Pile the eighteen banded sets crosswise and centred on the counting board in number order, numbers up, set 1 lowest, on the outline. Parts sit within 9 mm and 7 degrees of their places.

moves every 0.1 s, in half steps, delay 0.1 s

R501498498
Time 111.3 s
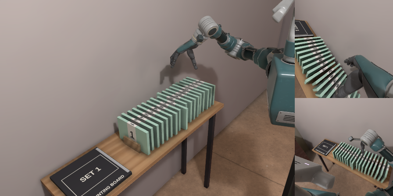C529 R538619537500600501406500535096t515488623i521606624m504606625r487607622l472604602e614613573

R501494498
R501480498e504482501
R501462496e502464501
R501452496e498458499
R501452498e500460500
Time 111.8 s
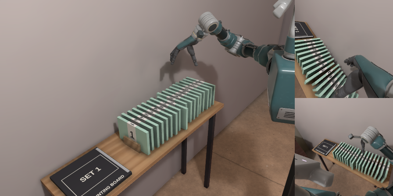C529 R538612537500600501406500535096t515488623i521606624m504606625r487607622l472604602e613607573

R501458498e504460501
R501466498e506464500
R501480496e511474501
hold
hold
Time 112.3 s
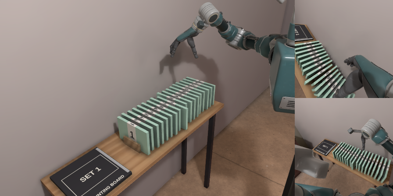C529 R538604537500600501406500535096t515488623i521606624m504606625r487607622l472604602e614599573

hold
hold
hold
B503504502
R501498498 B509512505
B517522510
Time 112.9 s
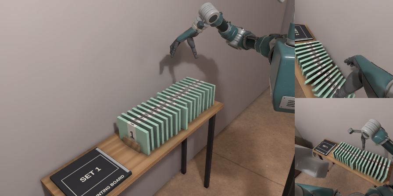C529 R537604536500600501406500534096t515488623i521606624m504606625r487607622l472604602e611599572

B525533514
B531541518
B535547520
B537550522
B537551522
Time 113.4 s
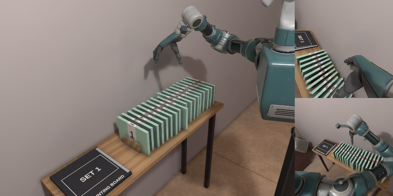C529 R510605516500600501404500529096t515488623i521606624m504606625r487607622l472604602e579599555

B536549521
B533545519
B528538517
B522530514
B515520509
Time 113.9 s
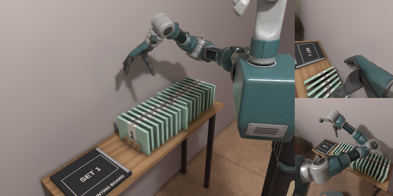C529 R480605489500600501402500521096t515488623i521606624m504606625r487607622l472604602e550599535

B507510504
hold
hold
hold
hold
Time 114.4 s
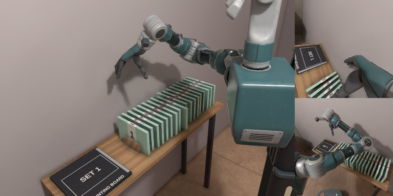C529 R477604486500600501402500520096t515488623i521606624m504606625r487607622l472604602e547599533

hold
hold
hold
hold
hold
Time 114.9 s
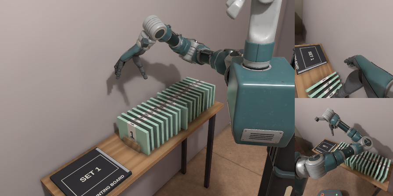C529 R476604485500600501402500520096t515488623i521606624m504606625r487607622l472604602e546599533

Ri499500500m500490500r500497501
Ri497500500m500466493r500476499l501488505
Ri495500500m501445471r501442481l505457504
Ri495500500m502452457r502441455l507438480
Rm502474462r503464451l505451456
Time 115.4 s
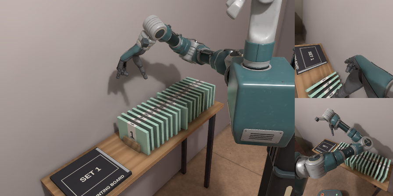C529 R476605485500600501402500520075t515488623i516605624m505551598r488550602l476559604e546599533

Rm501493480r501490468l503479459
Rm500498493r501499489
Rm500500495l500501492
Rr500500498
Rr500501496l500501497
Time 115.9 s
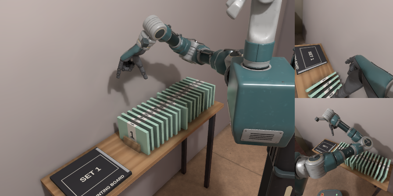C529 R476605485500600501402500520072t515488623i515605624m506544575r490540570l479538561e546599533

hold
R501506498500498500500t500504501i500491502r500500498
R497526497500494500500t500509502i500485502
R495546497500486500500t500511501i500484501
R493558498500472500500t500513500i500489500
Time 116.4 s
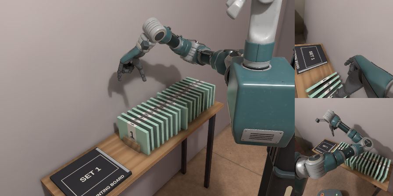C529 R475610485500600501401500515056t515496625i515591626m506544574r490540566l479539560e549601533

R494562500500460500500t500510500i500489500
R494566500501452502500t500511500i500488500
R491566498499448502500t500512500i500489500
R491566498498448501500t500510500i500488500
R493566498498448501500t500510500i500488500
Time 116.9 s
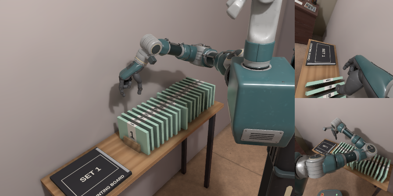C529 R473628485500600500404500472030t515514625i515574626m506544574r490540566l479539560e559607535

R493568498501448502500t500509500i500494500
R495568497501448502500t500510500i500495500
R495568497500450500500
R495568497498458501500t500508498i501487497m500500499r500500499l500500499
R498570499501474502500t500502500i500499500m500499500r500500499
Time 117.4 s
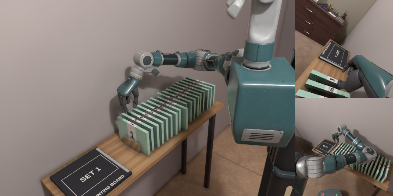C529 R471647486500600500426500432011t515527624i515562625m506544574r490540566l479539560e560613534

R501566498501488502500t500505499i500496499m500499500e507516496
R501552498t501512497i502491497m500500498r500501498l501500498e505512496
R501534498500498500500t500501500i500503500m500501500r500500501l501500501e503510497
Rr500500501l500500501e502504499
R501502498i498509502m500500501
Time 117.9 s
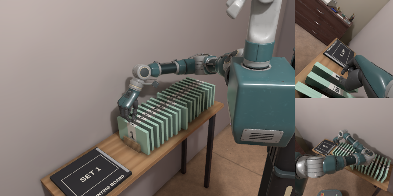C529 R471659485500600500431500428006t515532623i516561624m506544574r490540566l479539559e561616533

hold
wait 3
R503498497
hold
hold
R504508499
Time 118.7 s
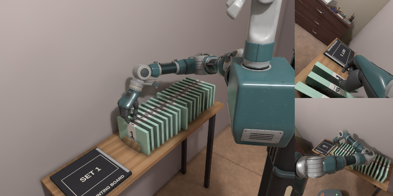C529 R471659485500600500431500428009t515529624i515564625m506544574r490540566l478539560e561616533

R506518500502500499500
R504524501
R502524499
R501522498
R501518498
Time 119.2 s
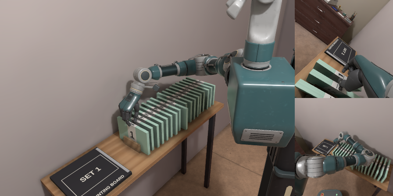C529 R472664486500600500431500428009t515529624i515564625m506544574r490540566l478539560e562618532

hold
hold
hold
Rt500504500i501496500
hold
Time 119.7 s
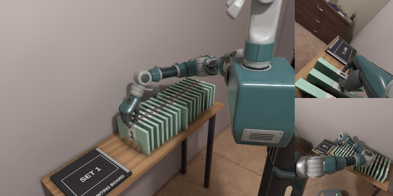C529 R472666486500600500431500428008t515530624i515563625m506544574r490540566l478539560e562618532

Rt500504500
Rt500504500i500496500
Rt499500500i500499500
Rt500506498i500493498m500500499r500500499l501500499
R501500498t501512496i502487495m500500497r500500497l501500497
Rt502516494i503484494
R501488498m500500497r500500497l501500497
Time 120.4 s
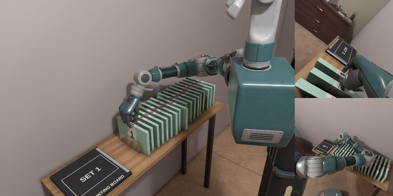C529 R472666486500600500431500428002t515534624i516559625m506544572r490540564l479539558e562618532

R503468497t501516495m500500497r500500497l501500498
R501436498m500500497r500500497l500500498
R501408498m500500497r500500497l500500498
R501388498
R501378498i502484494m500500497r500501497l500501498
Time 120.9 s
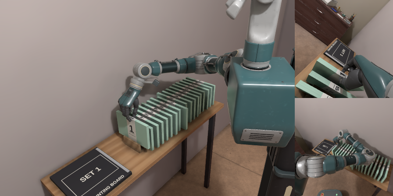C529 R472651486500600500431500428002t515535624i517559625m506544568r490540560l479539554e561613534

R493380489500502500500
R475390478500510500500t503515495m500500497l500501498
R453424465500522500500r499501499
R436472453500536500500
R429504451501546502500m500501499r499501499l500501499
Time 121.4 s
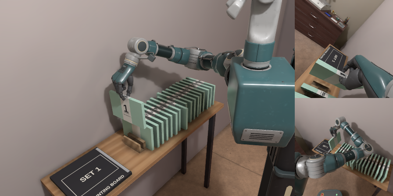C529 R464625481500600500423500437002t515535624i517559625m507544564r490541557l479541552e546609530

R429510453501552502500
R432506456501552502500
R432504456501550504500r500501499
R433504458501550504500
R433502458501552502500
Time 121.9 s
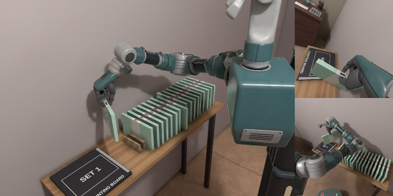C529 R445628470499600500402499478002t515535624i517559625m507545563r490542556l478541551e527611519

R433504458501552502500
R435508458503550503500
R437516457503550503500
R439526459501550502500
R444538463501552502500e450500424
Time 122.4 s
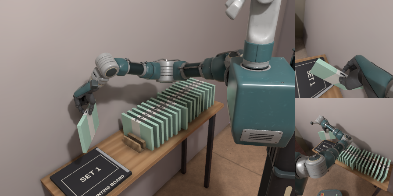C529 R426631459497600502403497525002t515535624i517559625m507545563r490543556l478542551e509611500

R454552469501552502500t504516494r500501500
R468566475502548501500
R483580482502544501500
R491582488501534502500
R493572489501522502500t501515495
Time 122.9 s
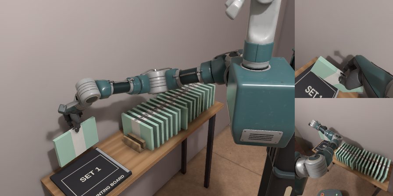C529 R416648453497600503423496564002t517535624i517559625m507545563r490543556l478542551e503617483

R495558491501510502500
R498542492
R501524496
R501508496500500500500
hold
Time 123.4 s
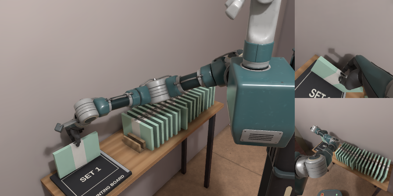C529 R415660451497600503428495569002t516535624i517559625m507545563r490543556l478542551e503621479

hold
hold
R499508504502498499500t501508498i501492498
R496518507504496499500t499500500i500499500
R504516499505498503500t500499500i500501500
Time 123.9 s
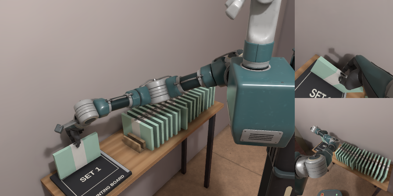C529 R414662452497600504427495568003t516534624i516560626m507545563r490543556l478542551e503622479

R512504484508500508500t500499500i500501500e505504503
R516504483510502514500t500498500i500502500
R512510484512504515500t500497500i500502500
R521514478518504522500t500491500i500509500m500498503r500498503l500499503
R536514463526502528500t499487500i499514500m500498505r500499503
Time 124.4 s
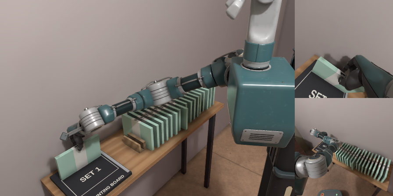C529 R417665450487598513429481568008t516531624i516563626m507545563r490543556l478541551e505625479

R551524451529500530500t499486500i499514500m500498507r500498506l501498506
R559536443529500530500m500500506r500500504
R556552446523500525500m500501506r500500502l500500503e513538465
R544560457517500518500t500498500r500500502l500500502
R528560474r500500502
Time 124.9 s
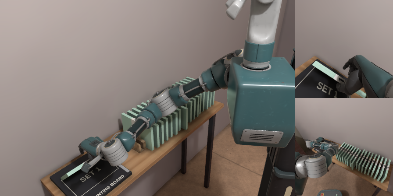C529 R429674437463586535438449560031t515514624i515578626m507543573r490542562l478540557e509635472

R518556483500502500500
R509544489494502493500t500502500r500500502l501500501
R509532494489500489500
R510518491486498485500t500503500r500499501
R513506488488500485500r500499501l500500501
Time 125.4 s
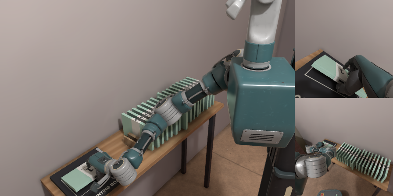C529 R433687434466589532437453562032t515514625i515578626m507544574r490541565l479539559e512640469

R515494486488500487500
R515488486488500487500e496492507
R510490491492500492500
hold
hold
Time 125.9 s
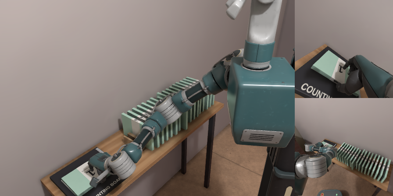C529 R436686431476594524433466566030t515515625i515578626m507544574r490540566l479539560e512639470

Rt500499500
R502496499t500503500i500497500
R504478501500498500500t500508500i500491500
R507454504499494498500t500512500i500487500
R511428509501484496500t500511500i500494500
R512408515502470493500t500504500i500494500e493460566
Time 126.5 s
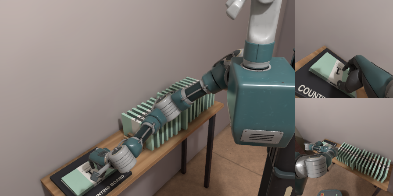C529 R437677432476594522428467562014t515526625i515567626m507544574r490540566l479539560e511637475

R513404517501460489500t500501500i500498500e494450578
R515410517501454487500t500504499i500492499l500500499e504448582
R518418522499450488500t500502500i500498500l501500500e515450585
R525426532499450488500e527450592
R536442548501450487500e545454598
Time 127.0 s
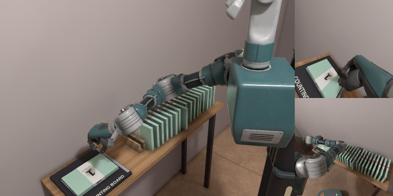C529 R442654438479597513406476526009t515529624i516563626m507544574r490540566l479539560e514623498

R543456559501450487500e563456601
R547476566499450488500e579460601
R547490568499450488500e587462592
R548500570501450487500e593460583
R548504570501450487500
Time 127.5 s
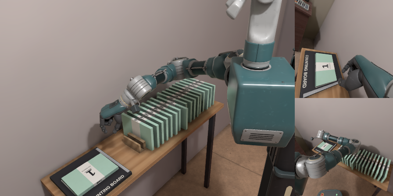C529 R455648456486599505403487480009t515529625i516563626m507544574r490540566l479539560e534612524

R548506570501450487500
R548504570501450487500
R551504573498450486500
R554504577498452486500
R560504585499460490500
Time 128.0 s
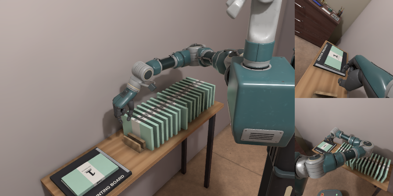C529 R469649476497600501421498439009t515529625i516563626m507544574r490540566l479539560e556602535

R569506593500468492500
R569510593501482496500
R562516585
R551524567
R540530549
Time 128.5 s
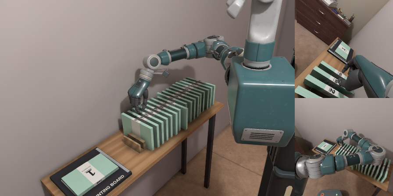C529 R485652499500600501430500428009t515529625i516563626m507544574r490540566l479539560e577595539

R527532530
R515526517
R507514504
hold
hold
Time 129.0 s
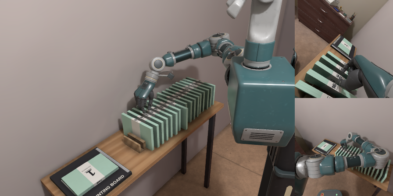C529 R489658504500600501430501428009t515529625i516563626m507544574r490540566l479539560e581594539

hold
R501512498498498501500
R501524496
R501528496
R501526498
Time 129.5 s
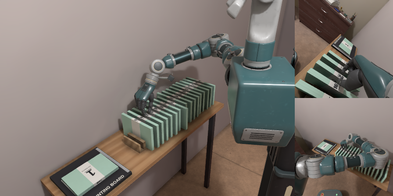C529 R489662504500600500431500428009t515529625i516563626m507544574r490540566l479539560e580595539

R503522497
R501516498
R501508498
R501502498
hold
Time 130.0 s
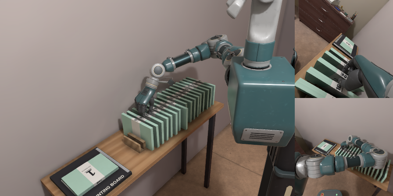C529 R489666504500600500431500428009t515529625i516563626m507544574r490540566l479539560e580596539

Ri499501499
Rt500503500i500496500
Rt499505500i500495500
Rt500506500
Rt500505500i501494500
Rt500504498i501494498
Rt501511496i502488495m500500497r500500498l500500498
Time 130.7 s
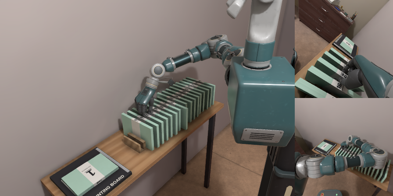C529 R489666504500600500431500428004t515533625i516559627m507544574r490540566l479539560e580596539

Rt502517494i503483493r500500497l500500497
Rt502518494m500500497
R501494498m500500497r500500497l501500497
R501474498m500500497r500500497
R501448498m500500497l501500498
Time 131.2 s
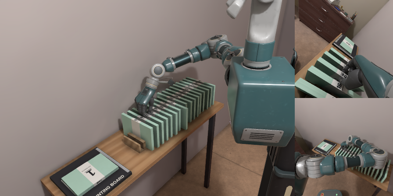C529 R489666504500600500431500428002t515534624i516558625m507544570r490540562l479539556e580596539

R501412498m500500497r500500497l500500498
R501382498
R501366498500498500500m500500497r500501497l500500498
R498366492
R471388470m500500497l500501498e457498503
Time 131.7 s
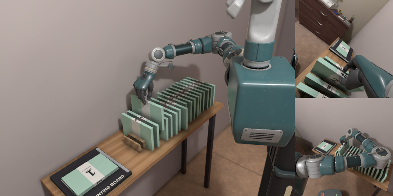C529 R489639504500600500431500427002t515534624i516558625m507544566r490540558l479539553e582591539

R441416443
R415456424501500498500m500501498r499501499l500501499
R404488412
R405506408503500497500
R408506405i503483493r500501499l500501499
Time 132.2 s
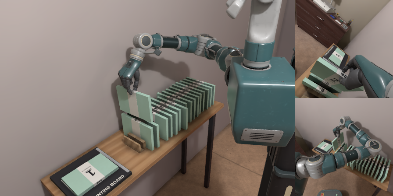C529 R470626487502600500431501427003t515534624i516558626m507545563r490542557l478541551e552596535

R411506402e386508452
R415508399502502501500
R419520400504502499500
R427540406
R446568430
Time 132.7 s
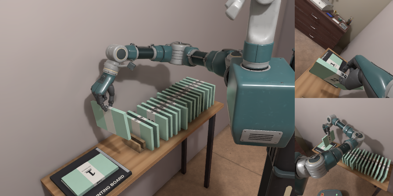C529 R446631461504600503431505428003t515534624i517558625m507545563r490542556l478541551e523599519

R467590455502500501500
R483590476
R490578486
R494556493e499524490
R498536492e498512492
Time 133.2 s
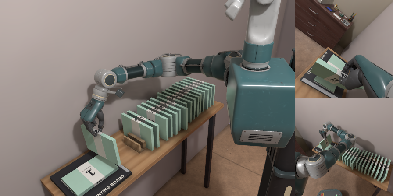C529 R438653452504600504431505428003t515534624i517558625m507545563r490542556l478541551e519609513

R499516496e499506496
R501502498500500500500t504517494i502484494r500501500e499504498
Re498498499
hold
hold
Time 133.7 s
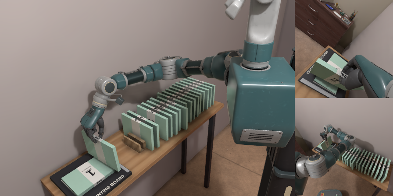C529 R438657452504600503431505428003t516534624i516558626m507545563r490543556l478541551e519609512

R498510501501506502500t501513496i501488496
R494520502503512503500t500504499i501496499
R493516496508510498500t499499500i501500500
R492504488511502493500t500499500i501501500
R492506486511494487500t500498500i500502500
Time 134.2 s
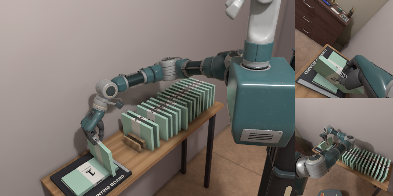C529 R436660452504600507427508432005t517532625i517560626m507545563r490543556l478541550e517610510

R492512486510490483500i499502500
R482514474519492480500t499495500i499506500m500500502r500499501l500499501
R473514460534496480500t499490500i499511500r500500503l500499503
R457522441541500483500t499485500i499515500m500499507r500499504l501498506
R451538435541504485500t499484500i499516500m500498508r500497504
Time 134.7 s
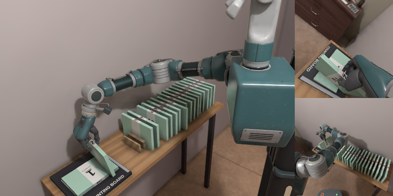C529 R431664446520594526434533433018t516524625i516569626m507545564r490542558l478540553e502605489

R457552439537504490500i500511499m499499508r500498505l500500502
R468560451529502498500i501505499r500499505l500500502
R483560467519500507500l501499502
R492554479510500514500m500500501l501499503
R497544490501498518500i500497500r500500501
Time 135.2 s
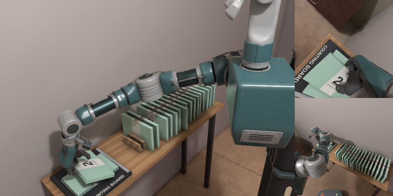C529 R421678434525583549434552446039t515511625i516586625m506544574r490540565l479539558e495609461

R498532494495496520500i499496500r500500501
R496516495489494520500t500501500i499495500e509510541
R494504491484494519500i499495500
R491492490484494517500i500495500
R493490489485496514500i500498500
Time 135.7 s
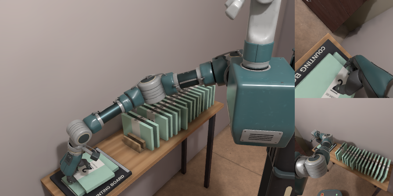C529 R419684432508590543429536439037t515511625i515582625m506543574r490540566l479539559e497612470

R496492493490498509500i500501500
R499496496
hold
hold
hold
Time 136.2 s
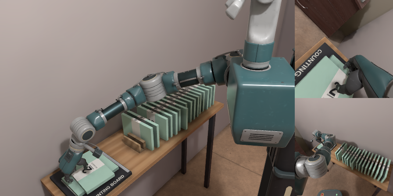C529 R418683431503593538428528436036t515511625i515582625m506543574r490540566l479539559e498612473

hold
R504500499
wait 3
R504478501t500504499i500494500
R508452506498498501500t500510499i500489500
R513422511496498501500t500511500i500488500
R519402518492500500500t500510500i500488500e506456554
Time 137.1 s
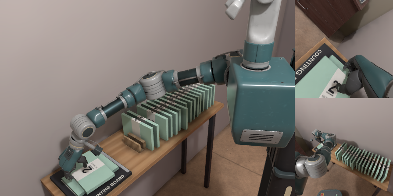C529 R419676432502593537429528435026t515518624i515575625m506543574r490540566l479539559e499609479

R526388526488500501500t500509500i500495500e514452569
R535388538484498500500t500502500i500495500e526458580
R553410558481498499500t500503500i500497500
R571438578481498499500t500499500i500499500
R582468590481498499500t501505499i501495499r500500499
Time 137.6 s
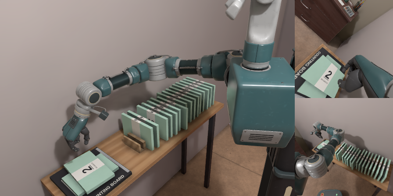C529 R429650442501597524429518432013t515526624i515566625m506543574r490540566l479539559e509600503

R588490594481498499500t500501500i500499500r499500500
R590504596481498499500t500503499i500496499r499500500e607510597
R590506596481498499500t500508498i501491497m500500498r500500498l500501498e615504587
R590504594484498500500t499500500i500499500m500500501r501500500l500501500
R588506594485498500500t500504500i500497500m500500499r500500499l500500499
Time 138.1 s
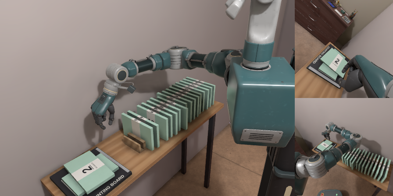C529 R452648467500600507430505428003t515533623i516558623m506543573r490540565l479539558e538602528

R588506594487500499500t501507498i501494498m500500497r500500497l500501498
R589504592t500498501i499504501m500500501r500500501l500500501
R589504592498500499500
R587504592m500500502r500500502l500500502
R587504592r500500501l501500501
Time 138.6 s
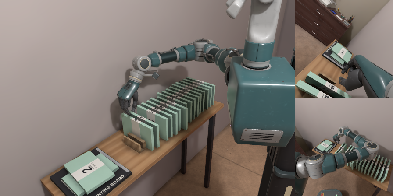C529 R476649493499600500430499428007t515531624i515562625m506543574r490540566l478539559e570597539

R589504590
R589504590
R587502590
R587502590500498500500
R587504590e569466486
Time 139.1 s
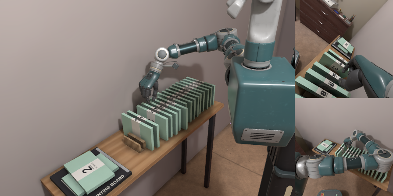C529 R500650518500600500430500428008t515530624i515563625m506543574r490540566l479539560e595584537

R581508586
R575512577
R562522562
R546528546
R529530530
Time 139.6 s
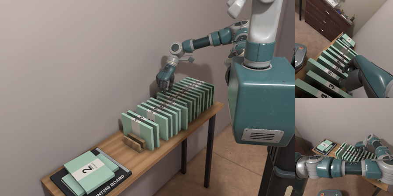C529 R520654539500600499431499428008t515530624i515563625m506543574r490540566l479539560e606579534

R516526514
R507514504
R502504499
hold
hold
hold
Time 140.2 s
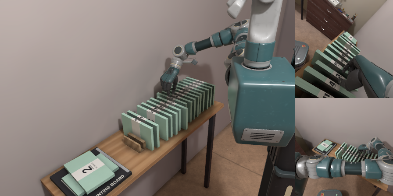C529 R523658542500600500431500428008t515530624i515563625m506543574r490540566l479539560e606580534

hold
hold
R499498496
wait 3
R503510495
R504520493
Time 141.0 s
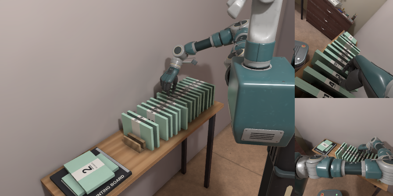C529 R523659542500600500431500428008t515530624i515563625m506543574r490540566l479539560e605580534

R504524493
R501524498
R502522499
R501516498
R501508496
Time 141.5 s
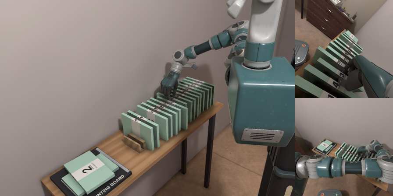C529 R523665541500600500431500428008t515530624i515563625m506543574r490540566l479539560e604581535

hold
Ri500501500
hold
Rt500503500i500498500
Rt500505500i500496500
hold
Rt500505500i501495500
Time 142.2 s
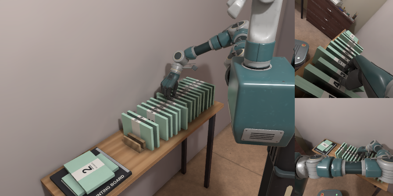C529 R523666541500600500431500428004t515533625i515561626m506543574r490540566l479539560e604581535

Rt500503499i500496499
Rt501510497i502490497m500500498r500500498l500500498
Rt502516494i503485494m500500497r500500497
Rt502517494i503485494m500500497r500500497l500500497
R501496498t502518494i503483494m500500497r500500497
R501476498i502483494m500500497r500500497l501500498
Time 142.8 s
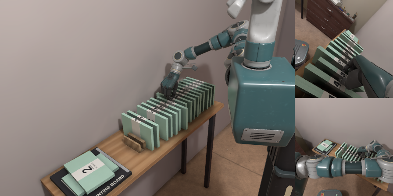C529 R523666541500600500431500428001t515535624i517559625m506543570r490540563l479539557e604581535

R501452498t501517494m500500497r500500497l501501498
R501418498m500500497r500500497l501501498
R501390498m500500497r500500497l500500498
R501374498t502517494m500500497l500500498
R498374494m500500497r500501498l500500498
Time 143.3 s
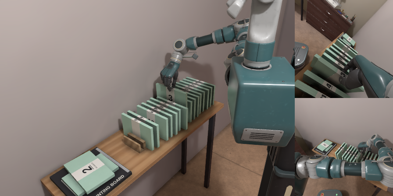C529 R523644541500600500431500428001t515535624i516559626m506544566r491540559l479540553e610577532

R479386477500504500500
R456408452500508500500
R433444429500516500500m500501499r499501499l500501499
R416476413500524500500
R410494406500534500500
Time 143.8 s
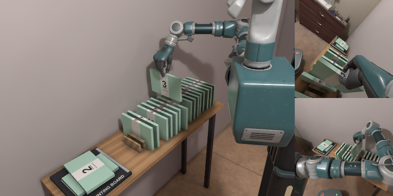C529 R509624528500600500423500436002t515535624i516559626m507544563r490541557l479541552e605578534

R410500406499542502500r500501499l500501499
R412504406499546502500
R412504406501548502500
R410504406501548502500
R408502407499548504500e377558504
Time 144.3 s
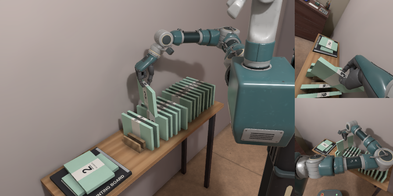C529 R485626503499600501404500472002t515535624i516559626m507545563r490542556l478542551e583590539

R408502407499548504500
R409500409501548502500
R408502411501548502500
R404502414501548502500
R401502419502546501500
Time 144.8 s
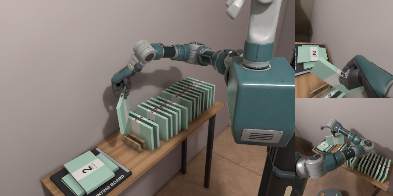C529 R459627480497600501401497515002t515535624i516559626m507545563r490542556l478542551e542603530

R399502424502546501500
R394502429501548502500
R393504434501546502500
R393518436502544501500e403490387
R401534440502540501500e419494385
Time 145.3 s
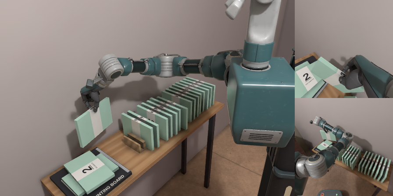C529 R429630461497600502416496554002t515535624i516559626m507545563r490542556l478542551e509605502

R420556451501532502500e444508401
R442574462501522502500e466520422
R467578478501514502500e484528448
R484572488e496530470
R495554495500502500500
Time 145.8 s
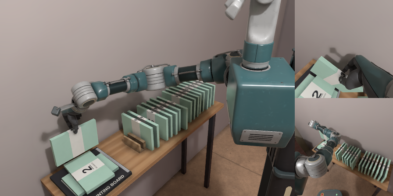C529 R415648452496600503428495569002t515535624i516559626m507545563r490542556l478542551e501610484

R499536496
R501516496
R501504498
hold
hold
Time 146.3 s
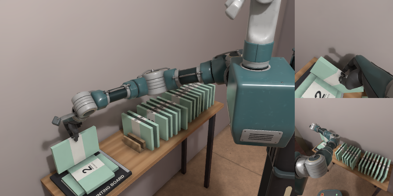C529 R414653452496600503428495569002t515535624i516559626m507545563r490542556l478542551e501612482

hold
hold
hold
hold
R504496499
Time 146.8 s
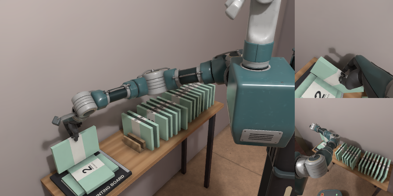C529 R414653452496600503428495569002t515535624i516559626m507545563r490542556l478542551e501612482

hold
hold
hold
R495512504502500499500t501508497i502491497
R491524506504500499500t499500500i500499500
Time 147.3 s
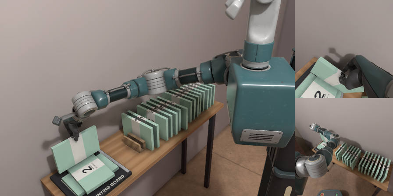C529 R414654453496600504428495569002t515534624i516559626m507545563r490542556l478542551e501612482

R501518498507500502500t500499500i500501500
R517504485510500508500t500499500i499502500
R521506484509500512500t501498500i500502500
R515510488511500516500t500498500i499502500
R521512480518496522500t500492500i500508500m500500502r500500503l500499503
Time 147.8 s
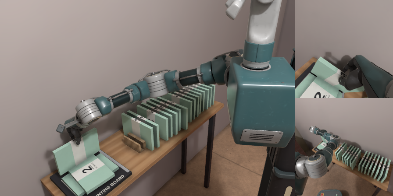C529 R416658451488599511429484568007t515531624i515562626m507545563r490542556l478542551e502615482

R534512466524488529500t500488500i500512500m500499507r500499503
R550524449527482532500t500485500i500515500m500500505r500498507l501498506e515526508
R558538441525480532500t500490500m500500506r500499505l500499503e515532500
R553552444520478528500m500500505r500500504l500500503e515538496
R542560456514478521500r500500502l500500502e518536497
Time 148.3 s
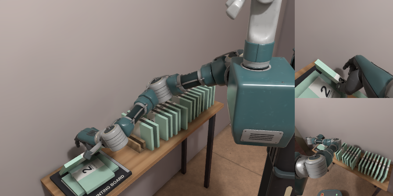C529 R427666439459587528428451549032t515514625i515579626m507544571r490540563l478540557e506624484

R527560470507478511500m500500503r500500502e517528502
R515554479500480500500r500500502e515520508
R507542488495484491500i500500499l500500501e509510510
R505532488492488486500t500503499e505500511
R507518486491492484500e502498506
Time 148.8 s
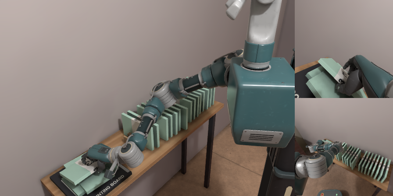C529 R431679433456587520421452537033t515514624i515579625m507544574r490540566l478540559e509628485

R512506484493496481500l501499501
R514494484493500481500
R512486484493500483500t499503500
R509490489495500491500t500500501
hold
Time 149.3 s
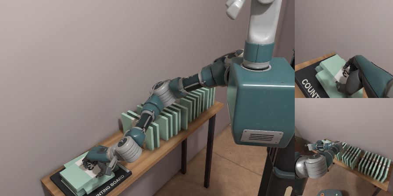C529 R434679430468594514414465538030t515516624i515579625m507544574r490540566l479539560e509627485

hold
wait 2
R505478503499498498500t500503500i500498501
R510452506501494498500t500509500i500492501
R514420513501486496500t500512500i500488500e499454544
R517402518502474493500t500508500e505438563
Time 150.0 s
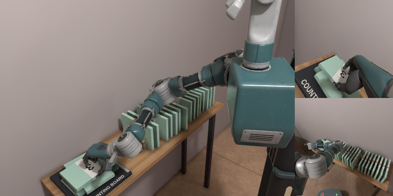C529 R435672431469594513413467535023t515521625i515574626m507544574r490540566l479539560e509622491

R525396532503462489500t500505499i500493499m500500499l500500499e519428584
R537406544502454485500t500501500i500498500m499500500l501500500e539426599
R552428563504450484500t500502500i500498500l501500500e564430607
R562454574504448484500t500508498i501492498m500500499r500500499l500500499e591440612
R568480583504448484500t500501500i500499500m500500501r500500501l499500500e607450604
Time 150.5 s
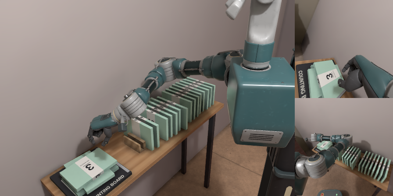C529 R446649443477597505403477499012t515528624i515566625m506544574r490540566l479539559e522604517

R571494586502450483500t500506499i500494499m500500499r500500499l500500499
R572502588502450483500t500498501i499503501m500500501r500500501l500500501
R571504586504448482500
R571504586504448482500
R570504589502450485500i500501500
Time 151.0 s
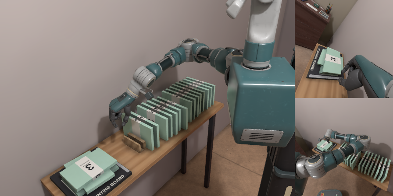C529 R465648466491600500412492453008t515531624i515564625m506544574r490540566l479539560e552593535

R573502592501456487500
R580502596501464487500
R583504600500478492500
R584506602501490496500
R585506601
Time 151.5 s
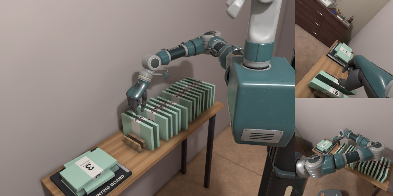C529 R486649492499600500430499429009t515530624i515564625m506544575r490540566l479539560e579590539

R585504599
R582504598
R582504598e582488482
R583502600e573492480
R582502598e565498480
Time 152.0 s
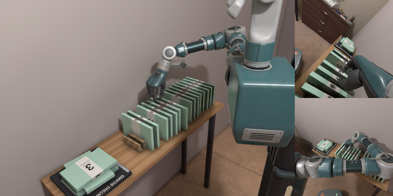C529 R509650520500600500430500428009t515530624i515564625m506544575r490540566l479539560e604586535

R577506591500498500500e551498482
R570512583e535494484
R558522569e524494489
R545528552
R529530531
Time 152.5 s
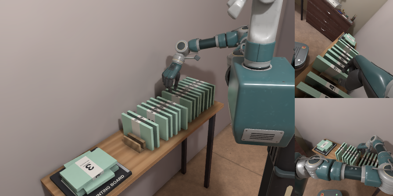C529 R528654542500600500431500428009t515530624i515564625m506544575r490540566l479539560e613585531

R515526517
R505516505
R502504499
hold
hold
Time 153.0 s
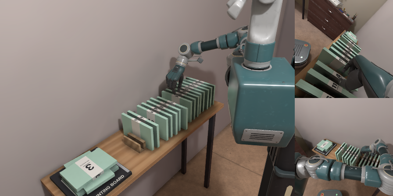C529 R531658546500600500431500428009t515530624i515564625m506544575r490540566l479539560e613585532

hold
hold
R499500496
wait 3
R499512496
R498524494
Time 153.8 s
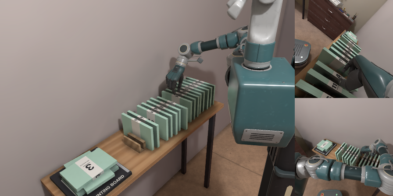C529 R530658546500600500431500428009t515530624i515564625m506544575r490540566l479539560e612585532

R499528496
R501524498
R501520498
R501516498
hold
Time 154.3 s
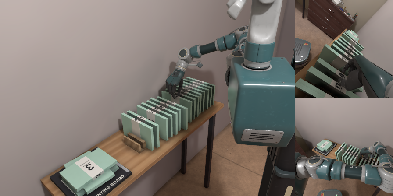C529 R530665545500600500431500428009t515530624i515564625m506544575r490540566l479539560e610585533

R499502498
hold
hold
Rt500503500i500498500
Rt500505500i500496500
Rt500505500
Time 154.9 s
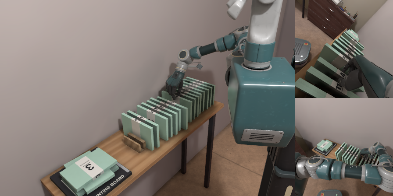C529 R530666545500600500431500428007t515531625i515563625m506544575r490540566l479539560e610585533

Rt500505500i501496500
Rt500503499i500498499
Rt500509497i501492497m500500498r500500498l500500498
Rt501515495i502486495m500500497r500500497l501500497
Rt502517494i503484494m500500497
R501494498m500500497r500500497l501501497
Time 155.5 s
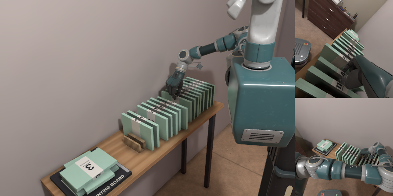C529 R530666545500600500431500428002t515535624i516560625m506544572r490540564l479539557e610585533

R501476498m500500497r500500497
R501450498m500500497r500500497l500500498
R501418498m500500497r500500497l500500498
R501390498
R501374498m500500497r500501497l500501498
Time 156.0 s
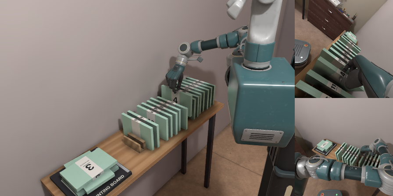C529 R530650545500600500431500428001t516536624i516560625m506544568r490540560l479540554e615584531

R498372492
R476388471m500500497l500501498e493504504
R448412448m500500497r499501498e475508513
R424448425498500501500e456506520
R412480412e441508526
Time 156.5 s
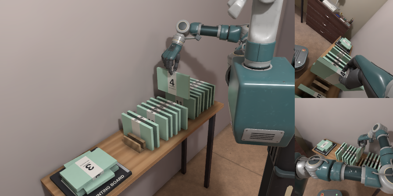C529 R520625536500600500431500428001t516536624i516560625m507544563r490542556l478541551e611584533

R406498407m500501499r500502499l500501499
R406502407
R406504407
R406504407499500502500
R408504407
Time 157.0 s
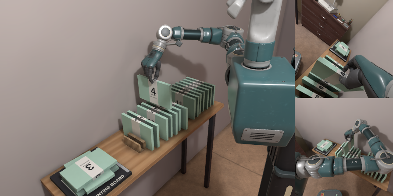C529 R494626511500600499431499428002t516536624i516560625m507545562r490543556l478542550e588587539

R409502409499502502500
R409502409499502502500
R408502407
R410502406499500502500e390506482
R410502406e394502475
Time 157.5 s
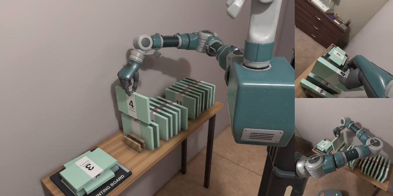C529 R469627487499600498430498428002t516536624i516560625m507545562r490543556l478542550e558589537

R412500406e389502464
R414502403499500502500e393500457
R414500403
R414500403
R415500401
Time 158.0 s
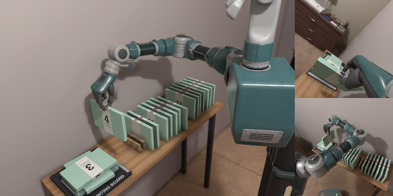C529 R444629462498600497431497428002t516536624i516560625m507545562r490543556l478542550e528590524

R416500403499500504500
R416506405e418502419
R419518406e422504409
R427538416e437516413
R442556431499502502500e450528422
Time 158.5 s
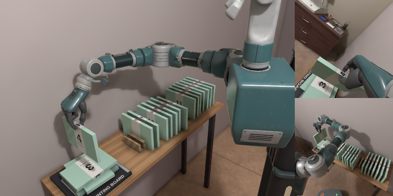C529 R422633436497600496431495428002t516536624i516560625m507545562r490543556l478542550e506591501

R461566457e471536446
R477564477e484534465
R489552491
R494536493
R499518496
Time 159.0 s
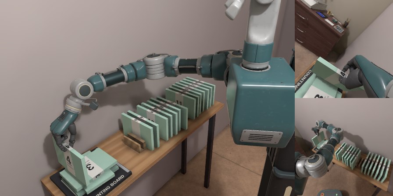C529 R415649429497600496430495428002t516536624i516560625m507545562r490543556l478542550e502599492

hold
hold
hold
Rt503516494
hold
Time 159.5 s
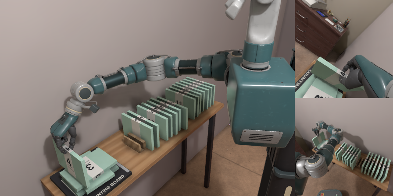C529 R415650430496600496430494428002t516536624i516560625m507545562r490543556l478542550e502599491

R504496499
hold
hold
R503498497
hold
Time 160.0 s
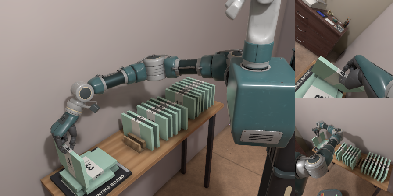C529 R415649430496600496430494428002t516536624i516560625m507545562r490543556l478542550e502599492

R499508496502498501500t501508498i501492498
R495520495503496503500t499500500i500499500
R498522501502496506500t500499500i500501500
R507510511496498507500t500499500i500501500
R513504517490500509500t500498500i500502500
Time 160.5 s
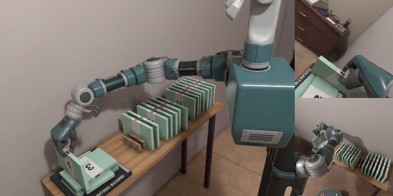C529 R414653430493600496432492427005t516534624i516562625m507545562r490543556l478542550e503602492

R513508511484504509500t500497500i500502500
R516512512478504512500t500490500i500509500m500499504r500498504l500498503
R527512524475502521500t499485500i499514500m500499506l500499503
R542518540470500527500t499485500i499514500m500500506r500498507l501498506
R556530553469500529500i499508500m500500506r500500504l501499503e593574568
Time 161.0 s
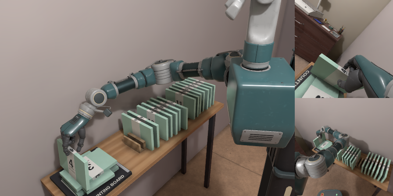C529 R420656436477594475435466432026t515519625i515576626m507544568r490541560l478540554e515613507

R556546555472500526500m500500505r500500504e594582549
R548560547477500521500m500499504r500500502l500500502
R534564532485500512500m500499503r500500502
R522560519r500500502
R513550509505500496500t500502500l500500502
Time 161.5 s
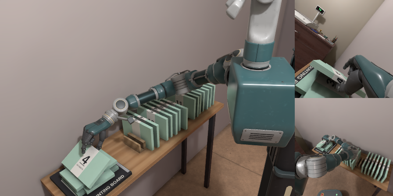C529 R431671447463584461441446440032t515513625i515579626m507543574r490541565l478540558e535633512

R509538504512500491500r500499501
R507524504513500488500t500503500
R510512508513500488500
R515500510515500486500e484456519
R515488510515500486500e485450521
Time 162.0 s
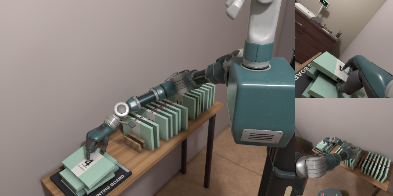C529 R434677450472591470436459435031t515515625i515579626m507543574r490540566l478540559e532627515

R511486509512500491500e490462515
Rt500499500
hold
R503498497
hold
hold
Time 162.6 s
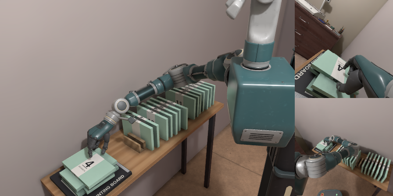C529 R435676452476594475435465433031t515515625i515579626m507543574r490540566l478540559e531622517

R505478503t500506500i500494500
R510454508t500511500i500489500
R516424514t500512500i500488500
R525406522t500501500i500497500
R542402538t500507498i501492498m500500499r500500499l501500499e539444545
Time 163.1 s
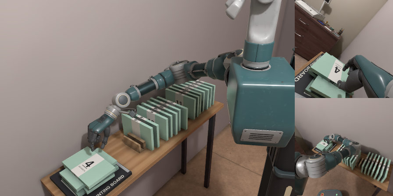C529 R437664454476594475435465433015t515526625i515568626m507543574r490540566l478540559e535615523

R558414555t500504500i500496500m499500500r500500501l501499500e559452548
R573442571t500504499i500495499r499500500e582466548
R585472583t501508498i501491498m500500497r500500498l500500498e597476544
R590492587t500499500i500499500m500501500r500501500l500500501e606478538
R590500587t500504499i500497499m500501500r500500499l500501500e610474530
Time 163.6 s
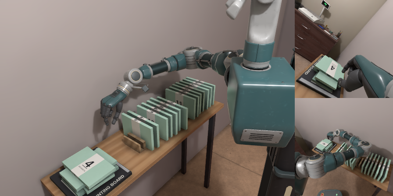C529 R456648473475594475434465433004t516532623i516559624m506543572r490540565l479539558e558604535

R590504587t499497501i499505501m500500502r500500501l500500501e603466522
R591504589i499504501
R590504587501498498500r500500501
R588504588505498495500
R588502586508500492500
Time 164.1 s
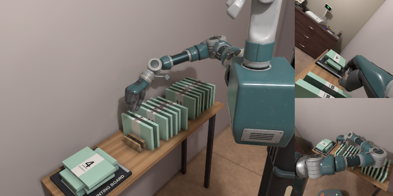C529 R480649497477594476434466432008t515530624i515564625m506543574r490540566l478539559e585593539

R588502586509500489500
R588502586511500489500
R588504588513500488500
R588504588513500488500
R588504586511498489500
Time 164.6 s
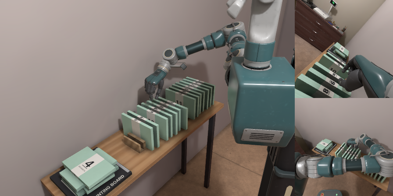C529 R504650522486598486432480430009t515530624i515564625m506543574r490540566l478539559e601578536

R588502586511498489500
R588502586513500486500
R590504586513500486500
R588504586511500489500
R582506581508500492500
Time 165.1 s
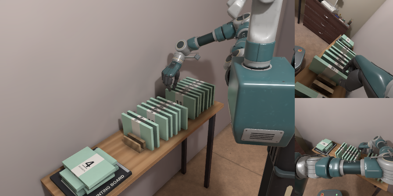C529 R529651546497600496431495428009t515530624i515564625m506543574r490540566l478539559e609570532

R574512573505500495500
R559522558503500497500
R545528544
R528530528
R516526514
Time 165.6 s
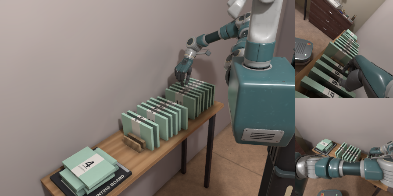C529 R546656563500600499430499428009t515530624i515564625m506543574r490540566l478539559e609572532

R507514504
R502504499
hold
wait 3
R499498496
hold
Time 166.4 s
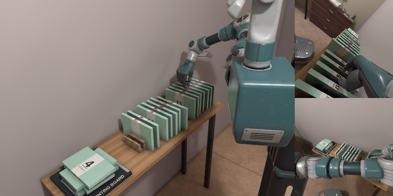C529 R547659564500600499430500428009t515530624i515564625m506543574r490540566l478539559e608573532

hold
R499498498
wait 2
R501508498
R502518499502502501500
R500522500
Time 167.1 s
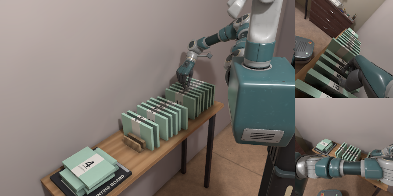C529 R547661565500600500430500429009t515530624i515564625m506543574r490540566l478539559e608573532

R499522498
R501520496
R499516498
R499510498
hold
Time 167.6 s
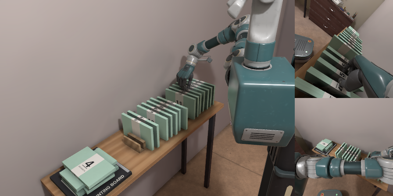C529 R547665565500600500430500429009t515530624i515564625m506543574r490540566l478539559e607575533

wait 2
Rt500504500i501496500
hold
Ri500496500
Rt500498500i500496500
Rt500503499i500496499
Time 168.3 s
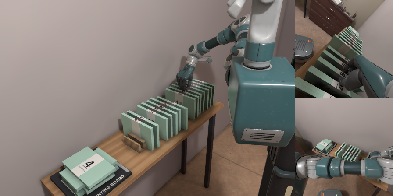C529 R547666565500600500430500429004t515532624i516560626m506543574r490540566l478539559e607575533

Rt501510497i502491497m500500497r500500498l501500498
Rt502517495i503486495r500500497
Rt501517495i502486495m500500497r500500497l501500497
R501486498i502485494m500500497r500500497
R501466498t501516495m500500497r500500497l501500498
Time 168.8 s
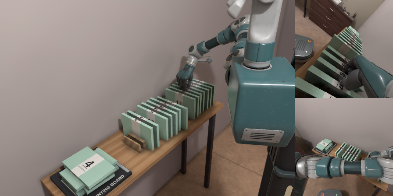C529 R547665565500600500430500429002t515534624i516558625m506544571r490540563l479539557e607575533

R501436498m500500497r500500497l500500498
R501404498m500500497r500500497l500500498
R501384498
R501374498m500500497r500501497l500501498
R490380486
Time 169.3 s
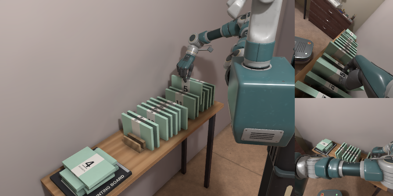C529 R547644565499600501430500429002t515534624i516558625m506544567r490540559l479539554e614567529

R470394467t502516495m500500497l500501498
R444424440
R423458421m500501498r500501499l500501499
R412484412
R409498409e469506517
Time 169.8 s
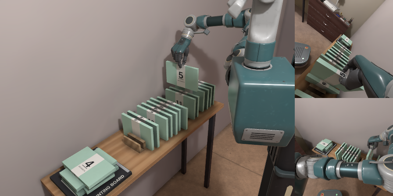C529 R533624551500600501430500429002t515534624i516558625m507544563r490541557l478541551e614564528

R411502408r499502499l500501500
R410502406
R411500408500500500500
R413502408
R413502408
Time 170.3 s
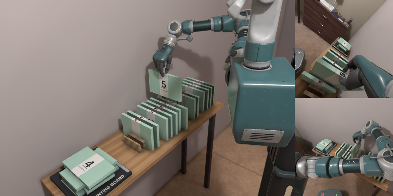C529 R509625527500600501430501428003t515534624i516558625m507545563r490543556l478542551e600573535

R413500408
R411500408498504501500
R411500408498508501500
R413500410501518502500
R418500412502534501500
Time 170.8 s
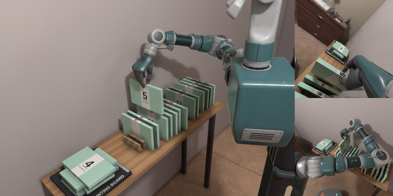C529 R484626503500600500427500431003t515534624i516558625m507545563r490543556l478542551e572604538

R424498419501546502500
R431500428499550502500
R435502437501552502500
R434502441501552502500
R430500442501552502500t503516494
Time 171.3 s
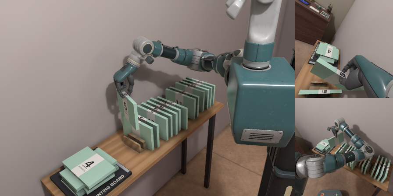C529 R464627484499600501405499468002t515534624i516558625m507545563r490543556l478542551e548613530

R429500443501552502500
R427500445501552504500
R428500449501552502500
R427500451501552502500
R423500454502552501500
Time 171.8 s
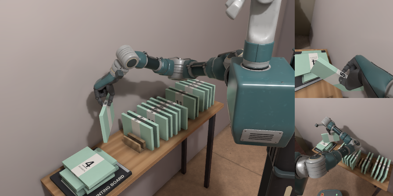C529 R444628470498600501401497515002t515534624i516558625m507545563r490543556l478542551e522615513

R424504456502552501500
R424512456502552501500
R426524456501550502500
R430538457501544502500
R443552464502534501500
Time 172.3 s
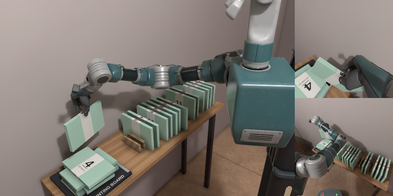C529 R422632458497600503419496559002t515534624i516558625m507545563r490543556l478542551e503613488

R461558471502522501500
R478554481501510502500
R489544491
R496526495
R501510496500500500500
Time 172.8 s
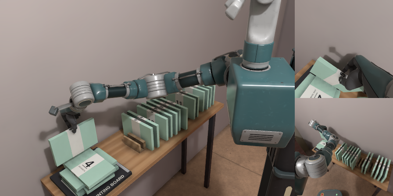C529 R413645453497600504428495569002t515534624i516558625m507545563r490543556l478542551e501616479

hold
R502496499
hold
hold
hold
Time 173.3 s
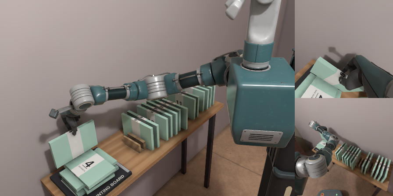C529 R413646453497600504428495569002t515534624i516558625m507545563r490543556l478542551e501616478

R503496497
hold
R504496499
hold
hold
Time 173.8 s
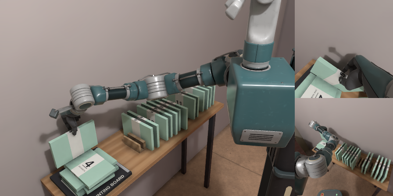C529 R414646453497600504428495569002t515534624i516558625m507545563r490543556l478542551e501617479

R501512498501502498500t502512496i502488496
R500522500504502499500t501504499i501496499
R507516494507502502500t500499500i500501500e502502499
R515504488508500508500t500499500
R515506488509500512500t500498500i500501500
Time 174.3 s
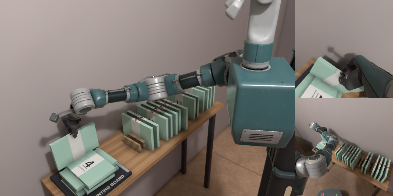C529 R414649453496600507429492570005t516533624i516560626m507545563r490543556l478542551e502618479

R513512488511496516500t500498500i500502500
R521512478516486522500t500494500i499506500m500500502r500499501l500499501
R534512464524476529500t500489500i499512499r500499502l500500503
R548524448526466534500t500485500i499515499m500499507r500498506l500499504
R556538439522458535500i500512500m500500506r500499504l501498506
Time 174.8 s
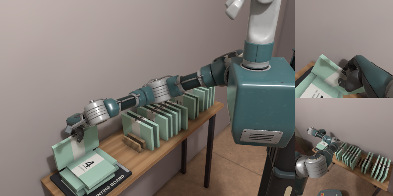C529 R420652447474594520425467557018t515524624i515569625m507545565r490542558l478542553e508625485

R551552443517454531500m500500506r500499506e542536540
R539560454511454524500t499499500m500500505r500499505l501500502e540526541
R526562466503456512500r500499503l500500502e536516540
R514556475500458500500r500500502
R505542482497466490500
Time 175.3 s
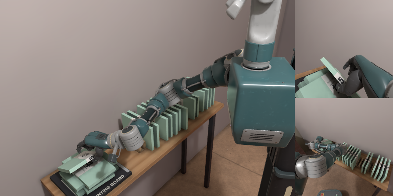C529 R430667434448584512418446519033t515513624i516578625m507544574r490540565l478540559e518632495

R502530485498476484500t499503500l501499501
R504516484497486482500
R510506483499494480500t500503500
R512494482499498480500t500503500
R512486482499500482500
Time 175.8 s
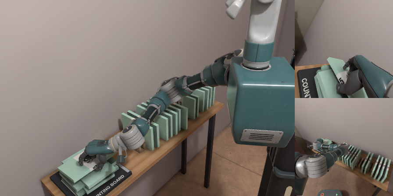C529 R432673429460592503409460506032t515514624i516578625m507544574r490540566l479539560e517630496

R509490489t500501500e487484497
R505496495t500499500
hold
hold
R505478503t500503500i499497500
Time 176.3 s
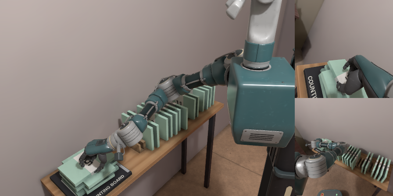C529 R434672428466594503406466506031t515515624i516578625m507544574r490540566l479539560e515628496

R511452509501496498500t500509500i499492500
R520422521501488496500t500512500i500488500
R532406533502480493500t500511500i500489500e513436563
R548412555505470488500t501504499i501495499l500500499
R564430576506462484500t500499500i500498500l500500499
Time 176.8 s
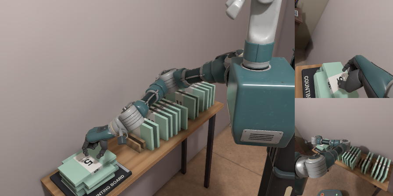C529 R439654433469595501405469496012t515528624i515566625m507544574r490540566l479539560e519615509

R577458591508458483500t500499500i500498500
R581484598508456483500t500507499i500492499m500499499r500500499e607436595
R583498600505456482500t500501500i500499500m500500501r501500500l500500501e618438584
R583502600505458482500t500503500i500498500m500500501r501500500
R583502600505458482500t500499501i500503501r500500501
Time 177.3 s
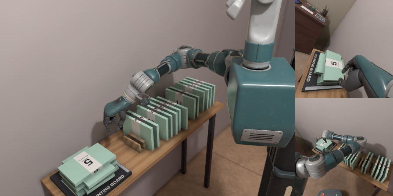C529 R460647459485599498410485458008t515530624i515562625m507544574r490540566l478539559e547599533

R584504602505458482500
R582504602506460484500
R584504602505466486500
R583504600502478491500
R585504601501488496500
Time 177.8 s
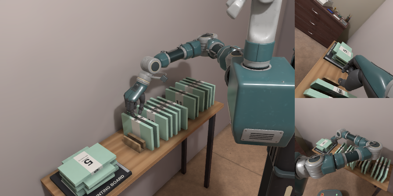C529 R483648486498600500428498430009t515529625i516564626m507544575r490540566l478539560e575592539

R588504603
R586502603
R584504602
R583504600e582482482
R585504599
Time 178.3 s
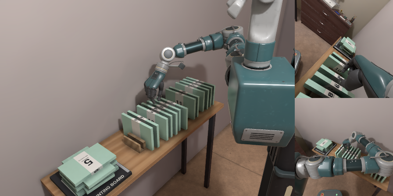C529 R506649514499600500430499428009t515529625i516564626m507544575r490540566l478539560e602585536

R585502599
R585502601
R583502600
R580508594
R573512586
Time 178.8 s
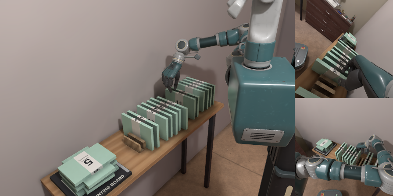C529 R529650542499600500430499428009t515529625i516564626m507544575r490540566l478539560e615581530

R561520571
R545526552
R527530532
R515528517
R506516507
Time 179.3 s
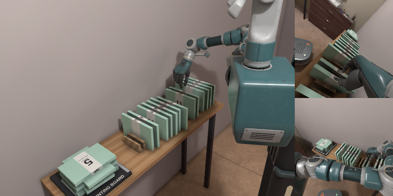C529 R542657557500600500430500428009t515529625i516564626m507544575r490540566l478539560e615582530

hold
hold
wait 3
R499500496
hold
hold
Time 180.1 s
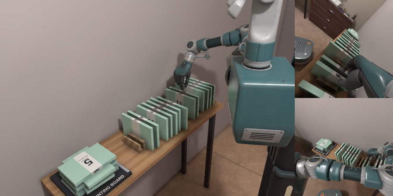C529 R542658558500600500430500428009t515529625i516564626m507544575r490540566l478539560e615582530

hold
R498512494
R498526492500498500500
R498528494
R499524498
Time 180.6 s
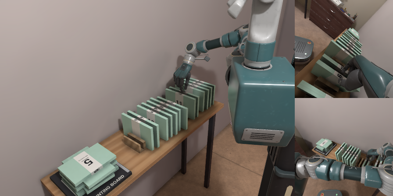C529 R542662557500600500431500428009t515529625i516564626m507544575r490540566l478539560e614583531

R501520498
R501518498
hold
hold
hold
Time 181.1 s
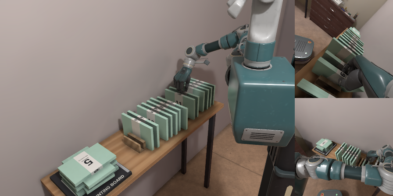C529 R542666557500600500431500428009t515529625i516563626m507544575r490540566l478539560e612583532

Rt500506500i500494500
hold
Rt500506500i501494500
Rt500504499i501496499
Rt501510496i502490496m500500498r500500498l501500498
Rt501516494i502484494m500500497r500500497l501500497
R499488498t502519493i503482493m500500497r500500497
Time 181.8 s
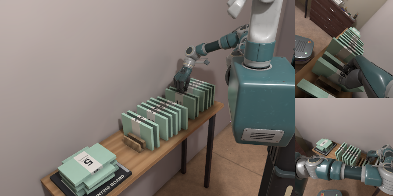C529 R542666557500600500431500428003t515533625i516559626m507544573r490540565l479539559e612583532

R501466498t501518494m500500497r500500497l501500497e511504495
R501434496m500500497r500500497
R501400496m500500497r500500497l501500497
R501380496m500500497r500500497
R503372497m500500497r500500497l500500498
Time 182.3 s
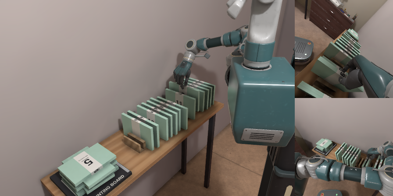C529 R542650557500600501431500428002t515534624i517558626m507544569r490540561l480539555e618582529

R489380484
R465396464t504517494m500500497r500501498l500501498
R438426440498500501500
R418460421
R409486411498500501500m500501498r499501499l500501499
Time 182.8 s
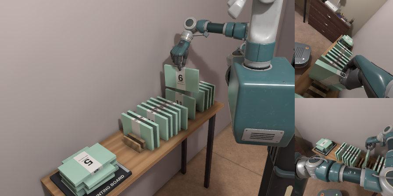C529 R533625548499600500431500428002t515534624i517558626m507544564r491541558l479540552e616581530

R407498409
R409504409497500503500
R409504409r500501499l500501499
R409502409
R408500407499500502500
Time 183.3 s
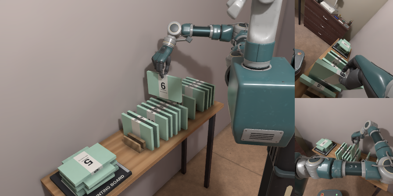C529 R507625524499600498431498428002t515534624i517558626m507545563r490542556l478541551e599584537

R410500406
R411500408497502505500
R411500408e403520508
R411500408t504517494r500501500e394516500
R409500409e390514492
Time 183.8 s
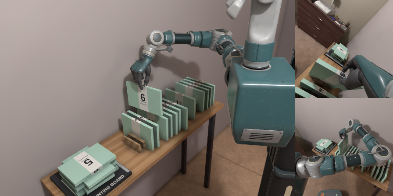C529 R482627500497600496431495428002t515534624i517558626m507545563r490542556l478542551e572590539

R411502408
R413500408
R412498406
R412498406
R414498405e395500450
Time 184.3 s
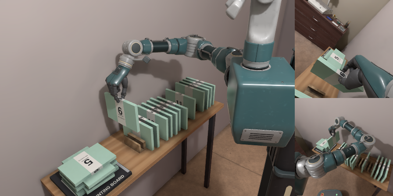C529 R457628475497600496431495428003t517534624i517558626m507545563r490543556l478542551e541594531

R416500405
R416498405
R416500403
R414502403
R419510408e422500411
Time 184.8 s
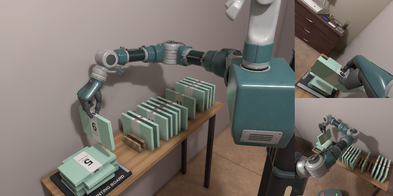C529 R433629450497600496431495428003t517534624i517558626m507545563r490543556l478542551e514594511

R428522418e435504414
R440536433e447512421
R455546450e464520437
R471542469
R485534483
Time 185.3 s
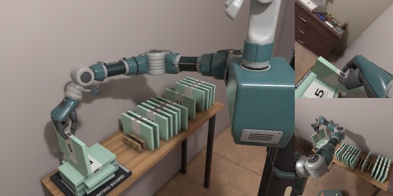C529 R416638431497600497431495428003t517534624i517558626m507545563r490543556l478542551e502597492

R494522491
hold
R501498498500500500500
hold
hold
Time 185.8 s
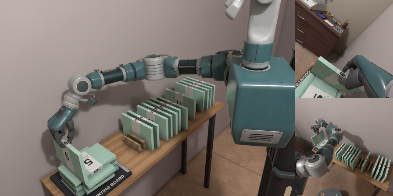C529 R414643430496600496431495428003t517534624i517558626m507545563r490543556l478542551e501598491

hold
R504496499
hold
R504496499
hold
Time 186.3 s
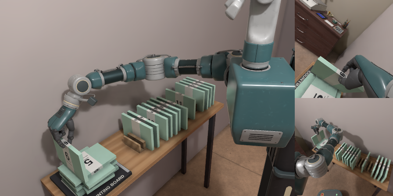C529 R414643430496600496431495428003t517534624i517558626m507545563r490543556l478542551e501598491

hold
R501510496501498502500t501513496i501487495
R499520496504496505500t500505499i500496499
R505516503500498506500t500499500i500501500
R514502513492500508500t500499500i501501500
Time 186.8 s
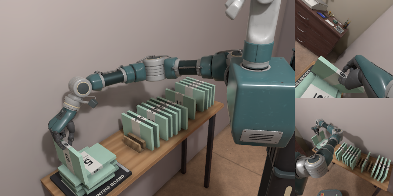C529 R414646430494600497432494427004t517533625i516559626m507545563r490543556l478542551e502600492

R516506514486502510500t500498500i500501500
R515512510482502511500t500498500i500502500
R521514517478502516500t500494500i500506500m500499502r500499501l500499501
R534514532473502522500t499490500i499511500m500501504r500498504l501497503
R549524551470500527500t499486500i499514500m500498507l500499504e584562574
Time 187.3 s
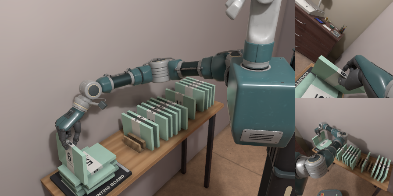C529 R418648434482597482433474430011t517528625i517564626m507545564r490542557l478541551e513610505

R557538559469500529500t499488500i499512500m500498508r500499507l500499503e597572567
R553554552473500524500i499507499m499499506l500500505
R542562538482500517500t499498499m499500504r500500504
R527560522t499500499r500500502l501500504
R516556514500500500500t499501499m500500501r500500502
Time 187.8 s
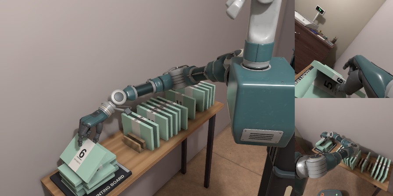C529 R430660447463584462441446439033t516513624i515578625m506543573r490541565l478539558e534629515

R510542506507500494500
R509530504511500489500t499503500
R510516506515500486500t499504500
R513506511515500486500
R513494511515498488500t500504500e488460516
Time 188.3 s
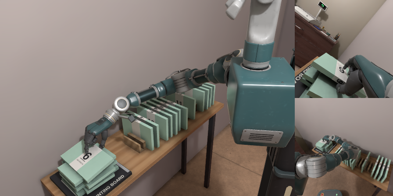C529 R433670449470590468437456435033t514513624i515578625m506543574r490541566l479539559e533626516

R513486511513498488500
R510488506508500492500t501500500
hold
R501500498502500499500
hold
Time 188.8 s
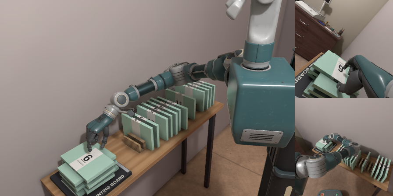C529 R435668452477594475435466432030t515516624i515578625m506543574r490541566l479539559e532620518

hold
R507478502t500502500i500497500
R513456511t500508500i500492500
R525432522504500499500t500512500i500488500
R538418533507500494500t500511500i500489500
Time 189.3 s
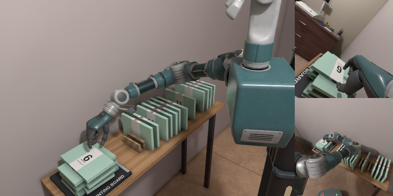C529 R437662454477594476435466432023t515520624i515573625m506543574r490541566l479539559e534616522

R555422551508500492500t500501500i500498500
R570440568510500491500t501506498i501493498m500500498r500500498l500500499e563450547
R582466579511500489500t500502500i500498500m500500501r499500500l500499500e575454546
R587488584511500489500t500502500i500497500m500500501l500499500e583464540
R589500584511498489500t500507499i501493499m500500498r500500498l500500498e586470533
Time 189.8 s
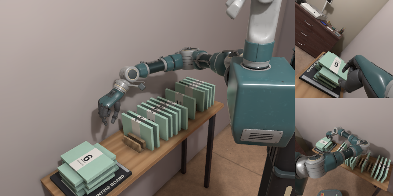C529 R455647471484597484432478430009t515529624i516564625m506543574r490540566l479539559e552604534

R589504584511498487500t500498500i500501500m500501500r501500500l500501500
R589504584511500487500t500504499i500496499m500501500
R588504586511500489500t500497501i499504501m500500502r500500502
R588502586511500489500t500502500i500498500m500500501r499500500
R590504586511498489500t501507498i501493498m500500497r499500497l500500498
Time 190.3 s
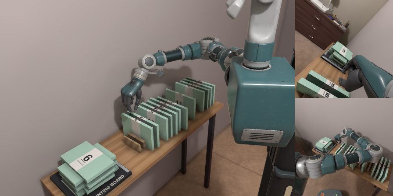C529 R479648495494600494431492428007t515531623i516562625m506544574r490540566l479540559e576595539

R590502586510498491500t500499501i500502501m500500501r499500500l500499500
R588502586i499505501m500500501r500500501
R588502586501500498500
R590504586
R590502586e571468481
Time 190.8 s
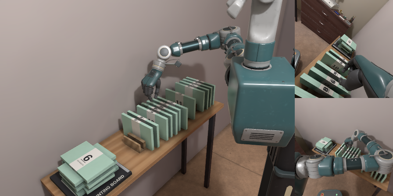C529 R503648519499600500431499428008t515530624i515564625m506544574r490540566l478539559e598583537

R590502586e561474479
R588502588
R588504588
R588502586
R588502586
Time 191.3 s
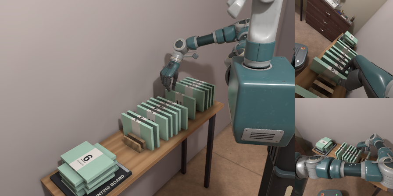C529 R527649543500600499431499428009t515530625i515564625m506544574r490540566l478539559e612576531

R590502587
R588504586
R582508579502500499500
R573512571
R559520557
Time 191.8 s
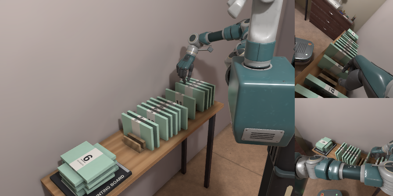C529 R551651567499600500431499428009t515530625i515564625m506544574r490540566l478539559e615576530

R543528542
R528530528
R516526514
R505514505
hold
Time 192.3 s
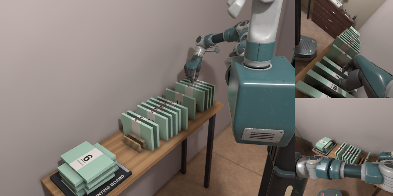C529 R560658576500600500431500428009t515530625i515564625m506544574r490540566l478539559e611579532

hold
hold
hold
R499500496
hold
R499498496
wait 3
R501512496
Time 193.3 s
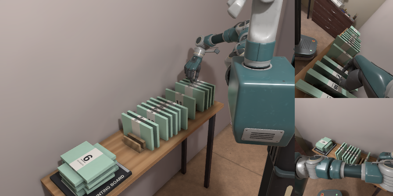C529 R560658576500600500431500428009t515530625i515564625m506544574r490540566l478539559e611579532

R500526494
R500528494
R499524496501500502500
R499520498
R499516498
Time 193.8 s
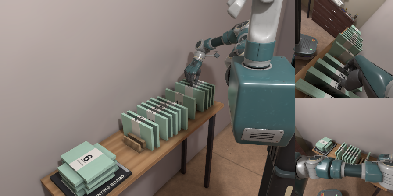C529 R560665575500600500431500428009t515530624i515564625m506544574r490540566l478539559e609580533

R499508498
Rt500499500
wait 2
Rt500505500i500496500
hold
Rt500505500i500496500
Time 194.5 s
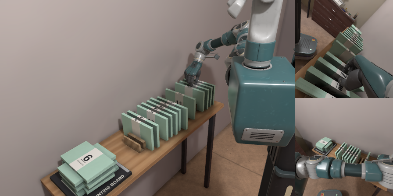C529 R560666575499600500431500428004t515533624i515561625m506544574r490540566l478539559e609581533

R501500496t500501500i500499500
Rt500507498i501494498m500500499r500500499
Rt501513496i502488496m500500497r500500497l501501498
Rt502517494i503484494l501501497
Rm500500497r500500497
R499486498i503484494m500500497r500500497l501500498
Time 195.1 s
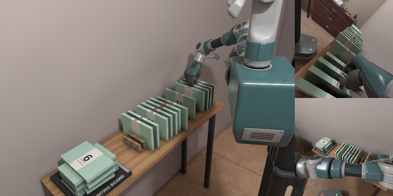C529 R560666575499600500431500428001t515535624i516560625m506544571r490540563l479540557e609581533

R499464498m500500497l501500498
R501432496m500500497r500500497l500500498
R501400496
R501380498t501516494m500500497r500501497l500500498
R501370498
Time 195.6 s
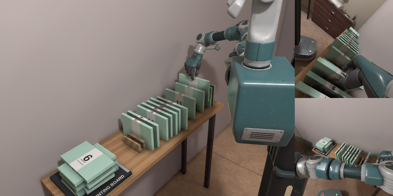C529 R560646575499600500431500428001t515535624i517560625m506544567r490540559l479540554e615576530

R487380483m500500497r500501498l500501498
R461400457
R434432431m500501498r500501498
R415464415
R405488408t503516494m500501499r500501499l500501499
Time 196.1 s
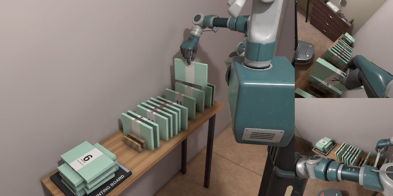C529 R547624563500600501431500428002t515535624i517560625m506545563r490542556l478541552e619572527

R404500406
R406504405498500501500
R406502405
R406502405500500500500
R405502403
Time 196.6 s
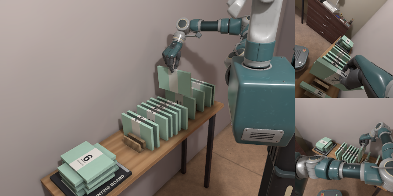C529 R521625538500600500431500428002t516535624i517560625m507545563r490542556l478542551e611575532

R405502403
R406500405
R406502407
R408502405500502500500
R408500405500512500500
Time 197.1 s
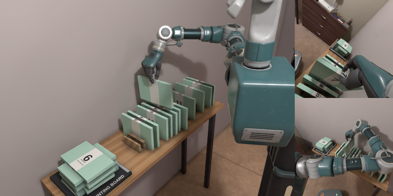C529 R495626513501600500431501428002t516535624i517560625m507545563r490542556l478542551e588587539

R410500406500528500500
R416498413500542500500
R427498422500550500500
R435500429500554500500
R437500430501554498500
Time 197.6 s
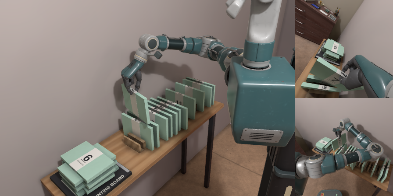C529 R473627491501600500409501458002t516535624i517560625m507545563r490542556l478542551e563598538

R439500427501554498500
R442500423500556500500
R447500421500556500500t504516494r499501500
R451500418501554498500
R455500417501554498500
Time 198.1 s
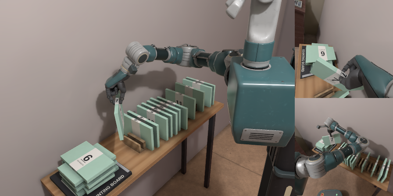C529 R457628471503600499400503507002t517535624i517560625m507545563r490543556l478542551e534603526

R458500414501554498500
R462500413499554498500
R463502410499554498500e408494405
R465508408501550498500t501516495e416468405
R462512407502546499500e427448408
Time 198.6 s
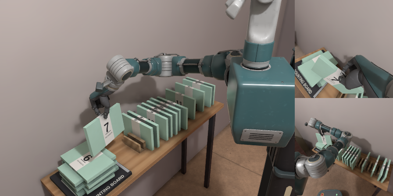C529 R445629447504600497416505553002t518535624i517560625m507545563r490543556l478542551e508602502

R464520414502538499500e441446412
R469530430500524500500e460460430
R474532451500512500500e476480449
R482528472e487498468
R492520486e493504483
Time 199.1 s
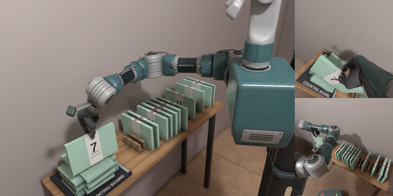C529 R437637431504600497428505569002t517535624i517560625m507545563r490543556l478542551e498593484

R498508492
hold
hold
hold
hold
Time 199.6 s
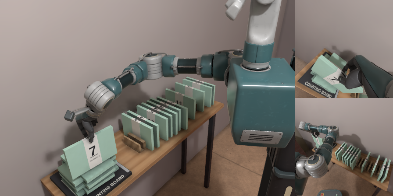C529 R436639431504600497428505569002t517535624i517560625m507545563r490543556l478542551e498594484

hold
R504498499
hold
hold
hold
R505510495502494499500t500508497i500492497
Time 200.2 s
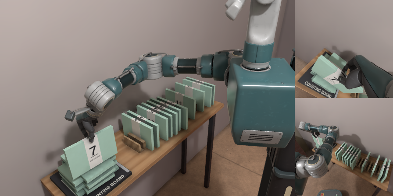C529 R437639431504600497428505569002t517535624i517560625m507545563r490543556l478542551e498594484

R504520493503490497500t501500500i500499500
R498516499498492494500t500499500i500501500
R493506504492498492500t500499500i501502500
R489506507487506489500t500499500i500502500
R488510508484510488500t500498500i500502500
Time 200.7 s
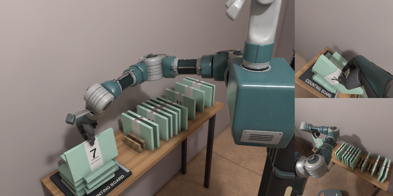C529 R436642431509599494425511566006t518533625i517562625m507545563r490543556l478542551e498596484

R478512516478508481500t499490500i499508500m500499504r500498503l500499503
R465512530474504474500t498486500i499514500m500500506r501497504
R452524546471500470500t498482500i499518500m500500506r500498506l501498506
R444538553472498472500t499486500m500500506
R449554547478500479500i499508500m500499505l500500503
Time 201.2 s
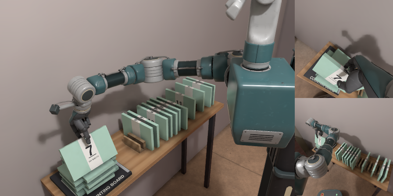C529 R427647439530591472434541563031t516516625i515580626m507545569r490540561l478540556e498599482

R462562535486500485500i500503500r500500502l500500502
R477560523i500501500m500499502r500500502
R487554512503500503500
R493542506509500510500i500498500r500500502l501500501
R497528503512500513500e504506507
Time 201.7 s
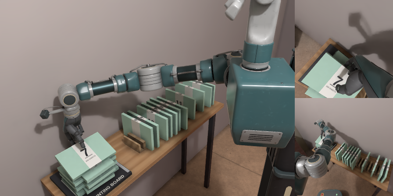C529 R419662447537586465438551559039t516511625i515586625m507543574r490540565l478539559e496604475

R497516505515502517500i500497500e504504514
R493506506517502518500
R493496506517500516500i500497500
R492488508515500517500i500499500
R495490505509500510500
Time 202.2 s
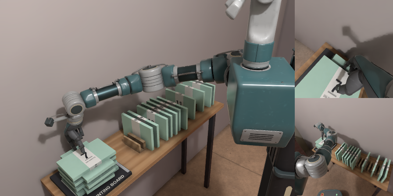C529 R416665449524594477432533565037t516511625i515582625m507543574r490540566l479539559e498605479

hold
R501498498
hold
R504496499t500501500i500497500
R510480506t500507500i500492500
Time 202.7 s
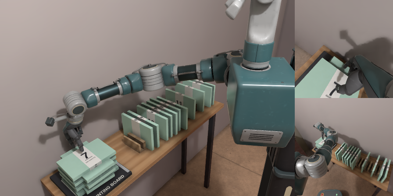C529 R416664450522596480431530566037t515511625i515582625m507543574r490540566l479539559e498604479

R518458514t500511500i500488500
R535436530501500502500t500510500i500488500
R556428545501498502500t500510500
R577442562501490502500t500509500i500494500e554478606
R592464570501478504500t500504500i500496500
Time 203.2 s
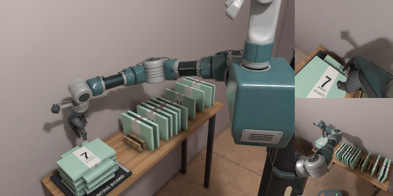C529 R425651458520596480430528565017t516524625i515568626m507543574r490540566l479539559e505599498

R591484569500464506500i500498499
R585496562500454508500t500505498i501494498m500500499r500500499
R579502555500448508500t500503499i500499500m499500500r500500501
R576504552499448511500t500504499i500498500r501500500
R574502550499448511500t500507498i501494498m500500498r500500498l500500498
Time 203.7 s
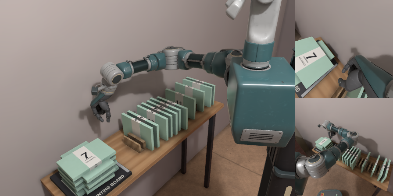C529 R448648475519597488408522534008t516530624i516563625m506543574r490540566l479539559e530600524

R574502552501448510500t501513496i502487496m500500497r500500497e605490559
R574502552501448510500t500509497i501491497m500500497r500500497l501500497e607486550
R574504552499450511500t500504499i500497499m500500497r500500497e609486541
R574504550499450511500t499489504i498511504m500500502r500500502l500500502e608486533
R574502552499448511500r500501503l500500502e604480524
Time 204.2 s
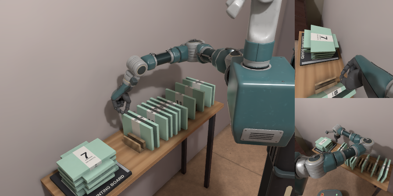C529 R468649490513599496402512487000t516540621i517554622m506543570r490540562l479539556e559597537

R576502552501448510500
R574502552501448510500m500500502r500500502l500500501
R577504554499448511500
R579504555499448511500
R585508560500456508500
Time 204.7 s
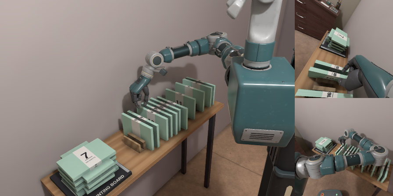C529 R488650505504600499418503443009t515529625i515563626m506543574r490540566l479539559e584590539

R585512560500468506500
R572520553501482504500
R555528541501492502500
R536532525
R518528514
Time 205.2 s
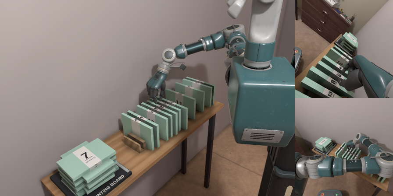C529 R506655519499600500431499428009t515529625i515564626m506543574r490540566l479539559e598584537

R509516504
R504504499
hold
hold
R501510496499500498500
R503522495499502498500
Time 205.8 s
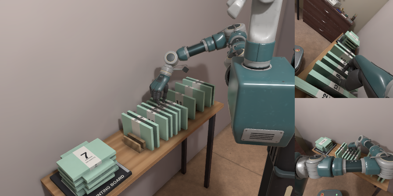C529 R508659521499600500431500428009t515529625i515564626m506543574r490540566l479539559e598584537

R501526496
R501524498
R501522498
R501516498
R501508496
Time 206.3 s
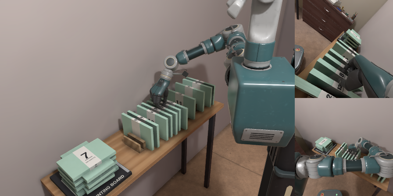C529 R508665521500600500430500429009t515529625i515564626m506543574r490540566l479539559e596585537

hold
hold
R501500498
Rt500505500i500496500
Rt500507500i501494500
Rt500507500i501494500
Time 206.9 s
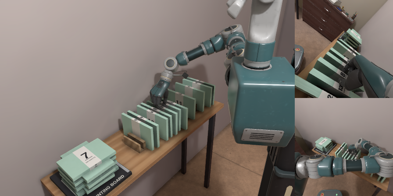C529 R508666520500600500430500429004t515532625i516560626m506543574r490540566l479539559e596585537

Rt500502499i500498499
Rt500508497i501492497m500500499r500500499
Rt501515495i502486495m500500497r500500497l500500497
R501494498t502519493i503482493l501500497
R501476498m500500497r500500497
R501450498m500500497r500500497l501501498
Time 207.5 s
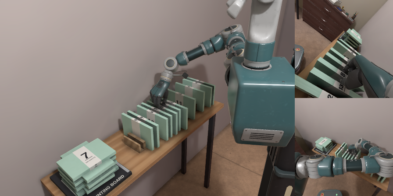C529 R508665521500600500430500428002t515534624i516559625m506544571r490540563l479539556e596585537

R501416498m500500497r500500497l500500498
R501388498m500500497r500500497l500500498
R501372498m500500497r500500497l500500498e523494494
R498370494
R474388474m500500497r500501497l500501498
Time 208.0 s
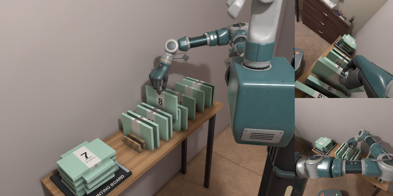C529 R508636520500600500430500429002t515534624i516559625m506544567r491540559l479540553e602582536

R447414450
R422450428t502517494m500500497
R409480417m500501498r499501499l500501499
R404498412499500502500
R403504410
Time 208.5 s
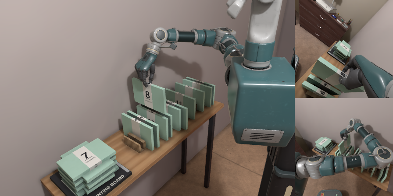C529 R487625502500600499430499428002t515534624i516559625m506545563r490541556l478541551e579590539

R405504410499500502500r500502499e386526492
R407504409e383520482
R407504409499500502500e389520474
R409504409497500505500e391516465
R410502406e393512457
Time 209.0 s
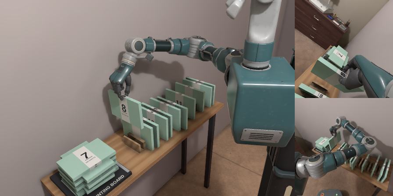C529 R461627478499600497430497428002t515534624i516559625m506545563r490543556l478542551e547596533

R412502406e395512448
R412500404499500502500e396504439
R412500404e403500433
R414500403e407500424
R416502405e413500416
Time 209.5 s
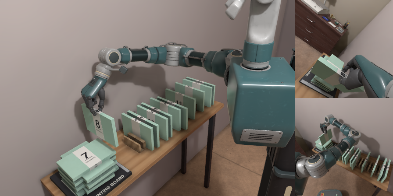C529 R436629453498600496431496428002t515534624i516559625m506545563r490543556l478542551e519597516

R420504410e423496413
R426508417e433496413
R439514429
R452518447
R468520465
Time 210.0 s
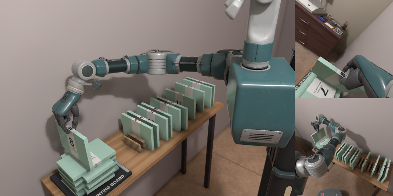C529 R417632433498600496431496428002t515534624i516559625m506545563r490543556l478542551e503596494

R480518479
R491510488
hold
hold
R504496499
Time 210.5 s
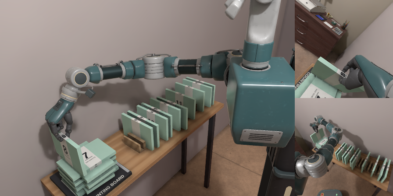C529 R414635430497600496430495428002t515534624i516559625m506545563r490543556l478542551e501598490

hold
hold
R500512494t501509497i502491497
R498524492501500502500t501500500i500499500
R506518500498500507500t500499500i500501500
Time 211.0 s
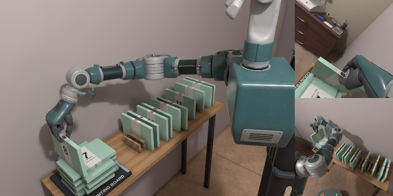C529 R414638429497600496431495428004t516533624i516559626m506545563r490543556l478542551e501599489

R513504511492500510500t500499500i500502500
R517506516488500509500t500498500i500502500
R514510513484500511500t500498500i499502500
R520512519478500518500t500492500i499508500m500498503r500498504l500500502
R534514532474500526500t500487500i499513500m500498504l500499503e562552568
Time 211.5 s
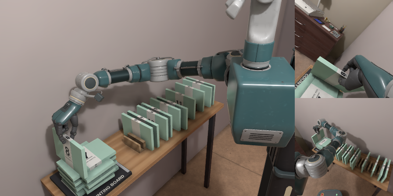C529 R417640433485597484432478430009t515530625i515564626m506544564r490543557l478542551e508607500

R549524551470500529500t500486500i500515500m500499507r500498507l501497504e585562578
R557538559470500529500t500490500l501498505
R553554552475500523500m500501506r500500504l500500503
R542562538480500518500r500500502l500500503
R527562522m500500503r500500502
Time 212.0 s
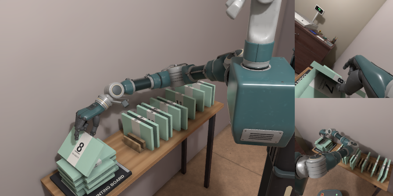C529 R429651446463585462441447439032t515514625i515579626m506544573r490541564l478540557e532625515

R516556512500500500500
R508542506508500492500t500502500r500500501l500500501
R507532504511498489500t500503499
R510518506513498486500
R515506508515500486500t499503499e489468513
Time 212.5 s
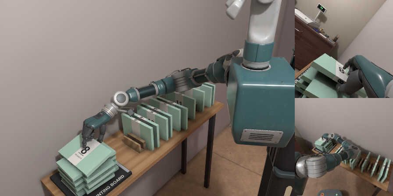C529 R432663449469589467438455436032t515514624i515579626m506543574r490541566l478539559e533627515

R515492510515500488500t499503500e490462515
R513486511513500488500
R510490506508500492500t500500501
hold
hold
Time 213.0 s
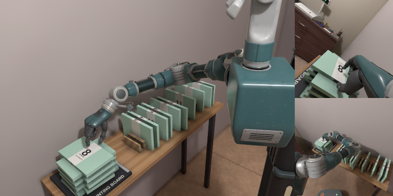C529 R435661451477594475435466432030t515516625i515579626m506543574r490541566l478539559e532621518

hold
R510480508502500499500t501503500i500496500
R524460520t501509500i500491500
R544444540503500497500t500512500i500487500
R561442556507500494500t500502499i500497499
R576456573510500491500t500506498i500492498m500500499
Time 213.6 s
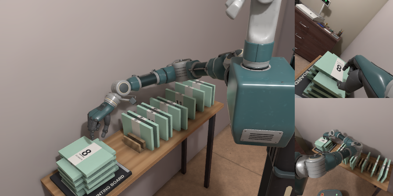C529 R442652458478595477434468432016t515525625i515569626m507543574r490541566l478539559e540614526

R589480584513500488500t500502500i500496500m499500500e580456549
R594496588513500486500e587454545
R594502588513498486500t500502501m500500501
R594506586513498486500t500503499i500496499
R594506586515500486500t500502500i500499500
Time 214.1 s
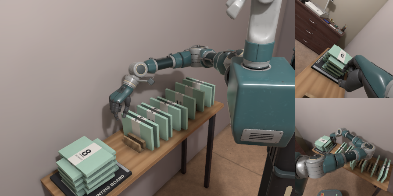C529 R466648482488599488432483429011t515528625i515565626m506543574r490541566l478539559e563603537

R594508588515500486500
R592508587513500486500
R588510582509500489500
R583512575507498494500
R567522563
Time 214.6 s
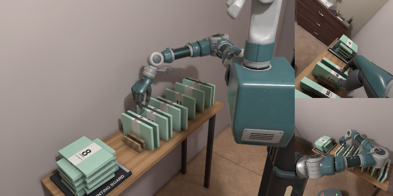C529 R491651505499600499430498428009t515529625i515564626m506543574r490541566l478539559e586590539

R550530548501500498500
R533532530
R519528516
R509516504
R504504499
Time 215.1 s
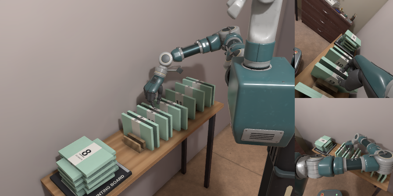C529 R501658516501600500431500428009t515529625i515564626m506543574r490541566l478539559e592586538

hold
hold
R499510498
R498520499
R499526498501500502500
R501524498
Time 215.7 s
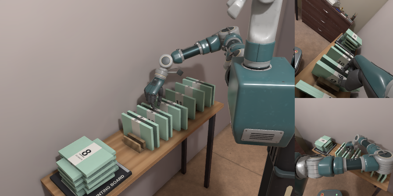C529 R501661516500600500431500428009t515529625i515564626m506543574r490541566l478539559e591588538

R501520498
R501516498
R501510498
hold
hold
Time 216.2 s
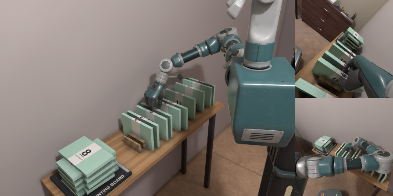C529 R501666516500600500431500428009t515529625i515564626m506543574r490541566l478539559e590589538

hold
Rt500505500i501494500
hold
Rt500505500i501493500
Rt500502499i500497499
Rt500508498i501491497m500500499r500500499l501500499
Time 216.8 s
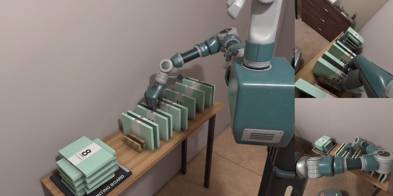C529 R501666516500600500431500428004t515532625i516559627m506543574r490541566l478539559e590589538

Rt501514495i502486494m500500497r500500497l501500497
Rt502518494i503483493
Rm500500497r500500497l501500497
R501486498t501518494i502483493m500500497r500500497l501501498
R501464498m500500497l501501498
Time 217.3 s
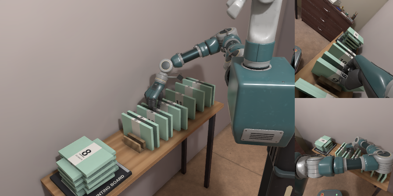C529 R501665516500600500431500428002t515533624i516558625m506543570r490540562l479539555e591588538

R499432498m500500497r500500497l500500498
R501402498
R501380498t502518494i503483494m500500497r500501497l500500498
R503370497
R487378483m500500497
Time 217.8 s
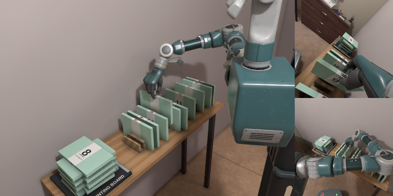C529 R501639516499600500431500428002t515534624i516558626m507544566r490541558l479540552e596583537

R460400459501502498500m500500497r499501498l500501499
R433434437501512498500
R415470422499530498500e411544510
R413492418499542498500i503483493m500501499r500501499l500501499e412536503
R423500421499550498500
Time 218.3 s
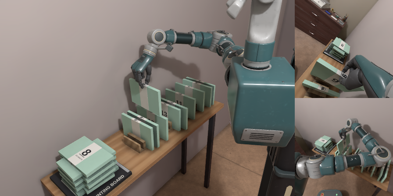C529 R483625500501600500418501442002t515534624i516558626m507544563r490542556l478541551e576593539

R431504428500554500500
R433506429502554499500
R437506428501554498500
R438504424499554498500
R443504420500554500500
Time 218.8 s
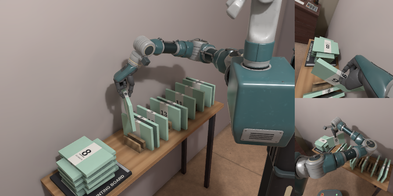C529 R465627481503600499401503488003t515534624i516558626m507545563r490543556l478542551e549600533

R447502419502554499500
R450502416501554498500
R454502413499554498500
R459500412499554498500e399496418
R463500410501554498500e405488408
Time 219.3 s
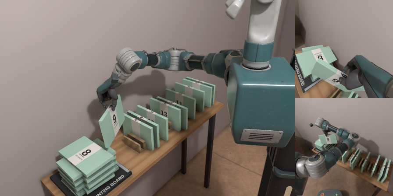C529 R451628459504600497407505537003t515533624i516558626m507545563r490543556l478542551e519602514

R465500408501550498500e411470402
R463502402502546499500e421448401
R463504409500536500500e439438411
R464506423500522500500e457444425
R472508441500510500500e469456440
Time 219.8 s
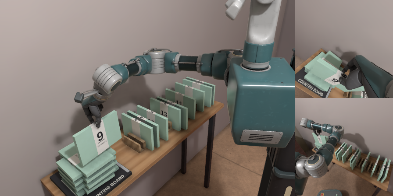C529 R440630435504600497427506568003t515533624i516558626m507545563r490543556l478542551e500590489

R479506460
R487504476
R495502489
hold
hold
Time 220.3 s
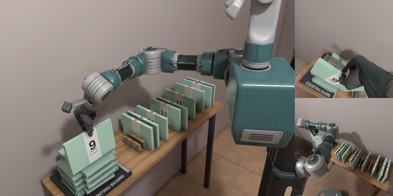C529 R436631430504600496428506569003t515533624i516558626m507545563r490543556l478542551e497587483

hold
R499512498502504499500t502509497i502491497
R498522499503508497500t501500500i500499500e494490487
R494518502500506492500t500499500i500501500
R491504505494500491500t499499500i499502500
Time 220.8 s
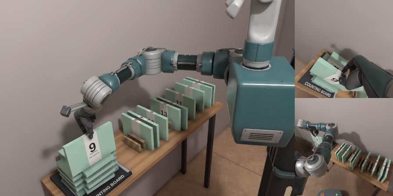C529 R436634430507600497431507572005t515532625i516559626m507545563r490543556l478542551e497586482

R493506506487496491500t500499500
R492510510483494490500t500498500i500502500
R481512522474496486500t500491500i499509500m500499504r500500503l500499503
R468514534466498480500t500487500i499514500r500499503
R455524547461498479500t500484500i499517500m500498505r500498507l501498506
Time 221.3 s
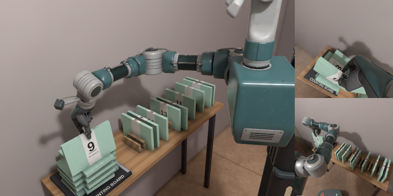C529 R431637435520595477431530565017t515523625i515568626m507544566r490542558l478541553e499590486

R447538556460496482500t500487500i500515500m500500506r500499504l500499503
R452552552466496490500m500500506
R463562541473498499500i501504499m499501505r500500502l500500502
R478562527481500507500
R490556517489502513500r500500502
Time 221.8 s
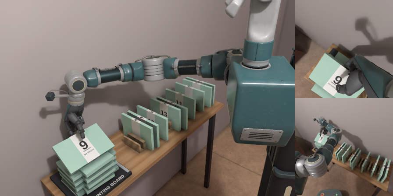C529 R420651447527583452432552552038t515511625i515584625m506544574r490541563l478539557e501601489

R496542507498502517500r500500502l501500502e517526524
R499528502505504517500i500499500e512512522
R497514503511506518500t500501500i500498500
R493506506515506519500r500499501
R491496506517506518500i500497500
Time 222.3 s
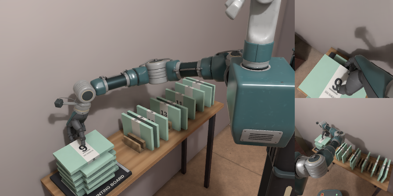C529 R418659449512589456427538556038t515511625i515583625m506544574r490541566l479539559e504605495

R492488508514506515500i500499500
R493490506509504510500
R498496501
hold
hold
R515482508500498500500t501504500i500494501
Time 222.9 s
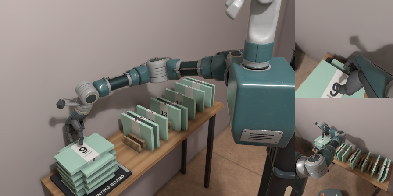C529 R416657451504592462426528561037t515511625i515582625m506544574r490540566l479539559e505604495

R529466521502492501500t501510500i500489501
R545458537505478505500t500511500i500488500
R560462544506464509500t500511500i500487500
R564474545507454511500t500510500i500493500
R563486541509448510500t500504500i500495500
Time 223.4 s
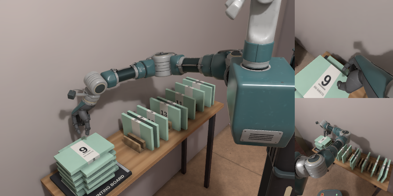C529 R427649459507594467414522546017t515524625i515568626m506544574r490540566l479539559e516601512

R560494538511448509500i500497499e562492560
R562500537509448512500t500502499i500498499
R564502537509448512500
R564504539509448510500t500502500
R562502537509448510500
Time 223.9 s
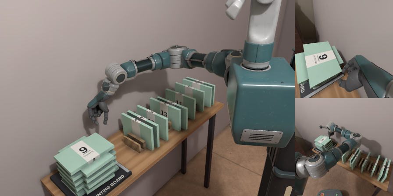C529 R444648471510597480401510501010t515529624i516564625m506544574r490540566l479539559e534600526

R564502537509448512500
R564504539509448512500
R564504539509448510500
R564502537509448510500
R566502538509448512500e566486521
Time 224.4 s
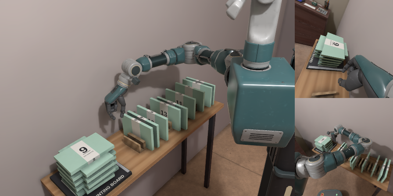C529 R461649482506600493411502455010t515529625i516564625m506544574r490540566l479539559e552599535

R574508544509452510500
R580514551508460508500
R573524547505476505500
R558530538502490501500
R538532525
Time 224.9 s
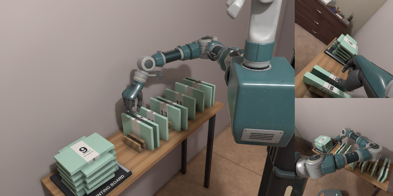C529 R480653495500600500430500428010t515529625i516564625m506544574r490540566l479539559e571596539

R523528515
R510516506
hold
hold
R501512498
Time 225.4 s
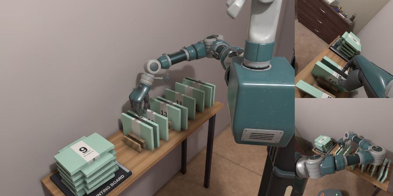C529 R484658498500600500431500428010t515529625i516564625m506544574r490540566l479539559e574596539

R501526498498500501500
R501530498
R501526498
R501520498
R501516498
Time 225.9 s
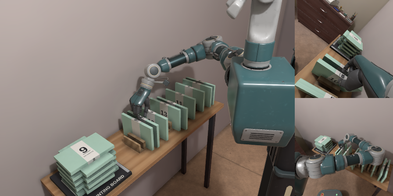C529 R484665498500600499431500428010t515529625i516564625m506544574r490540566l479539559e573597539

R501510498
hold
hold
hold
Rt500505500i500497501
hold
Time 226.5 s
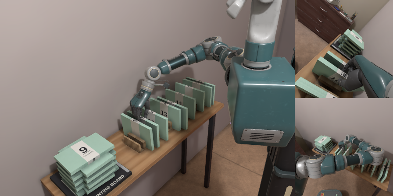C529 R484667498500600499431500428008t515530625i516564625m506544574r490540566l479539559e573598539

Rt500505500i500495500
Rt499505500i500493500
Rt500503499i500495499
Rt501509497i502490497m500500498r500501498l500500499
Rt502516494i503484493m501500497r500500497l500500497
Rt502519493i503483493r500500497
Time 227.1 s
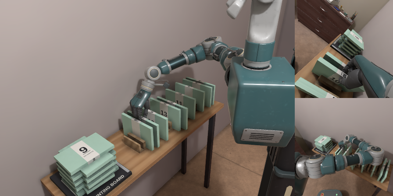C529 R484667498500600500431500428003t515534625i516559626m506544573r490540565l479539559e573598539

R501486498t502519493i503482493m500500497r500500497l501501497
R501466498m500500497r500500497
R501440498t501518494m500500497r500500497l501501498
R501416498m500500497r500500497l500500498
R501394498
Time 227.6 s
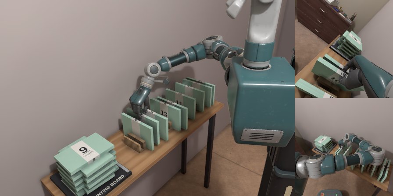C529 R484658498500600499431500428002t516535624i517559626m507544568r490540560l479541555e575595539

R503382497m500500497r500501497l500500498
R495380489
R480388479502500499500t503518494m500500497l500501498e467484501
R456414458e432488496
R429448436501500498500m500501498r499501499
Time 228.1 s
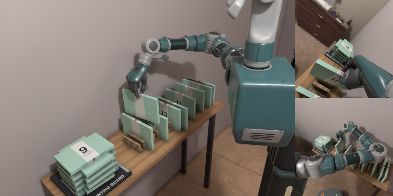C529 R480628495499600500430500428001t515535624i517559626m506544564r490541557l478541552e568591539

R415478422503500497500
R409494417503500497500
R414500413t504518494r500502499
R416502411502500499500
R423502413504500499500
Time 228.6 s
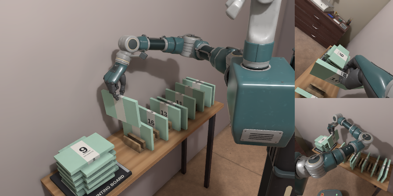C529 R457624475503600502431503428002t515535624i517559626m506545563r490543556l478541551e536592529

R430504417e412498443
R441506429502500499500e430494449
R451510441
R463510456
R475510469
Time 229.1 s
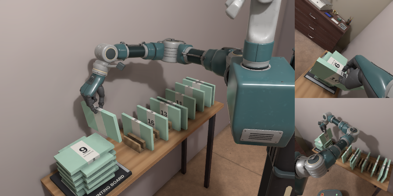C529 R439626456504600504431506428002t516535624i517559626m506545563r490543556l478541551e518592515

R487506481
R495502491
R501500496501500502500
hold
hold
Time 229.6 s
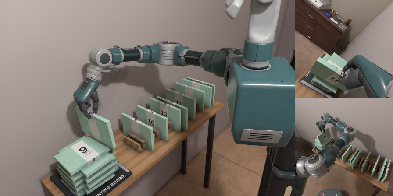C529 R436628453503600504431505428002t516535624i517559626m506545563r490543556l478541551e516592513

R503510495502506501500t501509497i500491497
R504520493502510501500t500499500i500499500
R502516491506506498500i500501500
R495504489509500494500t500499500i501502500
R492502486511496489500t500499500i500502500
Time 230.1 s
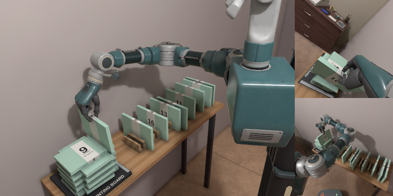C529 R436631452504600507428508431005t516533625i517561626m507545563r490543556l478541551e515592512

R489508482512492484500t500498500i500502500
R481510474519494478500t500492500i499507500m500499504r500498504l500499502
R469512463526498472500t500488499i499512499m500499506r500499503l500498505
R459520449528500474500t500484499i499516499m500500506r500498507l500499504
R453530442527500476500t499485500i499514500m500500506r500500504
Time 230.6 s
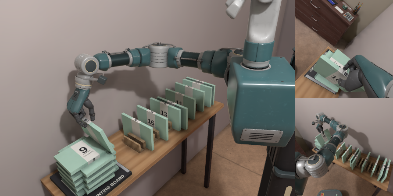C529 R431634446523594523434533432019t516523624i516571626m507544567r490542559l478540554e500588491

R457542447523500479500i499509500m500500505r500500504l501500502
R465552456517500485500i500505500m500499504r500500502
R475558468511500493500r500500502l500500502
R484558479l500500502
R493550489497500505500r500499501
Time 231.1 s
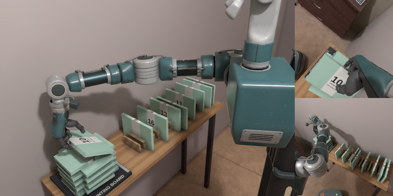C529 R421646435537585537441552439038t515511625i515585626m507543574r490541564l478540558e492591459

R496538495491500511500i499499500r500499501
R497524497487500514500r500499501
R496512495483500515500i499498500l501499501e509512549
R495502489482500517500i500498500
R492492488484500517500
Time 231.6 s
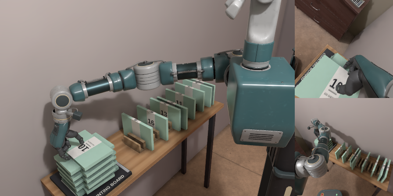C529 R418655434528592528436539434038t515511625i514583626m507543574r490540566l479539559e494595470

R495488489487500514500
R498492494
hold
hold
hold
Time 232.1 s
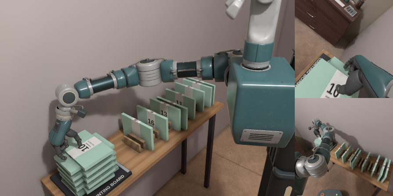C529 R417653432520596522434529431037t515511625i515583626m507543574r490540566l479539560e495596474

R515484510498500501500t500504500i500495500
R530470527t500510500i500490500
R552462554497500503500t500511500i500488500
R572466574495500505500t500510500i500487500
R586480589493500506500t500510500i500494500e568500629
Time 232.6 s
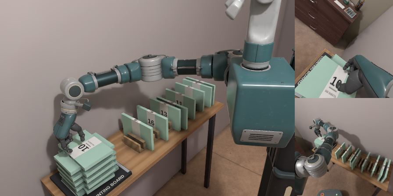C529 R425647439518596520433527430022t515520625i515572626m507543574r490540566l479539560e502595493

R594494593491500506500t500502500i500496500e589504629
R596502594490500509500t500504499i501493499
R596504594490500509500t500502500i500497500
R597504596489500507500t500504499i500496499
R597506596489500507500t501510498i501491498m500500498r500500498l500501498
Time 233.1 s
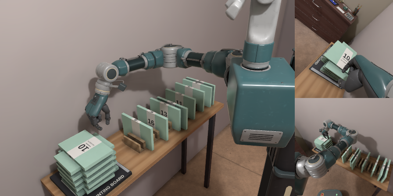C529 R449646465510599511431515429011t515527624i515563625m507543574r490540566l479539560e530598525

R596506594490500509500t500501500i500500499m500500501r500500501l500501500e635498569
R596506594490500509500t500499501i500504501r500500501l500500501e637486556
R596506594489500507500i499506501
R596506594491500506500
R596504594495500505500
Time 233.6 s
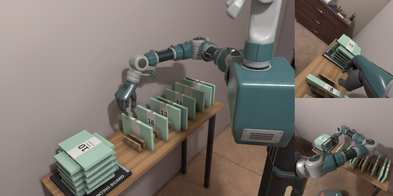C529 R475648490502600502431502428009t515530624i515563625m507543575r490540566l479539560e568595539

R595504592
R593506591498500501500
R594506593
R594506595
R594504593
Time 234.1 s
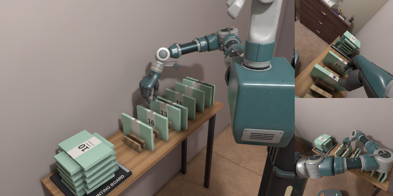C529 R501649516499600500430499428009t515529625i515564625m507543575r490540566l479539560e597585537

R593504591e571478479
R593506591e560482477
R588508586e545486482
R582512579
R567520565
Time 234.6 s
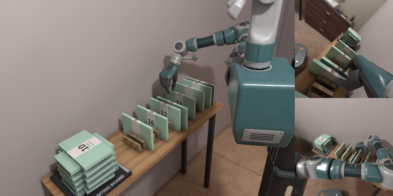C529 R526651541499600500430499428009t515529625i515564625m507543575r490540566l479539560e612579532

R553530550
R532532533
R517528516
R505516505
R502504499
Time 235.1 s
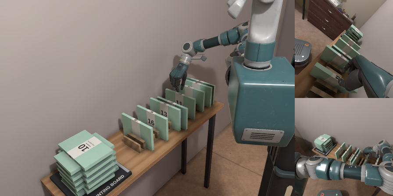C529 R536658551500600500430500428009t515529625i515564625m507543575r490540566l479539560e613579531

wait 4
R499498498
hold
hold
R499510498500498500500
R500520500
R502526499
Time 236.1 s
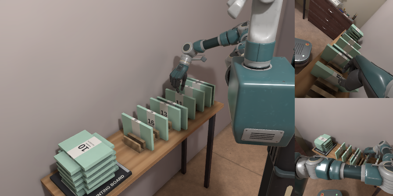C529 R536660551500600500431500428009t515529625i515564625m507543575r490540566l479539560e612580532

R501526498
R499524496
R499522496
R501514498
hold
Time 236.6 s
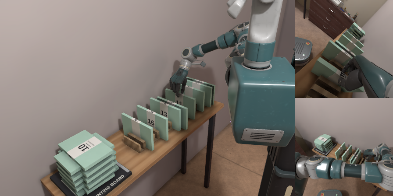C529 R536667551500600500431500428009t515529625i515564625m507543575r490540566l479539560e610581533

hold
hold
Rt500506500i500496501
hold
Rt500506500i501495500
Rt500501500i501494500
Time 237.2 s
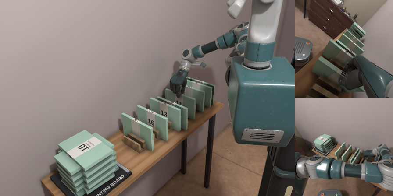C529 R536667551500600500431500428004t515533625i515561626m507543575r490540566l479539560e610581533

Rt500507498i501491498m500500499r500500499l500500499
Rt501514495i502486495m500500497r500500497l500500497
Rt502520493i503483493l501500497
Rt502519493i503483493m500500497r500500497
R501486498t502519493i504481493m500500497r500500497l501501497
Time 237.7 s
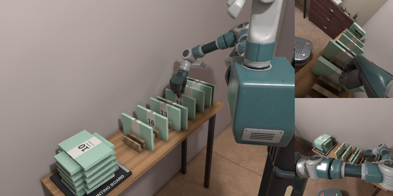C529 R536667551500600500431500428001t515535624i516559626m507543572r490540564l479539557e610581533

R501466498i503481493m500500497r500500497
R501436498m500500497r500500497l500500498
R501406498t501518494m500500497r500500497l500500498
R501384498
R501374498m500500497r500501497l500501498
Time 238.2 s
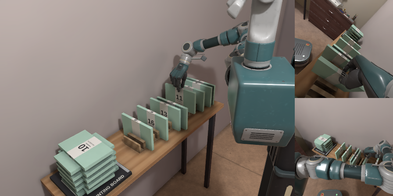C529 R536652552500600500431500428001t515535624i516559626m507544567r490540559l479540554e615578530

R488380487
R468394465m500500497l500501498
R443422441m500501498r499501499
R423454423
R410478413
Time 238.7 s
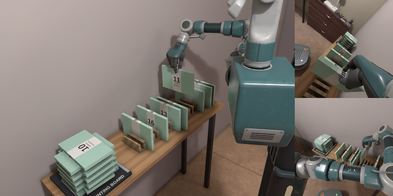C529 R527625543500600500431500428002t515535625i516559626m507544564r490541557l478541551e613577531

R407490409m500501499r500502499l500501500
R409494409500500500500
R409494409
R409492409501504502500
R411492408501508502500
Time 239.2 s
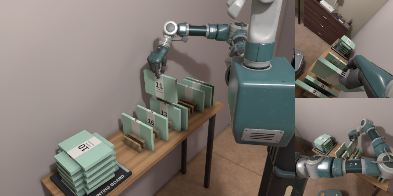C529 R502623519500600500431500428002t515535625i516559626m507546563r490543556l478542551e593585538

R413492410501520502500
R417494415499536502500
R424494419499546502500
R430494426501552502500e422516496
R432494431501554502500e417510491
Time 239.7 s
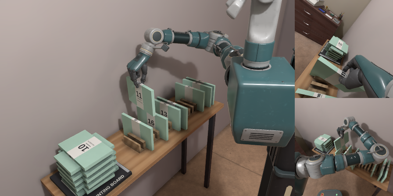C529 R479622497499600500414500450002t515535625i516559626m507546563r490543556l478542551e570592539

R433494435501554504500
R431496438501552502500
R429496438501552502500
R426498439501554502500
R426498441501554504500
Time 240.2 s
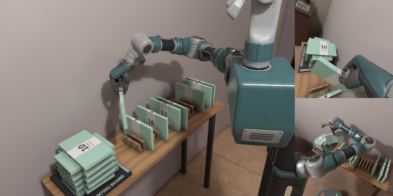C529 R459621480498600501400498496002t515535625i516559626m507546563r490543556l478542551e541595531

R425498446501552504500
R424498448501552502500
R422500451501552502500
R420500451501552502500
R418502452501550502500
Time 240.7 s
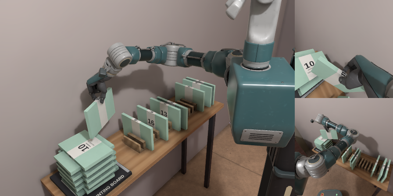C529 R438622467497600502410496543002t515535625i516559626m507546563r490543556l478542551e514595510

R416502450501544502500
R422506451501532502500e438484403
R434508456501520502500
R449508466501510502500
R467510476t503519493i503482493
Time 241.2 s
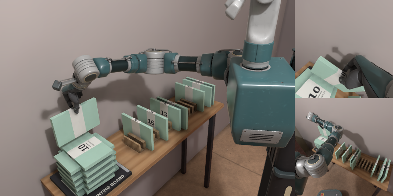C529 R417623454497600503427495569002t515535625i516559626m507546563r490543556l478542551e499592486

R481506484
R494502493500500500500
hold
hold
hold
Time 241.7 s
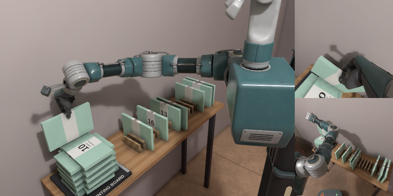C529 R413625452496600503428495569002t516535624i516559626m507546563r490543556l478542551e497592483

hold
hold
R503498497
hold
R503498497
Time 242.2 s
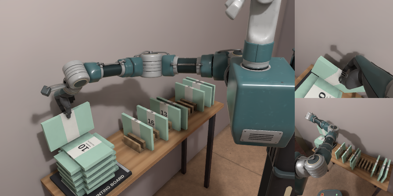C529 R413625452496600503428495569002t516535624i516559626m507546563r490543556l478542551e497592483

hold
hold
R505512503502498499500t501509497i502490497
R506524507t501500500i500499500
R512518497505498503500t500499500i500501500
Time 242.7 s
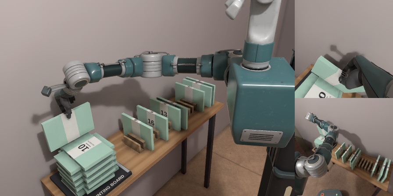C529 R413627453497600504427495568003t516534625i516559626m507546563r490543556l478542551e498594484

R517504485508500508500t500499500i500502500
R516502481512502513500t500498500i500502500
R512504484512500515500t500498500i499502500
R519506478518490522500t500493500i499508499m500498503r500498504l501498502
R532510464524478529500t500488500i500512499m500499503r500499504l500499503e514510527
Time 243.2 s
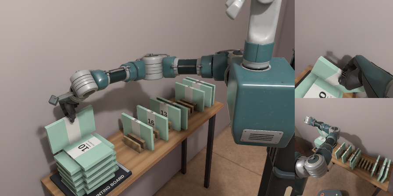C529 R416629450486598513428481566008t516531625i515562626m507545563r490543556l478542551e499596486

R548524450525466532500t500484499i500515499m499500505r500498507l501498506
R558536439522458534500t499489500m499500506l500499504
R553552442517454531500m500500506r500500503
R541562454511454524500m500499505r500500502l500500502
R526562466503454512500m500499504r500500502e527522538
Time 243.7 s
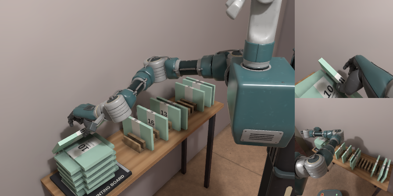C529 R427638437452586520421448532032t515514625i515578625m506544571r490541563l478540557e505604495

R514556475500458500500t500501499
R505542482497466490500m500500501r500500502l501500501
R504532484498476484500
R506516484497486482500t500502500
R509506481499496480500
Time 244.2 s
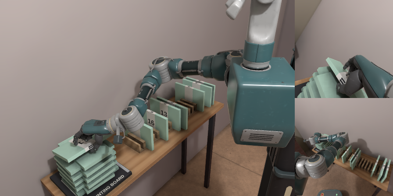C529 R431651431453588504412453506032t515514624i515579625m506543574r490541566l479540559e509606501

R511494480499500480500l500499501
R514488482499500482500e490478492
R509490489e492482494
Rt500499500
hold
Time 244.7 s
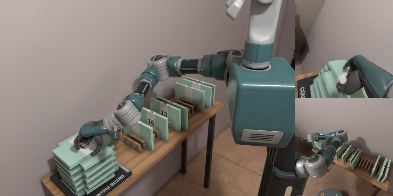C529 R433650427465594502406465506030t515516624i515579625m506543574r490541566l479539560e506602499

hold
R513484511t500506500i500495500
R530470527499498498500t500511500i500489500
R549464551501494498500t500511500i500488500
R565470571503488495500t500504500i500495500e564468582
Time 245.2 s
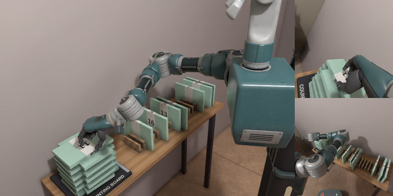C529 R439645433466594502406466504017t515524624i515569625m506543574r490541566l479539560e511599507

R575484587504480493500t500504499i500495499m500500499r500500499l500501499e591468600
R580498596504476491500t500499500i500498500m500501500l500501500e612474598
R582506598505472488500t500503500i500497500m500500501e629476593
R582508598505470486500m500500501e637470579
R584510597505468486500t500500501i500499500
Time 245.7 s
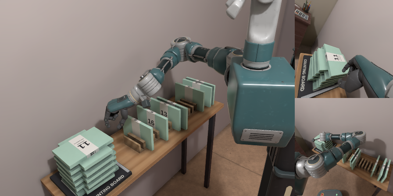C529 R461644459475597499405475482012t515527624i515565625m506543574r490541566l479540560e542591532

R584510597507468486500t500506499i501493499m500500499r500500499l500500499
R584510597507468486500t500501500i500499500m499500500r500500501l500499500
R582510598505470486500t500505499i500497499m500500499r500499500
R580510596505470486500t500499501i499503501m500500501r500500501
R580510594505470486500
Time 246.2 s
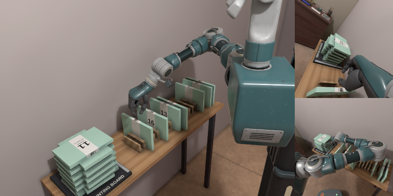C529 R484647485487599497412487455007t515531624i516562625m506543574r490540566l478539560e580587539

R581508594505468488500
R583508593505468488500
R584508595505468486500
R584510595505472486500m500500499e563510481
R581512592504478491500e557516480
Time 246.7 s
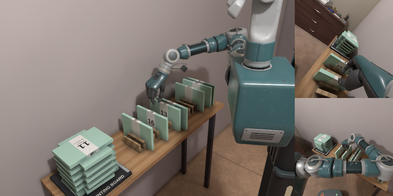C529 R506649511497600499426497433009t515529625i515564626m506543575r490540566l478539560e603589536

R575516585502486493500
R562524568
R549532551501496498500
R532532535501498498500
R518528520
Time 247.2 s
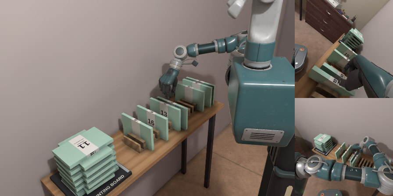C529 R522656528499600499431499428009t515529625i515564626m506543574r490540566l478539560e612591532

R508518506
hold
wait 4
R499498498
hold
R499498498
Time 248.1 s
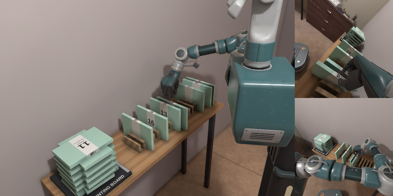C529 R522658530500600500431500428009t515529625i515564626m506543574r490540566l478539560e612591532

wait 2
R499512496
R498526494
R501530496
R501526498
R501520498
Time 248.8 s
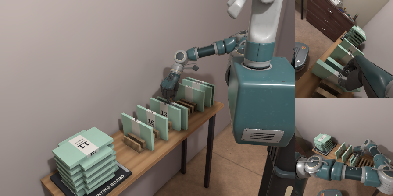C529 R522663529500600500431500428009t515529625i515564626m506543574r490540566l478539560e611590533

R501516498
R499508498
hold
R501500498
hold
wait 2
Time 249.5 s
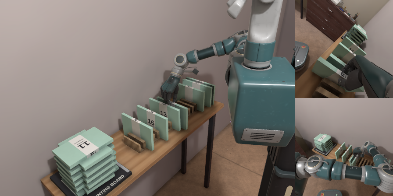C529 R522666529500600500431500428009t515529625i515564626m506543574r490540566l478539560e610590533

Rt500507500i501494500
hold
Rt500507500i501494500
Rt500504499i500496499
Rt501511496i502490496m500500498r500500498l501501498
Rt502517494i503484494m500500497r500500497
R501486498t502519493i503482493m500500497r500500497l501501497
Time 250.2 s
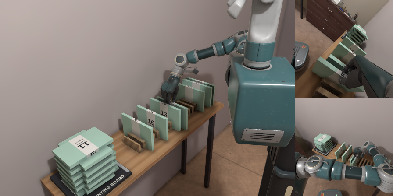C529 R522666529500600500431500428002t515534625i516559626m506543573r490540565l479539559e610590533

R501464496m500500497r500500497
R501432496m500500497r500500497l500500498
R501398496m500500497r500500497l500500498e522508490
R501376498
R501366498i503482493m500500497r500500497l500501498
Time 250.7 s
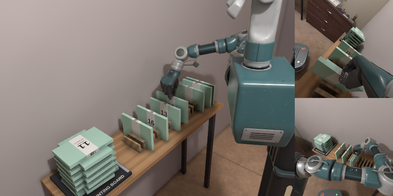C529 R522650529500600500431500428001t515535625i516559626m506544568r490540561l479540555e614591531

R488374485
R459392463m500500497r500501497l500501498
R432420440500500500500
R411450425m500501498l500501498
R401472417m500501498r499501499
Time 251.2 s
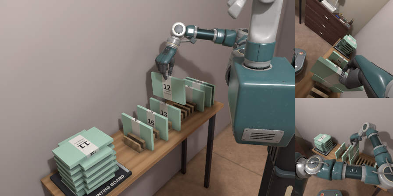C529 R512623521500600500431500428001t515535625i516559626m506544565r490541557l478541552e602588536

R400482413499500502500
R402484413
R402484413r500501499
R402484413499500502500e390474499
R402486413
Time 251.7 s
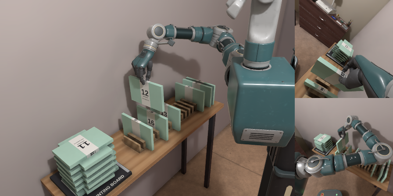C529 R484619498500600499431499428002t515535625i516559626m507545563r490542556l478542551e572583539

R402486413
R403488410499502502500
R405490410
R408492407499500502500e395482456
R410494404497500505500e397484447
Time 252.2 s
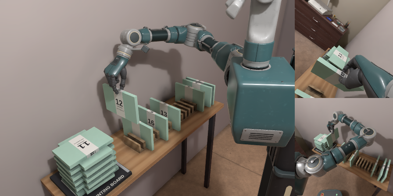C529 R457617475499600498431498428002t515535625i516559626m507545563r490543556l478542551e540577530

R412494404e403484439
R414498403e404490431
R414498403e406498422
R418500404499500502500e413498416
R422500409e425498413
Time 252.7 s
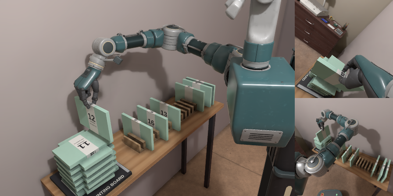C529 R433617449498600497431496428002t515535625i516559626m507545563r490543556l478542551e514575510

R431502421
R443504435
R456506454
R471506469
R483504482
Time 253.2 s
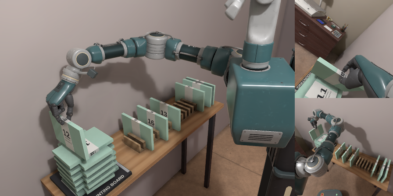C529 R416619431497600497431496428002t515535625i516559626m507545563r490543556l478542551e502576492

hold
R501496498
hold
hold
hold
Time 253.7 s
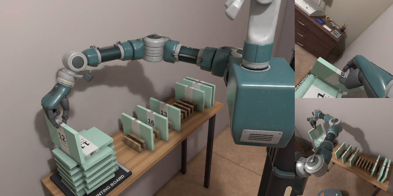C529 R414620430497600497431495428002t515535625i516559626m507545563r490543556l478542551e501577491

hold
R503496497
hold
hold
R503496497
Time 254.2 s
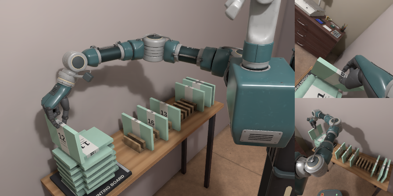C529 R414620429497600497431495428002t515535625i516559626m507545563r490543556l478542551e501577491

hold
R503502497t502514495i502486495
R499512498501502502500t501505499i501495499
R498522501501504504500t500499500i500501500
R504516507497502505500t500499500i500501500
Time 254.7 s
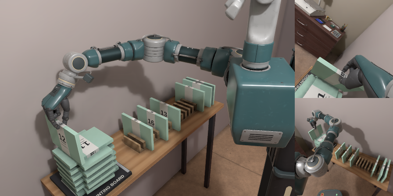C529 R414622430496600497430495429003t515534625i516560626m507545563r490543556l478542551e501578492

R514506515492500508500t500498500i500502500e518508535
R516508514488498509500t500498500i500502500
R513512511485496512500t500495499i499505499m500500502r500499501l500499501
R521514515478492518500t500490499i499510499r500497503l500500503
R535514530471486524500t500486500i499514500m500499507r500498506l501498505
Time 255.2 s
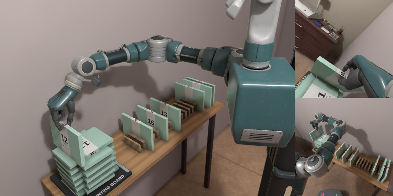C529 R417625433486598486433481429010t515530624i516565625m507545564r490542556l478541552e508584503

R552522548468482525500t500487500i500512500m500500506l500499503
R559536557467478523500i500507500m500500506r500500503l501498503
R553552552472476520500m500500505r500500502l501499503
R543562538478476516500r500500502l501499503
R530562521488478508500t499501500r500500502e524566498
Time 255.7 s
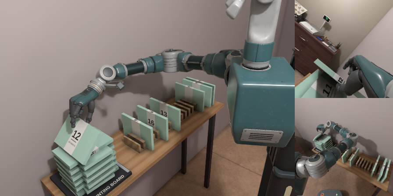C529 R429634445472586458453449428032t516514624i515578625m507544573r490540563l479539558e526611518

R522556511500478500500t499502500r500500502l500500502
R513540503509482495500t499503500r500500502
R511530501514488492500t499504500
R514516505518492491500
R517506508518496491500t500504500
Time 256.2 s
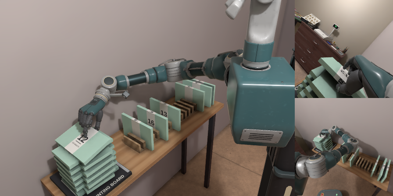C529 R434647448481588457464453420033t515513624i515578625m507544574r490540566l479539560e525613516

R515492510519500493500
R515488508517500493500
R510492506511500495500t500499500
R504496501
hold
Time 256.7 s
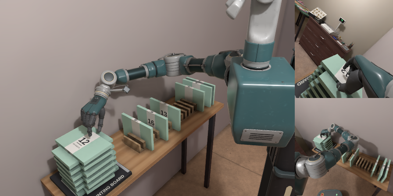C529 R437646451486594469462466414030t515516624i515578625m507544574r490540566l479539560e525608518

hold
R515484510t500506500i499495500
R530470527502502499500t500512500i499489500
R551466550504504499500t500512500i500488500e551474544
R570472568505508496500t501502500i501497500e570468553
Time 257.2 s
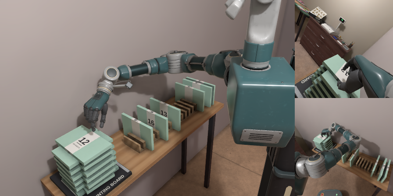C529 R443641457486594470461467414016t515525625i515569626m507544574r490540566l479539560e531604524

R582488581509512494500t501507498i501492498m500500499r500500499l500500499
R588502586512514492500t500503500i500496500m500500501r500500501
R590514587514514490500t500504499i500495499m500499500r500501500
R591516589514514490500t500509498i501491498m500500497r500501498l501501498
R591518589514514490500t500499500i500501500m499500500r500501500l500500501
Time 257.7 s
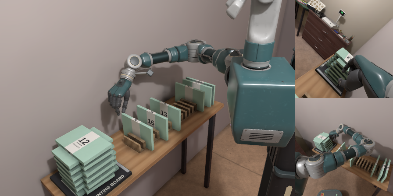C529 R467642481490598482448479417006t515532623i516561624m507543573r490541565l479539559e558598537

R590518587514516490500t500503500i500497500m499500500r500500499l501500500
R590518587514516490500t500496502i499505502m500500502r500499501l500500501
R591518589512514491500t500502500i500499500
R589518590512514491500t500497501i500503501
R588518588512514491500i500502500
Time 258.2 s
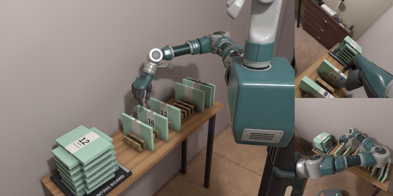C529 R492647506496600494435493424006t515532624i516562625m506544574r490540566l479539559e586590539

R585520583511510493500
R579524576507508496500
R563530564e549484489
R548534547e529496492
R529532530
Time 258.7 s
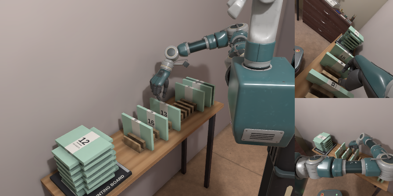C529 R511655525499600500430499428009t515530625i516564625m506544574r490540566l479539559e602583536

R516528514
R507516504
hold
hold
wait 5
R499512496502500499500
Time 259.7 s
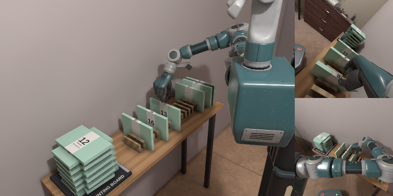C529 R513658528499600500431500428009t515530625i516564625m506544574r490540566l479539559e602583536

R499524496501500498500
R499526498
R499524498
R501524498
R503524497
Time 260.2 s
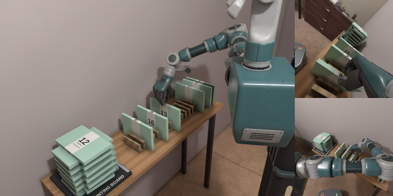C529 R513665528501600500431501428009t515530625i516564625m506544574r490540566l479539559e599584536

R501514498
hold
hold
hold
Rt500506500i500496501
hold
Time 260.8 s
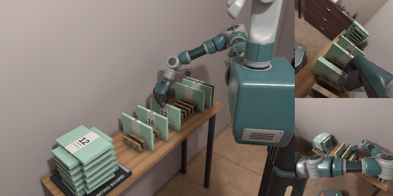C529 R513667528501600500431501428008t515531625i516563626m506544574r490540566l479539559e599585537

Rt500506500i500495500
Rt500502499i501494499
Rt500507497i501491497
Rt501514495i502486495m500500497r500500497l500500498
Rt502520493i503482493l501500497
Ri503483494m500500497r500500497
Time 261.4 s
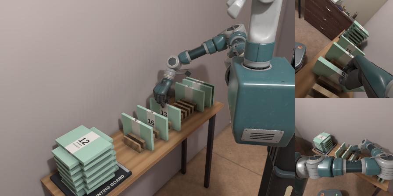C529 R513667528501600500431501428002t515534624i516559626m506544572r490540564l479539558e599585537

R501486498m500500497r500500497l501501498
R501464498t502518494m500500497r500500497l500500498
R501432498m500500497r500500497l500500498
R501402498m500500497r500500497l500500498
R503380497
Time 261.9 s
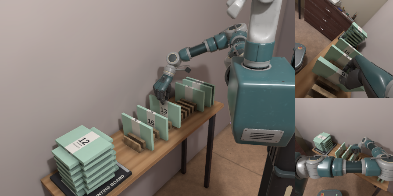C529 R513657528500600500431501428002t515535624i516559626m507544568r490540560l479540554e603583535

R503370497m500500497r500501498l500501498
R488376485500502500500
R463392462500508500500i503482493m500500497l500501498
R438418438500520500500m500501498r499501499
R418446421500534500500
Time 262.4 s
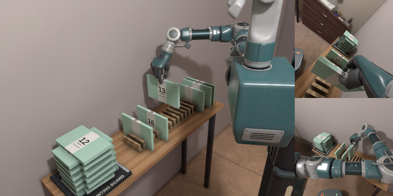C529 R507626523500600501427501431002t515535624i516559626m507544564r490541557l478541552e601583536

R412466414501544502500
R412476414499552502500r500502499l500501500
R414480413499554502500
R414480413499554502500e390522507
R415480415501556502500
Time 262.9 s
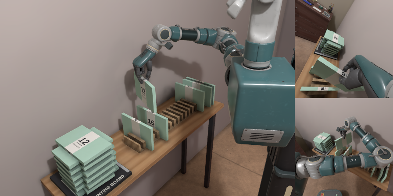C529 R484619501499600501405500468002t515535624i516559626m507545563r490543556l478542551e575589539

R413480418501556502500
R412484418501554504500
R408488421501554504500
R407490426501556502500
R404492429501556502500
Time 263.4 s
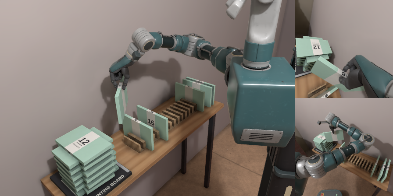C529 R458615480498600502402497517002t515535624i516559626m507545563r490543556l478542551e535591528

R401496432501554502500e376488411
R400500436501554502500e388486400
R399502440501548502500e400484392
R399506442501540502500e417484392
R411506447501528502500e435490397
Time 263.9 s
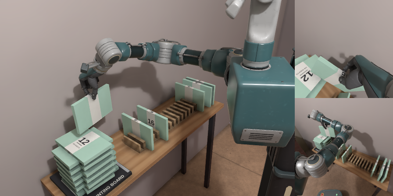C529 R430614463497600503420496560002t515535624i516559626m507545563r490543556l478542551e506587500

R427510453501516502500e449496412
R447512465501508502500e468500434
R464512475e479500454
R479508485
R492504494500500500500
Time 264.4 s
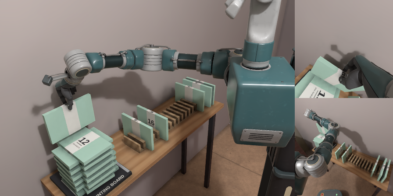C529 R414617453497600504428495569002t515535624i516559626m507545563r490543556l478542551e497586484

hold
hold
hold
hold
hold
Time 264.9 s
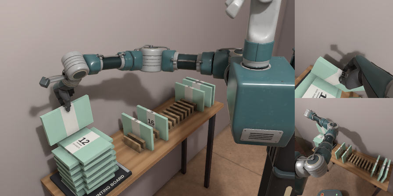C529 R413617453497600503428495569002t515535624i516559626m507545563r490543556l478542551e497586484

hold
hold
R501512502500502500500t501509497i501491497
R499524504502504499500t499500500i500499500
R507520496505504503500t500499500i500501500
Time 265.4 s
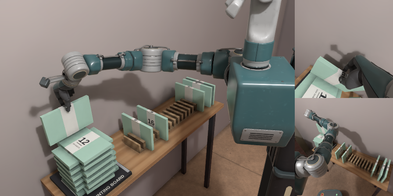C529 R413619453497600504429495570003t515534624i516559626m507545563r490543556l478542551e497588484

R514506484508502508500t500499500i500502500
R514502482511498511500t500498500
R512504484512494515500t501497500i500502500
R521506478518490522500t500492500i499508500m500498503r500498503l501498502
R536510463524486529500t500488500i499512500m500499504r500497504l500499503
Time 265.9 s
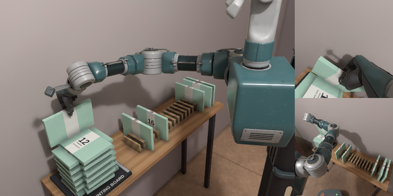C529 R416622451487598513429481568008t515531625i516563626m507545563r490543556l478542551e498590486

R550522449527484532500t500485500i500515499m500499508r500498506l501498505e505514511
R558536441525480532500l500499504
R553550444520478528500i500505500m499500506
R542562456513478519500r500500502l500500502
R527562470506478509500m500500502r500500502
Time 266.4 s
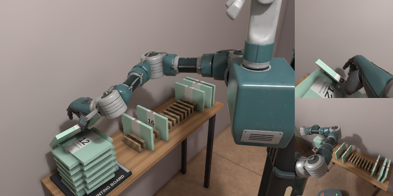C529 R427631438457586527428449547032t515514625i515579626m506543573r490540563l478540557e500597488

R515556479502480499500r500500502l501500502e510524514
R507544486495484491500r500500502e508510512
R505532486492488486500
R508518485491492484500
R512508484493496483500t499502499
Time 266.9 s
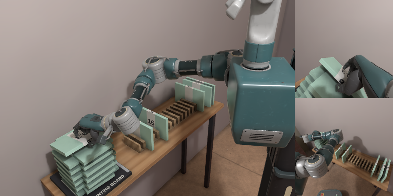C529 R431643433458589519419454536032t515514625i515578626m506543574r490540566l479540559e502601490

R514494484493500481500l500499501
R514486484493500483500
R509488489495500491500
Rt501499501
hold
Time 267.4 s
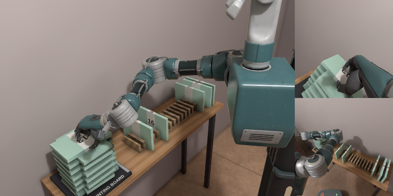C529 R434642430469594514414466538030t514516624i515578626m506543574r490540566l479539560e501600490

hold
R513486511500498500500t500506500i500493500
R528472526501496498500t500512500i500488500
R545464552501488496500t500512500i500487500e535472569
R562468568502476493500t500506500i500493500e561468602
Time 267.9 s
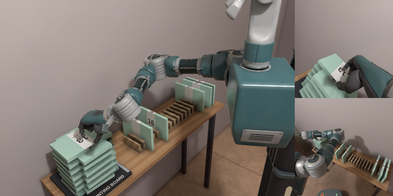C529 R439638435470595512412467534016t515524625i515568626m506543574r490540566l479539560e505597498

R573480584503464489500t500504500i500496500e588472619
R574496588502454485500t500502499i500496499e614478622
R574504588502450485500t500503500i500499500
R575508585504450484500
R575510585504450484500i500501500
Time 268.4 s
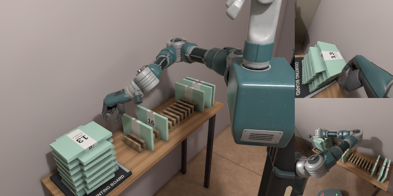C529 R459636459478598504402479495010t515529625i515564626m506543574r490540566l479539560e536591529

R573510586504450484500
R573510586504450484500
R571508584502452483500
R570508583502452485500
R570508581502452485500
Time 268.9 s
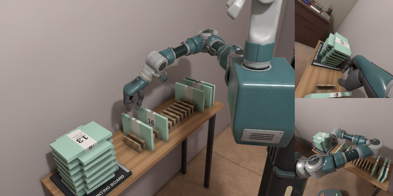C529 R479639482491600500413492452009t515529625i515564626m506543574r490540566l479539560e572588539

R574508583502454485500
R578508589503458487500
R583510593502472491500
R586512595500484494500
R586512595
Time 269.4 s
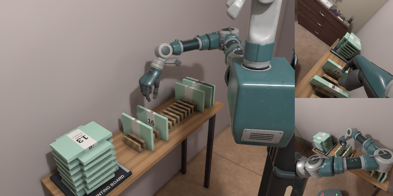C529 R501642507500600500430500429009t515529625i515564626m506543574r490540566l479539560e595587538

R584510595
R584510595
R586510595
R585510593
R583510593
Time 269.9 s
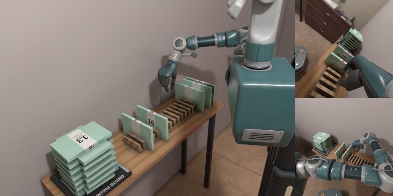C529 R524644533500600500430500428009t515529625i515564626m506543574r490540566l479539560e614585531

R584510595
R584510595
R583510593
R581510594
R581510594
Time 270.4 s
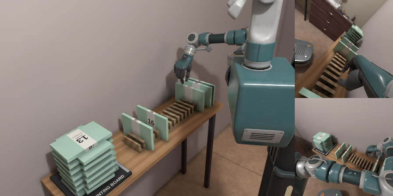C529 R547647559500600500430500428009t515529625i515564626m506543574r490540566l479539560e620584528

R581512594502500499500
R577514587
R570516581
R558524567
R543530553
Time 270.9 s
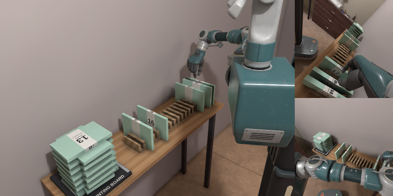C529 R567652582500600500430500428009t515529625i515564626m506543574r490540566l479539560e614586531

R527530532
R517526516
R508516506
R502504499501500502500
R499500496
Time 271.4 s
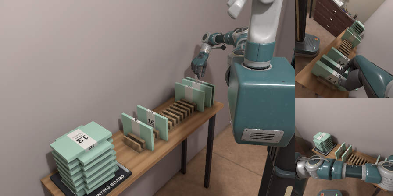C529 R572658588500600500430500428009t515529625i515564626m506543574r490540566l479539560e608587534

hold
hold
R498510492
R497524488
R497528490
R498526494
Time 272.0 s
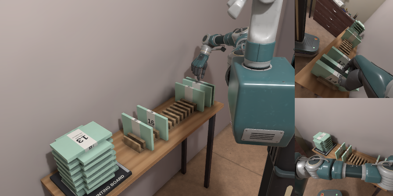C529 R572662587500600500431500428009t515529625i515564626m506543574r490540566l479539560e607588534

R499520496
R499516496
R499510496
hold
Ri499502500
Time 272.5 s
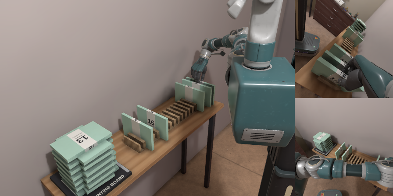C529 R572666587500600500431500428009t515529625i516563625m506543574r490540566l479539560e605589535

R500498494
Rt500503500i500499500
Rt499506499i500496500
Rt499506499
Rt500505500i501496500
Rt501504499i501496499l500500499
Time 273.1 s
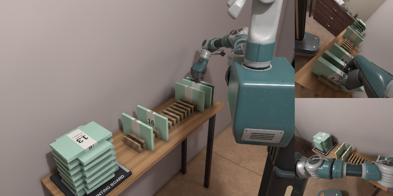C529 R572667587500600500431500428004t515533625i515560626m506543574r490540566l479539560e605589535

Rt501510497i502490497m500500498r500500498l501501498
Rt502516494i503485494m500500497r500500497l501500497
R500480494t501517494i502485494m500500497r500500497l501500497
R500456494t501517494i502484494m500500497r500500497l501500497
R500422494m500500497r500500497
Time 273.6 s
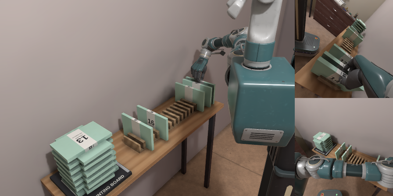C529 R572663587500600500431500428002t515535624i516559625m507544571r490540562l479539556e607588534

R500392494t502517494m500500497r500500497l500500498
R502374493m500500497r500500497l500500498
R500370492
R481382476m500500497r500501498l500501498
R454400452
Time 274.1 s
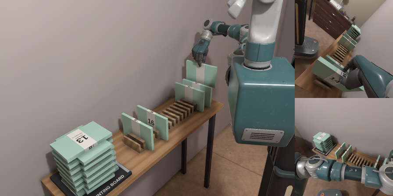C529 R570632585500600501430501428002t515535624i516559625m507544566r490540559l479539553e615584531

R429428428499498498500i503483494m500500497r500501498
R414456413
R406476407m500501498r499501499l500501499
R406484405
R406486405500502500500
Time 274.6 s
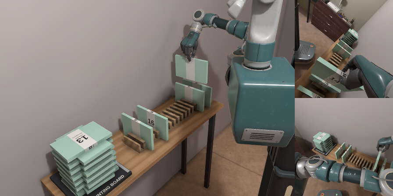C529 R548620563501600501431502428002t515535624i516559625m507545563r490541557l478541551e618582529

R404486406r500502499l500501499
R404486406500500500500
R403486404
R406486405
R406486405500500500500
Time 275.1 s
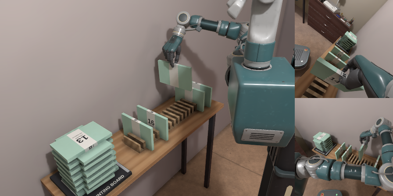C529 R522617538502600502431503428002t515535624i516559625m507545563r490543556l478542551e609583533

R406484405
R406484405
R408484405502500499500
R410484404
R408484405
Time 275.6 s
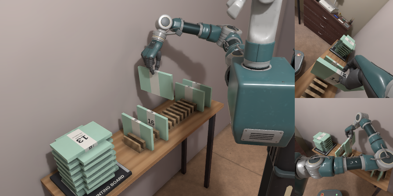C529 R496614514504600503431504427002t515535624i516559625m507545563r490543556l478542551e585587539

R408484405e389508503
R408484405e386504494
R410484404502502499500e384500484
R410486404t503517494e381498474
R410486404e385496465
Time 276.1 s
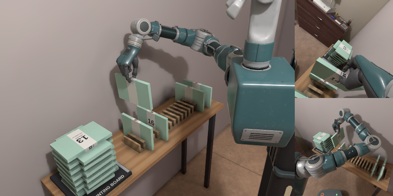C529 R470611489504600503431505428002t515535624i516559625m507545563r490543556l478542551e552588536

R412490404e387496456
R414492403502500501500e392490444
R416496405e401492442
R422500409e412494437
R436506424500500500500e429496443
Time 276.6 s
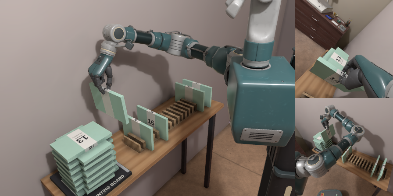C529 R446610463504600504431506428002t516535624i516559625m507545563r490543556l478542551e524585521

R448508439e445498451
R463506456
R475508468
R487506483
hold
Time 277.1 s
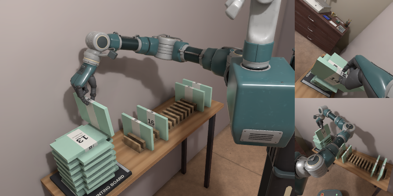C529 R436613453505600504431506428002t516535624i516559625m507545563r490543556l478542551e514585511

hold
hold
R501508496t503514496i502486495
R500522494t501506498i501494498
R497518490505500496500t500499500i500501500
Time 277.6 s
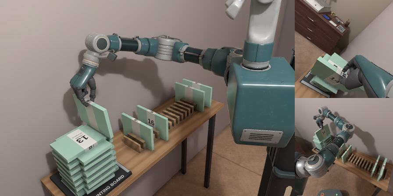C529 R436616453504600504431506428003t516534624i516559625m507545563r490543556l478542551e514587511

R493504489509500494500
R492504486512500491500t500499500i500502500
R491510484515500488500t500498500i500502500
R482512472524500483500t500496500i500504500m500500501
R470514458534500480500t499490500i499509500m500500502r500499502l500499501
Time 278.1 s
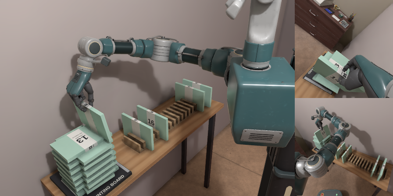C529 R433618450515597517432523430008t516531625i516563626m507545563r490543556l478542551e507583501

R459524441538502481500t499486500i499514500m500499507r500498506l501498505
R451538435541504485500t499483500i499517500m500498508r500499504l500498504
R457552441537504490500t500488500i500514499m499499507r500497504l501499506
R468560451529502498500i500509499m499500505r500499505
R481562468519500507500i500505499l501499504
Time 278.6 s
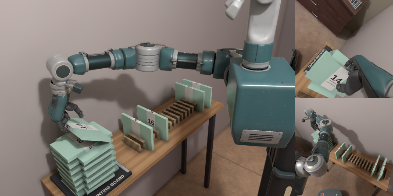C529 R421629436528584547435552444037t515512625i515586625m506543573r490540563l479540557e493581467

R491556482511498516500i500501500r500501503l500500502e494520487
R498544492501498518500i500498500l500500501
R501528496495496520500i500496500r500500501
R498518492488496518500i500496501
R495508489484494517500i500496501
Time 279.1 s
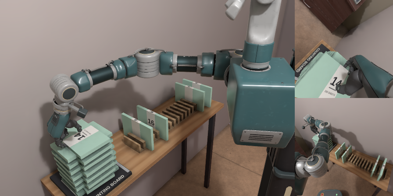C529 R419640433514587548430542443038t515511625i515585625m506543574r490540566l478539559e494585472

R491496488484494517500
R491488488485494514500
R495490491490496509500
hold
hold
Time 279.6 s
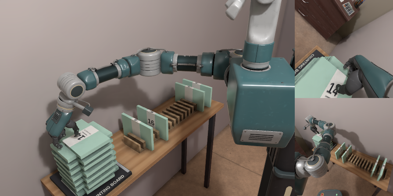C529 R417639431503592538429529436037t515511625i515582626m506543574r490540566l478539559e496587478

R511486509t500501500i500498500
R525472524t500507500i500492500
R544464546496500501500t500510500i500489500
R560468562492500500500t500511500i500488500e539490591
R573480580487500499500t500510500i500491500e557500609
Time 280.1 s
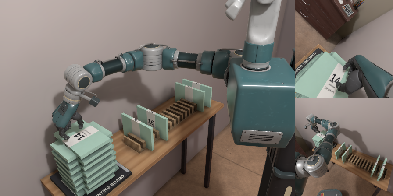C529 R425633440502593536429526435022t515520625i515572626m506543574r490540566l479539559e501584492

R581494586484498500500t500509500i500493500e570512614
R584506589482498501500t500502499i500495499e584524612
R584510589481498499500t501507498i501488497m500500498r500500498l500500499e597524604
R584510589481498499500t500501500i500498500m500500501r499500500l501500500
R584510589481498499500t500506499i500495499m500500499r500500499l500500499
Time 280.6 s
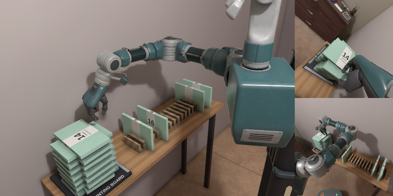C529 R447633463500598520429514431007t516530624i516560624m506543573r490540565l479539559e525589522

R584514589483498498500t500510497i501492497m500500497r500500497l500500497
R582514590483498498500t499499500i499503500m500500501r500500501l500500501
R581520586481498499500t500496502r500500502
R578532580484498500500m500500502r500500502l500500502
R561552564489500499500r500500501
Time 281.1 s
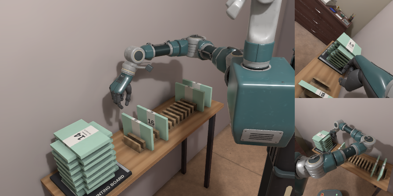C529 R470639486500600504431503428008t515530624i515563625m506543574r490540566l478539560e557594537

R541570543494500500500e559506511
R522574521l501500500e530508504
R510564508e511508501
R505550503499500498500e502510499
R504534501
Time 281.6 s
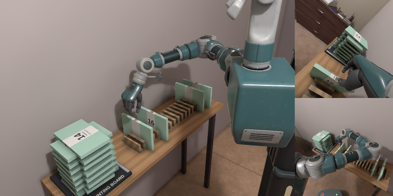C529 R476656493501600500431501428009t515529625i515563625m506543574r490540566l479539560e565596538

R504516499
hold
hold
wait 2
R503512497501500502500
R505524496
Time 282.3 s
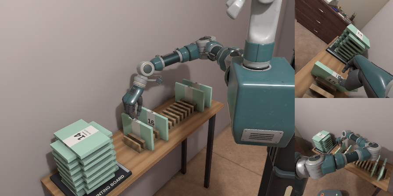C529 R476658493501600500431501428009t515530625i515563625m506543574r490540566l479539560e565597538

R505528496
R501526498
R499526498
R501524498
R501514498
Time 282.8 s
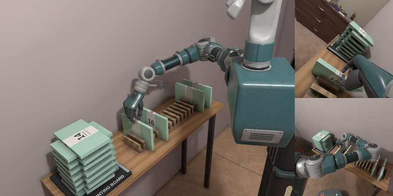C529 R476666493500600500431500428009t515530625i515563625m506543574r490540566l479539560e565599538

hold
hold
R503498495
hold
Rt500504500i500499501
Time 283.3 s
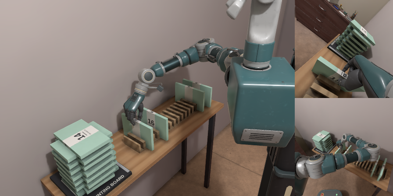C529 R476667493500600500431500428009t515530625i515563625m506543574r490540566l479539560e565599538

Rt500507500i501497501
Ri501496500
Rt500506500i501494500
Rt500504498i500495498
Rt500511496i501489496m500500498r500501498l500500498
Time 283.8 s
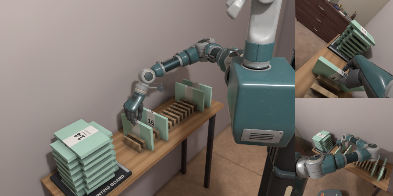C529 R476667493500600500431500428002t515535625i516561626m506543574r490540566l479539560e565599538

Rt501517493i502483493m500500497r500500497
Rt502519493i503483494m500500497r500500497l501500497
R501494498m500500497r500500497
R501474498t502517494m500500497r500500497l501500498
R501448498m500500497r500500497l500500498
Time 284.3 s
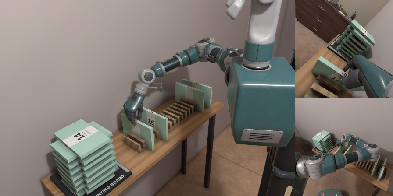C529 R477667493500600500431500428001t515536624i516560625m506544570r490540562l479539556e565599538

R501416498501498502500m500500497r500500497l500500498
R501390498
R502372499500500500500m500500497r500501497l500501498
R501368496499502498500
R487372483499514498500m500500497l500501498e479470499
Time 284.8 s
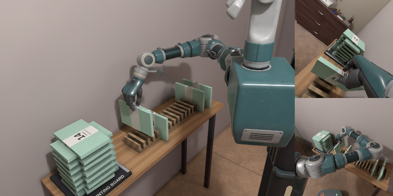C529 R476640493499600500431500428001t515536624i516560625m506544566r490540558l479540553e567592539

R471382469499528498500e462468496
R460406459501540498500m500501498r500501499l500501499
R455432456501548498500
R456450452501554498500
R456458446500556500500r499501499l500501499
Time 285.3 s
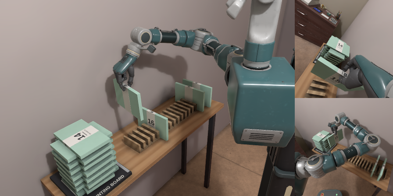C529 R467615485501600500411501454002t515536624i516560625m506545563r490542557l478541552e553585536

R457466439500556500500
R459472434499554498500
R462480429499554498500
R464486427501554498500e415466446
R467492426501554498500
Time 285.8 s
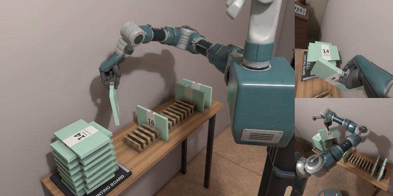C529 R455608468503600499400503503002t515536624i516560625m506545563r490542556l478542551e530578524

R469494425500554500500
R469498423500554500500
R469500423499554498500
R470502421501552498500
R470504421501548498500e440472402
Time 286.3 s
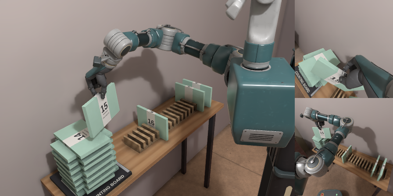C529 R446607448504600497414505551002t515536624i516560625m506545563r490542556l478542551e508572502

R469508423500534500500e454466407
R469508432501522502500e466480422
R474508449500510500500
R480508466
R491506484
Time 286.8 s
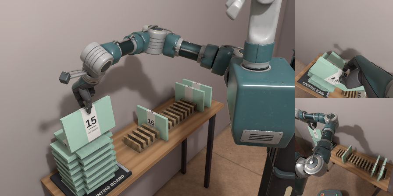C529 R437610431504600497428505569002t515536624i516560625m506545563r490542556l478542551e499568483

Rt503517494r500501500
hold
hold
R501508496502504499500t502513496i502487496
R498518494501508498500t500505499i500496499
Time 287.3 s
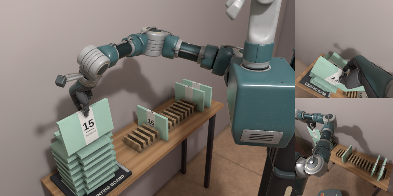C529 R437610430504600497428505569002t516536624i516560625m506545563r490543556l478542551e499568482

R497514497498506494500t500499500i500501500
R496506501494502491500t500499500i500501500
R494500508487496491500t500498500i500501500
R489502513482492488500t500498500i500502500
R477506523478494481500t500494499i500505499m500500502r500499501l500499501
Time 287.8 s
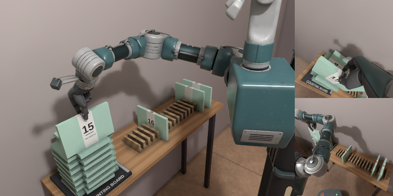C529 R435613431511599491430514570006t515533625i516562626m506545563r490543556l478542551e499571483

R465512532474498474500t500489500i500510500r500500503l501497503
R451524542471500470500t500485500i499515500m500499507r500499504l500499503
R443538551471500470500t500483500i499517500m500500506r500497505l501499505
R450554547477500477500m500500506r500498506l501499504
R462562535486500487500m500500505l500499502
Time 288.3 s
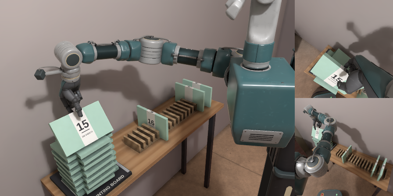C529 R424620442535588468437548561033t515515625i515581626m506544570r490540561l478540555e496579478

R475560523495500495500i500502500m500499504r500501503l500500502
R487554514501500502500r500500502l500500502
R495542505508502508500e502514506
R497530503514502513500i500499500
R497516503515500517500l501500501
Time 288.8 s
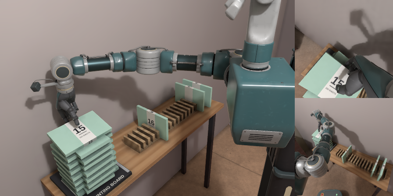C529 R418634447536587467437549561039t515511624i515585625m506543574r490540566l478539559e495584477

R495508505515500519500
R492494508517500518500i500498500
R490488509517500516500i500498500
R495490504509500510500
hold
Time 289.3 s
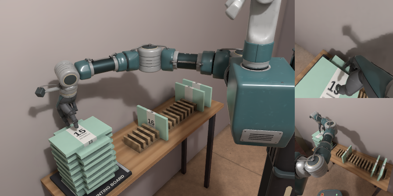C529 R415635450522595480431530566038t515511624i515583625m506543574r490540566l479539559e497583481

hold
hold
R515484510t500502500i500497500
R532470525t500508500i500492500
R556466547501492502500t500511500i500488500
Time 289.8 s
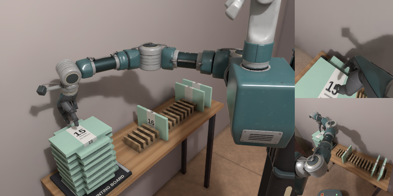C529 R418632452521596480431529566033t515513624i515579625m506543574r490540566l479539559e498582486

R576474560501482504500t500511500i500488500
R586488566500468508500t500510500i500489500e571500616
R585502562500454508500t500509500i500494500e582508610
R582510557500448508500t500500499e587516599
R578512551499448511500t500506499i501491498m500500499r500500499l500500499e592520589
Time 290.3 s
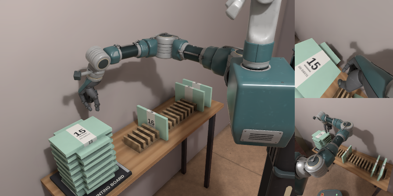C529 R440630470520597487411523540012t515527624i515566626m506543574r490540566l479539559e518583515

R576514550499448511500t500502500i500499500m500501500r500500501l500499500e593520576
R576512550501448510500t500505499i501495498r500500499l500500499e599518568
R576514550501448510500t499499501i499503501m500500501r500500501l500500501e603518559
R576512552499448511500t499500501
R576514552498448509500
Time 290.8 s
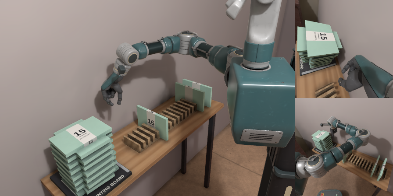C529 R460634484514599495401513493009t515529624i515563625m506544574r490540566l479539560e546587533

R576514552501448510500i500501500
R576514552501446510500
R576514552499446511500r500500499
R576516552499448511500
R577522554501450510500
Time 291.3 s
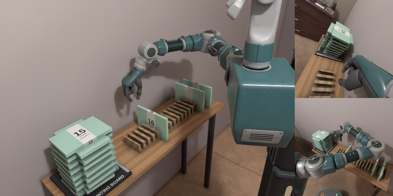C529 R480638498505600500415504448009t515530625i515564625m506544575r490540566l479539560e574589539

R575540554500456508500
R569560550500466506500
R546570531499480504500
R523570515
R507558504
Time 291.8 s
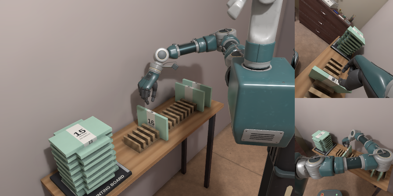C529 R495653509499600500430499428009t515530625i515564625m506544575r490540566l479539560e588589539

R504538501
R504518499
hold
hold
hold
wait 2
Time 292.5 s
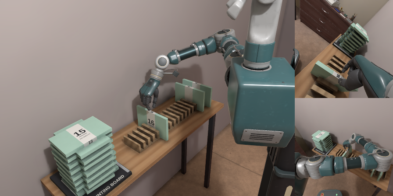C529 R495658510500600500431500428009t515530625i515564625m506544575r490540566l479539560e587590539

R499498496
hold
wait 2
R503512497
R503524497502500499500
R503528497
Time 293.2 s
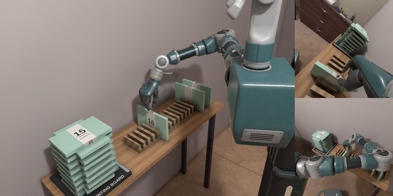C529 R495660510500600500431500428009t515530625i515564625m506544575r490540566l479539560e586590539

R501526498
R501526498
R501524498
R501514498
hold
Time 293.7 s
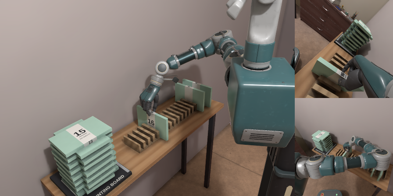C529 R495667510500600501431500428009t515530625i515564625m506544575r490540566l479539560e585591539

hold
Rt500504500i500497500
Rt500507500i500495500
Ri500495500
Rt501506499i501494500
Rt501507498i501494498m500500499l500500499
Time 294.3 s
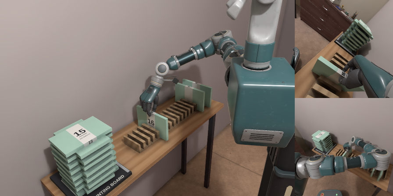C529 R495667510500600501431500428003t515534625i515561626m506544575r490540566l479539560e585591539

Rt501513495i502488495m500500497r500500497l501500497
R501496498t502518493i503483493
R501476498m500500497r500500497l501501497
R501448498i503483494m500500497r500500497l501500497
R503416495m500500497l500500498
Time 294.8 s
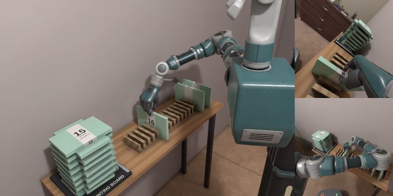C529 R495664510500600501431500428001t515536624i516560625m507544571r490540563l479540556e586590539

R503390497m500500497r500500497l500500498
R501372498
R498368494m500500497r500501497l500501498
R482376478
R457388458m500500497r500501498l500501498e441496506
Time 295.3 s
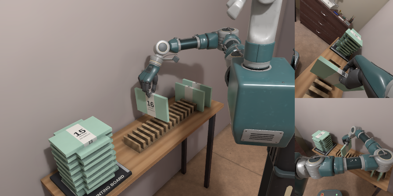C529 R495634509499600501430500428001t515536624i516560625m507544567r490540558l479540553e587588539

R436408439
R422424426m500501497r500501499
R416438419498498501500
R413444416
R412450412499500502500i503482493r499501499l500501499
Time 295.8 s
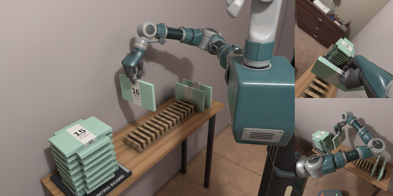C529 R475612492500600500431500428002t515536624i516560626m507545563r490541557l478541552e558587537

R413458410
R413468408499500502500
R412476406
R414484403499502502500e414450444
R413490401497502503500e421448439
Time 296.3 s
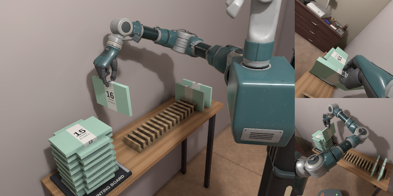C529 R450604468499600498431498427002t515536624i517560625m507545563r490542556l478542551e528581524

R414494403e421472430
R415502401499500504500
R419506406499500504500
R425506413
R436506426
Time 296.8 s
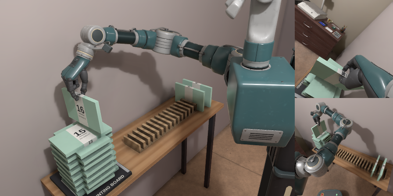C529 R426604442498600497431496428002t515536624i517560625m507545563r490542556l478542551e507577501

R451508441
R464510460
R476508473
R489504484
hold
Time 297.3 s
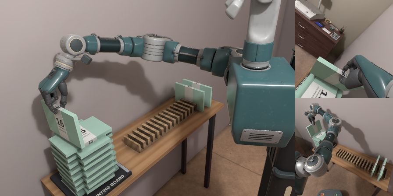C529 R415606430497600497431495428002t515536624i517560625m507545563r490542556l478542551e500577489

hold
hold
hold
Rt503517494r500501500
hold
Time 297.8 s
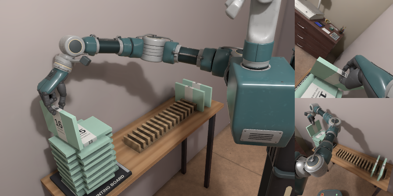C529 R415606430496600497431495428002t515536624i517560625m507545563r490542556l478542551e500577489

hold
R498512494500506500500t502509497i501491497e499500496
R495524495498512501500t499500500i500500501r500499500e498504499
R501518504495508505500t500499500i500501500
R514504515492502508500t500499500i500501500
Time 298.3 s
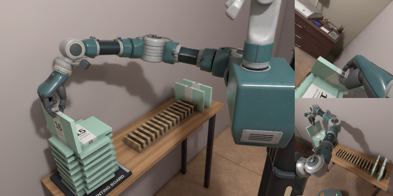C529 R414610429496600496427494432004t515535624i516562626m507545563r490542556l478542551e501578491

R518502514491494511500t500498500i500501499
R515504508487490514500t500497500i500502500
R519508516481492520500t499491500i499508500m500499504r500500503l500499503
R534514532474496526500t500486500i499513500m500499506r500499504
R551524550469500529500t500485500i499514500m500500506r500497505l501498506
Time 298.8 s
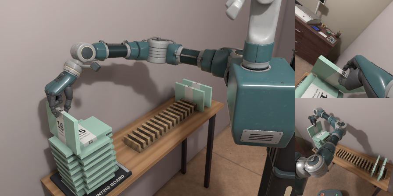C529 R418611434482597482433475430013t515528625i516567626m507544565r490542558l478541552e510588506

R559536558468500527500m500500506r500499506l501499503e591574589
R552552552475500523500m499500505l500500503
R540560539482500517500m499499504r500501503l500500502
R527562522r500500502
R516556512500500500500m500500501
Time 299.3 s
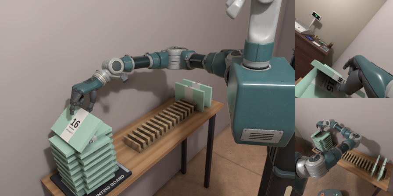C529 R430623447463585462441447439032t515514625i515579626m506543573r490540565l478540558e530606522

R509544504506500492500r500500501l501500501
R509532504511500489500
R510516506515498488500
R515508508515500486500t500502499l500499501
R515494510513500486500
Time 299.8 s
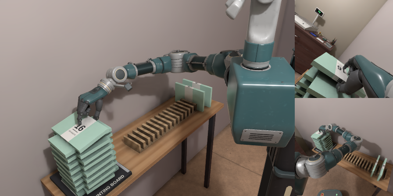C529 R433633449470590469438457435032t515514625i515579626m506544574r490540566l479540559e530605523

R513486511513500488500
R508488506t500499500
R504496501503500497500
hold
hold
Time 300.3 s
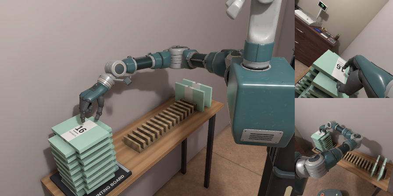C529 R435631452476594475435466432031t515515624i515579626m506544574r490540566l479539560e529601523

R514486507502500499500t500503500i500496499
R527472522t500508500i500491499e524484518
R547466545504500499500t500512501i500488500e546476533
R565472563505500496500t500511500i500489500
R579488576506500492500t500501500i500498500
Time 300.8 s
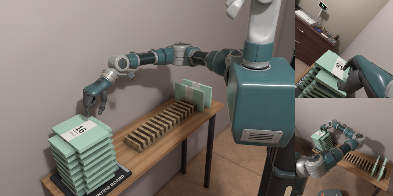C529 R442626459477595477435468432017t515524624i515569626m506544574r490540566l479539560e539597530

R584504581509500489500t501507498i501492498m500500499r500500499l500500499
R585514583511498489500t500503500i500498500m500500501r500500501l501500500
R585520583511498489500t500503499i500496499m501500500r500500499
R585522583511500489500t500508498i501491498m500500497r500500497l500501498
R587522584511500489500t499499500i499501500m500500501r500501500l500501500e589480515
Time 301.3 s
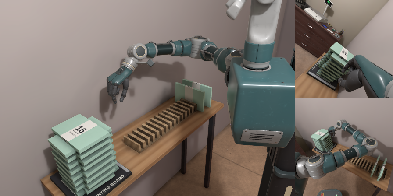C529 R465629482486598486432480429008t516530623i516562624m507543574r490540566l479539559e563594538

R585520585511500489500t500503500i500498500m499500500r500501500l500500499e586474510
R585520583511500489500t500496502i499506502m500500502r500500502l500499502
R585522583511500489500
R585522585511500489500t500497501l500500501
R585520585510500491500
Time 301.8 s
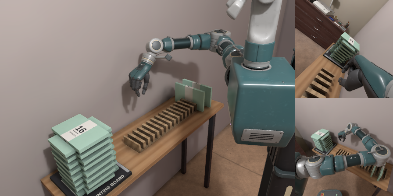C529 R489635506496600496431494428008t515530624i516564626m506543574r490540566l478539560e587588539

R587520584506500492500
R587522584
R585522585
R585522585502498499500
R586520587e552486480
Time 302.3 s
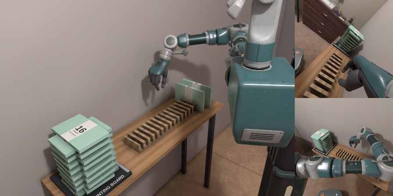C529 R512641529500600500430500428009t515529624i515564626m506543574r490540566l478539560e606581534

R588520586e543494482
R587522584
R585522585
R583522585
R577524579500500500500
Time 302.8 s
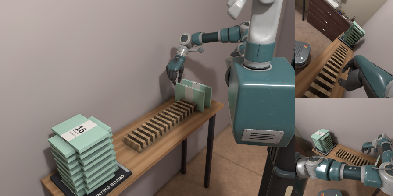C529 R536647553500600500431500428009t515529624i515564626m506543574r490540566l478539560e615580530

R571528570
R556532555
R542534540
R525532524
R514526513
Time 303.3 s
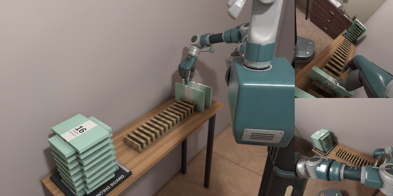C529 R552655569500600500431500428009t515529624i515564626m506543574r490540566l478539560e614581531

R505514503
R502504499
hold
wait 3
R497498497
hold
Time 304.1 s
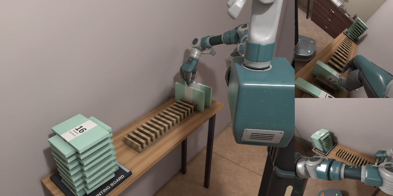C529 R553658571500600500431500428009t515529624i515564626m506543574r490540566l478539560e613581531

hold
hold
R499512496
R500524494500502500500
R500528494
R499524496
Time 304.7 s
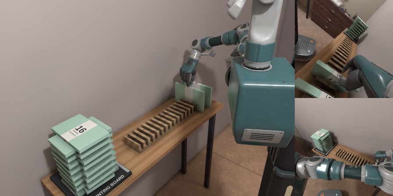C529 R553661570500600500430500428009t515529624i515564626m506543574r490540566l478539560e612582532

R499524498
R499524498
hold
hold
R501498498
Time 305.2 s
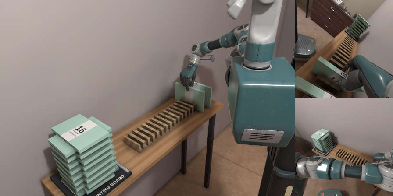C529 R553667570500600500430500428009t515529624i515564626m506543574r490540566l478539560e610583533

hold
Rt500504500i500496500
Rt500506500i500494500
Ri501494500
Rt500505500i501495500
Rt500506498i501493498m500500499r500500499
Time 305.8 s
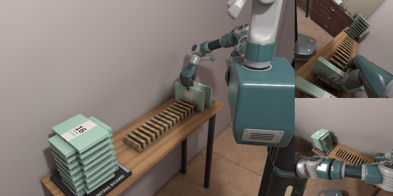C529 R553667570500600500430500428004t515533625i516560626m506543574r490540566l478539560e610583533

Rt501512496i502487495m500500497r500500497l501500497
R499496496t502517493i503482492
R499478496i503483493m500500497r500500497
R501452498t502518494i503483494m500500497r500500497l501500497
R501422498m500500497r500500497
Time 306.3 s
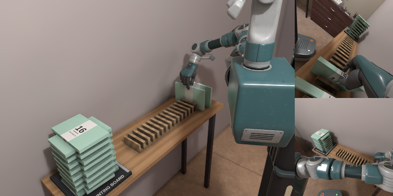C529 R553662570500600500430500428002t516534624i516558625m506544570r490540562l479539556e612582532

R501396496m500500497r500500497
R503380495i502482493m500500497r500500497l500500498
R498376494
R482384478m500500497r500501497l500501498
R462398459
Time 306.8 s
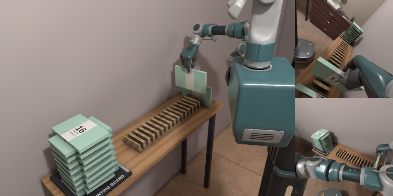C529 R551632568500600500430500428002t515534624i516559626m507544566r491540558l479539553e618578528

R437422436
R420446420m500501498r499501499l500501499
R411464410
R411472408
R413476410r500502499l500501499
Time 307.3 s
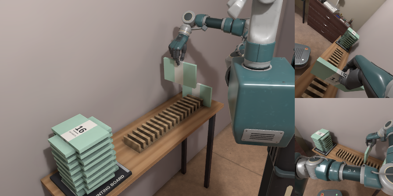C529 R530618548500600501430501428002t515534624i516559626m507545563r490542556l479541551e614578530

R413476410
R413474410
R411472408
R413472408500500500500
R413474410
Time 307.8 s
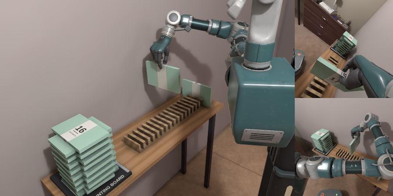C529 R506611524500600500430501428002t515534624i516559626m507545563r490543556l478542551e597583537

R413474410500506500500
R413472410500514500500
R418472412500528500500e406516505
R424476417500542500500e417504498
R430478424500550500500
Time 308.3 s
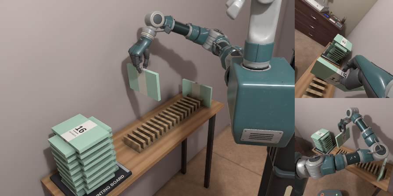C529 R482605501501600500418501443002t515534624i516559626m507545563r490543556l478542551e570589539

R435480429499552498500
R437480430499552498500
R439482427499552498500
R442484424500552500500
R446488422502554499500
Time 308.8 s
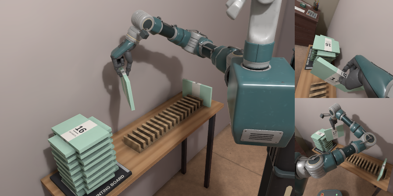C529 R465601482503600499401503487002t515534624i516559626m507545563r490543556l478542551e544588533

R449490419501554498500t504517494
R453490417499552498500
R456494415500552500500
R460496413502552499500e415458422
R461498411501552498500e429436420
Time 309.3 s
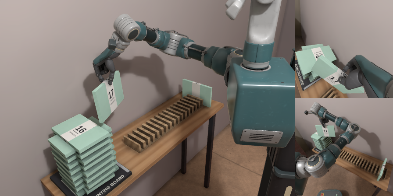C529 R451599460504600498407504535002t517534624i516558626m507545563r490543556l478542551e517580514

R463498410499550498500e439424413
R465502408500546500500e447424405
R463504409500540500500t501518494e456428398
R465506418500526500500e467446408
R469508432500514500500e473476424
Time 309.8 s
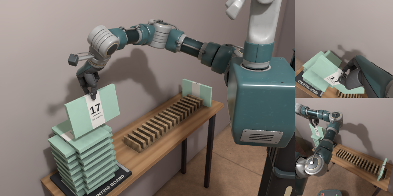C529 R441600437504600497426506568002t517534624i516559626m507545563r490543556l478542551e504561489

R475508453
R483508469
R494504485
R500500494
hold
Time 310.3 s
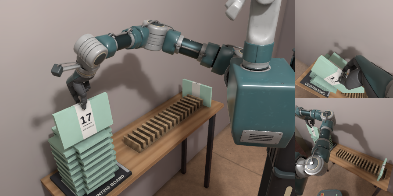C529 R436602430504600496428506569002t517534624i516559626m507545563r490543556l478542551e501561481

hold
hold
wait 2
R503498497
hold
hold
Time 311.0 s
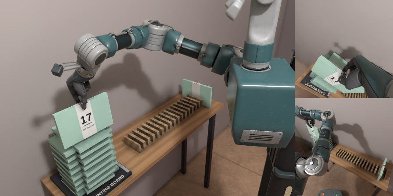C529 R436602430504600496428506569002t517534624i516559626m507545563r490543556l478542551e501561481

hold
R500512500502496499500t500509498i501491497
R498522501501492498500t501500500i500499500
R495516504496492495500t500499500i500501500
R495504504492498492500t500499500i500502500
R493502504489504491500t500499499i500502499
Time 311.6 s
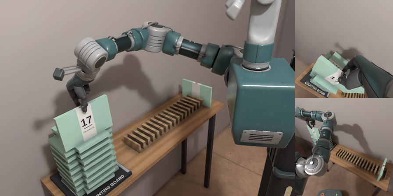C529 R435605431507600495425509566005t516532625i516560626m507545563r490543556l478542551e500564482

R489506505486508487500t500498500i500503500
R479508516477506483500t499492500i499508500m500498503r500498504l500499503
R467512532468502480500t499487500i499513500m500497505
R453524550461500479500t499484500i499516500m500499507r500498507l501498506
R447538558460498482500t500486500i500514500m500500506l500499503
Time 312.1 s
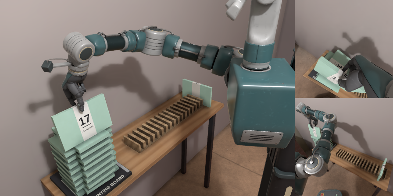C529 R430608436521594474431534564020t515522625i515571626m507542567r490541559l478541553e499571484

R454554552466496489500m500501506r500500504
R465562540472496497500i501504499r500500502l500500502e500544516
R478560527481500507500i500502499r500500502
R488554518491502513500
R496542509498502517500r500500501l501500502
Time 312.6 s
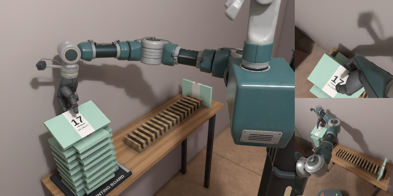C529 R419623447526583451432552551038t515511625i515584625m507543574r490541565l478540558e500583491

R499530502505504519500i500499500
R499516502512506520500
R495506504515506517500i500498500l500499501
R491494506515506517500t499500500
R489488507514506515500
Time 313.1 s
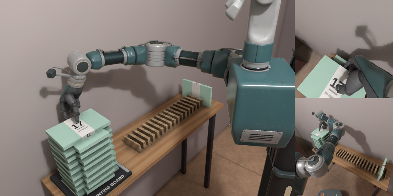C529 R417629449511590457426536557038t516511625i515583625m507543574r490541566l479539560e503585496

R495490504509504510500
R500496500
hold
hold
R513486509t500501500i500497501
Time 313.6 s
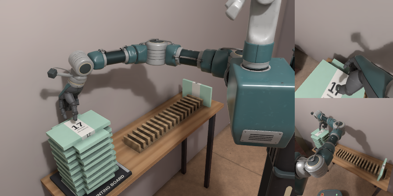C529 R416627451504592462426529561037t515511625i515583625m507543574r490541566l479539560e503584496

R529472521502496501500t500507500i500491501
R549466543504484505500t500510500i500488500
R566470559506472507500t500510500i500488500e556492576
R574484565506462509500t500510500i500493500e568500581
R572500559508454508500t500510500i500494500e575510577
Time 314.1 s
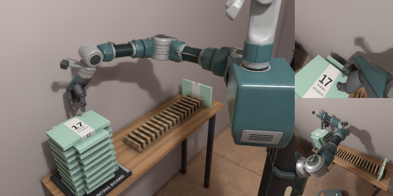C529 R427621461506594466417524550021t515521625i515570626m507543574r490541566l479539560e516582513

R569510556509450510500t500501499i500495499e577518570
R567512554509450510500t501507498i501489498m500500499r500500499l500501498
R569514554509452510500t500501500i500498500m499500500r500500501l500501500
R569514554509452510500t501508499i501495499m500500499r500500499l500500499
R569514556509450510500t499499501i499504501m500500501r500500501l501500501
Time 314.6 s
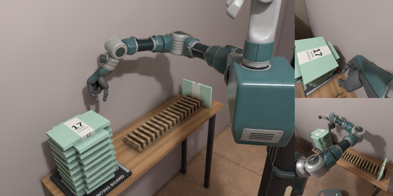C529 R446624478510597477401512510008t515529624i516561625m506543574r490541566l478539559e538587530

R569514556509450510500t499500500
R569514554509450510500
R569514554509450510500i500501500
R571514555509450510500
R571514555509450512500
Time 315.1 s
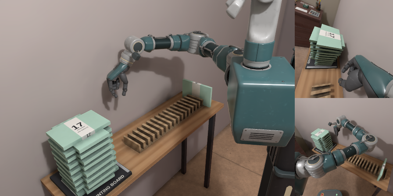C529 R465628494508599490406504465009t515530624i515564625m506543574r490541566l479539560e560590538

R573516557509450512500
R577516562509452510500
R585518570506462507500
R591520577505472505500
R594520580503484503500
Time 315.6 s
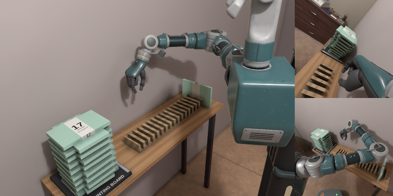C529 R486633512501600499427500431009t515530624i515564625m506543574r490541566l479539560e583588539

R596520580
R594522580e583484486
R594520578e574494484
R592520581e565494480
R594520580
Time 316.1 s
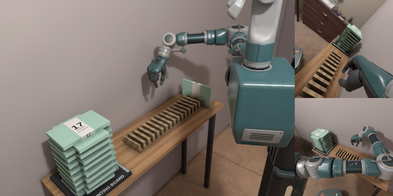C529 R511639534500600500430500428009t515530624i515564625m506543574r490541566l479539560e605584535

R596522580
R594520578
R594520580
R592520581
R592522579
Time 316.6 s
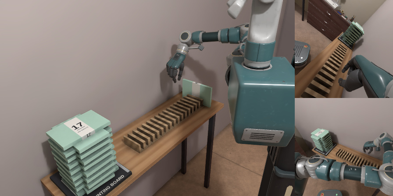C529 R537645556500600500430500428009t515530624i515564625m506543574r490541566l479539560e616582530

R592522579
R586524574
R576526564
R560530552502500499500
R544534540
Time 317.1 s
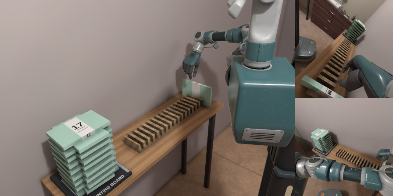C529 R560651576500600500430500428009t515530624i515564625m506543574r490541566l479539560e615583531

R527534524
R515526510
R507514502
hold
R499498498
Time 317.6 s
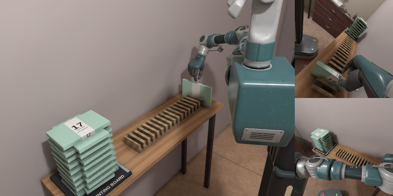C529 R566658581500600500430500428009t515530624i515564625m506543574r490541566l479539560e612584532

R499498498
R499500498
R498510494
R498520494
R498526494
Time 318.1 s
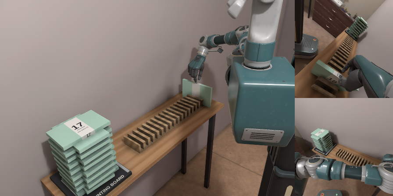C529 R566661581500600500430501428009t515530624i515564625m506543574r490541566l479539560e611585532

R499524496
R499524496
R499522496
R499512498
hold
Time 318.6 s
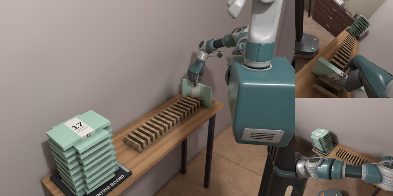C529 R566667581500600500430500428009t515530624i515564625m506543574r490541566l479539560e608586533

R501498496
hold
Rt500502500i500497500
Rt500504500i500495500
hold
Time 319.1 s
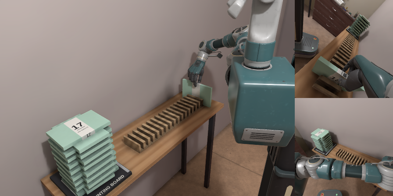C529 R566667581500600500430500428006t515531624i515562626m506543574r490541566l479539560e609586533

Rt500504500i500499500
Rt500499500i500499500
Rt501505499i501492498m500500499r500500499l500500499
Rt501511496i502485495m500500497r500500497l500500497
Rt502517494i503483493
R499496496m500500497r500500497l501500497
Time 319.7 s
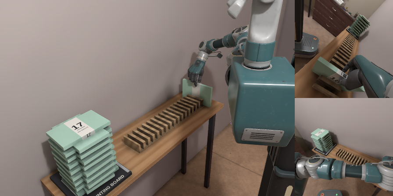C529 R566667581500600500430500428002t515533624i516558625m507543573r490541564l479539558e609586533

R499476496i503484494m500500497r500500497l501500498
R501450496m500500497r500500497l501500498
R501416496499498502500m500500497r500500497l500500498
R502386493
R503370495500500500500m500500497r500501497l500500498
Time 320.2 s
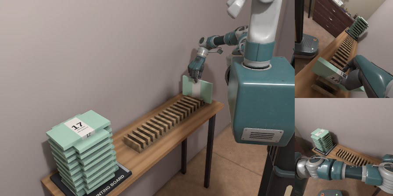C529 R566655581499600500431500428002t515534624i516558625m507544568r490540560l479540554e614583531

R498368492
R479380475m500500497r500501498l500501498
R457396456
R434420433m500501498r499501498
R419444416
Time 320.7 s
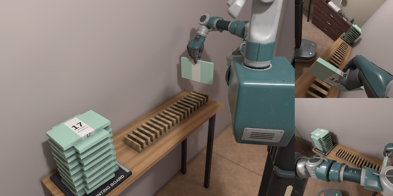C529 R560624575500600500431500428002t515534624i517558625m507544564r491541557l479540552e619579528

R411462410499500498500m500501498r499501499l500501499
R409470411
R407474409500500500500
R409472409
R411470408
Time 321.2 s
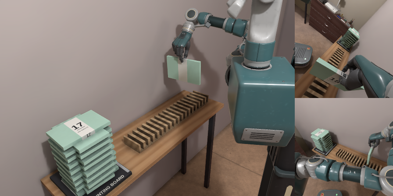C529 R535616551501600501431501428003t515534624i517558625m507545562r490542556l478541551e615579530

R411470408500500500500
R409470409502500499500
R409470409
R411470408
R413470408t503516495r500501500
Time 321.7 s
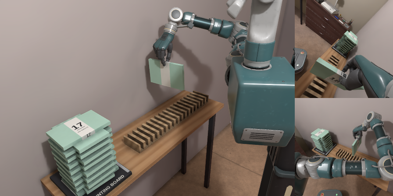C529 R510609527502600502431503428003t515534624i517558625m507545562r490542556l478541551e597584537

R413468408500500500500
R413468408502500499500
R411470410
R411470408
R413470408502502499500e379492483
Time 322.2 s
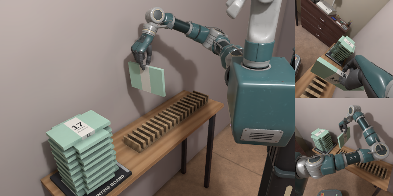C529 R485603504502600502431503428003t515534624i517558625m507545562r490543556l478541551e564590538

R413470408
R415470407500500500500
R414476405
R414482405502500499500
R414486405
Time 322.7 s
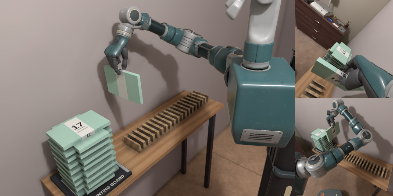C529 R461597479504600503431505428003t515534624i517558625m507545562r490543556l478541551e533586527

R422492409
R429498416e427486439
R441504429e444488447
R454506444e457492456
R466506459
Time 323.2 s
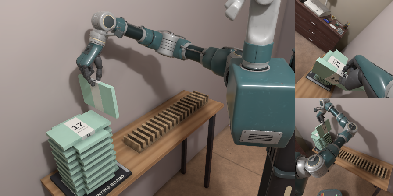C529 R440597457504600504431505428003t515534624i517558625m507545562r490543556l478541551e514582511

R478506473
R490502486
hold
R503494497
hold
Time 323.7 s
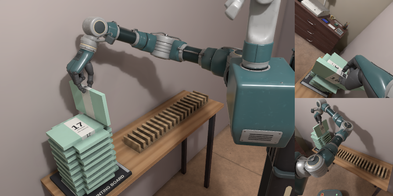C529 R436599453504600503431505428003t516534624i517558625m507545562r490543556l478541551e512583508

hold
hold
R502508493500502500500t502509497i501492497
R499516490502504499500t500499500i500499500
R494512485505502496500i500501500
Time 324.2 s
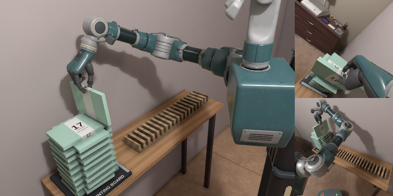C529 R436601452504600503430505429003t516533624i516559626m507545562r490543556l478541551e512584508

R489500482508500492500t500499500i500501500
R491506482511498489500t500499500i500502500
R491510482515496488500t500498500i500503500
R482512474524498483500t500492500i499509500m500499504r500498503l500500502
R471514460534500480500t500487500i499514500r500497504l500499503
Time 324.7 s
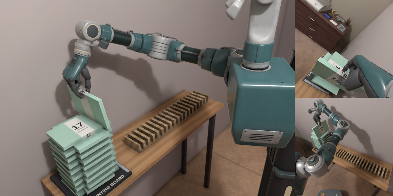C529 R433603449513598514432519429008t515530624i516562626m507545562r490543556l478541551e504579497

R457524441540502481500t500483500i499517500m500498508r500498506l501498506
R451538435541502485500t500487500i500514499m500499507r500500504
R459552441535502493500t500492500i500509499m499500506r500500503l500500503
R470560452529502500500m499501504r500500502l500500502
R481560470519502507500r500500502l500500502
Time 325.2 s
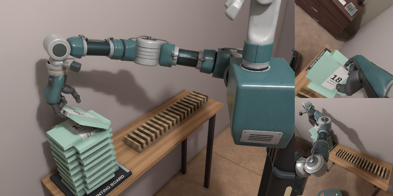C529 R422613436527586544436550442038t515512624i515587625m506543573r490540563l478540557e494575463

R491554482510500514500i500497500m500500501r500500502
R498546492501498518500i500496500r500500502e498522532
R498534494495496520500
R498518492488496518500
R495506489484494517500
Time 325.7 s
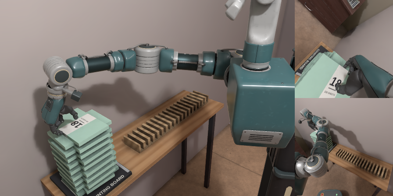C529 R419625432514586548430543443037t515511624i515583625m506543574r490540566l478540559e494580470

R491494490484494517500
R491490490485494514500
R495490491490496509500
hold
hold
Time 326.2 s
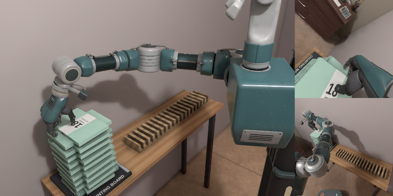C529 R416624430502592538429528436037t515511624i515583625m506543574r490540566l478540559e495582476

hold
R507480502t500494500i500505500
R515458508t500488500i500511500
R542452526501500502500t500484500i500516500
R572462545500498506500t500483499i500516499
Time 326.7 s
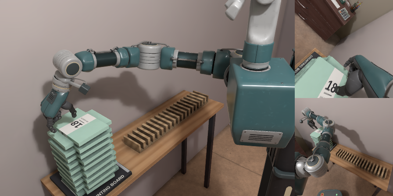C529 R420617432502592538428528436054t515500625i515595625m506543574r490540566l478540559e497580481

R596478563499498513500t500488498i500511498e553498620
R606492571500496515500
R611500572500494516500
R613502571500494516500i500503499
R612504569498496517500
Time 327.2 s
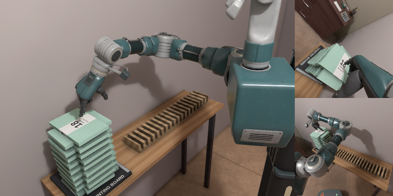C529 R447615450486592537428517433070t515488623i515602625m506543574r490540566l478540559e516582513

R610512570499496519500
R601534568501494518500e625526586
R590558563500494516500
R570580551500496515500
R550590538499496513500
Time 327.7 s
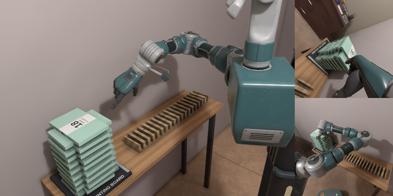C529 R472626468469588536429504429071t515488623i515604624m506543574r490540566l478540559e548590534

R532584527498496509500
R521570517500498506500
R515552510
R510534508
R505516505
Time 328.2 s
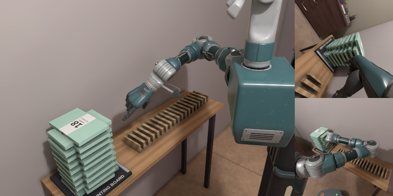C529 R477643473464587534431500428071t515488623i515604624m506543574r490540566l478540559e561596537

hold
R501500498
hold
hold
hold
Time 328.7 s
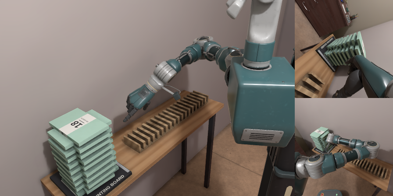C529 R478644473464587535431500428071t515488623i515604624m506543574r490540566l478540559e562596537

hold
hold
hold
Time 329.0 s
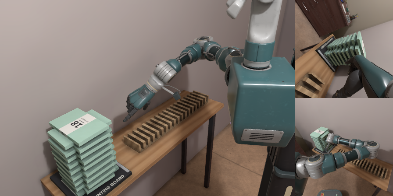C529 R478644473464587535431500428071t515488623i515604624m506543574r490540566l478540559e562596537

hold
hold
hold
hold
hold
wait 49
done
